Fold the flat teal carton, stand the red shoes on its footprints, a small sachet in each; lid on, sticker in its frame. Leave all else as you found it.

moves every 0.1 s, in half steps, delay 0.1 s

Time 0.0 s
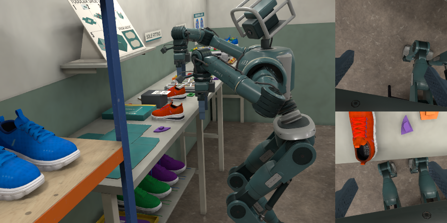C517 R511589664500600500519500598110e546545729 L528604571500600500519500598110e575582524

hold
R500498500 L500496500
R500490500e500490500 L500490500e500490500
R500478500e500476500 L500478500e500478500
R500466500e500464500 L500468500e500466500
R500458500e500458500 L500458500e500458500
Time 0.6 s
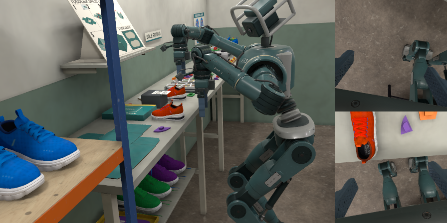C517 R511584665500600500519500598110e546541729 L528600571500600500519500598110e575578524

R500450500e501454498 L500450500e497452501
R500446500e501454498 L500446500e497452501
R500452500e501456498 L500454500e498456499
R500458500e500458500 L500458500e500458500
R500460500e500458500 L500460500e500458500
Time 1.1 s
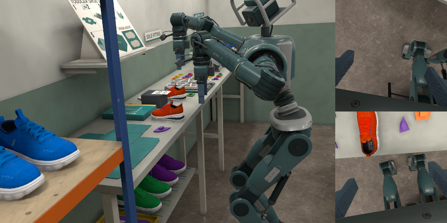C517 R511571665500600500519500598110e546529729 L528587571500600500519500598110e575566524

R500456500e500458500 L500456500e500456500
R500458500e500458500 L500458500e500458500
R500460500e500460500 L500458500e500460500
R500462500e500460500 L500460500e500460500
R500462500e500460500 L500462500e500460500
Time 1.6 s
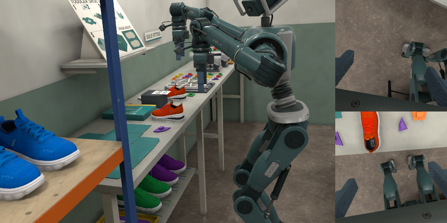C517 R511560665500600500519500598110e546518729 L528576571500600500519500598110e575554524

R500460500e500460500 L500462500e500460500
R500460500e500460500 L500462500e500462500
R500460500e500460500 L500462500e500462500
R500462500e500460500 L500460500e500460500
R500460500e500460500 L500458500e500458500
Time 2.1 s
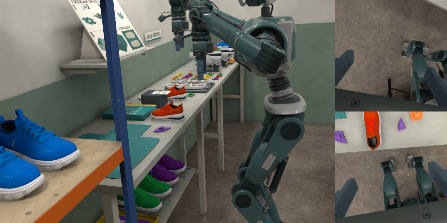C517 R511550665500600500519500598110e546507729 L528565571500600500519500598110e575544524

R500460500e500460500 L500460500e500460500
R500460500e500460500 L500462500e500460500
R500462500e500462500 L500462500e500462500
R500464500e499464502 L500464500e500464500
R500472500e496466503 L500472500e503466499
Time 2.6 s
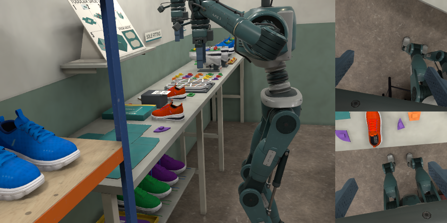C517 R511539665500600500519500598110e546497729 L528555571500600500519500598110e575534524

R500484500e496476503 L500484500e505476498
R500494500 L500494500
hold
hold
hold
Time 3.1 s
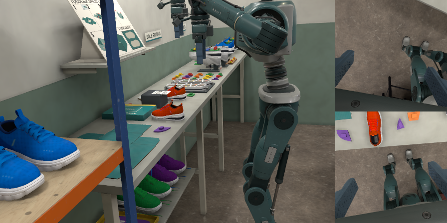C517 R511537665500600500519500598110e546494729 L528553571500600500519500598110e575531524

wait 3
L500500500500502500500
L499502502
L498502503500504500500
L498504503500506500500
L500504504500508500500
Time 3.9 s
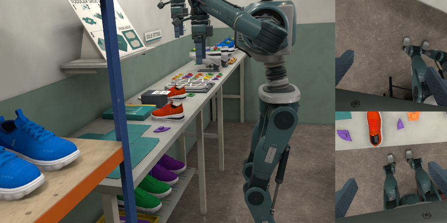C517 R511537665500600500519500598110e546494729 L528554572500600500522500598110e575530524

L500506504500508500500
L497506505503508499500
Re500500500 L496508507503510499500e495506502
L498508508500512500500e496508503
L498508508500514500500e496504503
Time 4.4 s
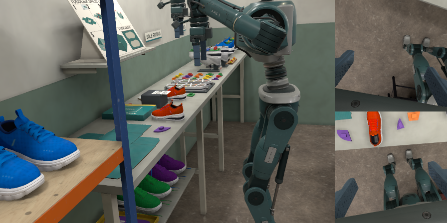C517 R511537665500600500519500598110e546494729 L527555573500600501530499595110e574531524

L497510510502516501500e497502501
Re498502499 L495510509502516501500e495504502
Re498500499 L497510510500516500500e495504502
Re500498500 L496510511500516500500e495502502
L496512511500518500500e493504501
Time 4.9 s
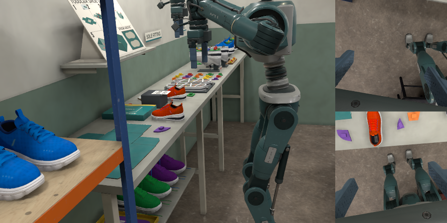C517 R511537665500600500519500598110e546494729 L526558576500600501544499590110e573532524

L497512510502520501500e494504503
L499512511502520501500e496498503
Re500496500 L498512512500520500500e495498502
L496510511500520500500e491498500
L496512511502520501500e495500502
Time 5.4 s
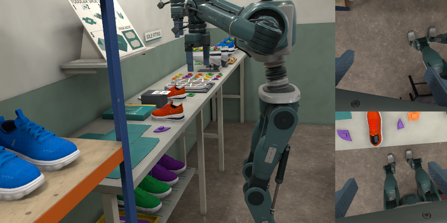C517 R511537665500600500519500598110e546494729 L525561579500600502560498580110e571532525

Re500500500 L499514511500522500500e495500502
L499512511500522500500e494498499
L498510512500522500500e494496499
Re500496500 L499512511500520500500e495496502
Re501498498 L497514510499520502500e497496501
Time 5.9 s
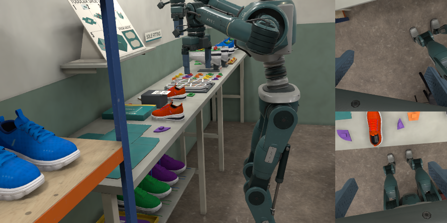C517 R511537665500600500519500598110e546493729 L525564582501600502575498567110e570531525

L498512508499522502500e496500500
Re501498498 L500510509500522500500e497496501
L500512509500520500500e496496500
Re501500498 L499510506499518502500e500494500
L502512505500518500500e500498500
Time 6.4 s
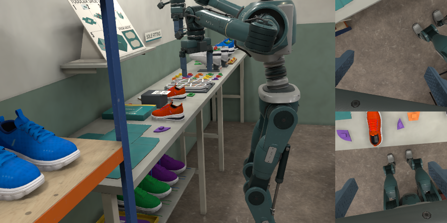C517 R511537665500600500519500598110e546493729 L525568584500600501586499551110e569530525

L500510504500518500500e500498500
Re498506499 L502510505500518500500e497494501
L500510504499518502500e497494501
L500508504499518502500e500496500
L503508504498516499500e500496500
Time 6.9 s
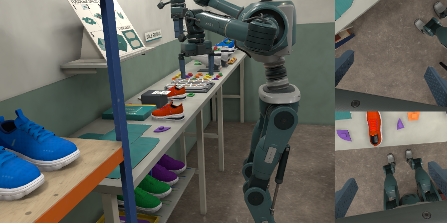C517 R511537665500600500519500598110e546494729 L525570585500600501593500537110e569529525

L503508504498514499500e497498501
L501508503500512500500e497500501
Re501500498 L499508502500512500500e503494499
L502506501500510500500e503494499
L502504501500510500500e503496499
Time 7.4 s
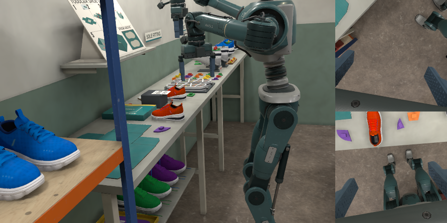C517 R511537665500600500519500598110e546493729 L525572586500600500597500526110e568528525

L502506501500508500500e502498501
Re501498498 L500504500500508500500e500496500
L500504500500506500500
L500502500500504500500
L502502501500504500500
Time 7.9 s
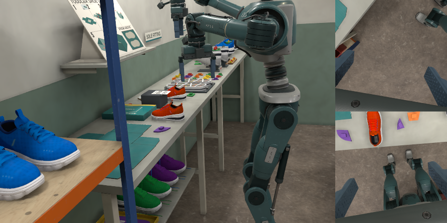C517 R511537665500600500519500598110e546493729 L525573586500600500598500520110e569528525

hold
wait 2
L500502500
R500502496498502499500
R500502491494504499500
R499504486490508497500
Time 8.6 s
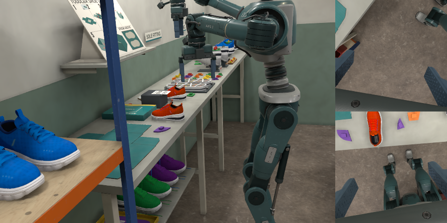C517 R511537664501600499520500598110e546494729 L525573586500600500598500518110e569528525

R500506479485512494500e500504504
R501506473481514494500e499504506
R502504467477520492500e498508508
R506502460471526486500e497512510
R514496455469530478500e499510511
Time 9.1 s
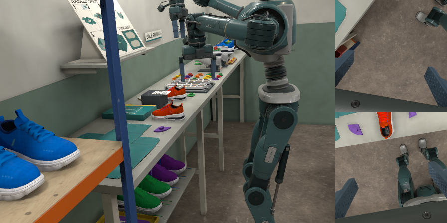C517 R511539657505598483533515593110e545496731 L525573586500600500598500518110e569528525

R524488456469530474500e499508513
R532482458472530468500e501506514
R538476460472532464500e503504515
R540468461473534458500e504504518
R540460461474536451500e504504518
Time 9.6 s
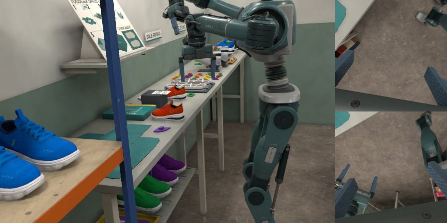C517 R519534646522586454564523573110e546497735 L525574586500600500598500518110e569528525

R538452460473538446500e504504518
R536444460474542440500e505504519
R529436464477542435500e507504520
R522426469478542428500e507504520
R511420472477542421500e506506522
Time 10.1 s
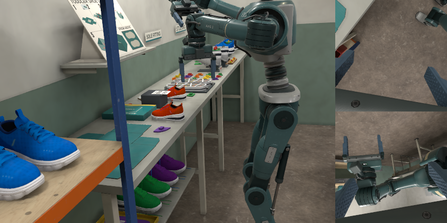C517 R528520636538555426591493541110e547498740 L525574586500600500598500518110e569528525

R501416478479542415500e506506522
R490416485480540409500e506508522
R477414492481538402500e508508523
R464416498481534398500e508508523
R452422508481532394500e510506524
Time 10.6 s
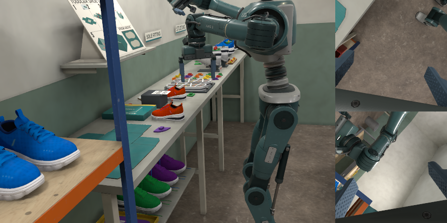C517 R526498631532509406567428516110e550499745 L525573586500600500598500518110e569528525

R440434517482528387500e510508526
R432444524481524382500e511508525
R426460530479520381500e511508525
R419474535478518378500e511508525
R418492541477516377500e511508525
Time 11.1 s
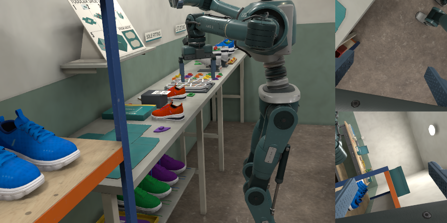C517 R509483637498475403475406525110e552501752 L525573586500600500598500518110e569528525

R419510539475514376500e512508523
R429532518484514381500e506498506
R449548472504518406500e496478477
R476558432525518434500e488462452
R498568417540516453500e484458438
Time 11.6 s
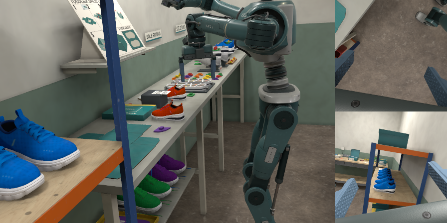C517 R491490638460488409414470542110e553497750 L525573586500600500598500518110e569528525

R506588423542518450500e482464433
R509630439536520431500e476484432 L500500500
R506660456524528415500e470506435
R510670469515532412500e467524440
R516660484511538415500e469532449
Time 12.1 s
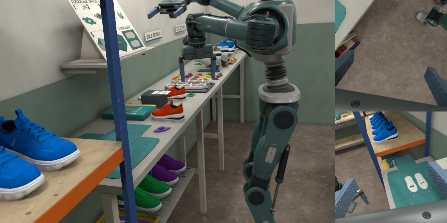C517 R493521621454541421416510554110e546495732 L525573586500600500598500518110e569528525

R519648503514546421500e472534455
R512626527520550431500e477534467
R502596549522550444500e485530485
R500574562522546453500e488528493
R504560564523542458500e490526497
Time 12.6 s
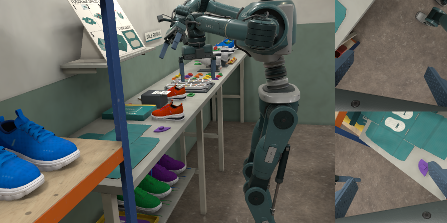C517 R495554627464578448465540585110e541504725 L525573586500600500598500518110e569528525

R511554563524540461500e491524495
R515548559524538465500e493522496
R517540555522534469500e493520496
R519532552522530473500e495518497
R521528548521528475500e495518497
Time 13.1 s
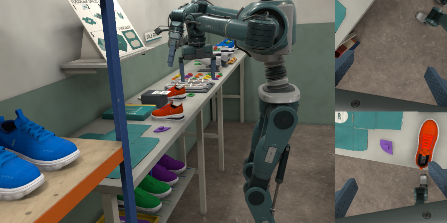C517 R499567643480595476508526596110e539509725 L525573586500600500598500518110e569528525

R521522541519526478500e496514495
R519518536516522479500e496514495
R517514532514518483500e497514498
R515510527512514486500e497512498
R513508521510512490500e498508499
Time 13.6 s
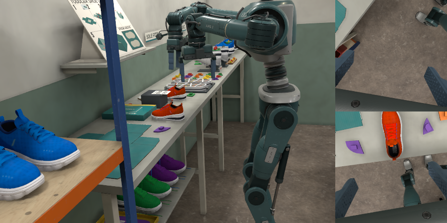C517 R504572653495600494531507595110e538513724 L525573586500600500598500518110e569528525

R512506516509510491500e499506497
R508504511507506495500e499504497
hold
R501500503501500498500
hold
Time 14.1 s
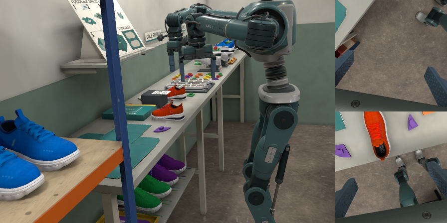C517 R506573656500600500537500593110e537514724 L525573586500600500598500518110e569528525

hold
R498504499500500500470 L500506500500500500460
R497528494 L500534500
R493556487 L501566498498500499500
R489580483 L499576497
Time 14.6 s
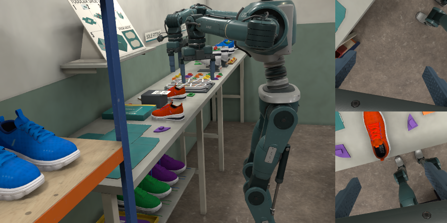C517 R505577655500600500537500593090e537518722 L525578586500600500598500518095e569529525

R486590481499500502500 L499566497
R487594479 L500540500
R487588482e495548472
R491574483e498534471
R493556487
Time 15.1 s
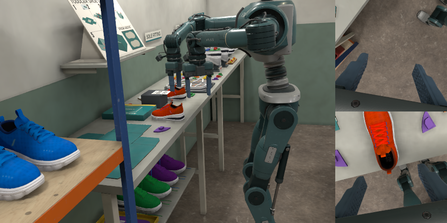C517 R502600650500600500537500593080e535530715 L526589586500600500598500518070e569530525

R497530494
hold
hold
hold
R483512506500500500486
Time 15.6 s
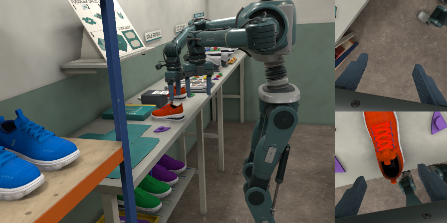C517 R501606649500600500536500593080e535532714 L526589586500600500598500518070e569530525

R468528512500500500482
R469548510
R481556505
R492554502
R497542501500500500477
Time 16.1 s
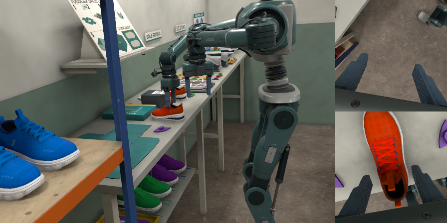C517 R496617651500600500536500593062e536540710 L525589586500600500598500518070e569530525

R499526502
R498512499
R500506500
hold
hold
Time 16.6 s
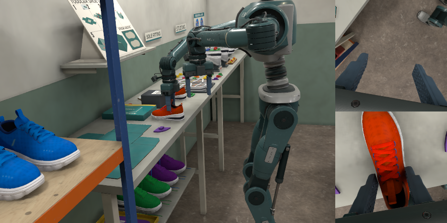C517 R495620651500600500536500593042e536542710 L526589586500600500598500518070e569530525

R501500503
R502476508500500500496
R506452522e496462537
R521454553e497456567
R536476584
R546494599
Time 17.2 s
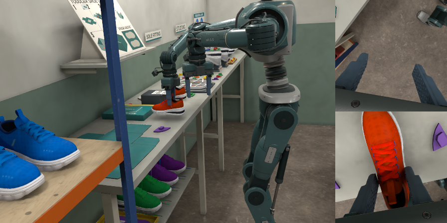C517 R499613659500600500536500593042e536535723 L526589586500600500598500518070e569530525

R553500598
R558500594e529482596
R558498594e538478597
R551496597e544478593
R542492601
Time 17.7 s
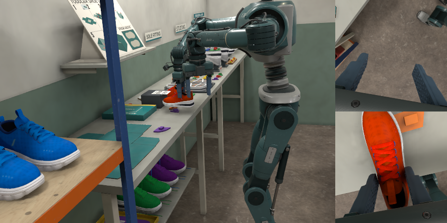C517 R513612684500600499536501593042e545530750 L525589586500600500598500518070e569530525

R531490604
R518492604
R508506593
R501520576
R499530543e516508516
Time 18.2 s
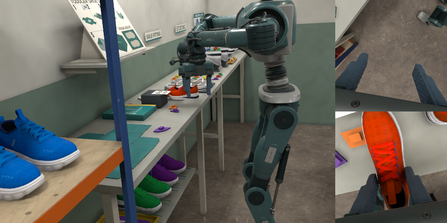C517 R518612710500600499536501593042e559529768 L526589586500600500598500518070e569530525

R498534515
R498536499
R498532499
R500520500
L500500500
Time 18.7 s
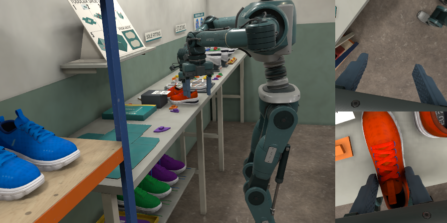C517 R518620714500600500536500593042e558533767 L526589586500600500598500518070e569530525

hold
hold
R500506500500500500514 L476506523499488502540
L449514547501476503500
R500506500 L429520566503468504500
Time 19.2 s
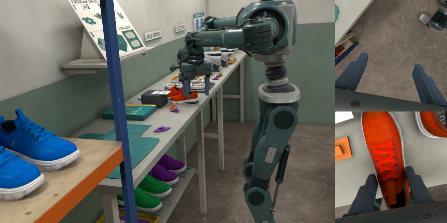C517 R518621714500600500536500593053e558533767 L521591591499600500596501527079e562530528

R500496500 L423520572503466504500
R500466500 L424520575503464504500e406504558
R500434500499498502486 L424522575503464504500
R500420500500488500500 L423522574503464504500
R497428496500472500500 L423522574504466505500
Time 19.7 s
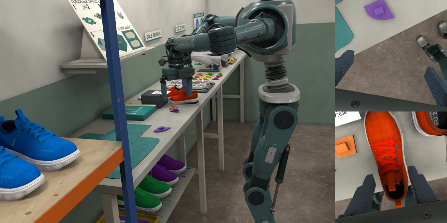C517 R518610714500600500533500594042e560528769 L501596610497600501583502556110e538533544

R495452488500450500500e497474496 L421520573504466505500
R492478482500432500500e487480486 L423522574504464505500
R492492482501424498500 L423522574505464503500
R491494483500422500500 L423522572503466502500e454514582
R492494489500422500500 L423520572503466504500e457506590
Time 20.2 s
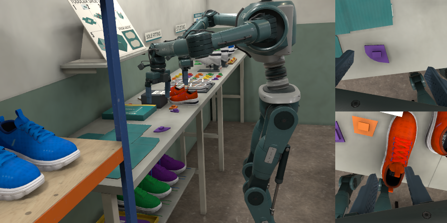C517 R516603710500600500475500597042e558523767 L480602629494600503561501579110e523537564

R493496492500420500500 L424520570504464505500
R492496489500420500500 L436518558505470503500
R492494486500420500500 L453514543503476502500
R489492483500420500500e487492486 L473508524
R488492480500428500500 L489502508501496503500
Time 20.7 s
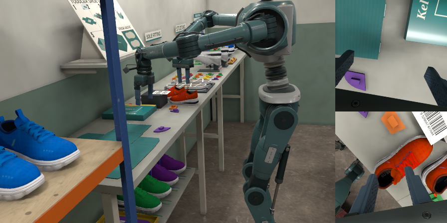C517 R514602707500600499417500556042e556523764 L466606643492600503540500592110e516540583

R492496486502454501500 L498500499
R498500495
R498500499500496500500
hold
R500500500
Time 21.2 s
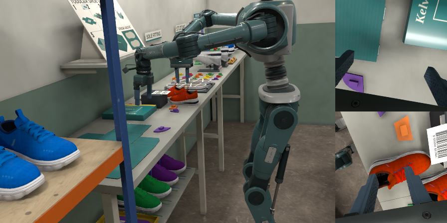C517 R513601705500600500407500537042e554523763 L465606643491600504540500592110e516540583

hold
B500502500
B501505500
B501509501
B502513502
B502516502
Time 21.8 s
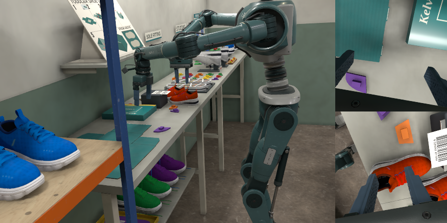C517 R512601701500600500407500537042e553523759 L464606640491600503540501592110e516540579

B503519502
B503523502
B504526502
B504529503
B504531503
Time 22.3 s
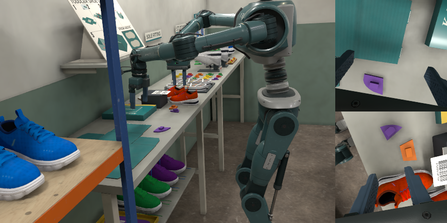C517 R507601689500600500407500536042e548523747 L460606626491600503539500592110e512540566

B505533503
B505535503
B505537504
B505538504
B506539504
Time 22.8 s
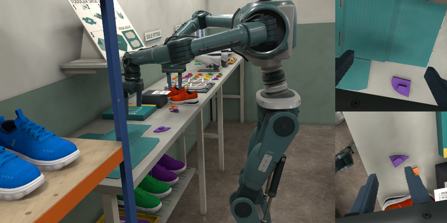C517 R501601669500600500406500535042e541523728 L455606606491600503538500593110e507540547

B506539504
B505540504
B505540504
B505540504
B506538504
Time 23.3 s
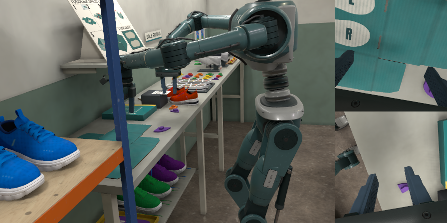C517 R494601647500600500406500534042e533523707 L449606584491600503536500593110e502540525

B505537504
B505536504
B505535503
B505532503
B504529503
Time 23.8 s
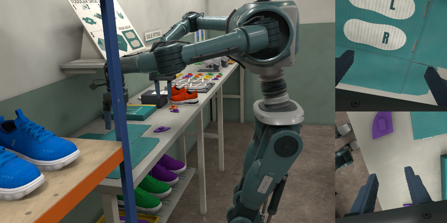C517 R488601627500600500405500533042e526523688 L444606563491600503535500594110e498540506

B504527503
B503525502
B503522502
B502518502
B502514502
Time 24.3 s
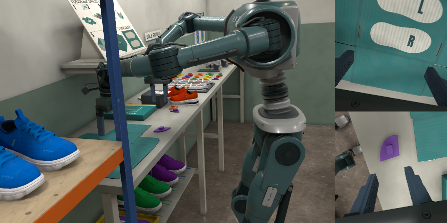C517 R484601614500600500405500532042e522523675 L441606550491600503534500594110e495540493

B502511501
B501507501
B500503500
hold
hold
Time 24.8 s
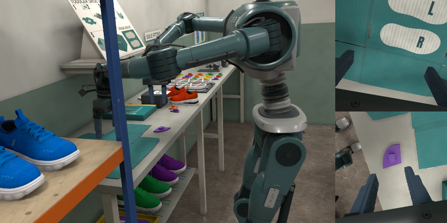C517 R483601611500600500405500532042e521523672 L440606547491600503534500594110e495540489

hold
hold
hold
hold
R499522502 L499500502
R501546503 L499498506
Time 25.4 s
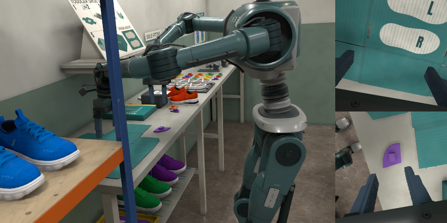C517 R483601611500600500405500532042e521524672 L440606547491600503534500594110e495540490

R500562504 L498498508
R500566504
R502558505 L499500502
R501544503
R500524500
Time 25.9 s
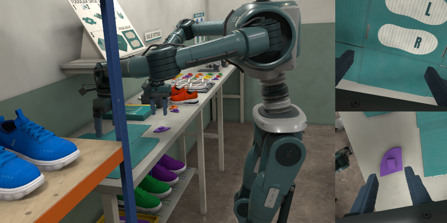C517 R483616612500600500405500532042e520532670 L439606548491600503534500594110e494540491

R500508500500502500500
hold
hold
R501520503500508500488e497504496
R503542504500516500500
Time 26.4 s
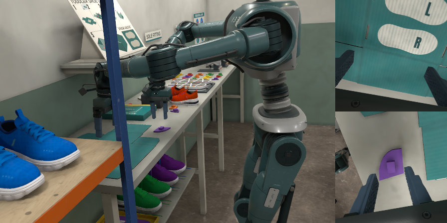C517 R483619612500600500406500533042e520533670 L440606548491600503534500594110e494540491

R503550504500516500500
R501544503500512500500 L500498500
R499536502
R500526500
R500514500
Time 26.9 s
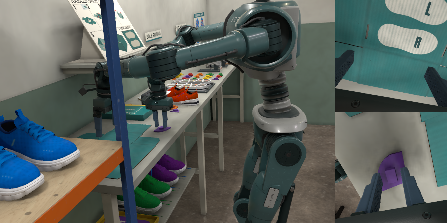C517 R484630613500600500410500543030e519539668 L440606548491600503534500594110e494540491

R500504500
hold
R500500500500500500483
hold
hold
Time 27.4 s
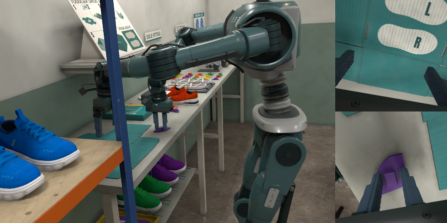C517 R484631613500600500409500542019e519539668 L440606548491600503534500594110e494540491

hold
hold
hold
R500502500500500500496
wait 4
R503472506
R508444518
R519444547e533458548
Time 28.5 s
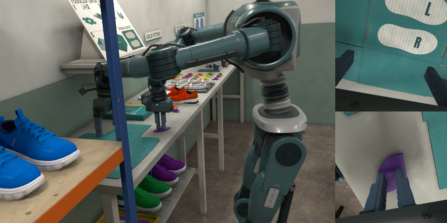C517 R484627614500600500409500542015e520536671 L439606548491600503534500594110e494540491

R535468577e552470563
R542488594e568480572
R542496597e574488569
R543500595e574490560
R543500595
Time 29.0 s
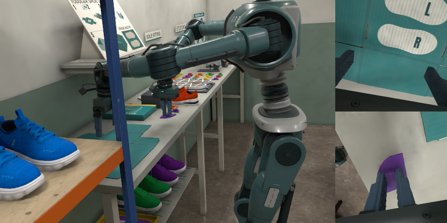C517 R494621635500600500409500542015e538531688 L440606548491600503534500594110e494540491

R542500597
R542500597
R542500597
R543502595
R543502595
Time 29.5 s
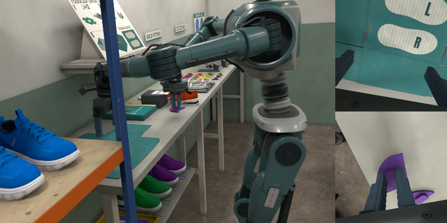C517 R505621660500600500409500542015e561530699 L440606548491600503534500594110e494540491

R543500595
R542500597
R542504594
R533524573
R522544551
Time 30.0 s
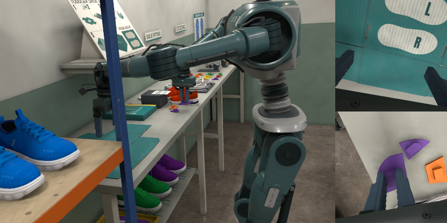C517 R516622685500600500410500543015e580531702 L440606548491600503534500594110e494540491

R510548526
R504540509
R500522500
hold
hold
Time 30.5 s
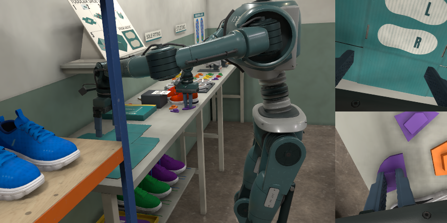C517 R518631690500600500409500542015e578532702 L440606548491600503534500594110e494539491

R500502500
R500502500500500500515
hold
hold
hold
hold
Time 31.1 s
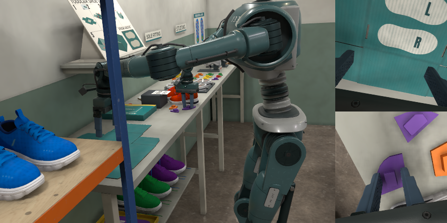C517 R518631690500600500409500542030e578533702 L440606548491600503534500594110e494540491

hold
R500498500
R500470500
R496440495499500502540
R476440469502498505540
R454462438503498506540
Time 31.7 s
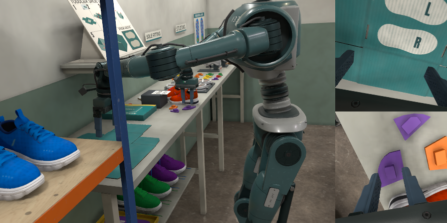C517 R516622687498600500409498542042e581531702 L440606548490599503534500594110e494540491

R439478420503496506540
R436486414502496505540
R436490414502498505540e414494486
R434490413502498505540e409494479 L500500500
R432486416502498505500e410496473
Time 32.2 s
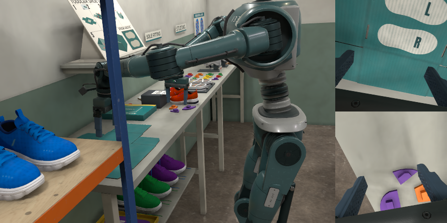C517 R500618665493600503408493540087e561531699 L440606548490599503534500594110e494539491

R434486417502498505500e411498467
R432484416502498505500e410496459
R434484417e415496455
R434482417500498504500e420496451
R435482416502498505500
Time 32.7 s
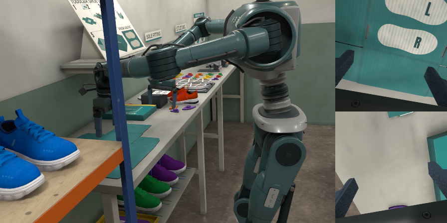C517 R482614644490599504408489538109e538530688 L440606548491600503534500594110e494540491

R435482416502496505500
R435482416
R436484417503498504500
R435484416502498505500e437498424
R437484415502498505500e445496422
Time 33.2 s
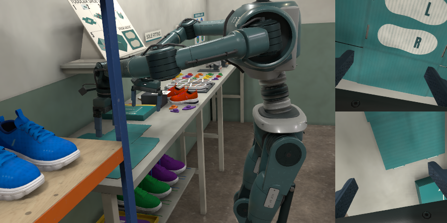C517 R465609621486599505408485536109e520530670 L440606548491600503534500594110e494540491

R437486415502498505500e448498416
R437488415502498505500
R441488417502498505500
R452490430
R463494447501498503500
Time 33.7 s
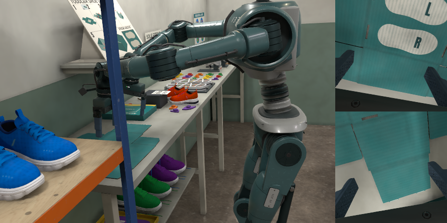C517 R449606600482598507408481534109e509531648 L440606548491600503534500594110e494540491

R477498471
hold
R500500500
hold
L496504503
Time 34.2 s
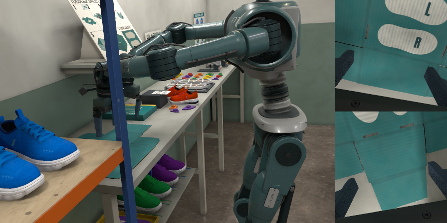C517 R447606596481598507408480534109e507532644 L440606548491600503534500594110e494540491

L482524515502490505500
L467548534504480514500
L456566546504474518500
L448572549503470520500
L450574545503470520500
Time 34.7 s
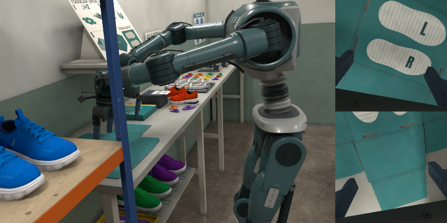C517 R447606596481598507408480534109e507532644 L431618557479598503517501599110e493547503

L457570540504474518500
L475562525502484513500
L490548510
L497530501
L503516499
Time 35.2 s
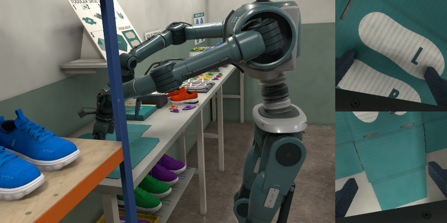C517 R447606596481598507408480533109e507532644 L424631563470595502505500600109e495555516

L525516496e498498474
L552516492e497494443
L575516489e498494433
L582516488
L584516489
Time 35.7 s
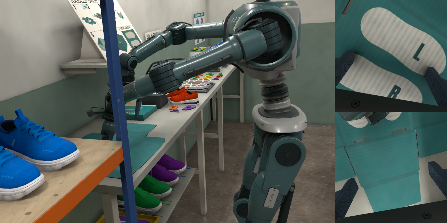C517 R447606596481598507408480534109e507532644 L436631561469595502505500600110e495552503

L583516491
L584516489
L584516489498500495500
L577516490
L564516492e506502481
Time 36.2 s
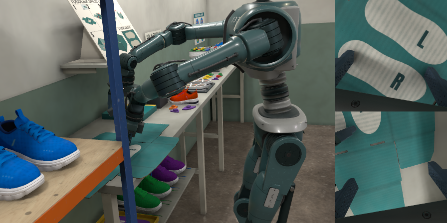C517 R447606596481598507408480534109e507532644 L455631559468595502505500600110e497553492

L542516494
hold
hold
hold
R502510501499500497500 L531516517
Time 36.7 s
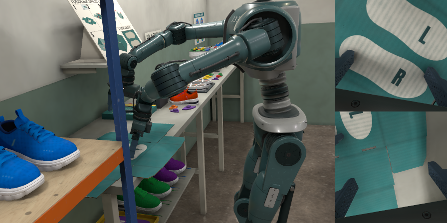C517 R447606596481598507408480534109e507532644 L459631559469595502504500600109e497552491

R504520505498500492500 L553516541
R507528508497498489500 L564516558
R508532511495498488500 L564516563
R507536513495498488500 L569518561
R507540516495498488500 L572518560497498496500e499520555
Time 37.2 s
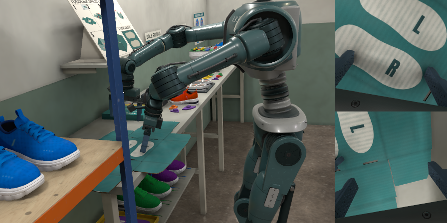C517 R448613598490599504406489533109e508537644 L472631571469595502504499600109e497556499

R506540517495498488500 L573518559497496496500e500518557
R504538518495500488500 L575516558497496496500
R501534519497500489500 L575516555498494495500
R499530518497498489500 L574516552498494495500
R497526519497498489500 L570516548498494495500
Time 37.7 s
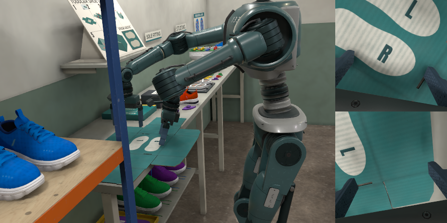C517 R450622603501600500405501532109e508544642 L489631586469595500498500600109e497560514

R495520518497498489500 L558516539
R494514515496498491500 L536516522499498497500
R493508512498500492500 L518514508
R495504509498500495500
L505514498
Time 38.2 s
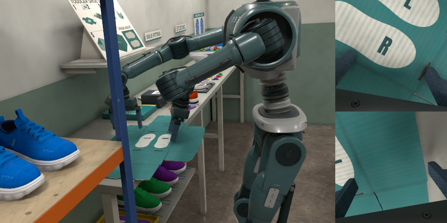C517 R448626606509600497405509531109e508547637 L496631591469595499495499600110e499563519

R499500502
hold
R497500498
R486506488498494499500 L505514498502500508500
R479512477497488496500 L504514500506502517500e502504501
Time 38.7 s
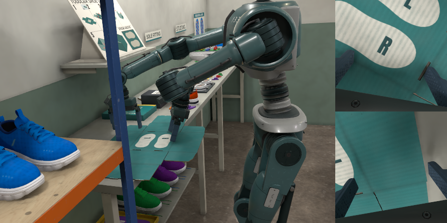C517 R447626605509600497405509529109e508548635 L496631591467594500495499600110e499563519

R488516480498490495500 L504514500506502515500
R503518490500496496500 L504514500
R513512498
R518504496
R517496498
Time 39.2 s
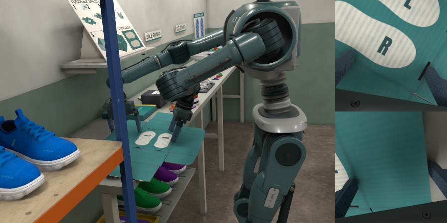C517 R448629602512599497404512525109e508550629 L496631591460591503495495600110e499563519

R511490497499500502500 L504514500498502495500
R514482496501500503500e498476536 L503514499494500485500
R519472495502500505500 L503514499489500478500
R532458492502500505500 L501514498492502482500
R542448491501500503500
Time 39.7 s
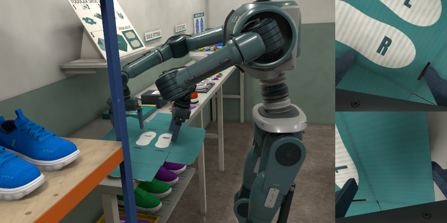C517 R451622601506600498403506525110e508544641 L497631591470595501496497600109e499562519

R551446490499500497500
R554452489497502489486
R550464489496502482500
R543480489496500479472
R541492488496500479500e498496499
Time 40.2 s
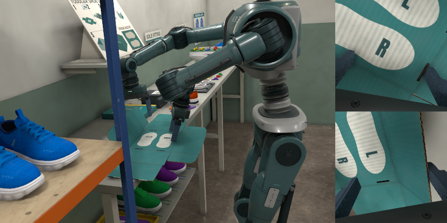C517 R463610598514599496404514525091e509538649 L497631591470596501496498600109e499562519

R538498489495500481477
R535500490496500482500
R534504492495500484481
R533510491495500484500
R530514491495500484480
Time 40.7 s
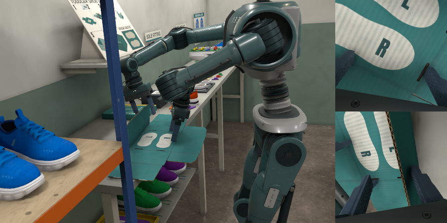C517 R472610596528596493407529524054e510539649 L497631591470596501496498600109e499562519

R527518492495500484500
R526524494496500486482
R524538493497500489500
R521540496497500489500
R490502513500500500500
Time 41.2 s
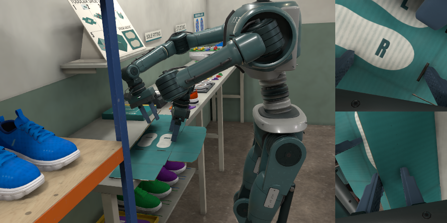C517 R479617594538592490411539523030e510545648 L497631591470596500496499600109e499562520

R459456532503502511530e498464515
R449432554506502522500
R465428563508500527500
R487436568509500533500
R503448568509500533500
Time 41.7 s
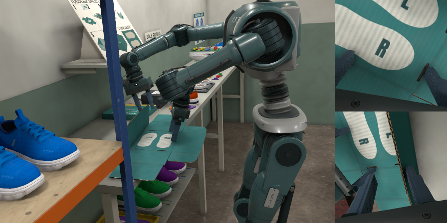C517 R471602607519598495405520525055e513533660 L497631591470596501496498600109e499562519

R507470545506500522500
R502490517
hold
hold
R500500500
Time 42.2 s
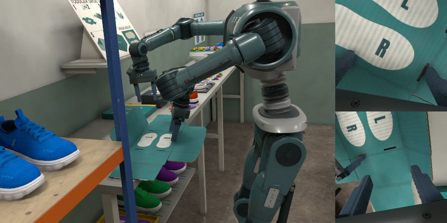C517 R472598613509600498404510525060e517529667 L497631592470596501496498600109e499562519

hold
R517508494502500505540 L493508480497504498500
R551520482503498515540e517492523 L483498456496512495500
R578526475505498524540 L472484432496522491500
R587526471506498526536 L467470420497530489500
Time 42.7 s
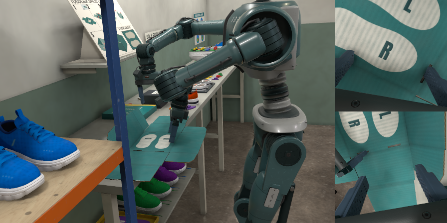C517 R481601610500600500403500524082e520528671 L494630584474596501505500600110e497559511

R590530470507498524500 L465466414498530487500
R587530471505496524500 L464468416498522483500e497454411
R585532467505498524500 L453474433497514480500
R582536463505498524500 L440482460496506479500
R579540461506500522500e467536452 L428494494494502478500
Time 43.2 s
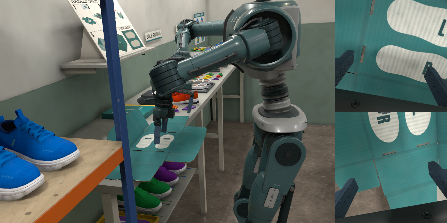C517 R504609601477597505405476521109e519533670 L482622566489599503522500597110e496549492

R577542460506500522500 L422506525495500481500
R570548461505500524500 L436520538496500486500
R563558462505500524500 L460536526
R539570471504500523500 L483546511499500497500
R506584485504500518500 L495548502
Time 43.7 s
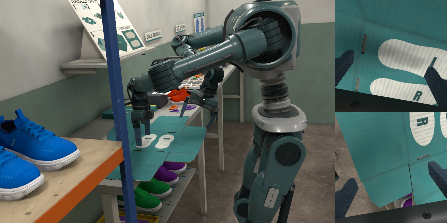C517 R521623592457590510412456520109e512551650 L468628571500600500522500597110e495553504

R477578501501500510500e507538479 L500536500
R461550508 L502518501
R463516509500500500500
R476488505
R490464501
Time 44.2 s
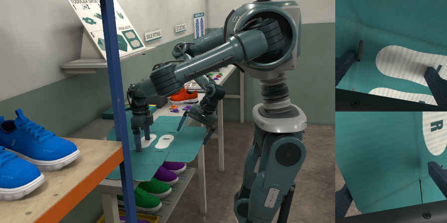C517 R514633592453588511414452519109e513554649 L468632571500600500522500597109e495554505

R496444503
R494432503500500500490
R489426503e491450511
R477428504498500499481e495442518
R464436507498500495500
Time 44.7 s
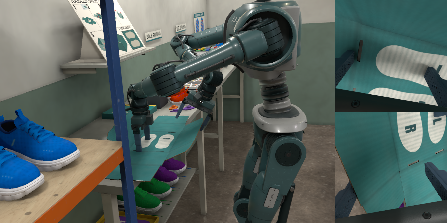C517 R512616593453588510414452519091e512543653 L468632572500600500522500598109e495555505

R449448510498500492485
R438464513499502490500
R427482517499502490485
R420502517498500492500
R422518516498500492484
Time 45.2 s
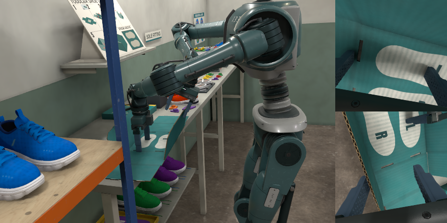C517 R496609596461592509411460520064e515533662 L468632572500600500522500598109e495554505

R434528516497500489500
R445538513498500492485e501506503
R452548512 Le500502504
R479528513499500493485
R525484516495500484500
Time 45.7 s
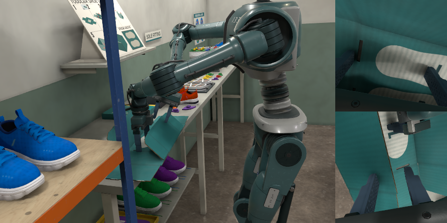C517 R484617600468595507408467521032e515534663 L468632572500600500522500598110e495554505

R557452520495500476484
R572440522494500474500
R578442525493500471500
R583444528494500469500
R565458523496500475500
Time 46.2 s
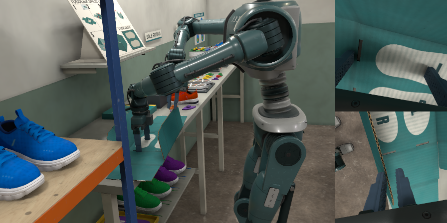C517 R502603606491600502403491523016e523527675 L468632572500600500522500598110e495554505

R533478511
R510494503
hold
hold
R540506515497500489484
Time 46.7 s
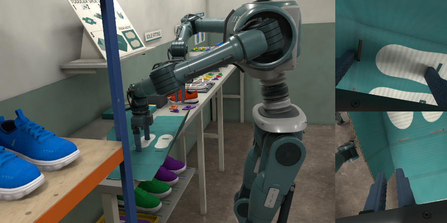C517 R506600607496600501403496523016e525525677 L468632572500600500522500598110e495554505

R579516530496500479500
R592532537496500482500
R577548534498500487500e537520532
R546570523500500500500e523530517
R515588515502500513500
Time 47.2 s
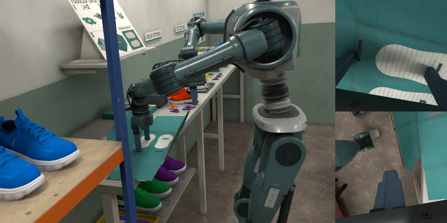C517 R525610615507600498403507523000e534531685 L468632572500600500522500598110e495554505

R478592506501500523500
R448580503496500528500
R429550509493500517500
R423520515491500504500
R414502511495500502500
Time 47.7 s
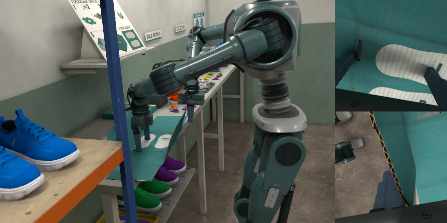C517 R512627617492600495403494523000e535539685 L468632572500600500522500598110e495554505

R408498501498500503500e474488481
R410496480499500502500e455492461
R422494464499500497500e450494454
R440490451498500492500
R459490445495500488500
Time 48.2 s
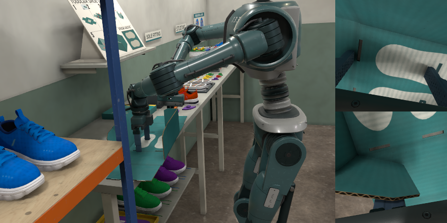C517 R492625612494600493403496523000e525538676 L468632572500600500522500598110e495554505

R477492439493500492500
R492496436492500498500
R509498434487500502500
R520500440485500503500
R523500455489500503500
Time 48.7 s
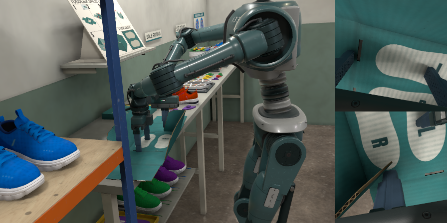C517 R491624595497599484403500523000e519541668 L468632572500600500522500598110e495554505

R515500476497500501500
R492500518505500498500e499488502
R470498561514500496500e506476515
R470496595521500496500
R482496602526500494500
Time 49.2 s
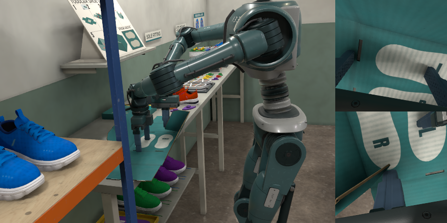C517 R489623604498600492403500523000e520538670 L468632572500600500522500598110e495554505

R493498567519500495500
R497498526
R498500503
hold
hold
hold
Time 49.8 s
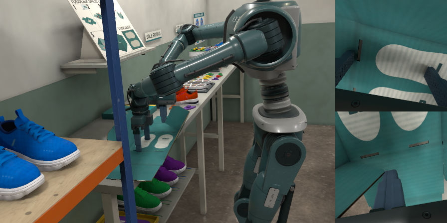C517 R488623612500600500403500523000e521536671 L468632572500600500522500598110e495554505

hold
R497502501
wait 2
R498502499
hold
R496500511498500503500
R490498535495500509500
R484496553492502514500
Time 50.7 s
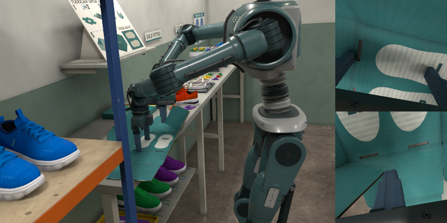C517 R487623614498600499403498523000e523536674 L468632572500600500522500598110e495554505

R482496557491502516500
R477498554490500517500e541492541
R471500548492498518500
R469500544493498521500
R468502542494498524500
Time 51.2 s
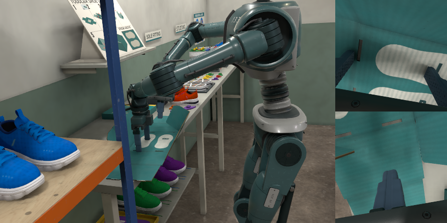C517 R481622627483598491404485523000e534535685 L468632572500600500522500598110e495554505

R450504541489496524500
R423506540483494523500
R400508536479494521500
R395508529482494520500
R404506508488494518500e469520474
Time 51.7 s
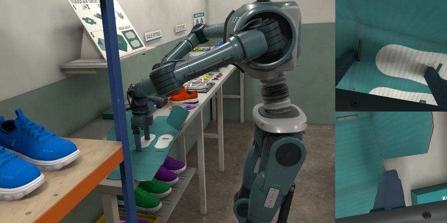C517 R463623638464591477408469523000e537539687 L468632572500600500522500598110e495554505

R426510482e457516462
R467512456493498496500
R516512447487498482500
R552510456485498473500
R569508467487498470500
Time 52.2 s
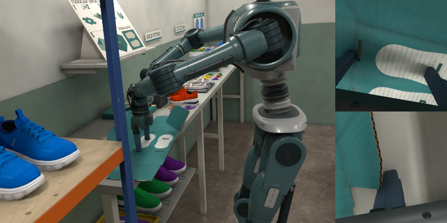C517 R454626631467589468406473523000e531543681 L468632572500600500522500598109e495554505

R577506469496500470500
R582504468507502474500e500476504
R577500456517502477500
R563496441524502481500
R541494434527502485500
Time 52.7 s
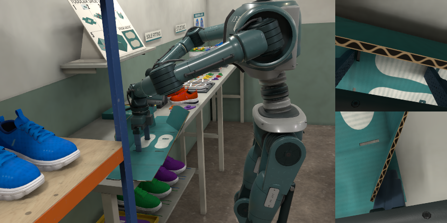C517 R474626621487595472403494523000e529538680 L468632572500600500522500598109e495554505

R521492434524502490500
R501492436518500492500
R485494437509500491500e452496434
R469496441501500494500
R456498451492500498500
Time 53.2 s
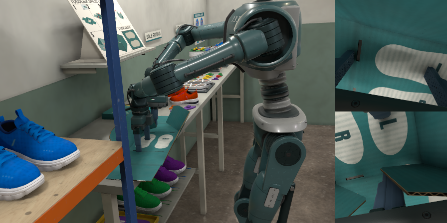C517 R476624604496599488403499524000e516537664 L468632572500600500522500598109e495554505

R456500464488500500500
R462502479
R493500501500500500500
R536498527510500499500
R563496560518500496500e519472540
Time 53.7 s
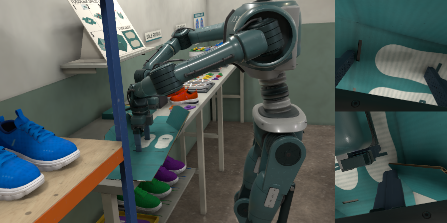C517 R470624599496599484403500524000e515538662 L468632572500600500522500598109e495554505

R565496582524500495500e521464541
R548496575524500495500
R523498538
R505500512
R499502502501500498500
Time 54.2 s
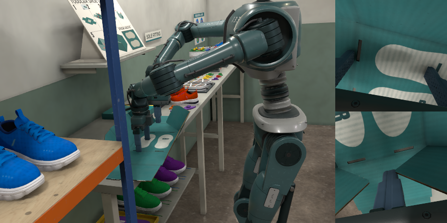C517 R482623613499600500403499524000e518532668 L468632572500600500522500598109e495554505

hold
hold
hold
R509474489
R516452472
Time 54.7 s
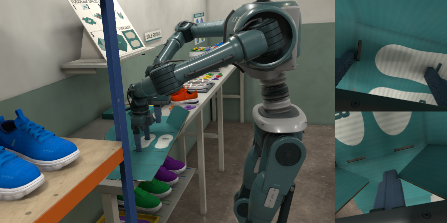C517 R482623613500600500403500524000e518532668 L468632572500600500522500598109e495554505

R503462440
R487490417500500500540 L502508497500500500470
R477512426500500500540 L500480488
R478524453500500500540e475512450 L499444477500502500460
R484530480500500500540e487516470 L501410466500502500460
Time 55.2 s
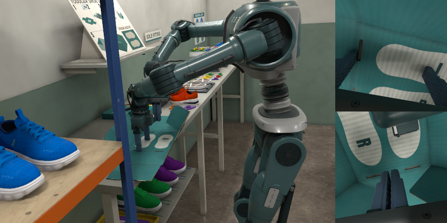C517 R480618597500600500403500524012e512532656 L468629570500600500522500597094e495551502

R489532496500500500540e494520483 L508400456500502500460
R494536503500500500540 L514398450500502500460
R497534505500500500540 L523406446498502499460
R500532504500500500540 L538416439499500497460e516450426
R501530503499500502537 L553432433499500497460
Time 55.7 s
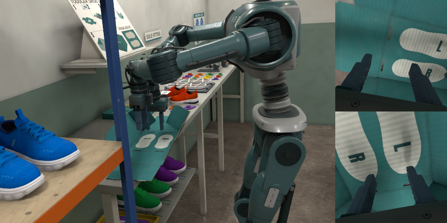C517 R478627597500600501403500524057e511537654 L472604558500600500524500597049e496538484

R500526500 L570458431498500495460
R500522500500500500500 L585484433498500492464
R500522500 L593502435497500489500
R500522500 L593512440497500489500
L579514448496500491500
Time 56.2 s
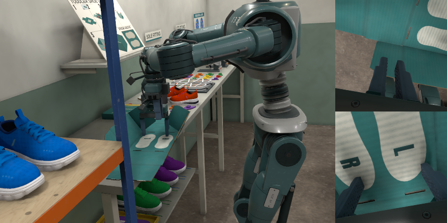C517 R478632597500600500403500524089e511540653 L492596540505600499524500597004e506536466

R500520500 L558512461498500492500
L532508479
hold
hold
hold
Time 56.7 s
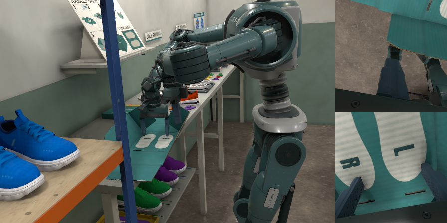C517 R478632597500600500403500524089e511541653 L504598533509600498524500597000e510537460

hold
L496500500
L494500499
L493502501
L496502500
hold
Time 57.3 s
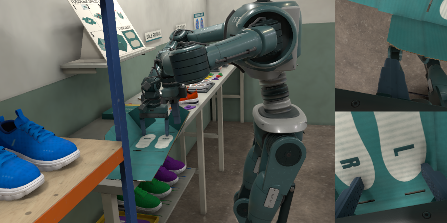C517 R478632597500600500403500524089e511541653 L503598533509600498524500597000e510537461

hold
L513534489500498500500e509506491
L526570478499498502500
L522590478502498508500
L502594488505500516500
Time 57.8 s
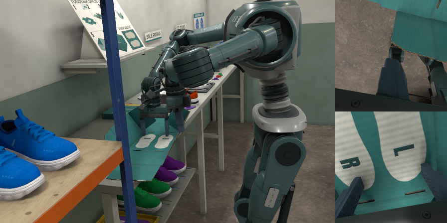C517 R478632597500600500403500524089e511540653 L507610530507600498523500597000e513541458

L473590503509500521500
L449578518514500519500
L434550520515500510500
L425520520511500501500e483502518
L416504529e468496533
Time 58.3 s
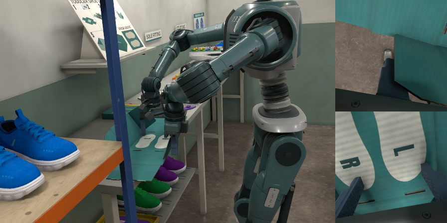C517 R478632597500600500403500524089e511540653 L495626533495600508523493597000e514548459

L416500540502500501500e461500545
L428496556e456504558
L446492568499500497500
L467490571499500490500
L487492568500500488500
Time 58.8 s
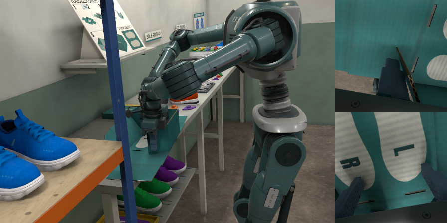C517 R478632597500600500403500524089e511541653 L479625548498600508523492597000e503549475

L505494565503500490500
L521496562507500495500
L534500553513500498500
L542502544515500497500
L538502530
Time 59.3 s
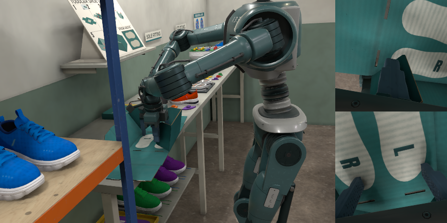C517 R478632597500600500403500524089e511541653 L485623563503599516523484596000e500552483

L523502513e498498503
L484502487494500499500
L445498458487500502500
L430496429477500504500
L437496415474500506500
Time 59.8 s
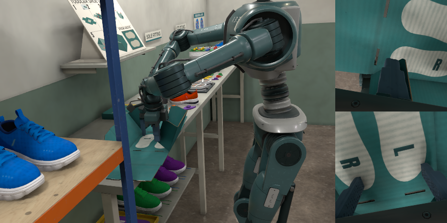C517 R478632597500600500403500524089e511541653 L480623556502600508523492597000e499549482

L461496442482500504500
L485500478
L495502497497500501500
L497502501
hold
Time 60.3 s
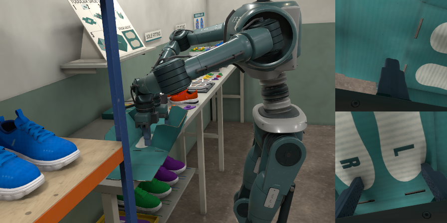C517 R478632597500600500403500524089e511541653 L475622549500600500523500597000e499547481

hold
hold
hold
L499502502
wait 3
L481500480
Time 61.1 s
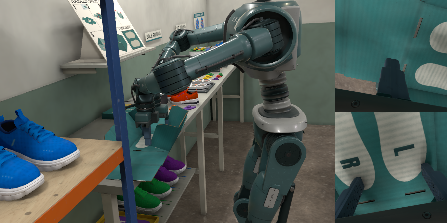C517 R478632597500600500403500524089e511541653 L475622549500600500523500597000e499547481

L467498461
L458496452
L455496452e507486479
L436496451501500503500e503484486
L414496452502500508500
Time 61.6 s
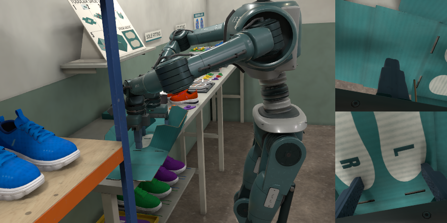C517 R478632597500600500403500524089e511541653 L464621538499600500523500597000e501545476

L396498472503500511500
L389500498501500510500
L392506518501500510500
L399508529501500510500
L428514540501500507500
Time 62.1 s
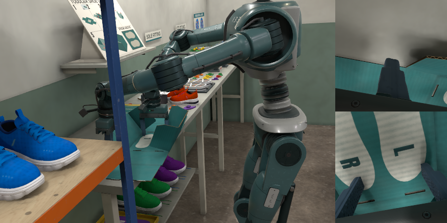C517 R478632597500600500403500524089e511541653 L436621537490599502523500597000e496547488

L463520550501500503500
L513524546504500493500e495508534
L552522534508502486500
L577518518507502474500
L587518512503502470500
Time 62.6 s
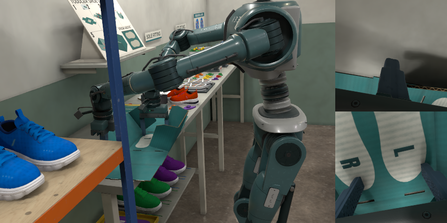C517 R478632597500600501403500524089e511540653 L440624543498600506522495597000e495549494

R499520497 L593514510502502476500
L598512513501502487500
L602512531502502492500e514504462
L592512556505504496500e506502485
L569510570505504503500
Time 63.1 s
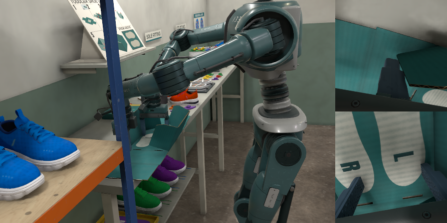C517 R478632597500600500403500523089e511541653 L463625548507600506522493597000e498549485

L540496559504500509500
L522494560508500507500
L507496566509500500500
L489498565514500496500
L479502559514500496500
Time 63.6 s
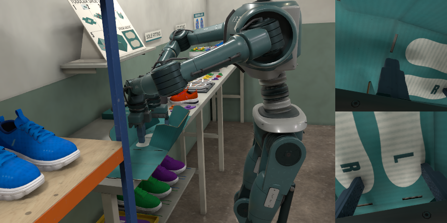C517 R478632597500600500403500523089e511540653 L468624564503599513523487596000e497551491

L477502542509500496500
L483502523503500499500
L504500480495500502500
L527498439486500504500e506480453
L526496407479500504500e509472439
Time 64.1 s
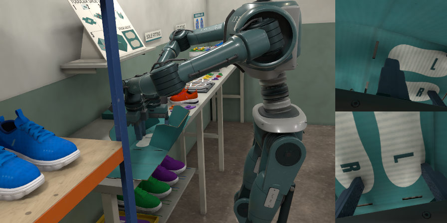C517 R478632597500600500403500523089e511540653 L467623564503599512523487597000e497551491

L515494391474500506500e513470436
L508496388482500504500e520476431
L508498399491500500500
L504498438498500499500
L501500478
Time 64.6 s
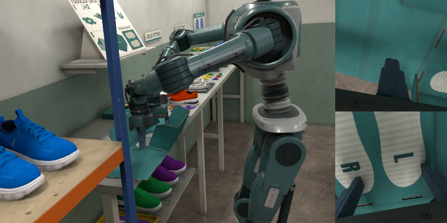C517 R478632597500600500403500523089e511540653 L471622539500600500523500597000e502545475

hold
hold
L462500495499502502500
L425496491501506503500
L397494491503506504500
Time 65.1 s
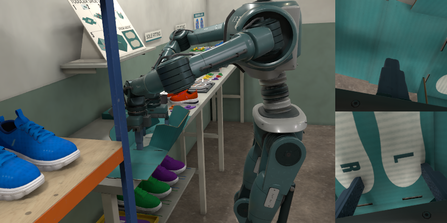C517 R478632597500600500403500523089e511540653 L463621538498600500525500597000e501545476

L389498498502506505500
L385502509
L390504521500500504500e472506587
L404508536e475506603
L419512547501500503500e482510616
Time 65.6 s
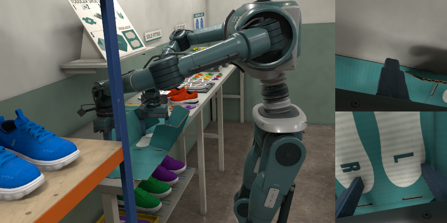C517 R478632597500600500403500523089e511541653 L435621542495600501527500596000e494547496

L453516556503502502500
L487518561504500500500
L504516546504500500500
L504508523
hold
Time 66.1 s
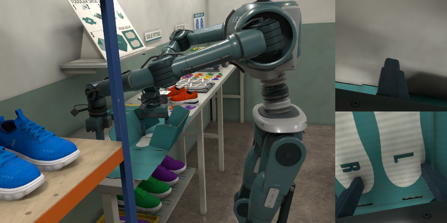C517 R478632597500600500403500523089e511541653 L430624553495600504527498596000e494550511

hold
L503502499
L528506495502500497500
L557512488501500494500
L571512482502500485500
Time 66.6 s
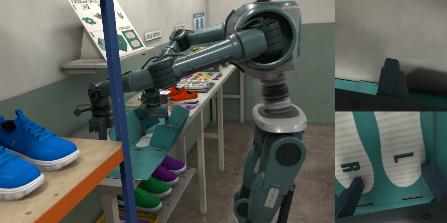C517 R478632597500600500403500523089e511541653 L437625552496600505527496596000e494550503

L570508482502500476500e506500456
L561506486502500480500
L551504490500500488500
L550504496
L548502504
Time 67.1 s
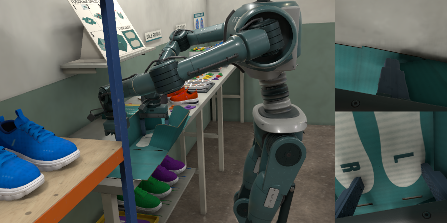C517 R478632597500600500403500523089e511541653 L453626549509599505526493596000e496550492

L556500519502502501500
L559496533503502504500
L553494545502500508500
L538492551503500511500e497492505
L521494557508500507500
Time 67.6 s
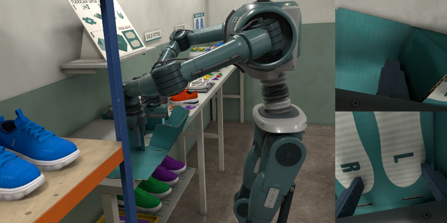C517 R478632597500600500403500523089e511541653 L467624558504600507527492596000e497550489

L509496562511500501500
L495500563514500496500
L483502559514500496500
L477502545509500496500
L484502525
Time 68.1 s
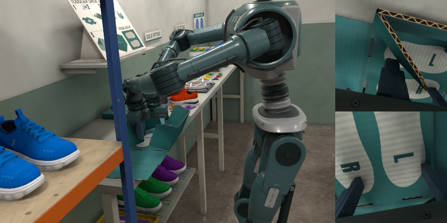C517 R478632597500600500403500523089e511540653 L466624572505598517527483595000e496552498

L503500481495500502500
L523498437486500504500
L521496404478500506500e506474439
L510496391474500506500e508468440
L502496389481500505500e516472431
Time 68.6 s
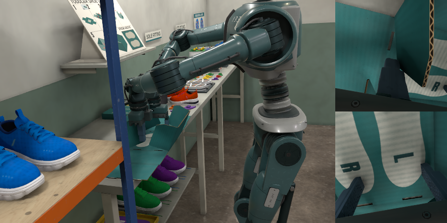C517 R478632597500600500403500523089e511540653 L469622556501600503528497596000e497548488

L502498398
L502498435
L499500477
hold
hold
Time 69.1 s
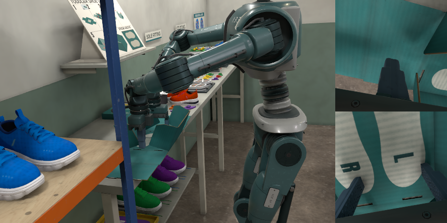C517 R478632597500600500403500523089e511541653 L470622542500600500528500596000e501545477

R503490502500502500500 L511504463503500515500
R509458505e504466518 L528504424508500532500
R510420506499504502500e507444529 L545502406508500534500
R516402509e511438534 L553500413508500527500
R517402514500504500500e516440534 L553506417507500524500
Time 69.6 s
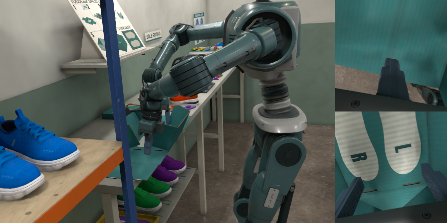C517 R481618598500600500403500525089e512531658 L478622525478597506527500596000e515543456

R514406524500504500521 L549516420507500524500
R520422543 L537546434507500529500
R522440563 L522568453506500531500
R521466564501500498500 L513552477504502521500
R517482553
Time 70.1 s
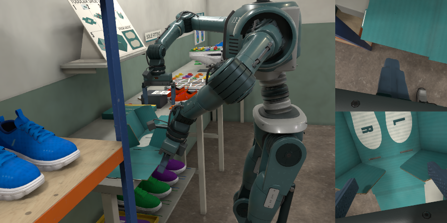C517 R486600610499600500404499527110e521521671 L487633511457589512527500596000e534546444

R510492531 L498502499
hold
hold
R498502499
hold
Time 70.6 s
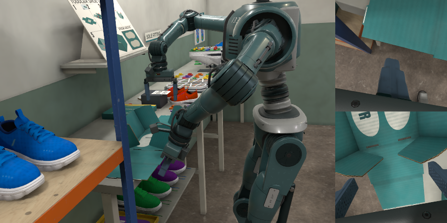C517 R487599614500600500404500527110e524520675 L487633511456589512527500596000e534546443

hold
L500500500
L501500498
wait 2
L502500501
hold
R499508497486500504500
R498524495465500510500e540528547
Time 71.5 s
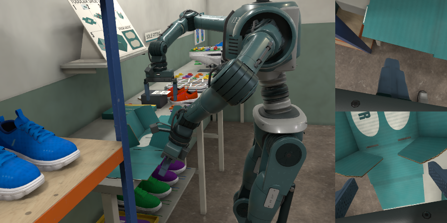C517 R487599613500600499404500527110e525521676 L487633511456589512527500596000e534546443

R499536497462500511500e545534550
R500536500478500506500
R501528498
hold
hold
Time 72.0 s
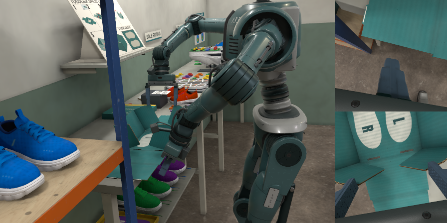C517 R486604613494598479404500527109e531526682 L487632511456589512527500596000e534546443

hold
R500518488 L482526504505500519500
R495516476501502498497 L466548511510500540500
R494518469 L449546518512502544500
R494520469501500498493 L436526520511502538500e489544524
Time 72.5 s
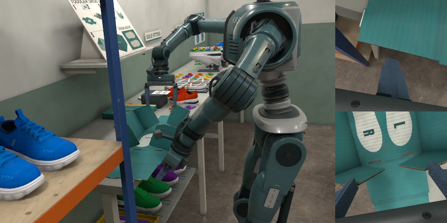C517 R485604609494598479404500528106e528526680 L481639513438577517527500596000e534553446

R495522472 L454512513506500522500
R494522474 L482504508502500508500
R500522484
L500500500
hold
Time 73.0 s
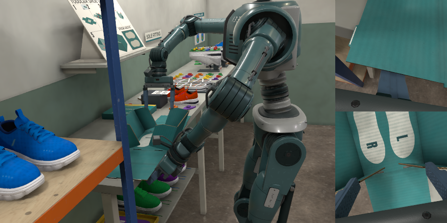C517 R484604603494597478404500527102e524527676 L475641515431570519527500596000e532557448

hold
L500464500505506498500
R504518505503500499500 L499426502514514496500
L498404503516518495500
L500408509517518494500
L501422514517518489500
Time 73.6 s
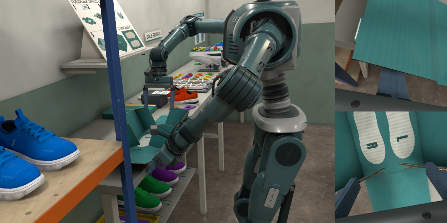C517 R484604603493597478404500527102e525527676 L475626515436569532537491593000e539544441

L501438519516518484500e509450489
L504446523515518481500
L503452524515518481500
L506462526513516480500
L504466525513514480500
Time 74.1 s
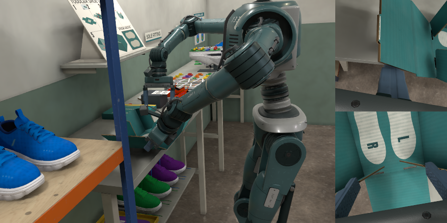C517 R484604604494597478404500527102e525527676 L477611520453572551548472583000e540534439

R503518504503500499480 L505466528514514478500
R503520504504500500500 L508460539516514475500
R502520505503500502500 L514454553520516472500e478496511
R503520506503500502500 L518452570524518472500e474506513
R505522507 L525458583528518479500e465508517
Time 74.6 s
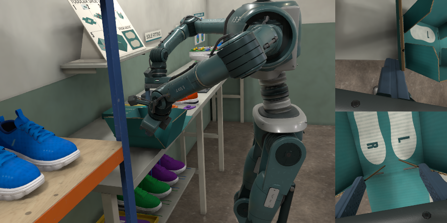C517 R483605604493597478404499528081e525527676 L479600530476571566550450571000e535531441

R506524506504500500484 L522468572523514488500e471508516
R508526507 L511486538513508493500e484504507
R508526507504498497479 L501496510e496504503
R509528505
R506528506503500495481
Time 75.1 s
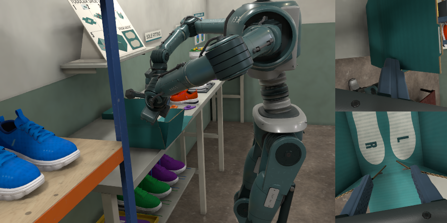C517 R484606604492597478404498528049e525528676 L483595541488563577551437559000e531532443

R506530506501500494500
R506526506501500494483
R506524506
hold
hold
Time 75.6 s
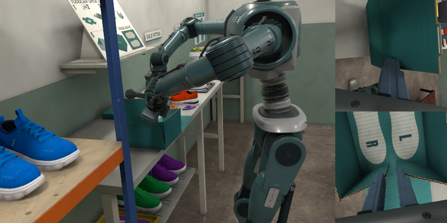C517 R484608604494597478404500527019e525529676 L483595541488563577551437559000e531532443

hold
L499500502
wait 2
R502514501502500497509 L486504522502508497515
R500512500 L470508543505514491530
L465512551501510482500
L465514547495504472538
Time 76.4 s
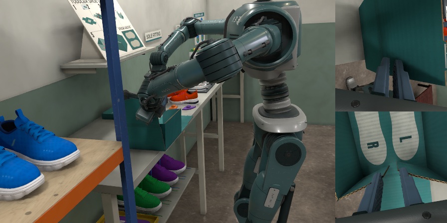C517 R484608604495597477404501527027e524529676 L478596548497562578550433555016e522534449

L467514539488500468500
L466516529486500467534
L469516519485500469500
L472514514487500470532e454494554
L479512509490500474500e467498543
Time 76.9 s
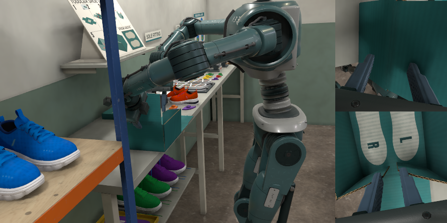C517 R484608604494597477404501527027e524529676 L470600554517569570531429563061e507534464

L484512505491500479500e477504533
L490510501495500488500e487506520
Le497500505
hold
hold
hold
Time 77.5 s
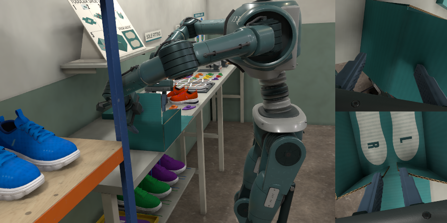C517 R484608604494597477404501527027e524529676 L468601555524570568524428566075e504535468

hold
hold
L497504501
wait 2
L499502502
hold
L504504514500500500515
L511508538
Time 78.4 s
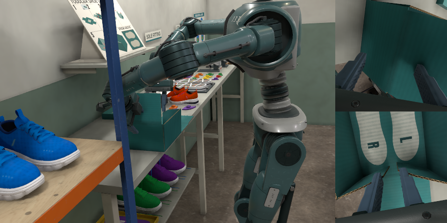C517 R484608604494597477404501527027e524529676 L468602555524570568524428566076e504535469

L519506556498500499520
L519500561497500501500
L516502550488500505500e479474534
L510510535475500509500e474454543
L506514522466500511500e476448548
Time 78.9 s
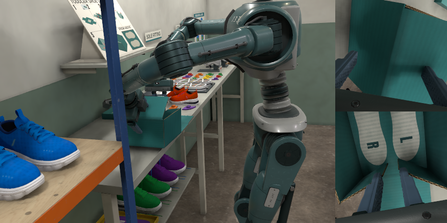C517 R484608604495597477404501527027e524529676 L472603566522574563525433570100e499531476

L504516514464500512500e479442555
Re496500495 L501516507464500512497
L500518504464500512500
L500518504463500514496e486458566
L500520504463500514500e488476567
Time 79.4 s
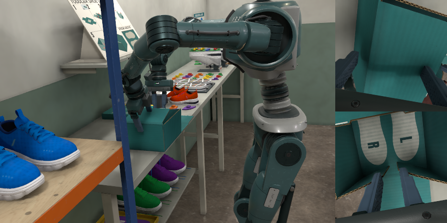C517 R484608604494597477404501527027e524529676 L473607568513592536531462587094e494517492

L499522502464500512497e490486563
L498524499464500512500e491496561
L497532496466500511495e492512551
L497538494474500510500e492526544
L496542491483500506491e494534524
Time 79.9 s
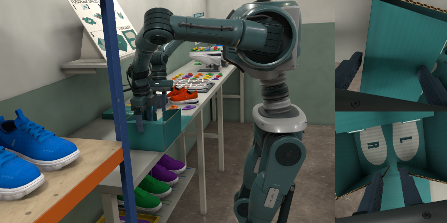C517 R484608604494597477404501527027e524529676 L473613568502600505534494594085e492518507

L495542488492500502500e496542500
L494538485497500501488e497540489
L493532484
L493522484500500500485
L494514485
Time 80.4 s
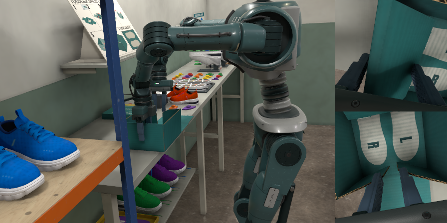C517 R484608604494597477404501527027e524529676 L472622565500600500534500594061e491526505

L495508488
hold
hold
L498500499498500499488
hold
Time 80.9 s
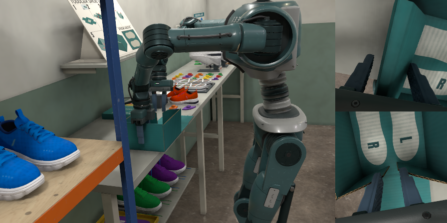C517 R484608604494597477404501527027e524529676 L471624563500600500534500594049e491526504

L499500502500500500500
hold
hold
L498502499
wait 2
L495502493500500500485
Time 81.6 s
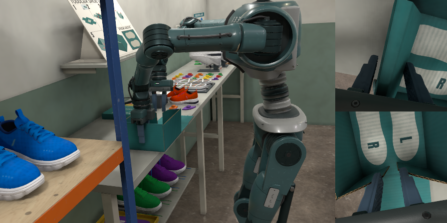C517 R484608604494597477404501527027e524529676 L471624563500600500534500594041e491526504

L493502484500500500470
L493500484
L493498484
L493500487497500501490
L496502491496500500490
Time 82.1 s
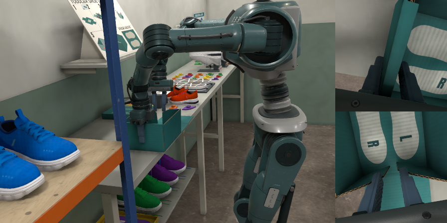C517 R484608604494597477404501527027e524529676 L470623561500600502534498594017e492526501

L497502496496500500491
L497502496497500501492
L498504499497500501495
hold
hold
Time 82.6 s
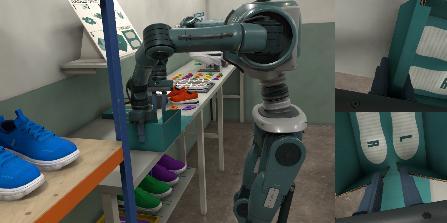C517 R484608604494597477404501527027e524529676 L470623560500600500534500594009e491526502

hold
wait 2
L499518502500500500510
L499530502
Re497506498 L500540500e499536502
L499530502e501532498
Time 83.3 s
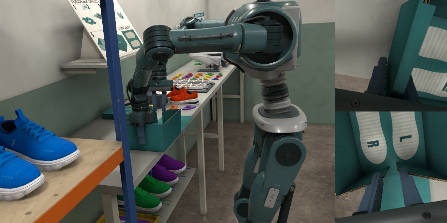C517 R484608604494597477404501527027e524529676 L470626560500600500534500594018e491529502

L498530499e501528498
L499532497498500499505
L499532497
hold
hold
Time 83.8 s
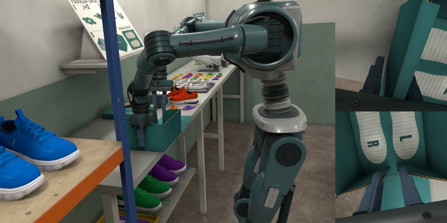C517 R484608604494597477404500527026e524529676 L470627560499600500534500594023e491531501

hold
hold
L499516497499500497493
R503512506506502497513 L497504496499500497484
R511496529527508492500 L497500496
R520478555544514486532
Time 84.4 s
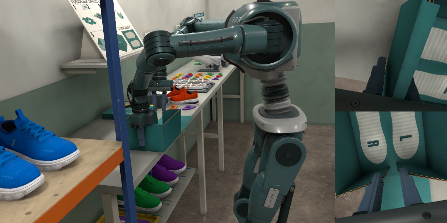C517 R484607604494598480404500528032e523527675 L470626560500600500534500594010e492531500

R530490578536512488500
R530510583516506495519
R522552563e526514531 L499502502498500499497
R508578523500500500505
R490572481
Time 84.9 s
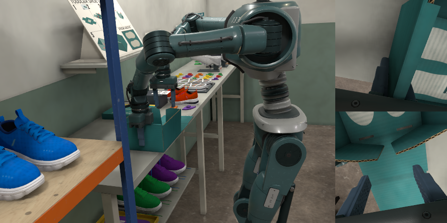C517 R491612621500600500406500535070e526527678 L469626560500600500534500594009e492531500

R481552453500500500510
R476526436 L500502500500500500500
R476510432500500500516
R475504429
R474504428500500500521e462508436
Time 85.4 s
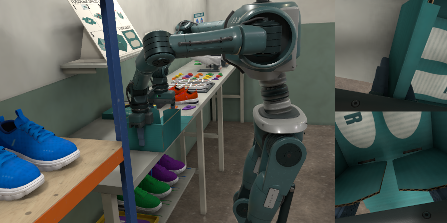C517 R485621608500600500406500535093e516533665 L469626559500600500534500594009e492531500

R474502431e468506439
R479500443e475506447
R488502464
R495500488499500502487
R508498523
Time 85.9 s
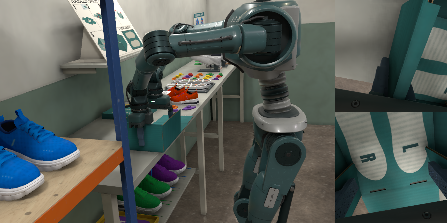C517 R481622594500600500406500535109e511534654 L469626559500600500534500594009e492530500

R518498554500500500490
R525498575500500500490
R529498580500500500473
R531496581e543480567
R531494577500504500460 L503502499
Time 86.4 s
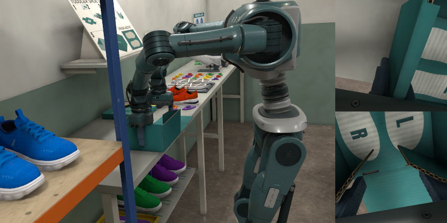C517 R486621610500600500406500535073e520531670 L469626560500600500534500594009e492531500

R533498560497524505460 L511502497500502500500
R538502542497546510460 L519502495
R543502533495558513460 L515502494500502500500
R543502530493560512460
R544504529493562512467
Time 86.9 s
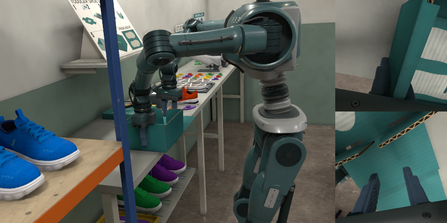C517 R496620623491600498423495564028e533531684 L472626559500600500535500594009e492530499

R545504525495562513500 L500502500
R550504521495560513500
R549504518492560514500e548516529
R548504520492562514500
R551504519493562512500
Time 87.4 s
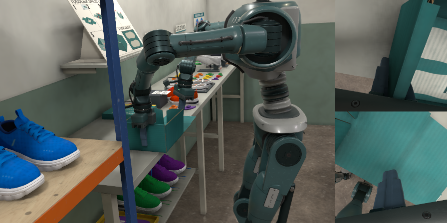C517 R509621629478598500469493595000e546536693 L472626559500600500535500594009e492530499

R553504520495562513500
R551506519495560513500
R547510519493560512500
R542520519494556515500e525526505
R537548520501536523500e517540498
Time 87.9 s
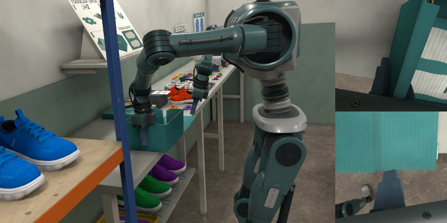C517 R522623634469595509524498597000e556543696 L472626559500600500535500594009e492530499

R531568519506514526500e509548491
R519550511505502519500e508538493
Re500514496
hold
hold
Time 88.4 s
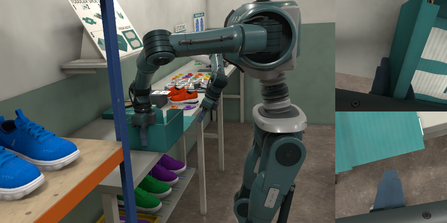C517 R527633637457589516534500594000e557550695 L472626559500600500535500594009e492530499

hold
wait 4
R496500503 L497502501 B499500500
R494500503 L492502502 B497501500
R488500505 L488502505 B494501500
R489500503 L488502505 B493501500
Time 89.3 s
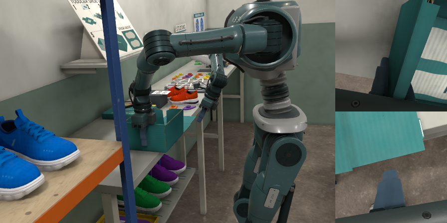C517 R527633637457589515534500594000e559549695 L472626559500600500535500594009e493530499

R492500502 L492502502 B495501500
hold
hold
R500500500
hold
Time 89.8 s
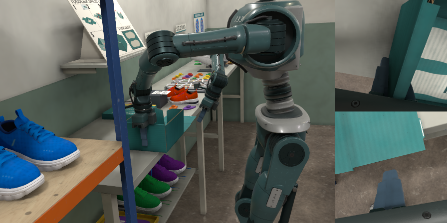C517 R527633637457589515534500594000e560549695 L472626559500600500535500594009e494531499

hold
R474538506504502509500 L500500500
R451570514508502518500
R453554515503500515500
R468508512495496509500
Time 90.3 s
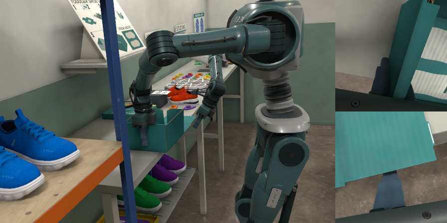C517 R520643639450585518535500594000e556555691 L472626559500600500535500594009e494531499

R484462507485490506500
R495430502477484508500
R498412499473482512500
R497408494471480511500
R494410485471478511500
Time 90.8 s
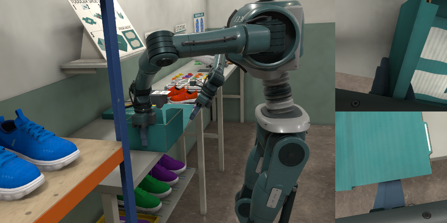C517 R518625640442582495521521595000e576540700 L472626559500600501534499594009e494531499

R489412475471480511500
R484416463469480510500
R481420453470480509500
R475428443471482507500
R472436434472484505500
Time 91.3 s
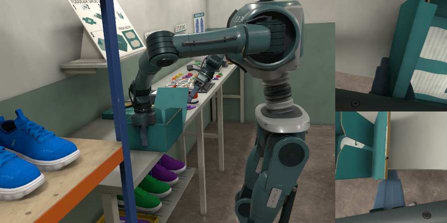C517 R514604629440571463502547588000e590533701 L472626559501600501534499594009e494531499

R468446423472484505500
R464458421474486502515
R459480438479490497500
R456500460484494491528
R454510477486496481500
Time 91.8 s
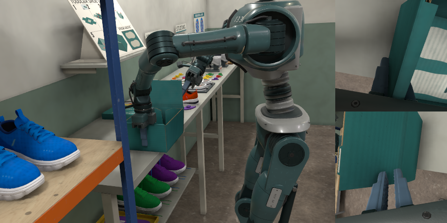C517 R504596612445562443494564576020e575535701 L472626559500600500535500594009e494531499

R454514484488498473525e423478487
R456514494490500469500e426468484
R461514501491502467522e440472485
R468514505491502467500
R476514507490502469521
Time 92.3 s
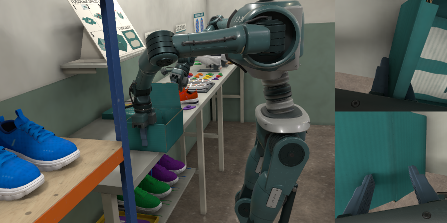C517 R493599611463568437512571570060e558529697 L472626559500600500535500594009e494531499

R483512506490500472500
R488512505492500477521
R487512486494500485500
R483510461497502494517
R478504444501502498500e442484472
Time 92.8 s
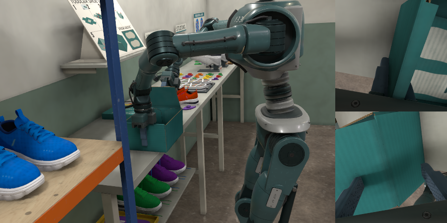C517 R489602609475569433524572565098e550532693 L472626559500600500535500594009e494531499

R480498445505500498500
R487502458515500494500
R493514476526500490500
R495518488535500487500e440458451
R497516494537502486496e450476454
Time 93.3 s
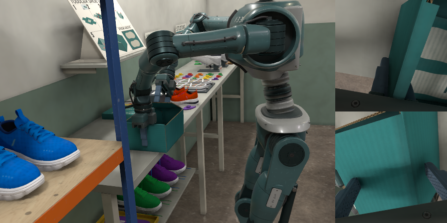C517 R485604599480581445528558576100e535523683 L472626559500600500535500594009e494531499

R497516496537502486500e453482453
R499518497537500486500
R499518497537500486500
R501520498537500486494
R500522500536500485500
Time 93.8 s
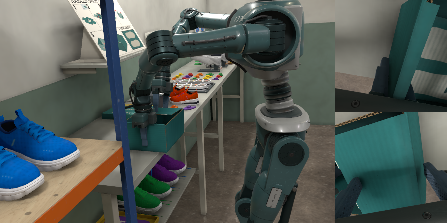C517 R485609599491597476534526590090e522518668 L472626559500600500535500594009e494530499

R501526503535500487495
R502532505531500490500
R505538507525500491491
R506540510515500494500
R507540513506500497488e496536500
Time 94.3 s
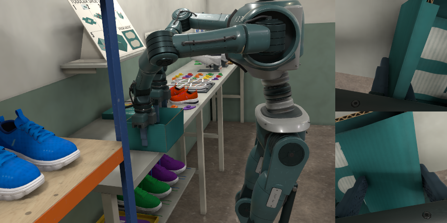C517 R486617600500600500535500594076e514520655 L472626559500600500535500594009e494531499

R504534514
R506528515500500500485
R506518515
R506512515e508516518
R503506511e507516516
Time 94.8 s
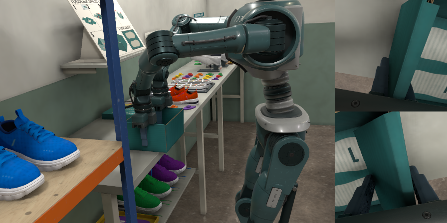C517 R487623604500600500535500594053e515526658 L472626559500600500535500594009e494531499

Re503504506
hold
R498500499500500500488
R500500500
hold
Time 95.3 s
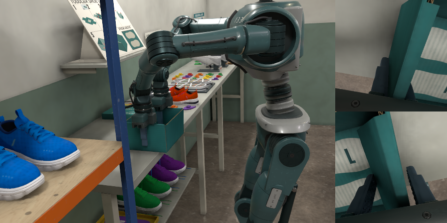C517 R487624604500600500535500594041e516526659 L472626559500600500535500594009e494531499

hold
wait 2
R504498509500500500485
R506498517500500500470
R505498519
R506498517501500498477
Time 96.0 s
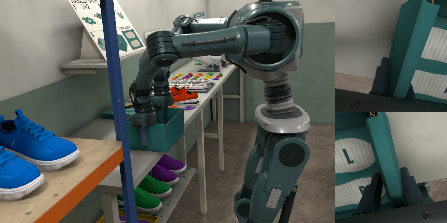C517 R488623606499600499535501594026e517526661 L472626560500600501535499594009e494531499

R506500517
R504502514
hold
R502502505
R502502505502500501497
R502502505502500501497
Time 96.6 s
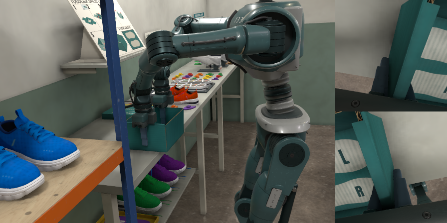C517 R488623608500600499535501594009e518525662 L472626559500600500535500594009e494531500

R502502505500500500497
R502502505500500500497
R502502505500502500497
R502502505500500500497
R502502505500500500497
hold
R501504503500502500504
R500516500
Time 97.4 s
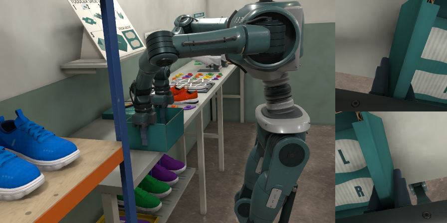C517 R488623608500600499535501594009e518526663 L472626559500600500535500594009e494531500

R499528497
R499532497
R501530498
R502528501502500501497e503534504 Le501500498
R502528501501500498511
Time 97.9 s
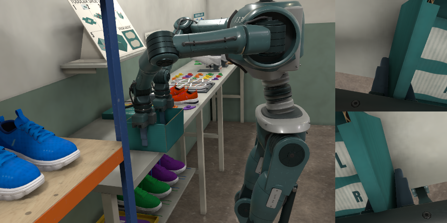C517 R488626607499600499535501594013e517530662 L472626559500600500535500594009e494531499

hold
R503530504
hold
hold
hold
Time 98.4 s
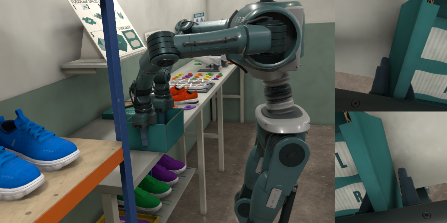C517 R488627607499600499535502594024e518531663 L472626559500600500535500594009e494531499

hold
hold
R501486503504500497506
R501444503
R497410496e509446512
R501400498e513442514
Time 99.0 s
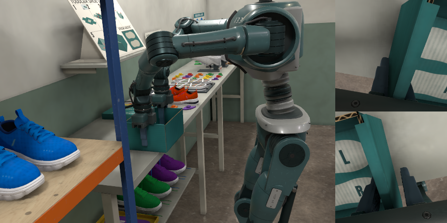C517 R488617607500600500535500594030e519525665 L472626559500600500535500594009e494531499

R500398500e516442513
R502404508500496500504e522448519 L500502500500496500500
R517436544500472500500e541464546 L509500496500478500500
R531478584501446498500 L517500491500458500500
R537506607501434498500 L521500491500446500500
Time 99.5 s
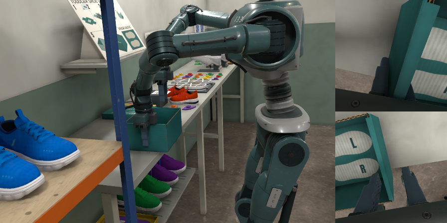C517 R491598616500600500516500599034e528515675 L474626558500600500520500598009e494530498

R536514609501434498500 L521500496500444500500
R537520607500438500500 L523500499500444500500e499492497
R536526604500440500500 L523500504500446500500e498492503
R536534604501444498500 L522500510500446500500e497496505
R534538604501448498500e583536544 L520502513503446499500e497498510
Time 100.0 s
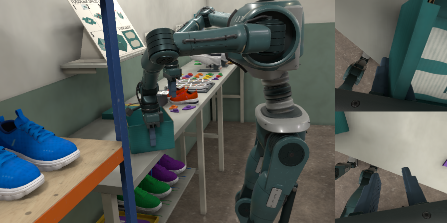C517 R501603644500600500461500592034e550520693 L480626558500600500470500595009e494529498

R535538602500450500500e588538540 L518502517503444499500
R538538601500452500500e587540532 L519500520500444500500
R538538601502454501500 L516500525500444500500
R539538602503456499500 L511502529501446498500
R539536599501456498500 L507500533503446499500
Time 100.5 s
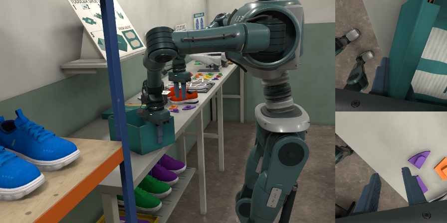C517 R510613671500600500426500568034e573528701 L484626564500600499427500569009e494529502

R538534597500456500500 L506500535502446501500
R534528583500462500500 L502502538502444501500
R527522563502470501500 L499500538501448498500
R513512535502482501500 L498500524501468498500e499504522
Le500498509
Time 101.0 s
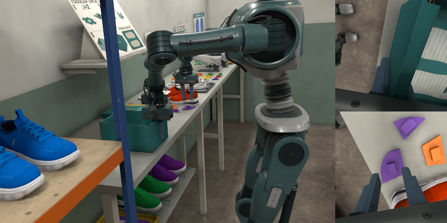C517 R518620690500600500410500543034e584531702 L484626572500600499405501531009e493531510

hold
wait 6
L500500500
hold
hold
R500528500500500500496 L500500500502500501521
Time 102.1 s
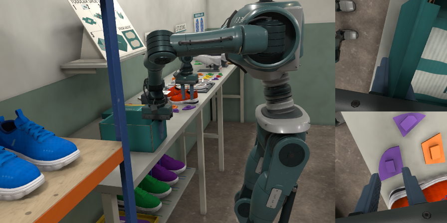C517 R518620690500600500410500543034e584531702 L484626572500600499405501531009e493531510

R500556500 L500494500
R501558498 L500466500
R500542500500500500483 L500434500
R500522500 L500410500e503442481
L500402500e506436481
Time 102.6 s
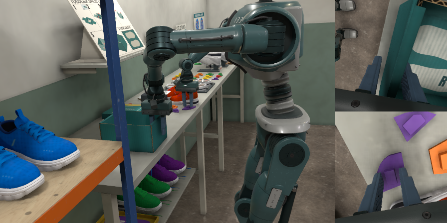C517 R518631690500600500410500543016e578533701 L484617572500600500405500531030e494523506

L502412501
L502434501
R500502500500500500496 L500464500
R500498500 L500488500
R500476500
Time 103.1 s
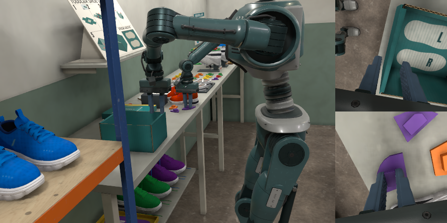C517 R518631690500600500410500543015e578532701 L484600572500600500405500531030e495515504

R500454500
R500460500 L500500500
R500484500
hold
hold
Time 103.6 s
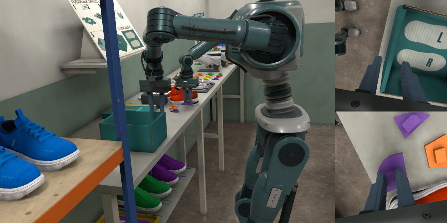C517 R518624690500600500410500543015e582532701 L484600572500600500405500531030e495515504

R487492470 L503484495500518500540
R472486439 L505470487500540500500
R460486416 L508470470500558500500
R457492405 L514480450500570500500e511486447
R457496401e419496485 L520486435500576500500e515488435
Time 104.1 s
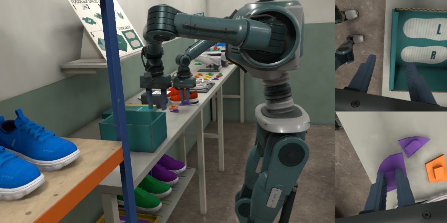C517 R512622677500600500410500543015e571532700 L486595568500600500419500559056e496513496

R457500401e414496477 L524490429500576500500e520492427
R455500400e413500472 L524494420498576499500e525496422
R456500398e410506464 L524494415497578501500
R457498401e413504459 L523494412497576501500
R456500402e418508454 L524494411498576499500
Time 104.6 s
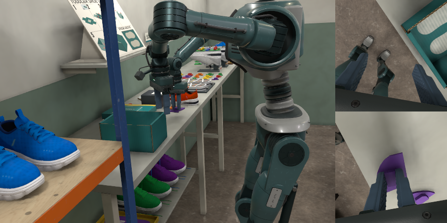C517 R500622650500600500410500543015e548532692 L492592547500600500477500597070e504511475

R454500401e416510444 L523494410498576499500
R455500400e419506439 L523496410498576499500
R457500401 L523496410500578500500
R458502403 L522496407498578499500
R464518416 L523492405497578501500
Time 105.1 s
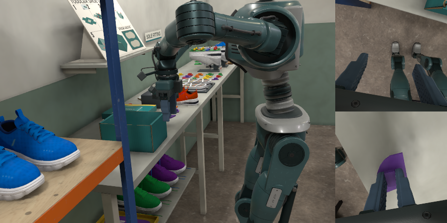C517 R489622624500600500410500543015e527534676 L498591524500600501545499589070e521515452

R473536437 L524494403497576501500
R486544467 L525496402498576499500
R494538490 L525496406498574499500
R499524502 L522496419498564499500
L517498436498550499500
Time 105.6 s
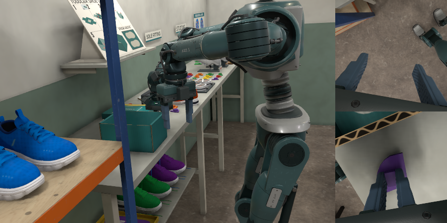C517 R484631613500600500410500543015e521541667 L504589499500600501591500542070e548526436

L510498462498530499500
hold
L498500499
hold
R500500500500500500515
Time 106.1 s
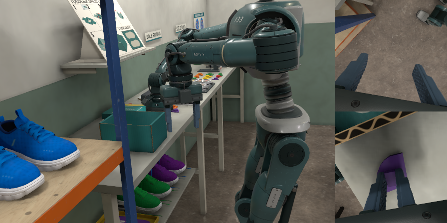C517 R484631613500600500410500543015e522541667 L506589493500600500597500524070e553528435

hold
R500502500
hold
hold
hold
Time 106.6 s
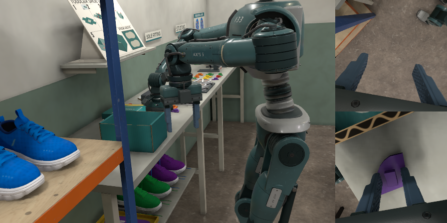C517 R484631613500600500410500543030e522541667 L506589493500600500597500525070e553528435

R500496500
R500468500e502478508
R502438505500504500540e506458517
R516438537500522500540
R534458574500542500540
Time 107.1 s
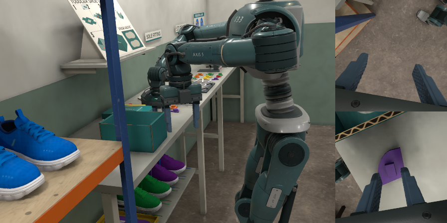C517 R485622616500600500413500549040e524535672 L506589493500600500597500525070e553528435

R542472594500548500540
R541474598500544500500
R542474597500540500500e580480565
R541472598500540500500e585478561
R541470598501540498500
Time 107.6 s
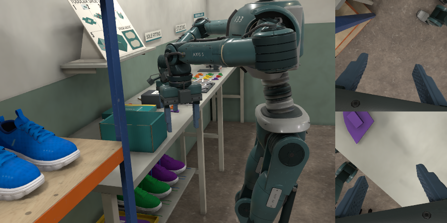C517 R496614641499600500439500579080e545529690 L506589493500600500597500525070e553528435

R540468598501538498500
R538466597500538500500
R538466597500538500500
R537468598500538500500
R539470599501538498500
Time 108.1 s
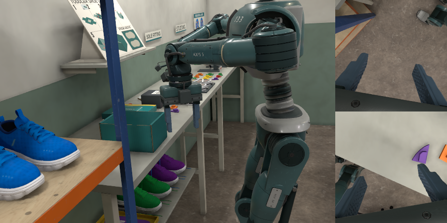C517 R506605667499600500470500595080e570528700 L506589493500600500597500525070e553528435

R539474599501540498500
R538478601500540500500
R538488601500542500500
R539496602501544498500
R539508599501544498500
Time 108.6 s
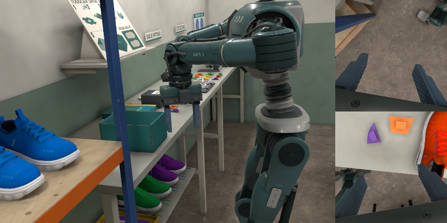C517 R516601694500600500508500600080e589530701 L506589493500600500597500525070e553528435

R538516597500544500500
R532520582500538500500
R523518561502528501500
R514512533503514499500
hold
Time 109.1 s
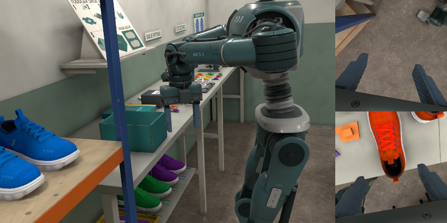C517 R524605712500600500536500593080e595531701 L506589493500600500597500525070e553528435

R500500500500500500500
hold
hold
R484514505500500500486
R470532509500500500482
R470550509
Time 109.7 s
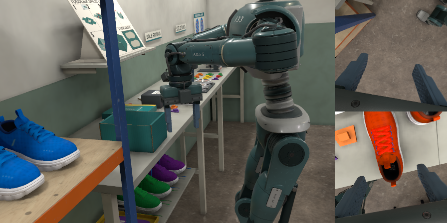C517 R521608713500600500536500593069e591531701 L506589493500600500597500525070e553528435

R481560505
R492556502
R497544501500500500477
R500526500
R498512499
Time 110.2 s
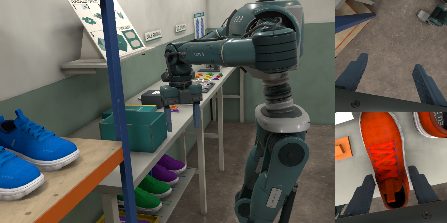C517 R518620714500600499536500593047e584532701 L506589493500600500597500525070e553528435

hold
hold
hold
R503504502
R521490503502498501496
R539474499
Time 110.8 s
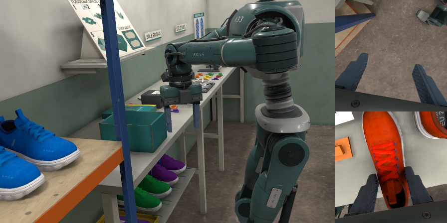C517 R518620714500600500536500593042e586532702 L506589493500600500597500525070e553528435

R547464473
R542466441500498500500e559502492
R508464420e528504495
R474458410498498499500
R452454409
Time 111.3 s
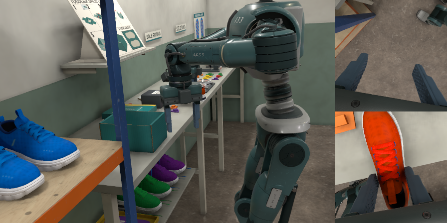C517 R526611701500600501535499594041e596531701 L506589493500600500597500525070e553529435

R447456411
R442458411500498500500e435488505
R442460411e424480501 Le500496500
R441462412
R439464411
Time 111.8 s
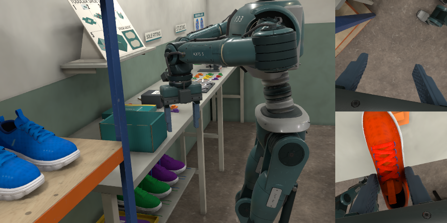C517 R511600678500600501533499594041e578528701 L506589493500600500597500525070e553528435

R440468410
R440468410e407478478
R440470410497498501500e407472469
R440472407499498502500e407474462
R444476407
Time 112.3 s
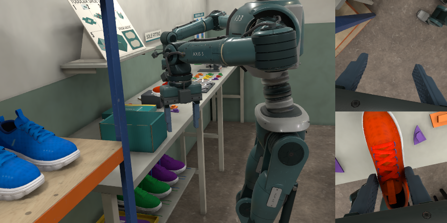C517 R496592654500600500533500595041e554522694 L506589493500600500597500525070e553529435

R444478403
R449486403
R449486403500498500500
R451490399e423488432
R453494399e427490425
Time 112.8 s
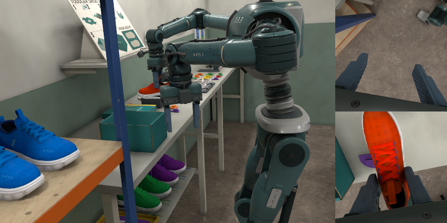C517 R481587628500600501532499595041e531519679 L506589493500600500597500525070e553529435

R457500396e434496422
R461502396e440504419
R462504395e446504415
R467508399499498502500e452510414
R473510412e463508422
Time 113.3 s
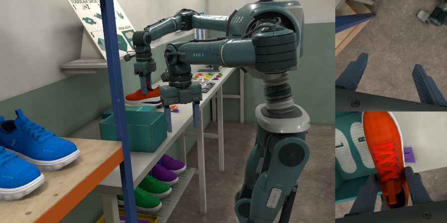C517 R470587601500600501532499595041e515520656 L506589493500600500597500525070e553528435

R481508432
R489504462
hold
hold
hold
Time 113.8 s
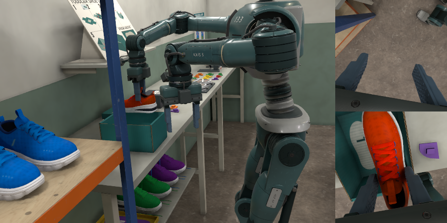C517 R467589589500600500531500595041e511521647 L506589493500600500597500525070e553528435

R494530499
R490562497
R492586498
R496594500
R500594500e495548484
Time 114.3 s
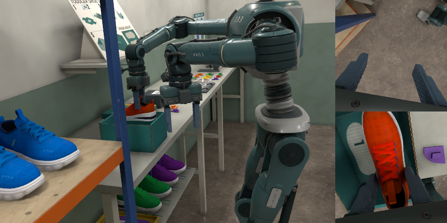C517 R466603588500600500531500595041e510530645 L506589493500600500597500525070e553528435

R500584500e499538486
R500564500
R500542500500500500510
R500520500500500500509
hold
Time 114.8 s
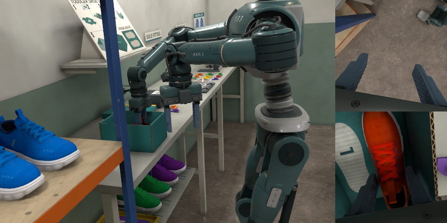C517 R466620588500600500531500595050e510538642 L506589493500600500597500525070e553528435

hold
hold
hold
R500464500
R500428500500500500529
R499402502
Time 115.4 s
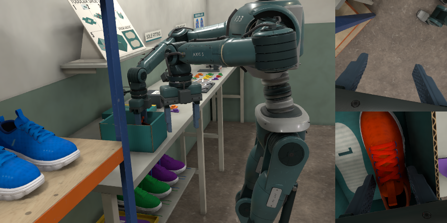C517 R465615588500600500531500595050e510534644 L506589493500600500597500525070e553528435

R504404509500500500500e505442524 Le500502500
R511432545502500505500
R522470583502498508500
R530494606502498508500
R531500609502500505500e550488592
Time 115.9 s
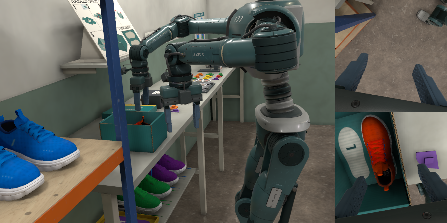C517 R469599600495600501530500595079e516524660 L506589493500600500597500525070e553528435

R530502606503500504500e553488582
R530502606503500504500e559490579
R530500606502500505500
R531498609502500505500
R532500607503500504500
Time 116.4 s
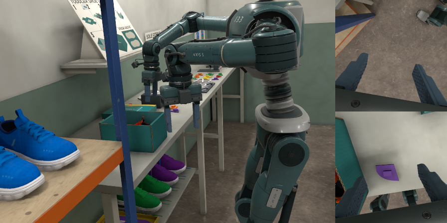C517 R477599628490599502530501595079e533523681 L506589493500600500597500525070e553528435

R531500604503500504500
R532498607503500504500e582502555
R532498607503500504500e582498546
R532500607503500504500
R533500605
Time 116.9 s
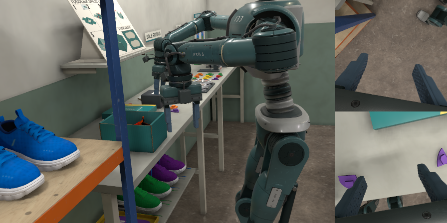C517 R485599656486599504530500595079e555524695 L506589493500600500597500525070e553529435

R533500605501500503500
R535502606503500504500
R535504606503500504500e575508517
R533504605503500504500
R531506604
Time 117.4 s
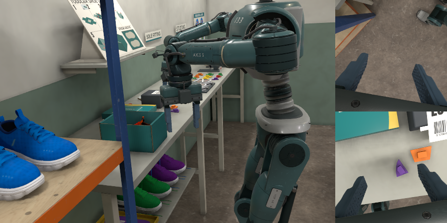C517 R494599684483598505530500596079e575527701 L506589493500600500597500525070e553528435

R533508605501500503500
R536510604501500503500
R536510604503500504500
R534510604503500504500
R534512604503500504500
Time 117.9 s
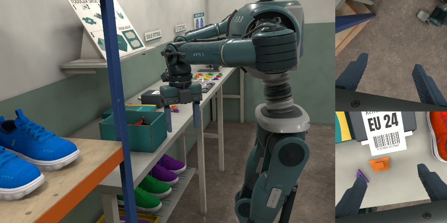C517 R503601712480598506529500596079e587530701 L506589493500600500597500525070e553528435

R532512603502500505500
R532512600
R528510586503500504500
R520508566
R513504539
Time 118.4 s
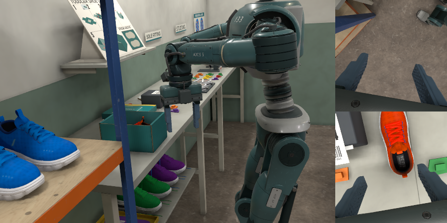C517 R512604737477597507529500596079e589531701 L506589493500600500597500525070e553528435

hold
hold
hold
hold
hold
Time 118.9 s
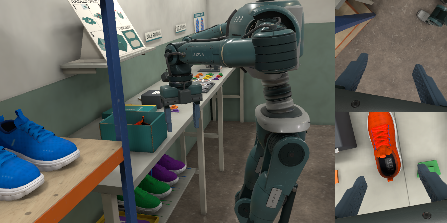C517 R513604740477597507529500596079e588531701 L506589493500600500597500525070e553528435

R501502498
hold
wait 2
R476512503500498500486
R454526504500498500483
R449546506e428498499
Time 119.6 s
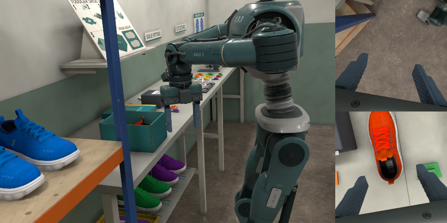C517 R508607741476597507529500596067e583531701 L506589493500600500597500525070e553528435

R459560507e427502496
R472558505
R485548503499500502477
R495530502
R499514502
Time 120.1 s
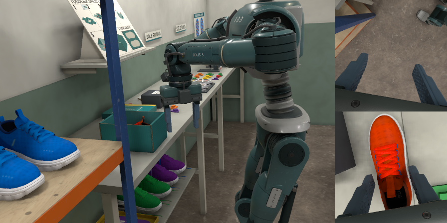C517 R502620742476597506529501596048e569533700 L506589493500600500597500525070e553528435

hold
hold
hold
R500500500
R500470500501500498495
R500434496
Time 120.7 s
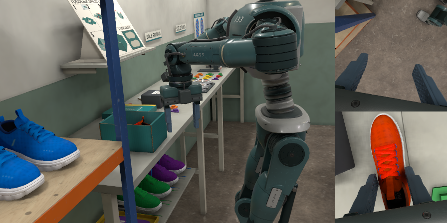C517 R502620742476597506528501596042e570532700 L506589493500600500597500525070e553528435

R498404483
R497400464
R491418438
R489444414
R483464399
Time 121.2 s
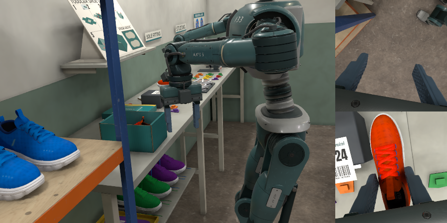C517 R500598732476597507529500596042e582528701 L506589493500600500597500525070e553528435

R482476392500502500500
R481484391
R481488391
R479488390
R479488390e469484499 Le499500502
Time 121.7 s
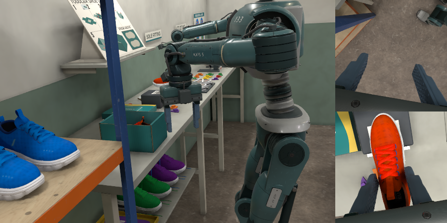C517 R495592704477597508530499595042e582528701 L506589493500600500597500525070e553528435

R477490389e461478497
R475490388
R476492391
R474490390
R475490392
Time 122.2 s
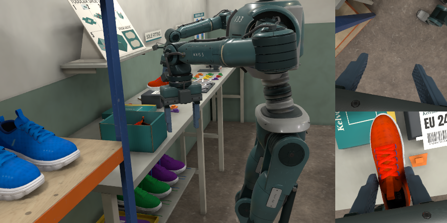C517 R489590674477597508530500596042e568523699 L506589493500600500597500525070e553528435

R474490390e424478476
R473490391e419476469
R472492390e415474460
R472494390e416478453
R471494392e415480444
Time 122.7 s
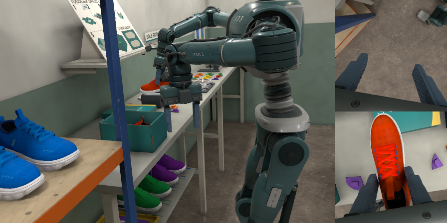C517 R482588645477597507530500596042e546517690 L506589493500600500597500525070e553528435

R469494391499502502500
R468496393
R469498391
R468498393
R466500392e434496413
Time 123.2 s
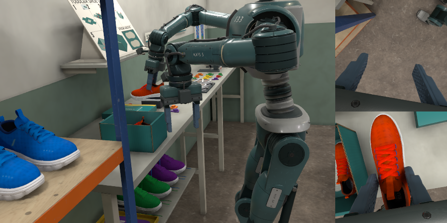C517 R474587617476597508530500595042e525515671 L506589493500600500597500525070e553528435

R465500394e439496404
R465502394e448504407
R465506394e455510404
R462506395500500500500
R463506397
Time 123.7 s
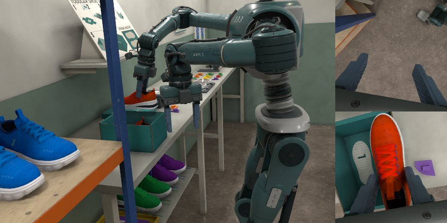C517 R465588588477597508531500595042e511517645 L506589493500600500597500525070e553528435

R469508412
R476506432
R485502464
R495500488
hold
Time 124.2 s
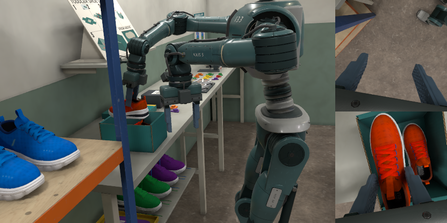C517 R458589571477597508531500595042e508520630 L506589493500600500597500525070e553528435

hold
hold
hold
R499498502
hold
hold
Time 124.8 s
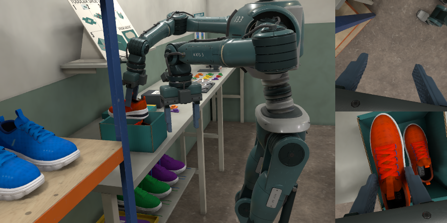C517 R458589571477597508531500595042e508520630 L506589493500600500597500525070e553528435

hold
R499530502
R499562502e497528494
R500588500e497540489
R498594499e496548486
R501596498e501552487
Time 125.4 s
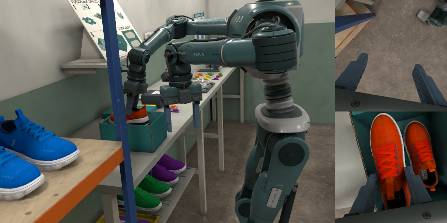C517 R458603571477597508531500595042e507529628 L506589493500600500597500525070e553529435

R500584500
R500562500
R500542500500500500510
R500518500499500502509
hold
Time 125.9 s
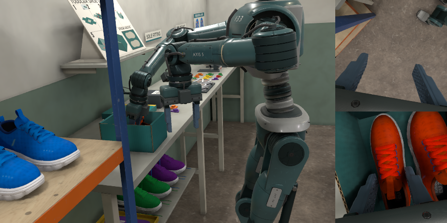C517 R458620571477597508531500595051e508537625 L506589493500600500597500525070e553528435

R500500500500500500500
R500500500
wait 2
R500500500
hold
R500494500
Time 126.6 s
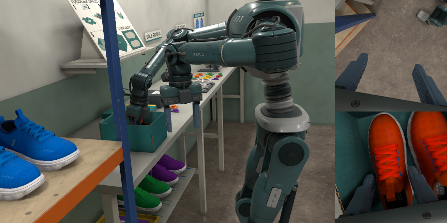C517 R458620571476597508531500595051e508538625 L506589493500600500597500525070e553528435

R500466500
R500432500500500500497
R500406500500498500500e497442517
R503402506500496500500e501438523
R513430542500486500500e506452558
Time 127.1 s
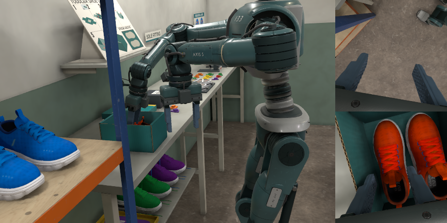C517 R458605571476597507530500596048e508527629 L506589493500600500597500525070e553528435

R527466579500476500500e517464597
R532488600500476500500
R534500604500480500500
R534502604500484500500
R533504605500486500500e549492598
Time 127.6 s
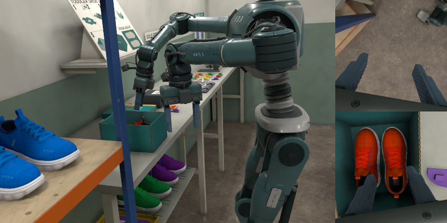C517 R466598593474597502512501599048e515521657 L506589493500600500597500525070e553528435

R530504606500488500500e556490593
R531504604500488500500e560498586
R533504605500488500500e568500584
R533506605502490501500e572500577
R532506603502490501500e576504570
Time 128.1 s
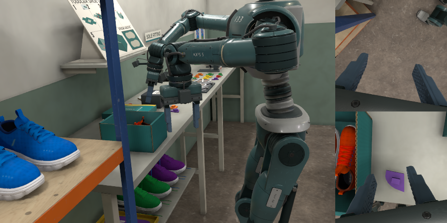C517 R474599621473596499500501600048e532520680 L506589493500600500597500525070e553529435

R534506604500490500500e584510567
R533508605500492500500e586508559
R534508604500492500500
R534506604500492500500
R534508604502492501500
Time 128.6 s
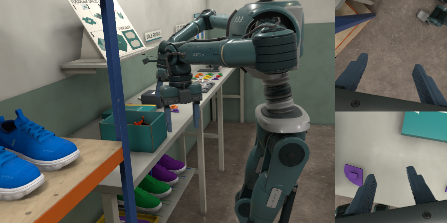C517 R483601648473596497492501600048e555523695 L506589493500600500597500525070e553529435

R534508604502492501500
R536510604500490500500
R536510604500490500500
R537510603502492501500
R537512603502492501500
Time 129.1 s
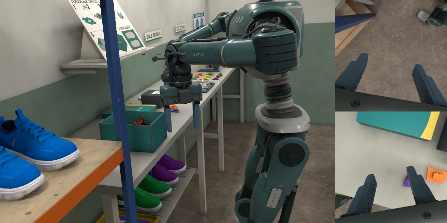C517 R492603676472596495484501599048e577528701 L506589493500600500597500525070e553529435

R537512603502492501500
R536512600500490500500
R535510597499490502500
R531510584501492503500
R525508566502494501500
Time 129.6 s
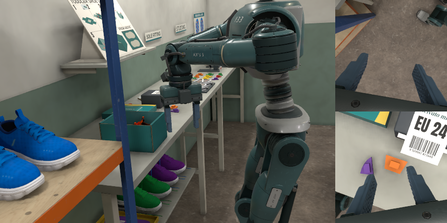C517 R502606702471596492476501597048e589531701 L506589493500600500597500525070e553529435

R512504536
hold
hold
hold
R500500500
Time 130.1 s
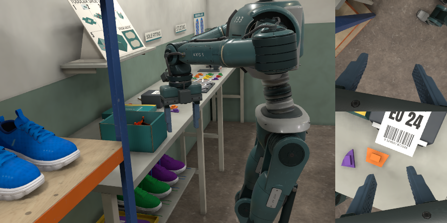C517 R504607709472596492474500597048e590531701 L506589493500600500597500525070e553529435

hold
B500499501
B500495502
B501490504
B502485507
B502480509
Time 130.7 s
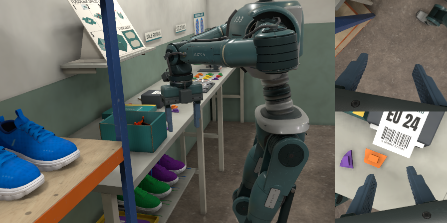C517 R503607711472596492473500596048e589531705 L507589495500600500597500526070e555529438

B502476511
B503472513
B503469515
B503466516
B504464517
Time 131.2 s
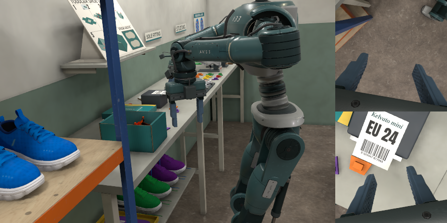C517 R496607722472596491469500595048e582531720 L511589506500600500595500531070e562529451

B504462518
B504462518
B504462517
B504463517
B503465516
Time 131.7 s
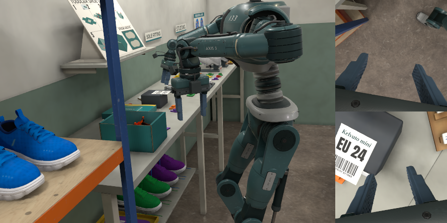C517 R486607736473596489462500593048e572531739 L515589522500600500593500537070e569529470

B503468515
B503470514
B503474513
B502478510
B501483508
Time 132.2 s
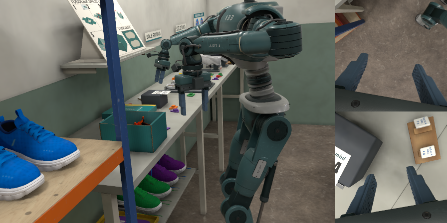C517 R478607746473596488458500591048e564531753 L517589533500600500591500541070e574529484

B501488506
B501493503
hold
hold
hold
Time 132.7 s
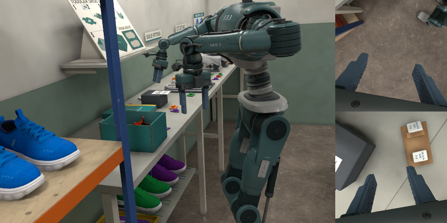C517 R476607748473596487457500590048e562531756 L518589536500600500591500542070e575529487

hold
hold
R469512510
R436526520
R413536525
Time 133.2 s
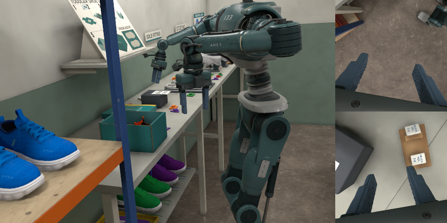C517 R470609750473596487457500590048e554530755 L518589536500600500591500542070e575529487

R409538527
R420532524
R439524519
R465514510
hold
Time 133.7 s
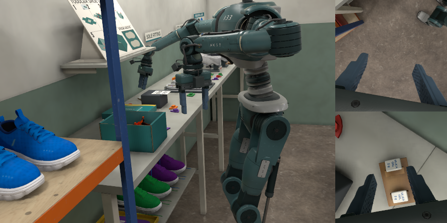C517 R452617755474596487457500590048e533534747 L518589536500600500591500542070e575529487

hold
hold
hold
R494522499500500500495
R490542494500500500494
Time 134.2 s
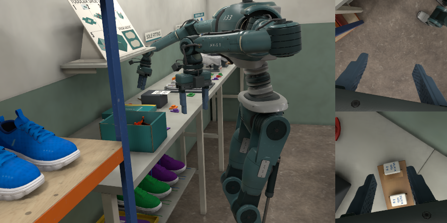C517 R452618755473596488457500590043e532535746 L518589536500600500591500542070e575529487

R489552491e472520480
R490546494
R491538495
R491532495
R495518497
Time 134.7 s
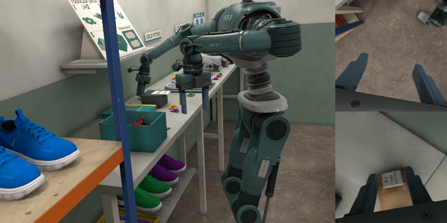C517 R449629754474596487457500590042e526541742 L518589536500600500591500542070e575528487

R498506499
hold
R500500500499500502485
hold
hold
hold
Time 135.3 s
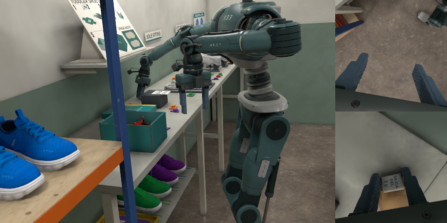C517 R449630753473595487457500590030e526541741 L518589536500600500591500542070e575528487

hold
hold
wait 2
R503466499
R511432497499498502500
R537418484497496505500
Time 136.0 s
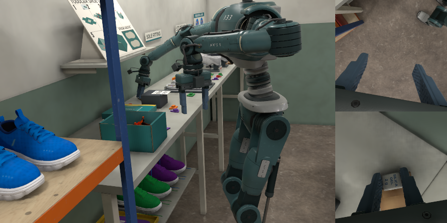C517 R449626753473595487457500590028e530537744 L517589536500600500591500542070e575528487

R565428465494496506500
R580438451493494508500
R583448441493494508500
R581456433493494508500
R577462424493494508500
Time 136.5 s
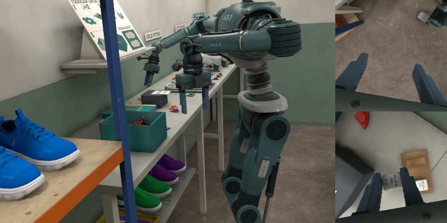C517 R467609742467593482453501588028e557531756 L518589536500600500591500542070e575528487

R568468414492494510500
R560474405492494510500e565508502
R547482398493494508500e541508500
R538492391493494508500e519506499
R525502388493494508500e491500500
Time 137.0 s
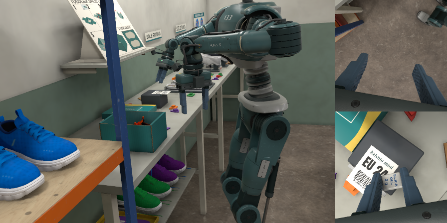C517 R482601718460588475449501586028e572532757 L518589536500600500591500542070e575529487

R519510387493494508500
R512520388493494508500
R508526388493494508500
R505532388495494509500
R503536392495496509500
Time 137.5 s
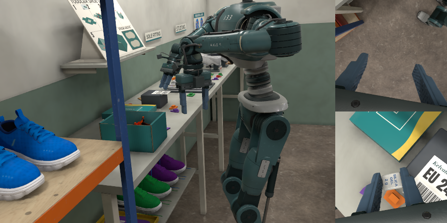C517 R486606688455584468444502583028e556532755 L518589536500600500591500542070e575528487

R504542395495496509500
R504544395493496508500e395534458
R503548399492496510500e403548448
R506552403494496510500
R507554422494496510500
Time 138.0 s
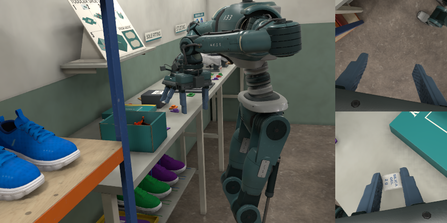C517 R488618660451578462440501580028e530542744 L518589536500600500591500542070e575529487

R505554446495496509500
R503552474497498505500
R501542494
R500524500499500502500
hold
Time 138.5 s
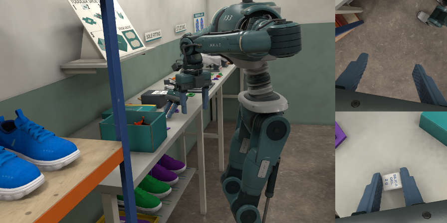C517 R489631650448575459439500579028e526553738 L518589536500600500591500542070e575529487

hold
R499500502
R499500502500500500513 L497500505502504501476
L482506529506526506500
L466510557511552513500
L458512575513568518500
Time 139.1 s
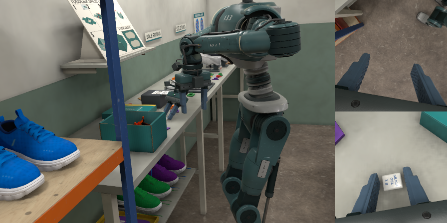C517 R489631650447574459438500579041e526553738 L515590540498600503595501530055e570528488

R500496500500500500504 L459514582513574521500
R501466503501500498500e498474508 L461516586511576525500
R503438511500504496500e504454518 L466516586510574528500
R516434541496514486500e535446540 L474516588509572530500
R529446576492524477500e570440559 L478518593507572533500
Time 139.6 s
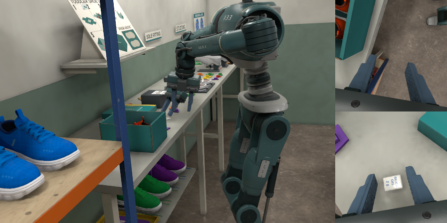C517 R489622652448575460440502580045e529546742 L505594562484597520592522466046e555525491

R535458597490530474500e598440563 L483520596503572536500e435498526
R534466604490532472500 L489522599502570538500
R532472607491534470500 L490526600500570541500
R529476605493536471500 L494530602497566542500
R524478609493540471500 L496532605495566545500
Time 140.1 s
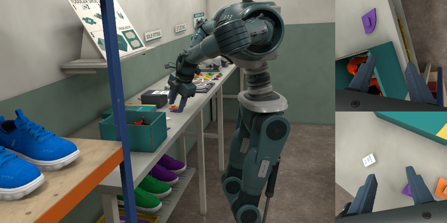C517 R498612678458584467468520593045e558533756 L502600587471589537542546422046e536528500

R516480612493542471500 L495534607494564547500
R504482612494546469500 L495536607492562548500
R493486611495548468500 L494538606490560551500
R478492606496548470500 L492542605489556553500
R463496603498550471500 L490542604488554555500
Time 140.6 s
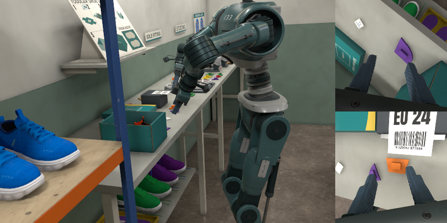C517 R499607707470593477514528595045e575530757 L501609615460576551472543414046e517542519

R452502599501550473500 L488542603486552558500
R443508594502548476500 L486542595486550558500
R440512592504546477500 L487538582487542552500
R438514591504546480500 L490530563487532543500
R437514589506544481500 L494516536493518526500
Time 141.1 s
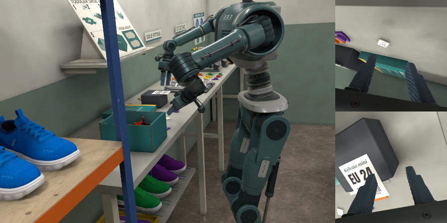C517 R485609733485598488558519579045e561531756 L498620640451561563425508435046e509554541

R436516590507544483500e417502484 Le497504514
R436518590509542484500
R437516589510540487500
R449516575509532489500
R460512560508526490500
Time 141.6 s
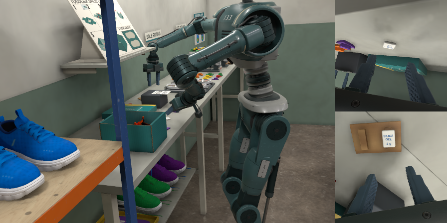C517 R469613756497600497586504552045e539533750 L498621642450558564421500439046e508554542

R477508533505514496500
hold
R501500503502500501500
hold
R502504501502500501491 L498504503499500502489
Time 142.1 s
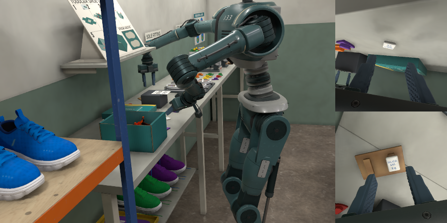C517 R465614762500600500590500544045e534534747 L498621642450558564421500438046e508554542

R503526499 L490522522499502502500
R504546500500502500488 L484540541500504500500
R503556499 L479546546
R503552499 L480542537500502500484
R504542497 L487524520
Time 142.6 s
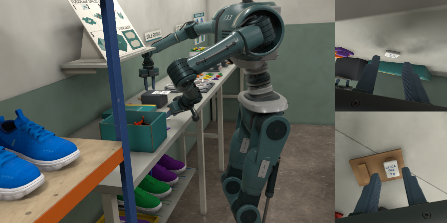C517 R466624762500600500590500543033e532538746 L494629650451558565420500440030e508560551

R503532499
R498490499 L496504503
hold
hold
R502500501
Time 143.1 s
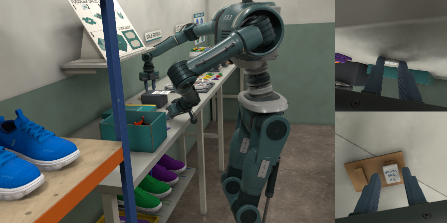C517 R466626762499600500590501543033e532538746 L494630651451558565420500440021e508561551

L500500500500500500503
R500502500 L500496500500500500497
R500510500 L500488500
R500516500 L500480500500500500495
R500518500 L500476500
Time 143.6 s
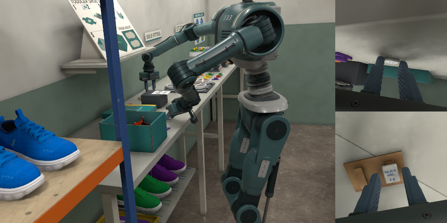C517 R466627762500600500590500543033e531539745 L494629651451558565420500440021e508559551

R500514500 L500480500
L500488500
hold
hold
R500500500501502498486
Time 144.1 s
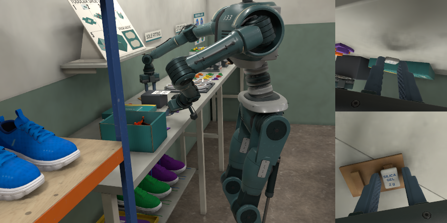C517 R466629762500600500590500543033e531540745 L494625651451558565420500440021e507557551

hold
R500500500500500500500
hold
hold
hold
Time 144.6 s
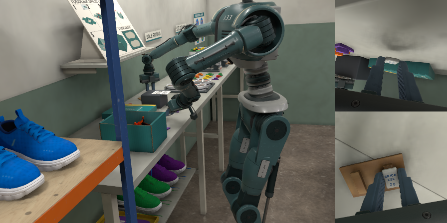C517 R466629762500600500591500543021e531540745 L494625651451558565420500440021e507557551

R500500500498500499497
hold
R500500500500500500500
R500500500
hold
R501488498500498500500 L498494499503496495500
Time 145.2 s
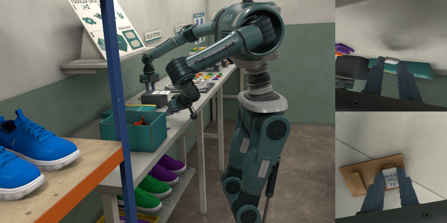C517 R466629762500600500591500543021e530540745 L494625651451558565420500440021e507557551

R506458497502492501500 L498480495508484482500
R522434489501484503500 L502470485514472467500
R554434473502474505500 L503470470519460453500
R578448454502470505500 L502476455520452447500
R584458439503472504500 L501478445521448445500
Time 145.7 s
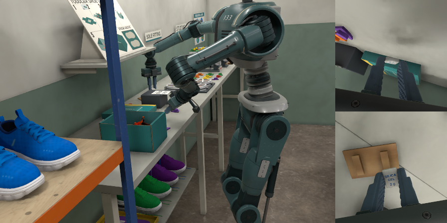C517 R474617758497600501584502555021e547533753 L494620647454565561439527425021e508556543

R578464429503474504500 L499476440520446447500
R568464419501476503500 L497474435520444447500
R555464409502480501500 L497472435520444452500
R539464401502482501500 L495470435519440453500
R524466395502482501500 L490468435517440452500
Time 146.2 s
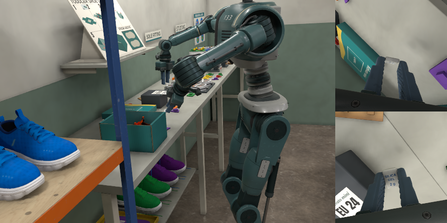C517 R492607737494600503570503572021e564531757 L494613630459575551502557418021e515554528

R509468393502484501500 L488464436516440454500
R498470392502484501500 L486462439514438458500
R489470391499484502500 L485462441513436459500e516476468
R485472391499484502500e420494483 L482460442513434459500
R482474389502486501500e409488475 L478460444512432461500e510482485
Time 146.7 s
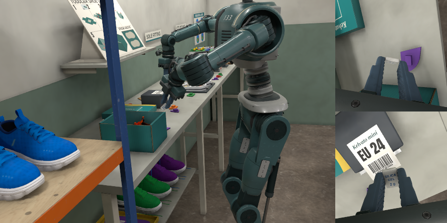C517 R492598709491600503558503581021e551530754 L490603614465585540566552446021e520549517

R482478389503486502500e400488465 L476462445511430463500e511484481
R479480390502484501500e402488457 L475466447510430466500
R479480390501484503500 L472466448509430468500
R480482388501484503500 L472472448508428470500
R482484389503482504500 L468478446507428472500
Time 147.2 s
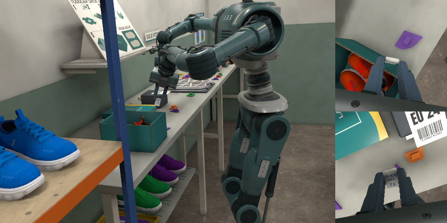C517 R487593679489599504546502589021e524527741 L483593600472592527596527505021e523545513

R483484390503482502500 L467484445506428473500
R484484397502482501500e423488416 L466490442505426475500
R487488413502484501500e441486429 L466500438503424479500
R491492438501488503500 L467508431502424480500
R496496470 L466518426501424482500
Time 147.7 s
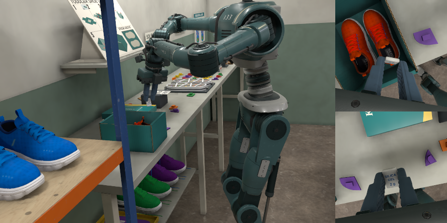C517 R483589653487599505532500595021e506525722 L474591584480597515574506567021e524543511

R498496492 L467522424500430484500e507496492
L472526432498440487500
L479520447497458494500
L490512474497480496500
L497504494500494500500
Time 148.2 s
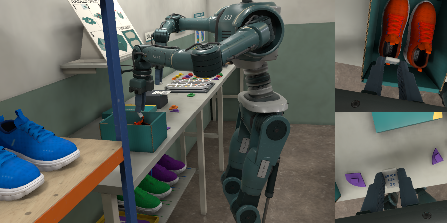C517 R483588651486599504531500595021e506525721 L467596567486599505531500595021e526544509

hold
L500500500
L499508502
L499530511
L498554515498502499500
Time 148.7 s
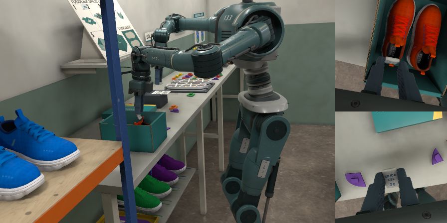C517 R483588651486599504531500595021e506525721 L467598568485599505530500595021e525545510

L500570509
L501570503
L501556498
L500536500500500500511
hold
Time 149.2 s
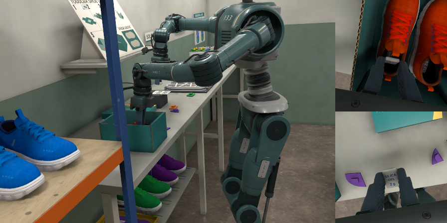C517 R483588651486599504531500595021e506525721 L467613569486599504531500595021e525551512

L500504500
hold
hold
L500500500
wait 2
R494504465502500505500 L500464500
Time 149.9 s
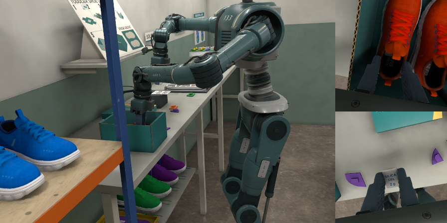C517 R483588651486599504531500595021e506525721 L467615569486599504531500595032e525552512

R487510429504500509500 L503430499500502500538
R481512402505500512500 L516416484498514499500e508454477
R477514393506500515500 L537426466496526495500e525454463
R479514390505500516500 L562446450494534494500
R480514388504500514500e475504381 L580468439494536494500
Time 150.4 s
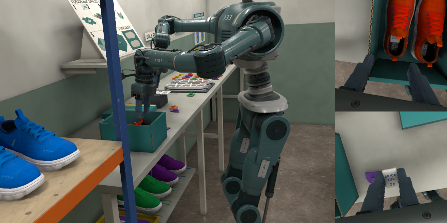C517 R478592627475596509531499595021e495526696 L474597563489599503546502589062e531542505

R478512387504500514500 L591478436494538494500
R477510389503500515500 L596480439495540493500
R478512392503500515500 L599482445495544493500
R479512394503500515500 L601484446495546493500
R482510410504500514500e519508401 L600486443495546493500
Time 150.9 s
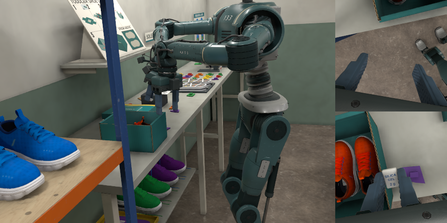C517 R472595598463592512532500595021e495529665 L499592548495600502576503565070e554537492

R486508430503500511500e520504422 L594488442496542491500
R491504463 L578492450498534492500
L559494460497524494500
L531498476497514496500
R500500500 L509500491
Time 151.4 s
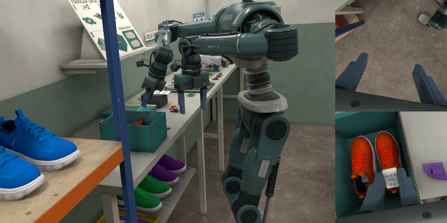C517 R470596589459590514532500595021e498530654 L517589536500600500591500542070e574530487

hold
L500500500
R500504500
R501526498500498500500
R501552494
R502558492500498500500
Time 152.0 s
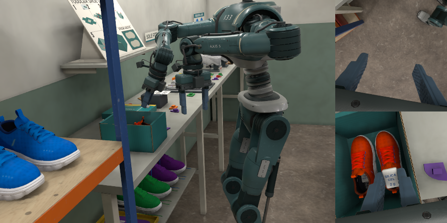C517 R470600588459590513531500595021e498533653 L517589536500600500591500542070e575531487

R502550492
R500530496500498500500
hold
hold
hold
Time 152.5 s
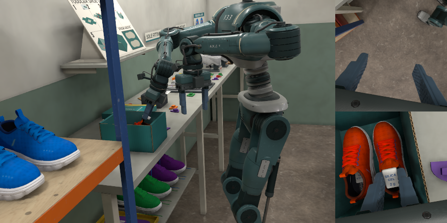C517 R470608587459590513530500596021e499538651 L517589536500600500591500542070e574531487

R503512499
R506524497
R505528498
R503526499500500500511
R500514500e501502498
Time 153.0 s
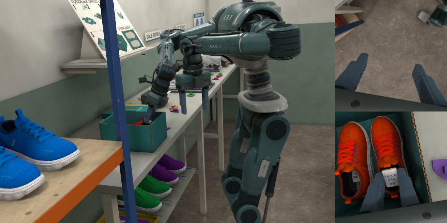C517 R471613587459590513530500595025e500541650 L517590536500600500591500542070e574531487

R501504498e501498498
Re500496500
hold
hold
hold
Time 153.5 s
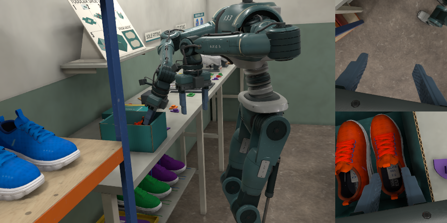C517 R471614586458590513530500595032e500540650 L517589536500600500591500542070e574531487

hold
R499472502498500492500
R498444503494500483523
R495432513491500475500
R493440521491500470500
R490450526491500470500
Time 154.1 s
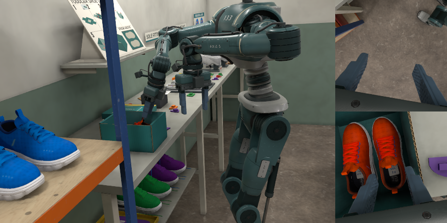C517 R471603588471595509530500595052e497535657 L517589536500600500591500542070e574531487

R491460525491500475500
R495478518495500484500e494488519
R497492505
hold
hold
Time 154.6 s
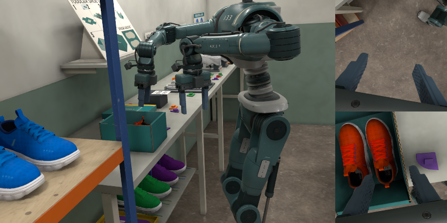C517 R469596592486599504530500595055e495533662 L517589536500600500591500542070e575531487

R498506533502500505525
R494510568502500508500
R489512594504502509500
R489514602504502509500
R490516604503502511500e500492598
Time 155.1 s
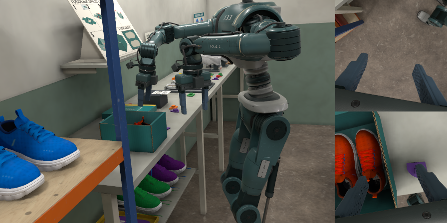C517 R468598607481598506530500595080e494533678 L517589536500600500591500542070e574531487

R492518605503500511500e506494592
R490518604505500512500e512496589
R492520605506502510500e518500588
R492522605504502509500e523502586
R492522605504502509500e528496586
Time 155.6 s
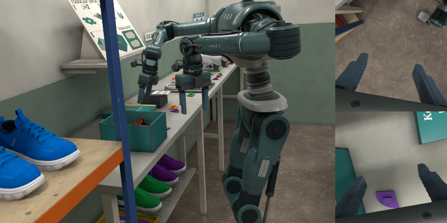C517 R465603635471595510531500595080e497532703 L517589536500600500591500542070e574530487

R494520606503500511500
R495520605503500511500
R494516602504502509500
R496518598504502509500
R496516582502500508500e541498557
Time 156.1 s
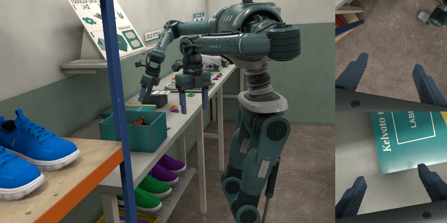C517 R464608662462592512532500595080e508533724 L517589536500600500591500542070e575531487

R498512565503500506500
R498506536
hold
hold
hold
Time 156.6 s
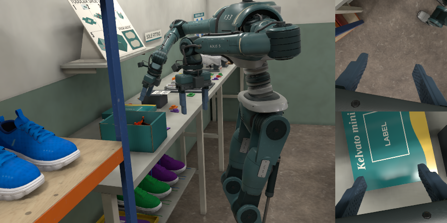C517 R463610673459590514532500595080e512533730 L517590536500600500591500542070e574530487

R483516506
R467534514
R462548515
R466550511500502500500
R480544507
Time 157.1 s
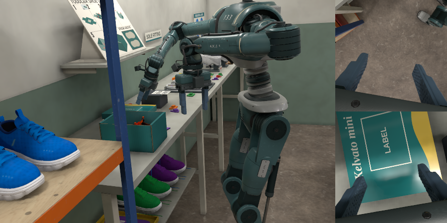C517 R457618676459590514532500595080e511537728 L517589536500600500591500542070e574530487

R494536503
R500524500
R502512497e496500495
R514504476e489496487
R528504454
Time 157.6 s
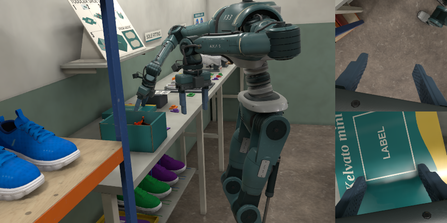C517 R456624676459590514533500594080e509539725 L517590536500600500591500542070e574531487

R535504446
R532504451
R519504469
R509504489
R504504497
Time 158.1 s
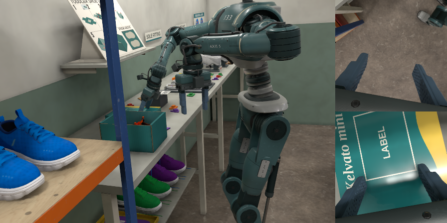C517 R462624665459590515533500594080e506541721 L517589536500600500591500542070e574531487

hold
R503500499499498497460 L495500504500500500460
R503480499501498498460 L479504530501506503460
R501460503503496499460 L460506560503512506460
R500460509511478497460 L448508581502514508460
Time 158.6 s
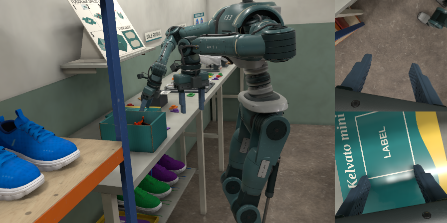C517 R462620665459590514531499595059e507539722 L513590542498600501592501538049e567533488

R501474519520458493460e506468515 L441510591501516510465
R504488534524446490465e512464520 L439510594501516510500e390524537
R503492548525444491500 L438510596503516511500
R504492562525444491500 L436508595503516511500
R504490571526444490500 L438510596503516511500
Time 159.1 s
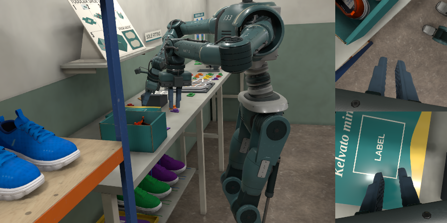C517 R463616675459590514486478597015e511531729 L497593566490599503597509524014e539540499

R502488574526444490500 L437510593501516510500
R500488573525444491500e547488547 L437512593501518510500
R496492569525444491500e544492540 L435514592500518512500
R492498560525444491500e537502532 L435516592500518512500
R487508543525444491500e523508520 L434518589500518512500
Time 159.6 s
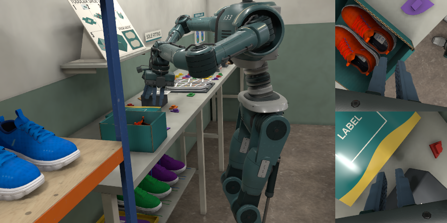C517 R462613693459590514440462570015e522528740 L480596591482598506598518509014e519545518

R484520528525446491500 L434522587500518512500
R479526513525446491500 L434526587499518513500
R480528503523450492500e484516487 L433530584499518513500e477510545
R489518499515470494500e491518491 L434536582499518513500
R497506498 L434538582497518514500
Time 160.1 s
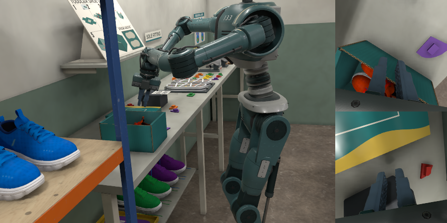C517 R458619697460590514415457530015e521531739 L463603614472596510596528493014e507548539

R498500499502498501500 L436542583497520514500
L435546576498520515500
L436550574498518515500
L439550573497518514500
L448542560498516512500
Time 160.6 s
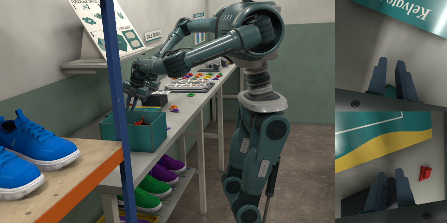C517 R458619697459590515415457529015e521531739 L446615635463592513589539476014e504553564

L460534547499512511500
L477518521499506506500
L492506507
hold
hold
R500522496 L498522508
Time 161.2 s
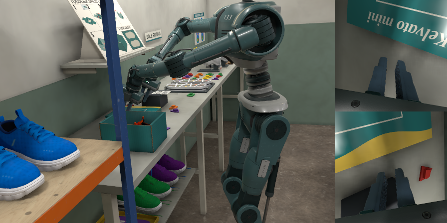C517 R458619697459590514415457529015e521531739 L441619642459590514585543471014e505555573

R499544490 L497542519500502500500
R497550485500502500500 L499550527
R496540482 L500542525
R496522482 L504524523
R494508485 L506510517
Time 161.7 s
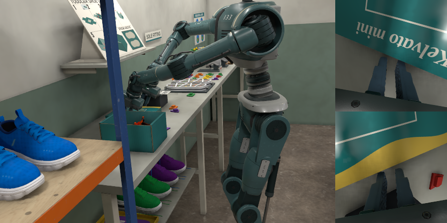C517 R458629694459590515415457530015e517536734 L440629647459590514585543470014e509559584

R497502489 L506502510
L506502510
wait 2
L504502509
R499496490 L503498506
R501474478 L506476494
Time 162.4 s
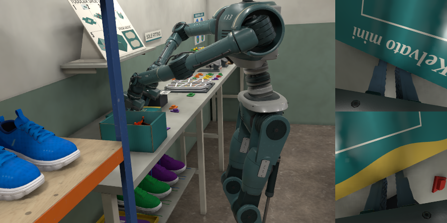C517 R457629693459590516415456530015e516537734 L441629648459590514585543470014e509559584

R504448463497498501500 L510448478
R511430440e487468490 L515428456502498501500e472468411
R515428424e478466478 L522426439e477464398
R516430413498496499500e471470470 L525430429503498499500e487468396
R517430411e469472465 L526430428e495468401
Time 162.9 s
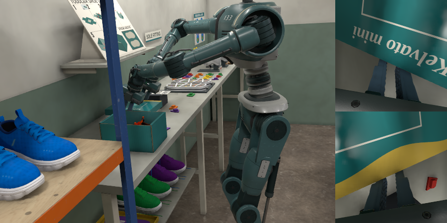C517 R460616681459590515415457530015e513530730 L444616636458590513585544470014e504552562

R518432409e466472458 L526432425503498499500e501464404
R517436407e464474450 L524434424e509464406
R516442401497496501500e461476439 L522442419e516470410
R514448396 L520450415
R512458392 L518460409501498498500
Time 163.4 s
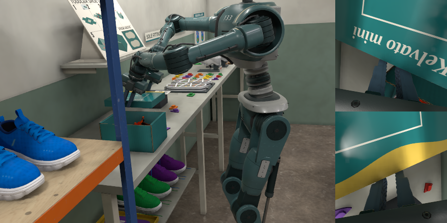C517 R464600659459590514414457528015e504523717 L449600613458590513585544471014e507544537

R508468390 L515468408
R504480386 L510480403
R500490385e468498400 L507490401
R498498384497496501500e475502397 L504498402503498499500
R497502386e481512394 L504504402
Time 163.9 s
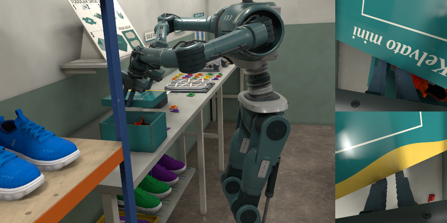C517 R466595632459590514414457528015e495523693 L451594586458590512586544472014e519541516

R496508388e488518397 L502510402
R494512391e496516400 L500512409
R495512406 L500514422
R498508426 L500510443
R498502458 L501504473
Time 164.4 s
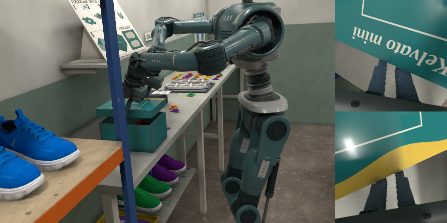C517 R464597607459590514414457527015e494528670 L450598561458590513586543473014e530541505

R499500481497498501500 L504500497
hold
hold
R518496496490500513500 L523478513493500512500
R534498501484500525500 L539462517486500522500
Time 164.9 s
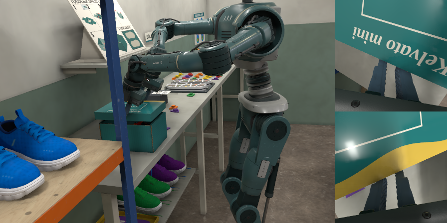C517 R465598604458590513414456527015e494528670 L450598558458590512586544473014e532541503

R530512500487498520500 L533484518490500517500
R509526496 L514520512496500507500e503502499
R484526484 L488530500
R470512476498500499500 L472516493503500499500
R477508480501500494500 L479520497507500492500
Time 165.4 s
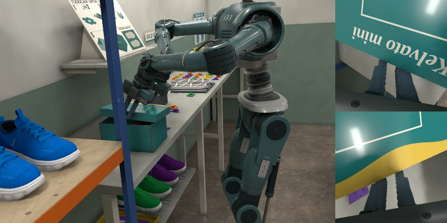C517 R467603604449586508419449530015e494530670 L453598558449586505581550469014e533541503

R489510487505500487500 L491532504512500486500
R498514492508500486500 L501540507513500484500
R501514494507498488500 L506538510512500486500
R505518496505498491500 L508532511
R505520496 L507526513
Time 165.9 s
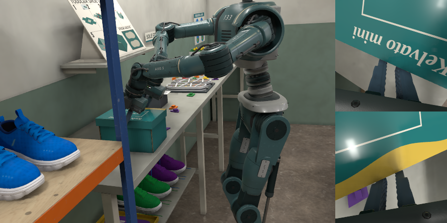C517 R465606603458590513414456527015e495533666 L451606557458590512586544473014e532544504

R503516495 L505520512
R501510494 L503512511
hold
hold
R506496526498496503516 L506496485503496495540
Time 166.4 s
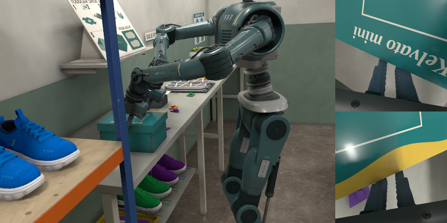C517 R466609603459590514414456527014e495534666 L451609557458590512586544473014e532545505

R510488560499494511500e491474561 L512486461504490489540
R503486593502492517500e492466585 L538474443503480486540
R496488603503490520500e499470593 L569470449504476484540e524488481
R489492611502490517500e505476601 L587470455505474482537e559470460
R484494612503490515500e513476601 L592474462505474482500
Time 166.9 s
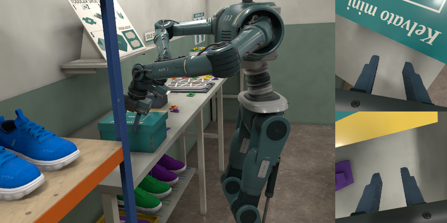C517 R466606622447584511418446521030e494528687 L461604547467594510593534487047e541540497

R482494611503492515500 L595474468503474481500
R483492609503494515500 L599474475502472480500
R485492610502494513500 L601474478503470479500
R485492609503494511500 L600474485501468478500
R485492610503494511500e557502607 L600474489499468477500
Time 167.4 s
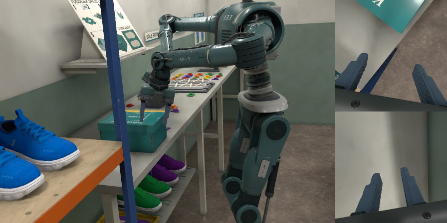C517 R462604652436577508425436515030e502524715 L486597540481598506598518512070e557535490

R485492609503494511500e571522611 L601474492498468478500
R486492611503496511500e584528608 L599474491499470481500
R487490610503496511500e592528599 L594476491498474483500
R486490611501496510500 L578480491496480486500
R486492611501496510500 L559486492496486491500
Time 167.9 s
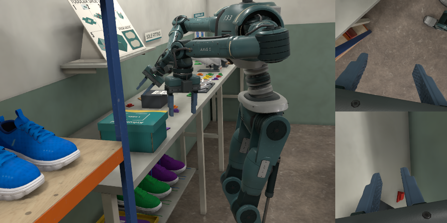C517 R458602680429570506431428509030e524529741 L512591537497600501593502537070e572531488

R486494611503496511500e601512561 L534492496498492495500
R489494611503496511500
R490494613503496511500
R489492611501496510500
R488492608501496510500
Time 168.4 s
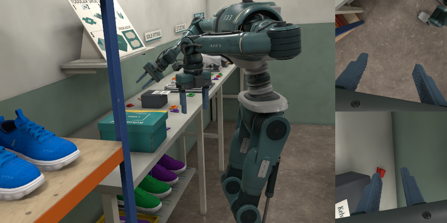C517 R455600710422562504438422505030e549531754 L518589536500600500591500542070e575530487

R490494604502498508500
R492496589502498508500
R493498570502498505500
R497498539503498504500
hold
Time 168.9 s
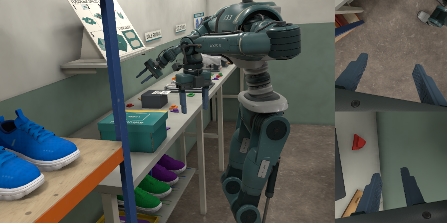C517 R453599733418557503443418502030e559532756 L518589536500600500591500542070e575530487

hold
hold
hold
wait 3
R498500499
hold
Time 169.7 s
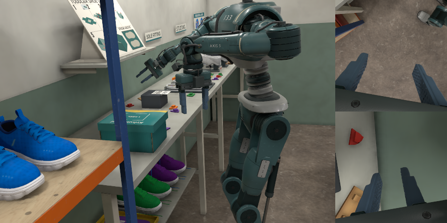C517 R453599733418557503443418502030e559532756 L518589536500600500591500542070e575530487

hold
hold
B500501499
B499504497
B497510493
L501500498 B496515489
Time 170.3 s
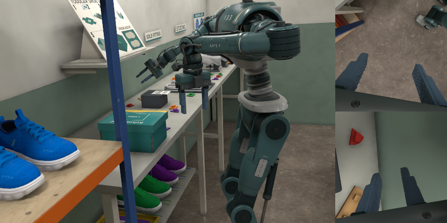C517 R454599733418557504443418502030e561532754 L517589535500600500591500541070e574530486

B495520485
R501500498 B494524482
B493528479
B493532476
B492535474
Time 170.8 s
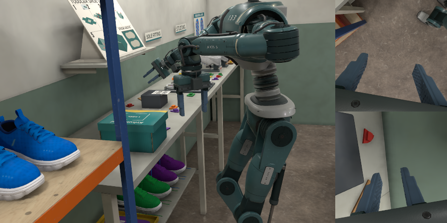C517 R466599729418557510444418506030e574532743 L515589527500600500594500534070e568530474

B492536473
B492537473
B491538472
B491538472
B491537472
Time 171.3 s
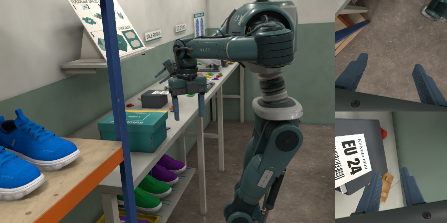C517 R483599721420557518445418512030e591532724 L511589515500600500597500525070e558530457

B492535473
B492534474
B493531477
B494527480
B495523483
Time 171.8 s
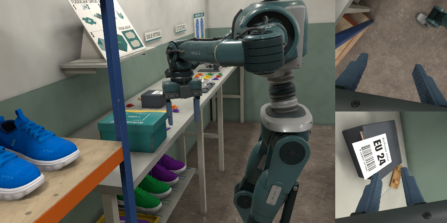C517 R497598712421557525446418517030e605532706 L506589505500600500599500516070e548530443

B495518486
B496513490
B498508494
hold
hold
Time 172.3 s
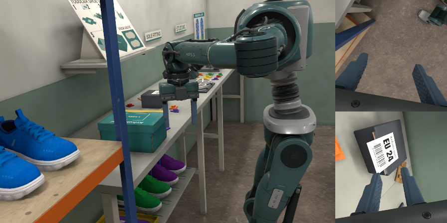C517 R502599709422557528446418519030e610532699 L504589502500600500599500513070e544530438

hold
hold
hold
hold
hold
R496514500504500509496
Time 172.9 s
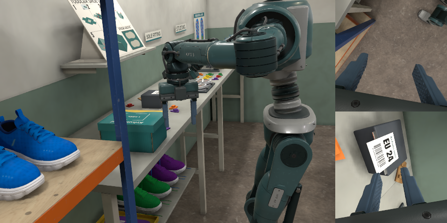C517 R501599709422557528446418519030e610532700 L504589502500600500599500513070e544530439

R492528498508500518500
R490538494508500523500
R487540495508500527500
R483542493509498533494
R479540493511498534500
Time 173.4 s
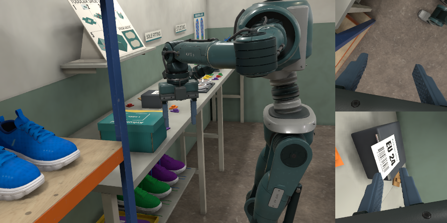C517 R499607709414540531462408513022e600537700 L504589502500600500599500513070e544530439

R473534494509498533500
R464522503508498527500
R461512508507498520480
R473504508505500512500
R489502503
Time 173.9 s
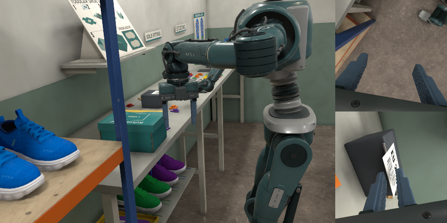C517 R491614709406516531485401505007e587546698 L504589502500600500599500513070e544530439

hold
R499502502
hold
hold
R511488497499500497500 L485494531500506500460
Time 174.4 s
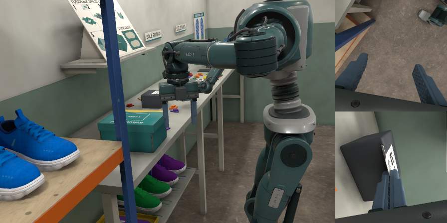C517 R490613709406514532487401504000e587546698 L505589502500600500599500513070e544530439

R526472490498500495500 L469488560500512500460
R545464468496500491500 L453474577500514500460
R547456448495500488500 L446460577500512500460
R520460422497500489500 L438450575502512501460
R491466408499498493500 L436448570500510500460
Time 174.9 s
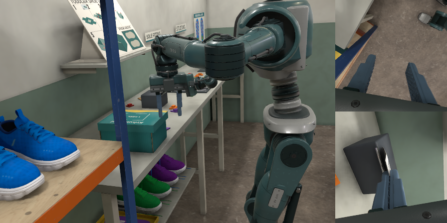C517 R499605701408522532479402507000e599539700 L494583518500600500600500503039e522532451

R479470397498498495500 L434444566500508500465
R483470399 L435442564500508500500e434478569
R488468397499500497500 L435444564502508501500
R491470397499500497500e448510494 L433446563502508501500
R492470395499500497500e439512491 L431446562502508501500
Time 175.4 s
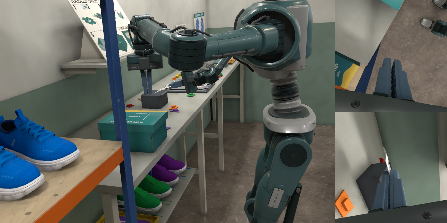C517 R495597674408526531475403508000e590541699 L476568536500600500600500495000e505528470

R493472398499500497500e433518485 L433448563500508500500
R491474397e425522479 L433452568500508500500e468458587
R491476397499498497500e415524471 L432456570500510500500e471450589
R488478395e409526461 L428464572501510503500e478458598
R486482394499500497500e405532449 L430478576501512503500
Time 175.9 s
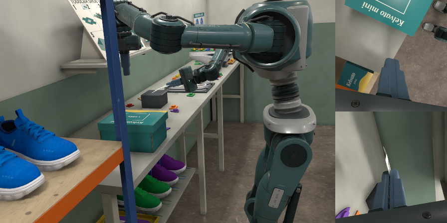C517 R493590647409528530473404508000e569547692 L458555553501600500599499487000e496517494

R481488394497500496500e404534438 L435500580501514503500
R476490395e406532430 L443524583499514502500
R470492397498500499500e411530421 L459554578499514502500
R465496398499500497500e421528415 L477576570501512503500
R461500398e430524411 L492590555502510501500
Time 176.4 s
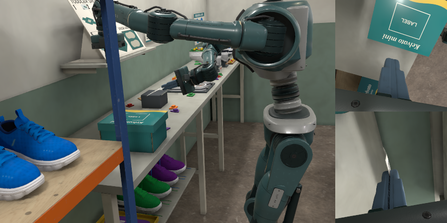C517 R487587619410531530471405510000e545555673 L444560574501600499597499475000e495519522

R457504401499498497500e440520410 L501594544502508501500
R453508403e449518410 L506584535499506502500
R448510407499500497500e456516409 L506564526499504502500
R446510408e464514409 L504536514
R447512414498498499500e471508413
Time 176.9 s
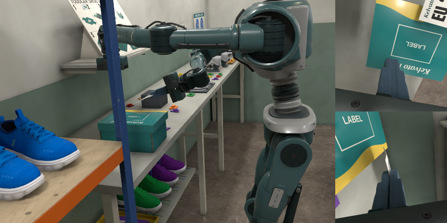C517 R474589594410533530469406510000e532560648 L445580584500600500595500469000e495528529

R455512425498498499500
R463510443
R478506470
hold
hold
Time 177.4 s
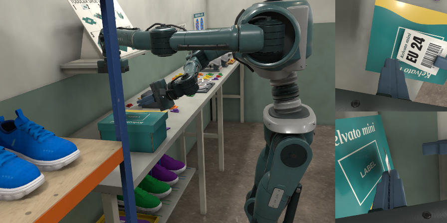C517 R465591579411534529468406510000e528561635 L445580584500600500595500469000e495528528

hold
R500500500
hold
R504510497 L504512500
R508528493500498500500 L512530500
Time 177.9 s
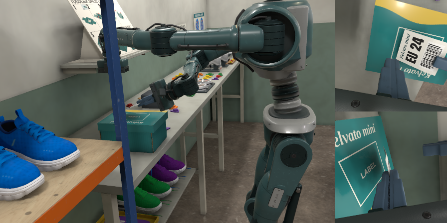C517 R465592579410534529468406510000e529561635 L445581584500600500595500469000e495529528

R508538493 L520552497
R505538496 L524566497
R501530498 L527574497
R500520500 L524576497
R500510500 L516568495
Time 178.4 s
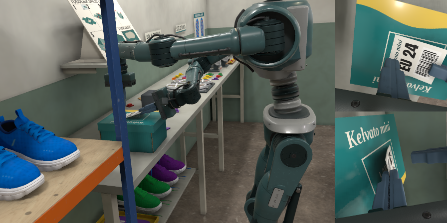C517 R466600578410534528468406510000e530566634 L451598584500600500595500469000e494538522

R500504500 L508552498
L501530498
hold
hold
R500498500501500498513
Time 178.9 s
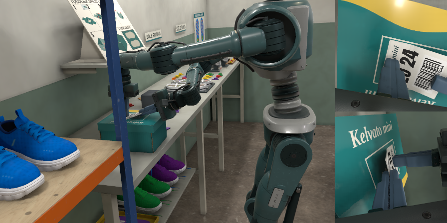C517 R466601578410534528468406510000e531566634 L452604583500600500595500469000e495541522

R500494500 L500508500
R504492497
R514494496
R538494489
R560492483e501504494 L500504500500500500510
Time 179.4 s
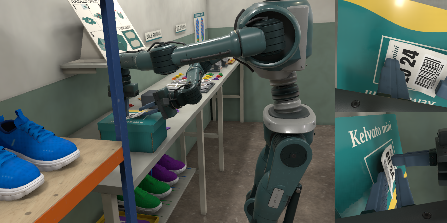C517 R470599577410534528467406510013e531566634 L452604583500600500595500469000e495541522

R578486475e501506489 L500494500500500500507e498488499
R584476471500500500540e501508482 L502482501501500498518
R569468479500500500540e500504484 L511476497
R546464487500500500540 L522480494500500500500
R533462486500500500540e508512490 L525486491
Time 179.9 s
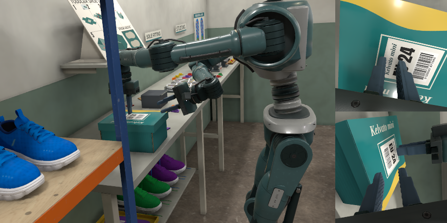C517 R488592571410534528467406510033e531567630 L455601583500600500595500469020e494539519

R526466490500500500537e535558490 L530492491
R516480495e537558495 L538502489
Re519528499 L539516487
L524528490
L508534498
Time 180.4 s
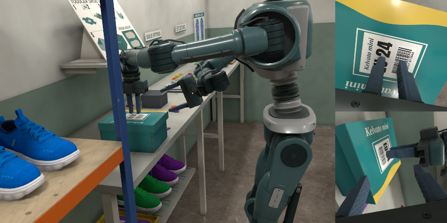C517 R491588570410534527467406510070e536575629 L463603580500600500595500469020e494540512

R499502502 L500520500
L500502500
L500480500
L496450503500500500540
L488418505500500500540
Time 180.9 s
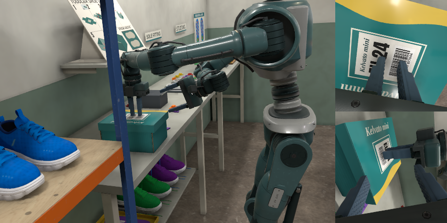C517 R491588570410534528467406510070e536575629 L463600580500600500595500469022e494539512

L480404507500500500540
L468398512500500500539
Re500500500 L465412513e500450532
L477448508
hold
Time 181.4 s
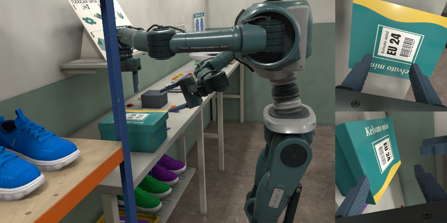C517 R491588570410534528467406510070e536575629 L456578583500600500595500469067e493527517

hold
hold
hold
hold
L500500500
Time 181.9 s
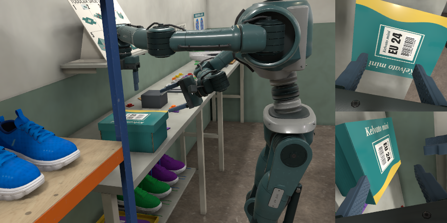C517 R491588570410534528467406510070e536575629 L456578582500600500595500469070e493527517

hold
hold
hold
hold
hold
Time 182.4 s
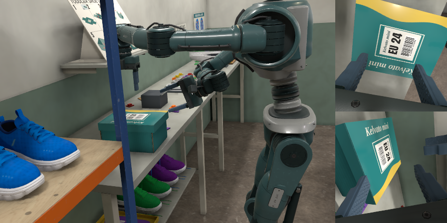C517 R491588570410534528467406510070e536575629 L456578582500600500595500469070e493527517

done
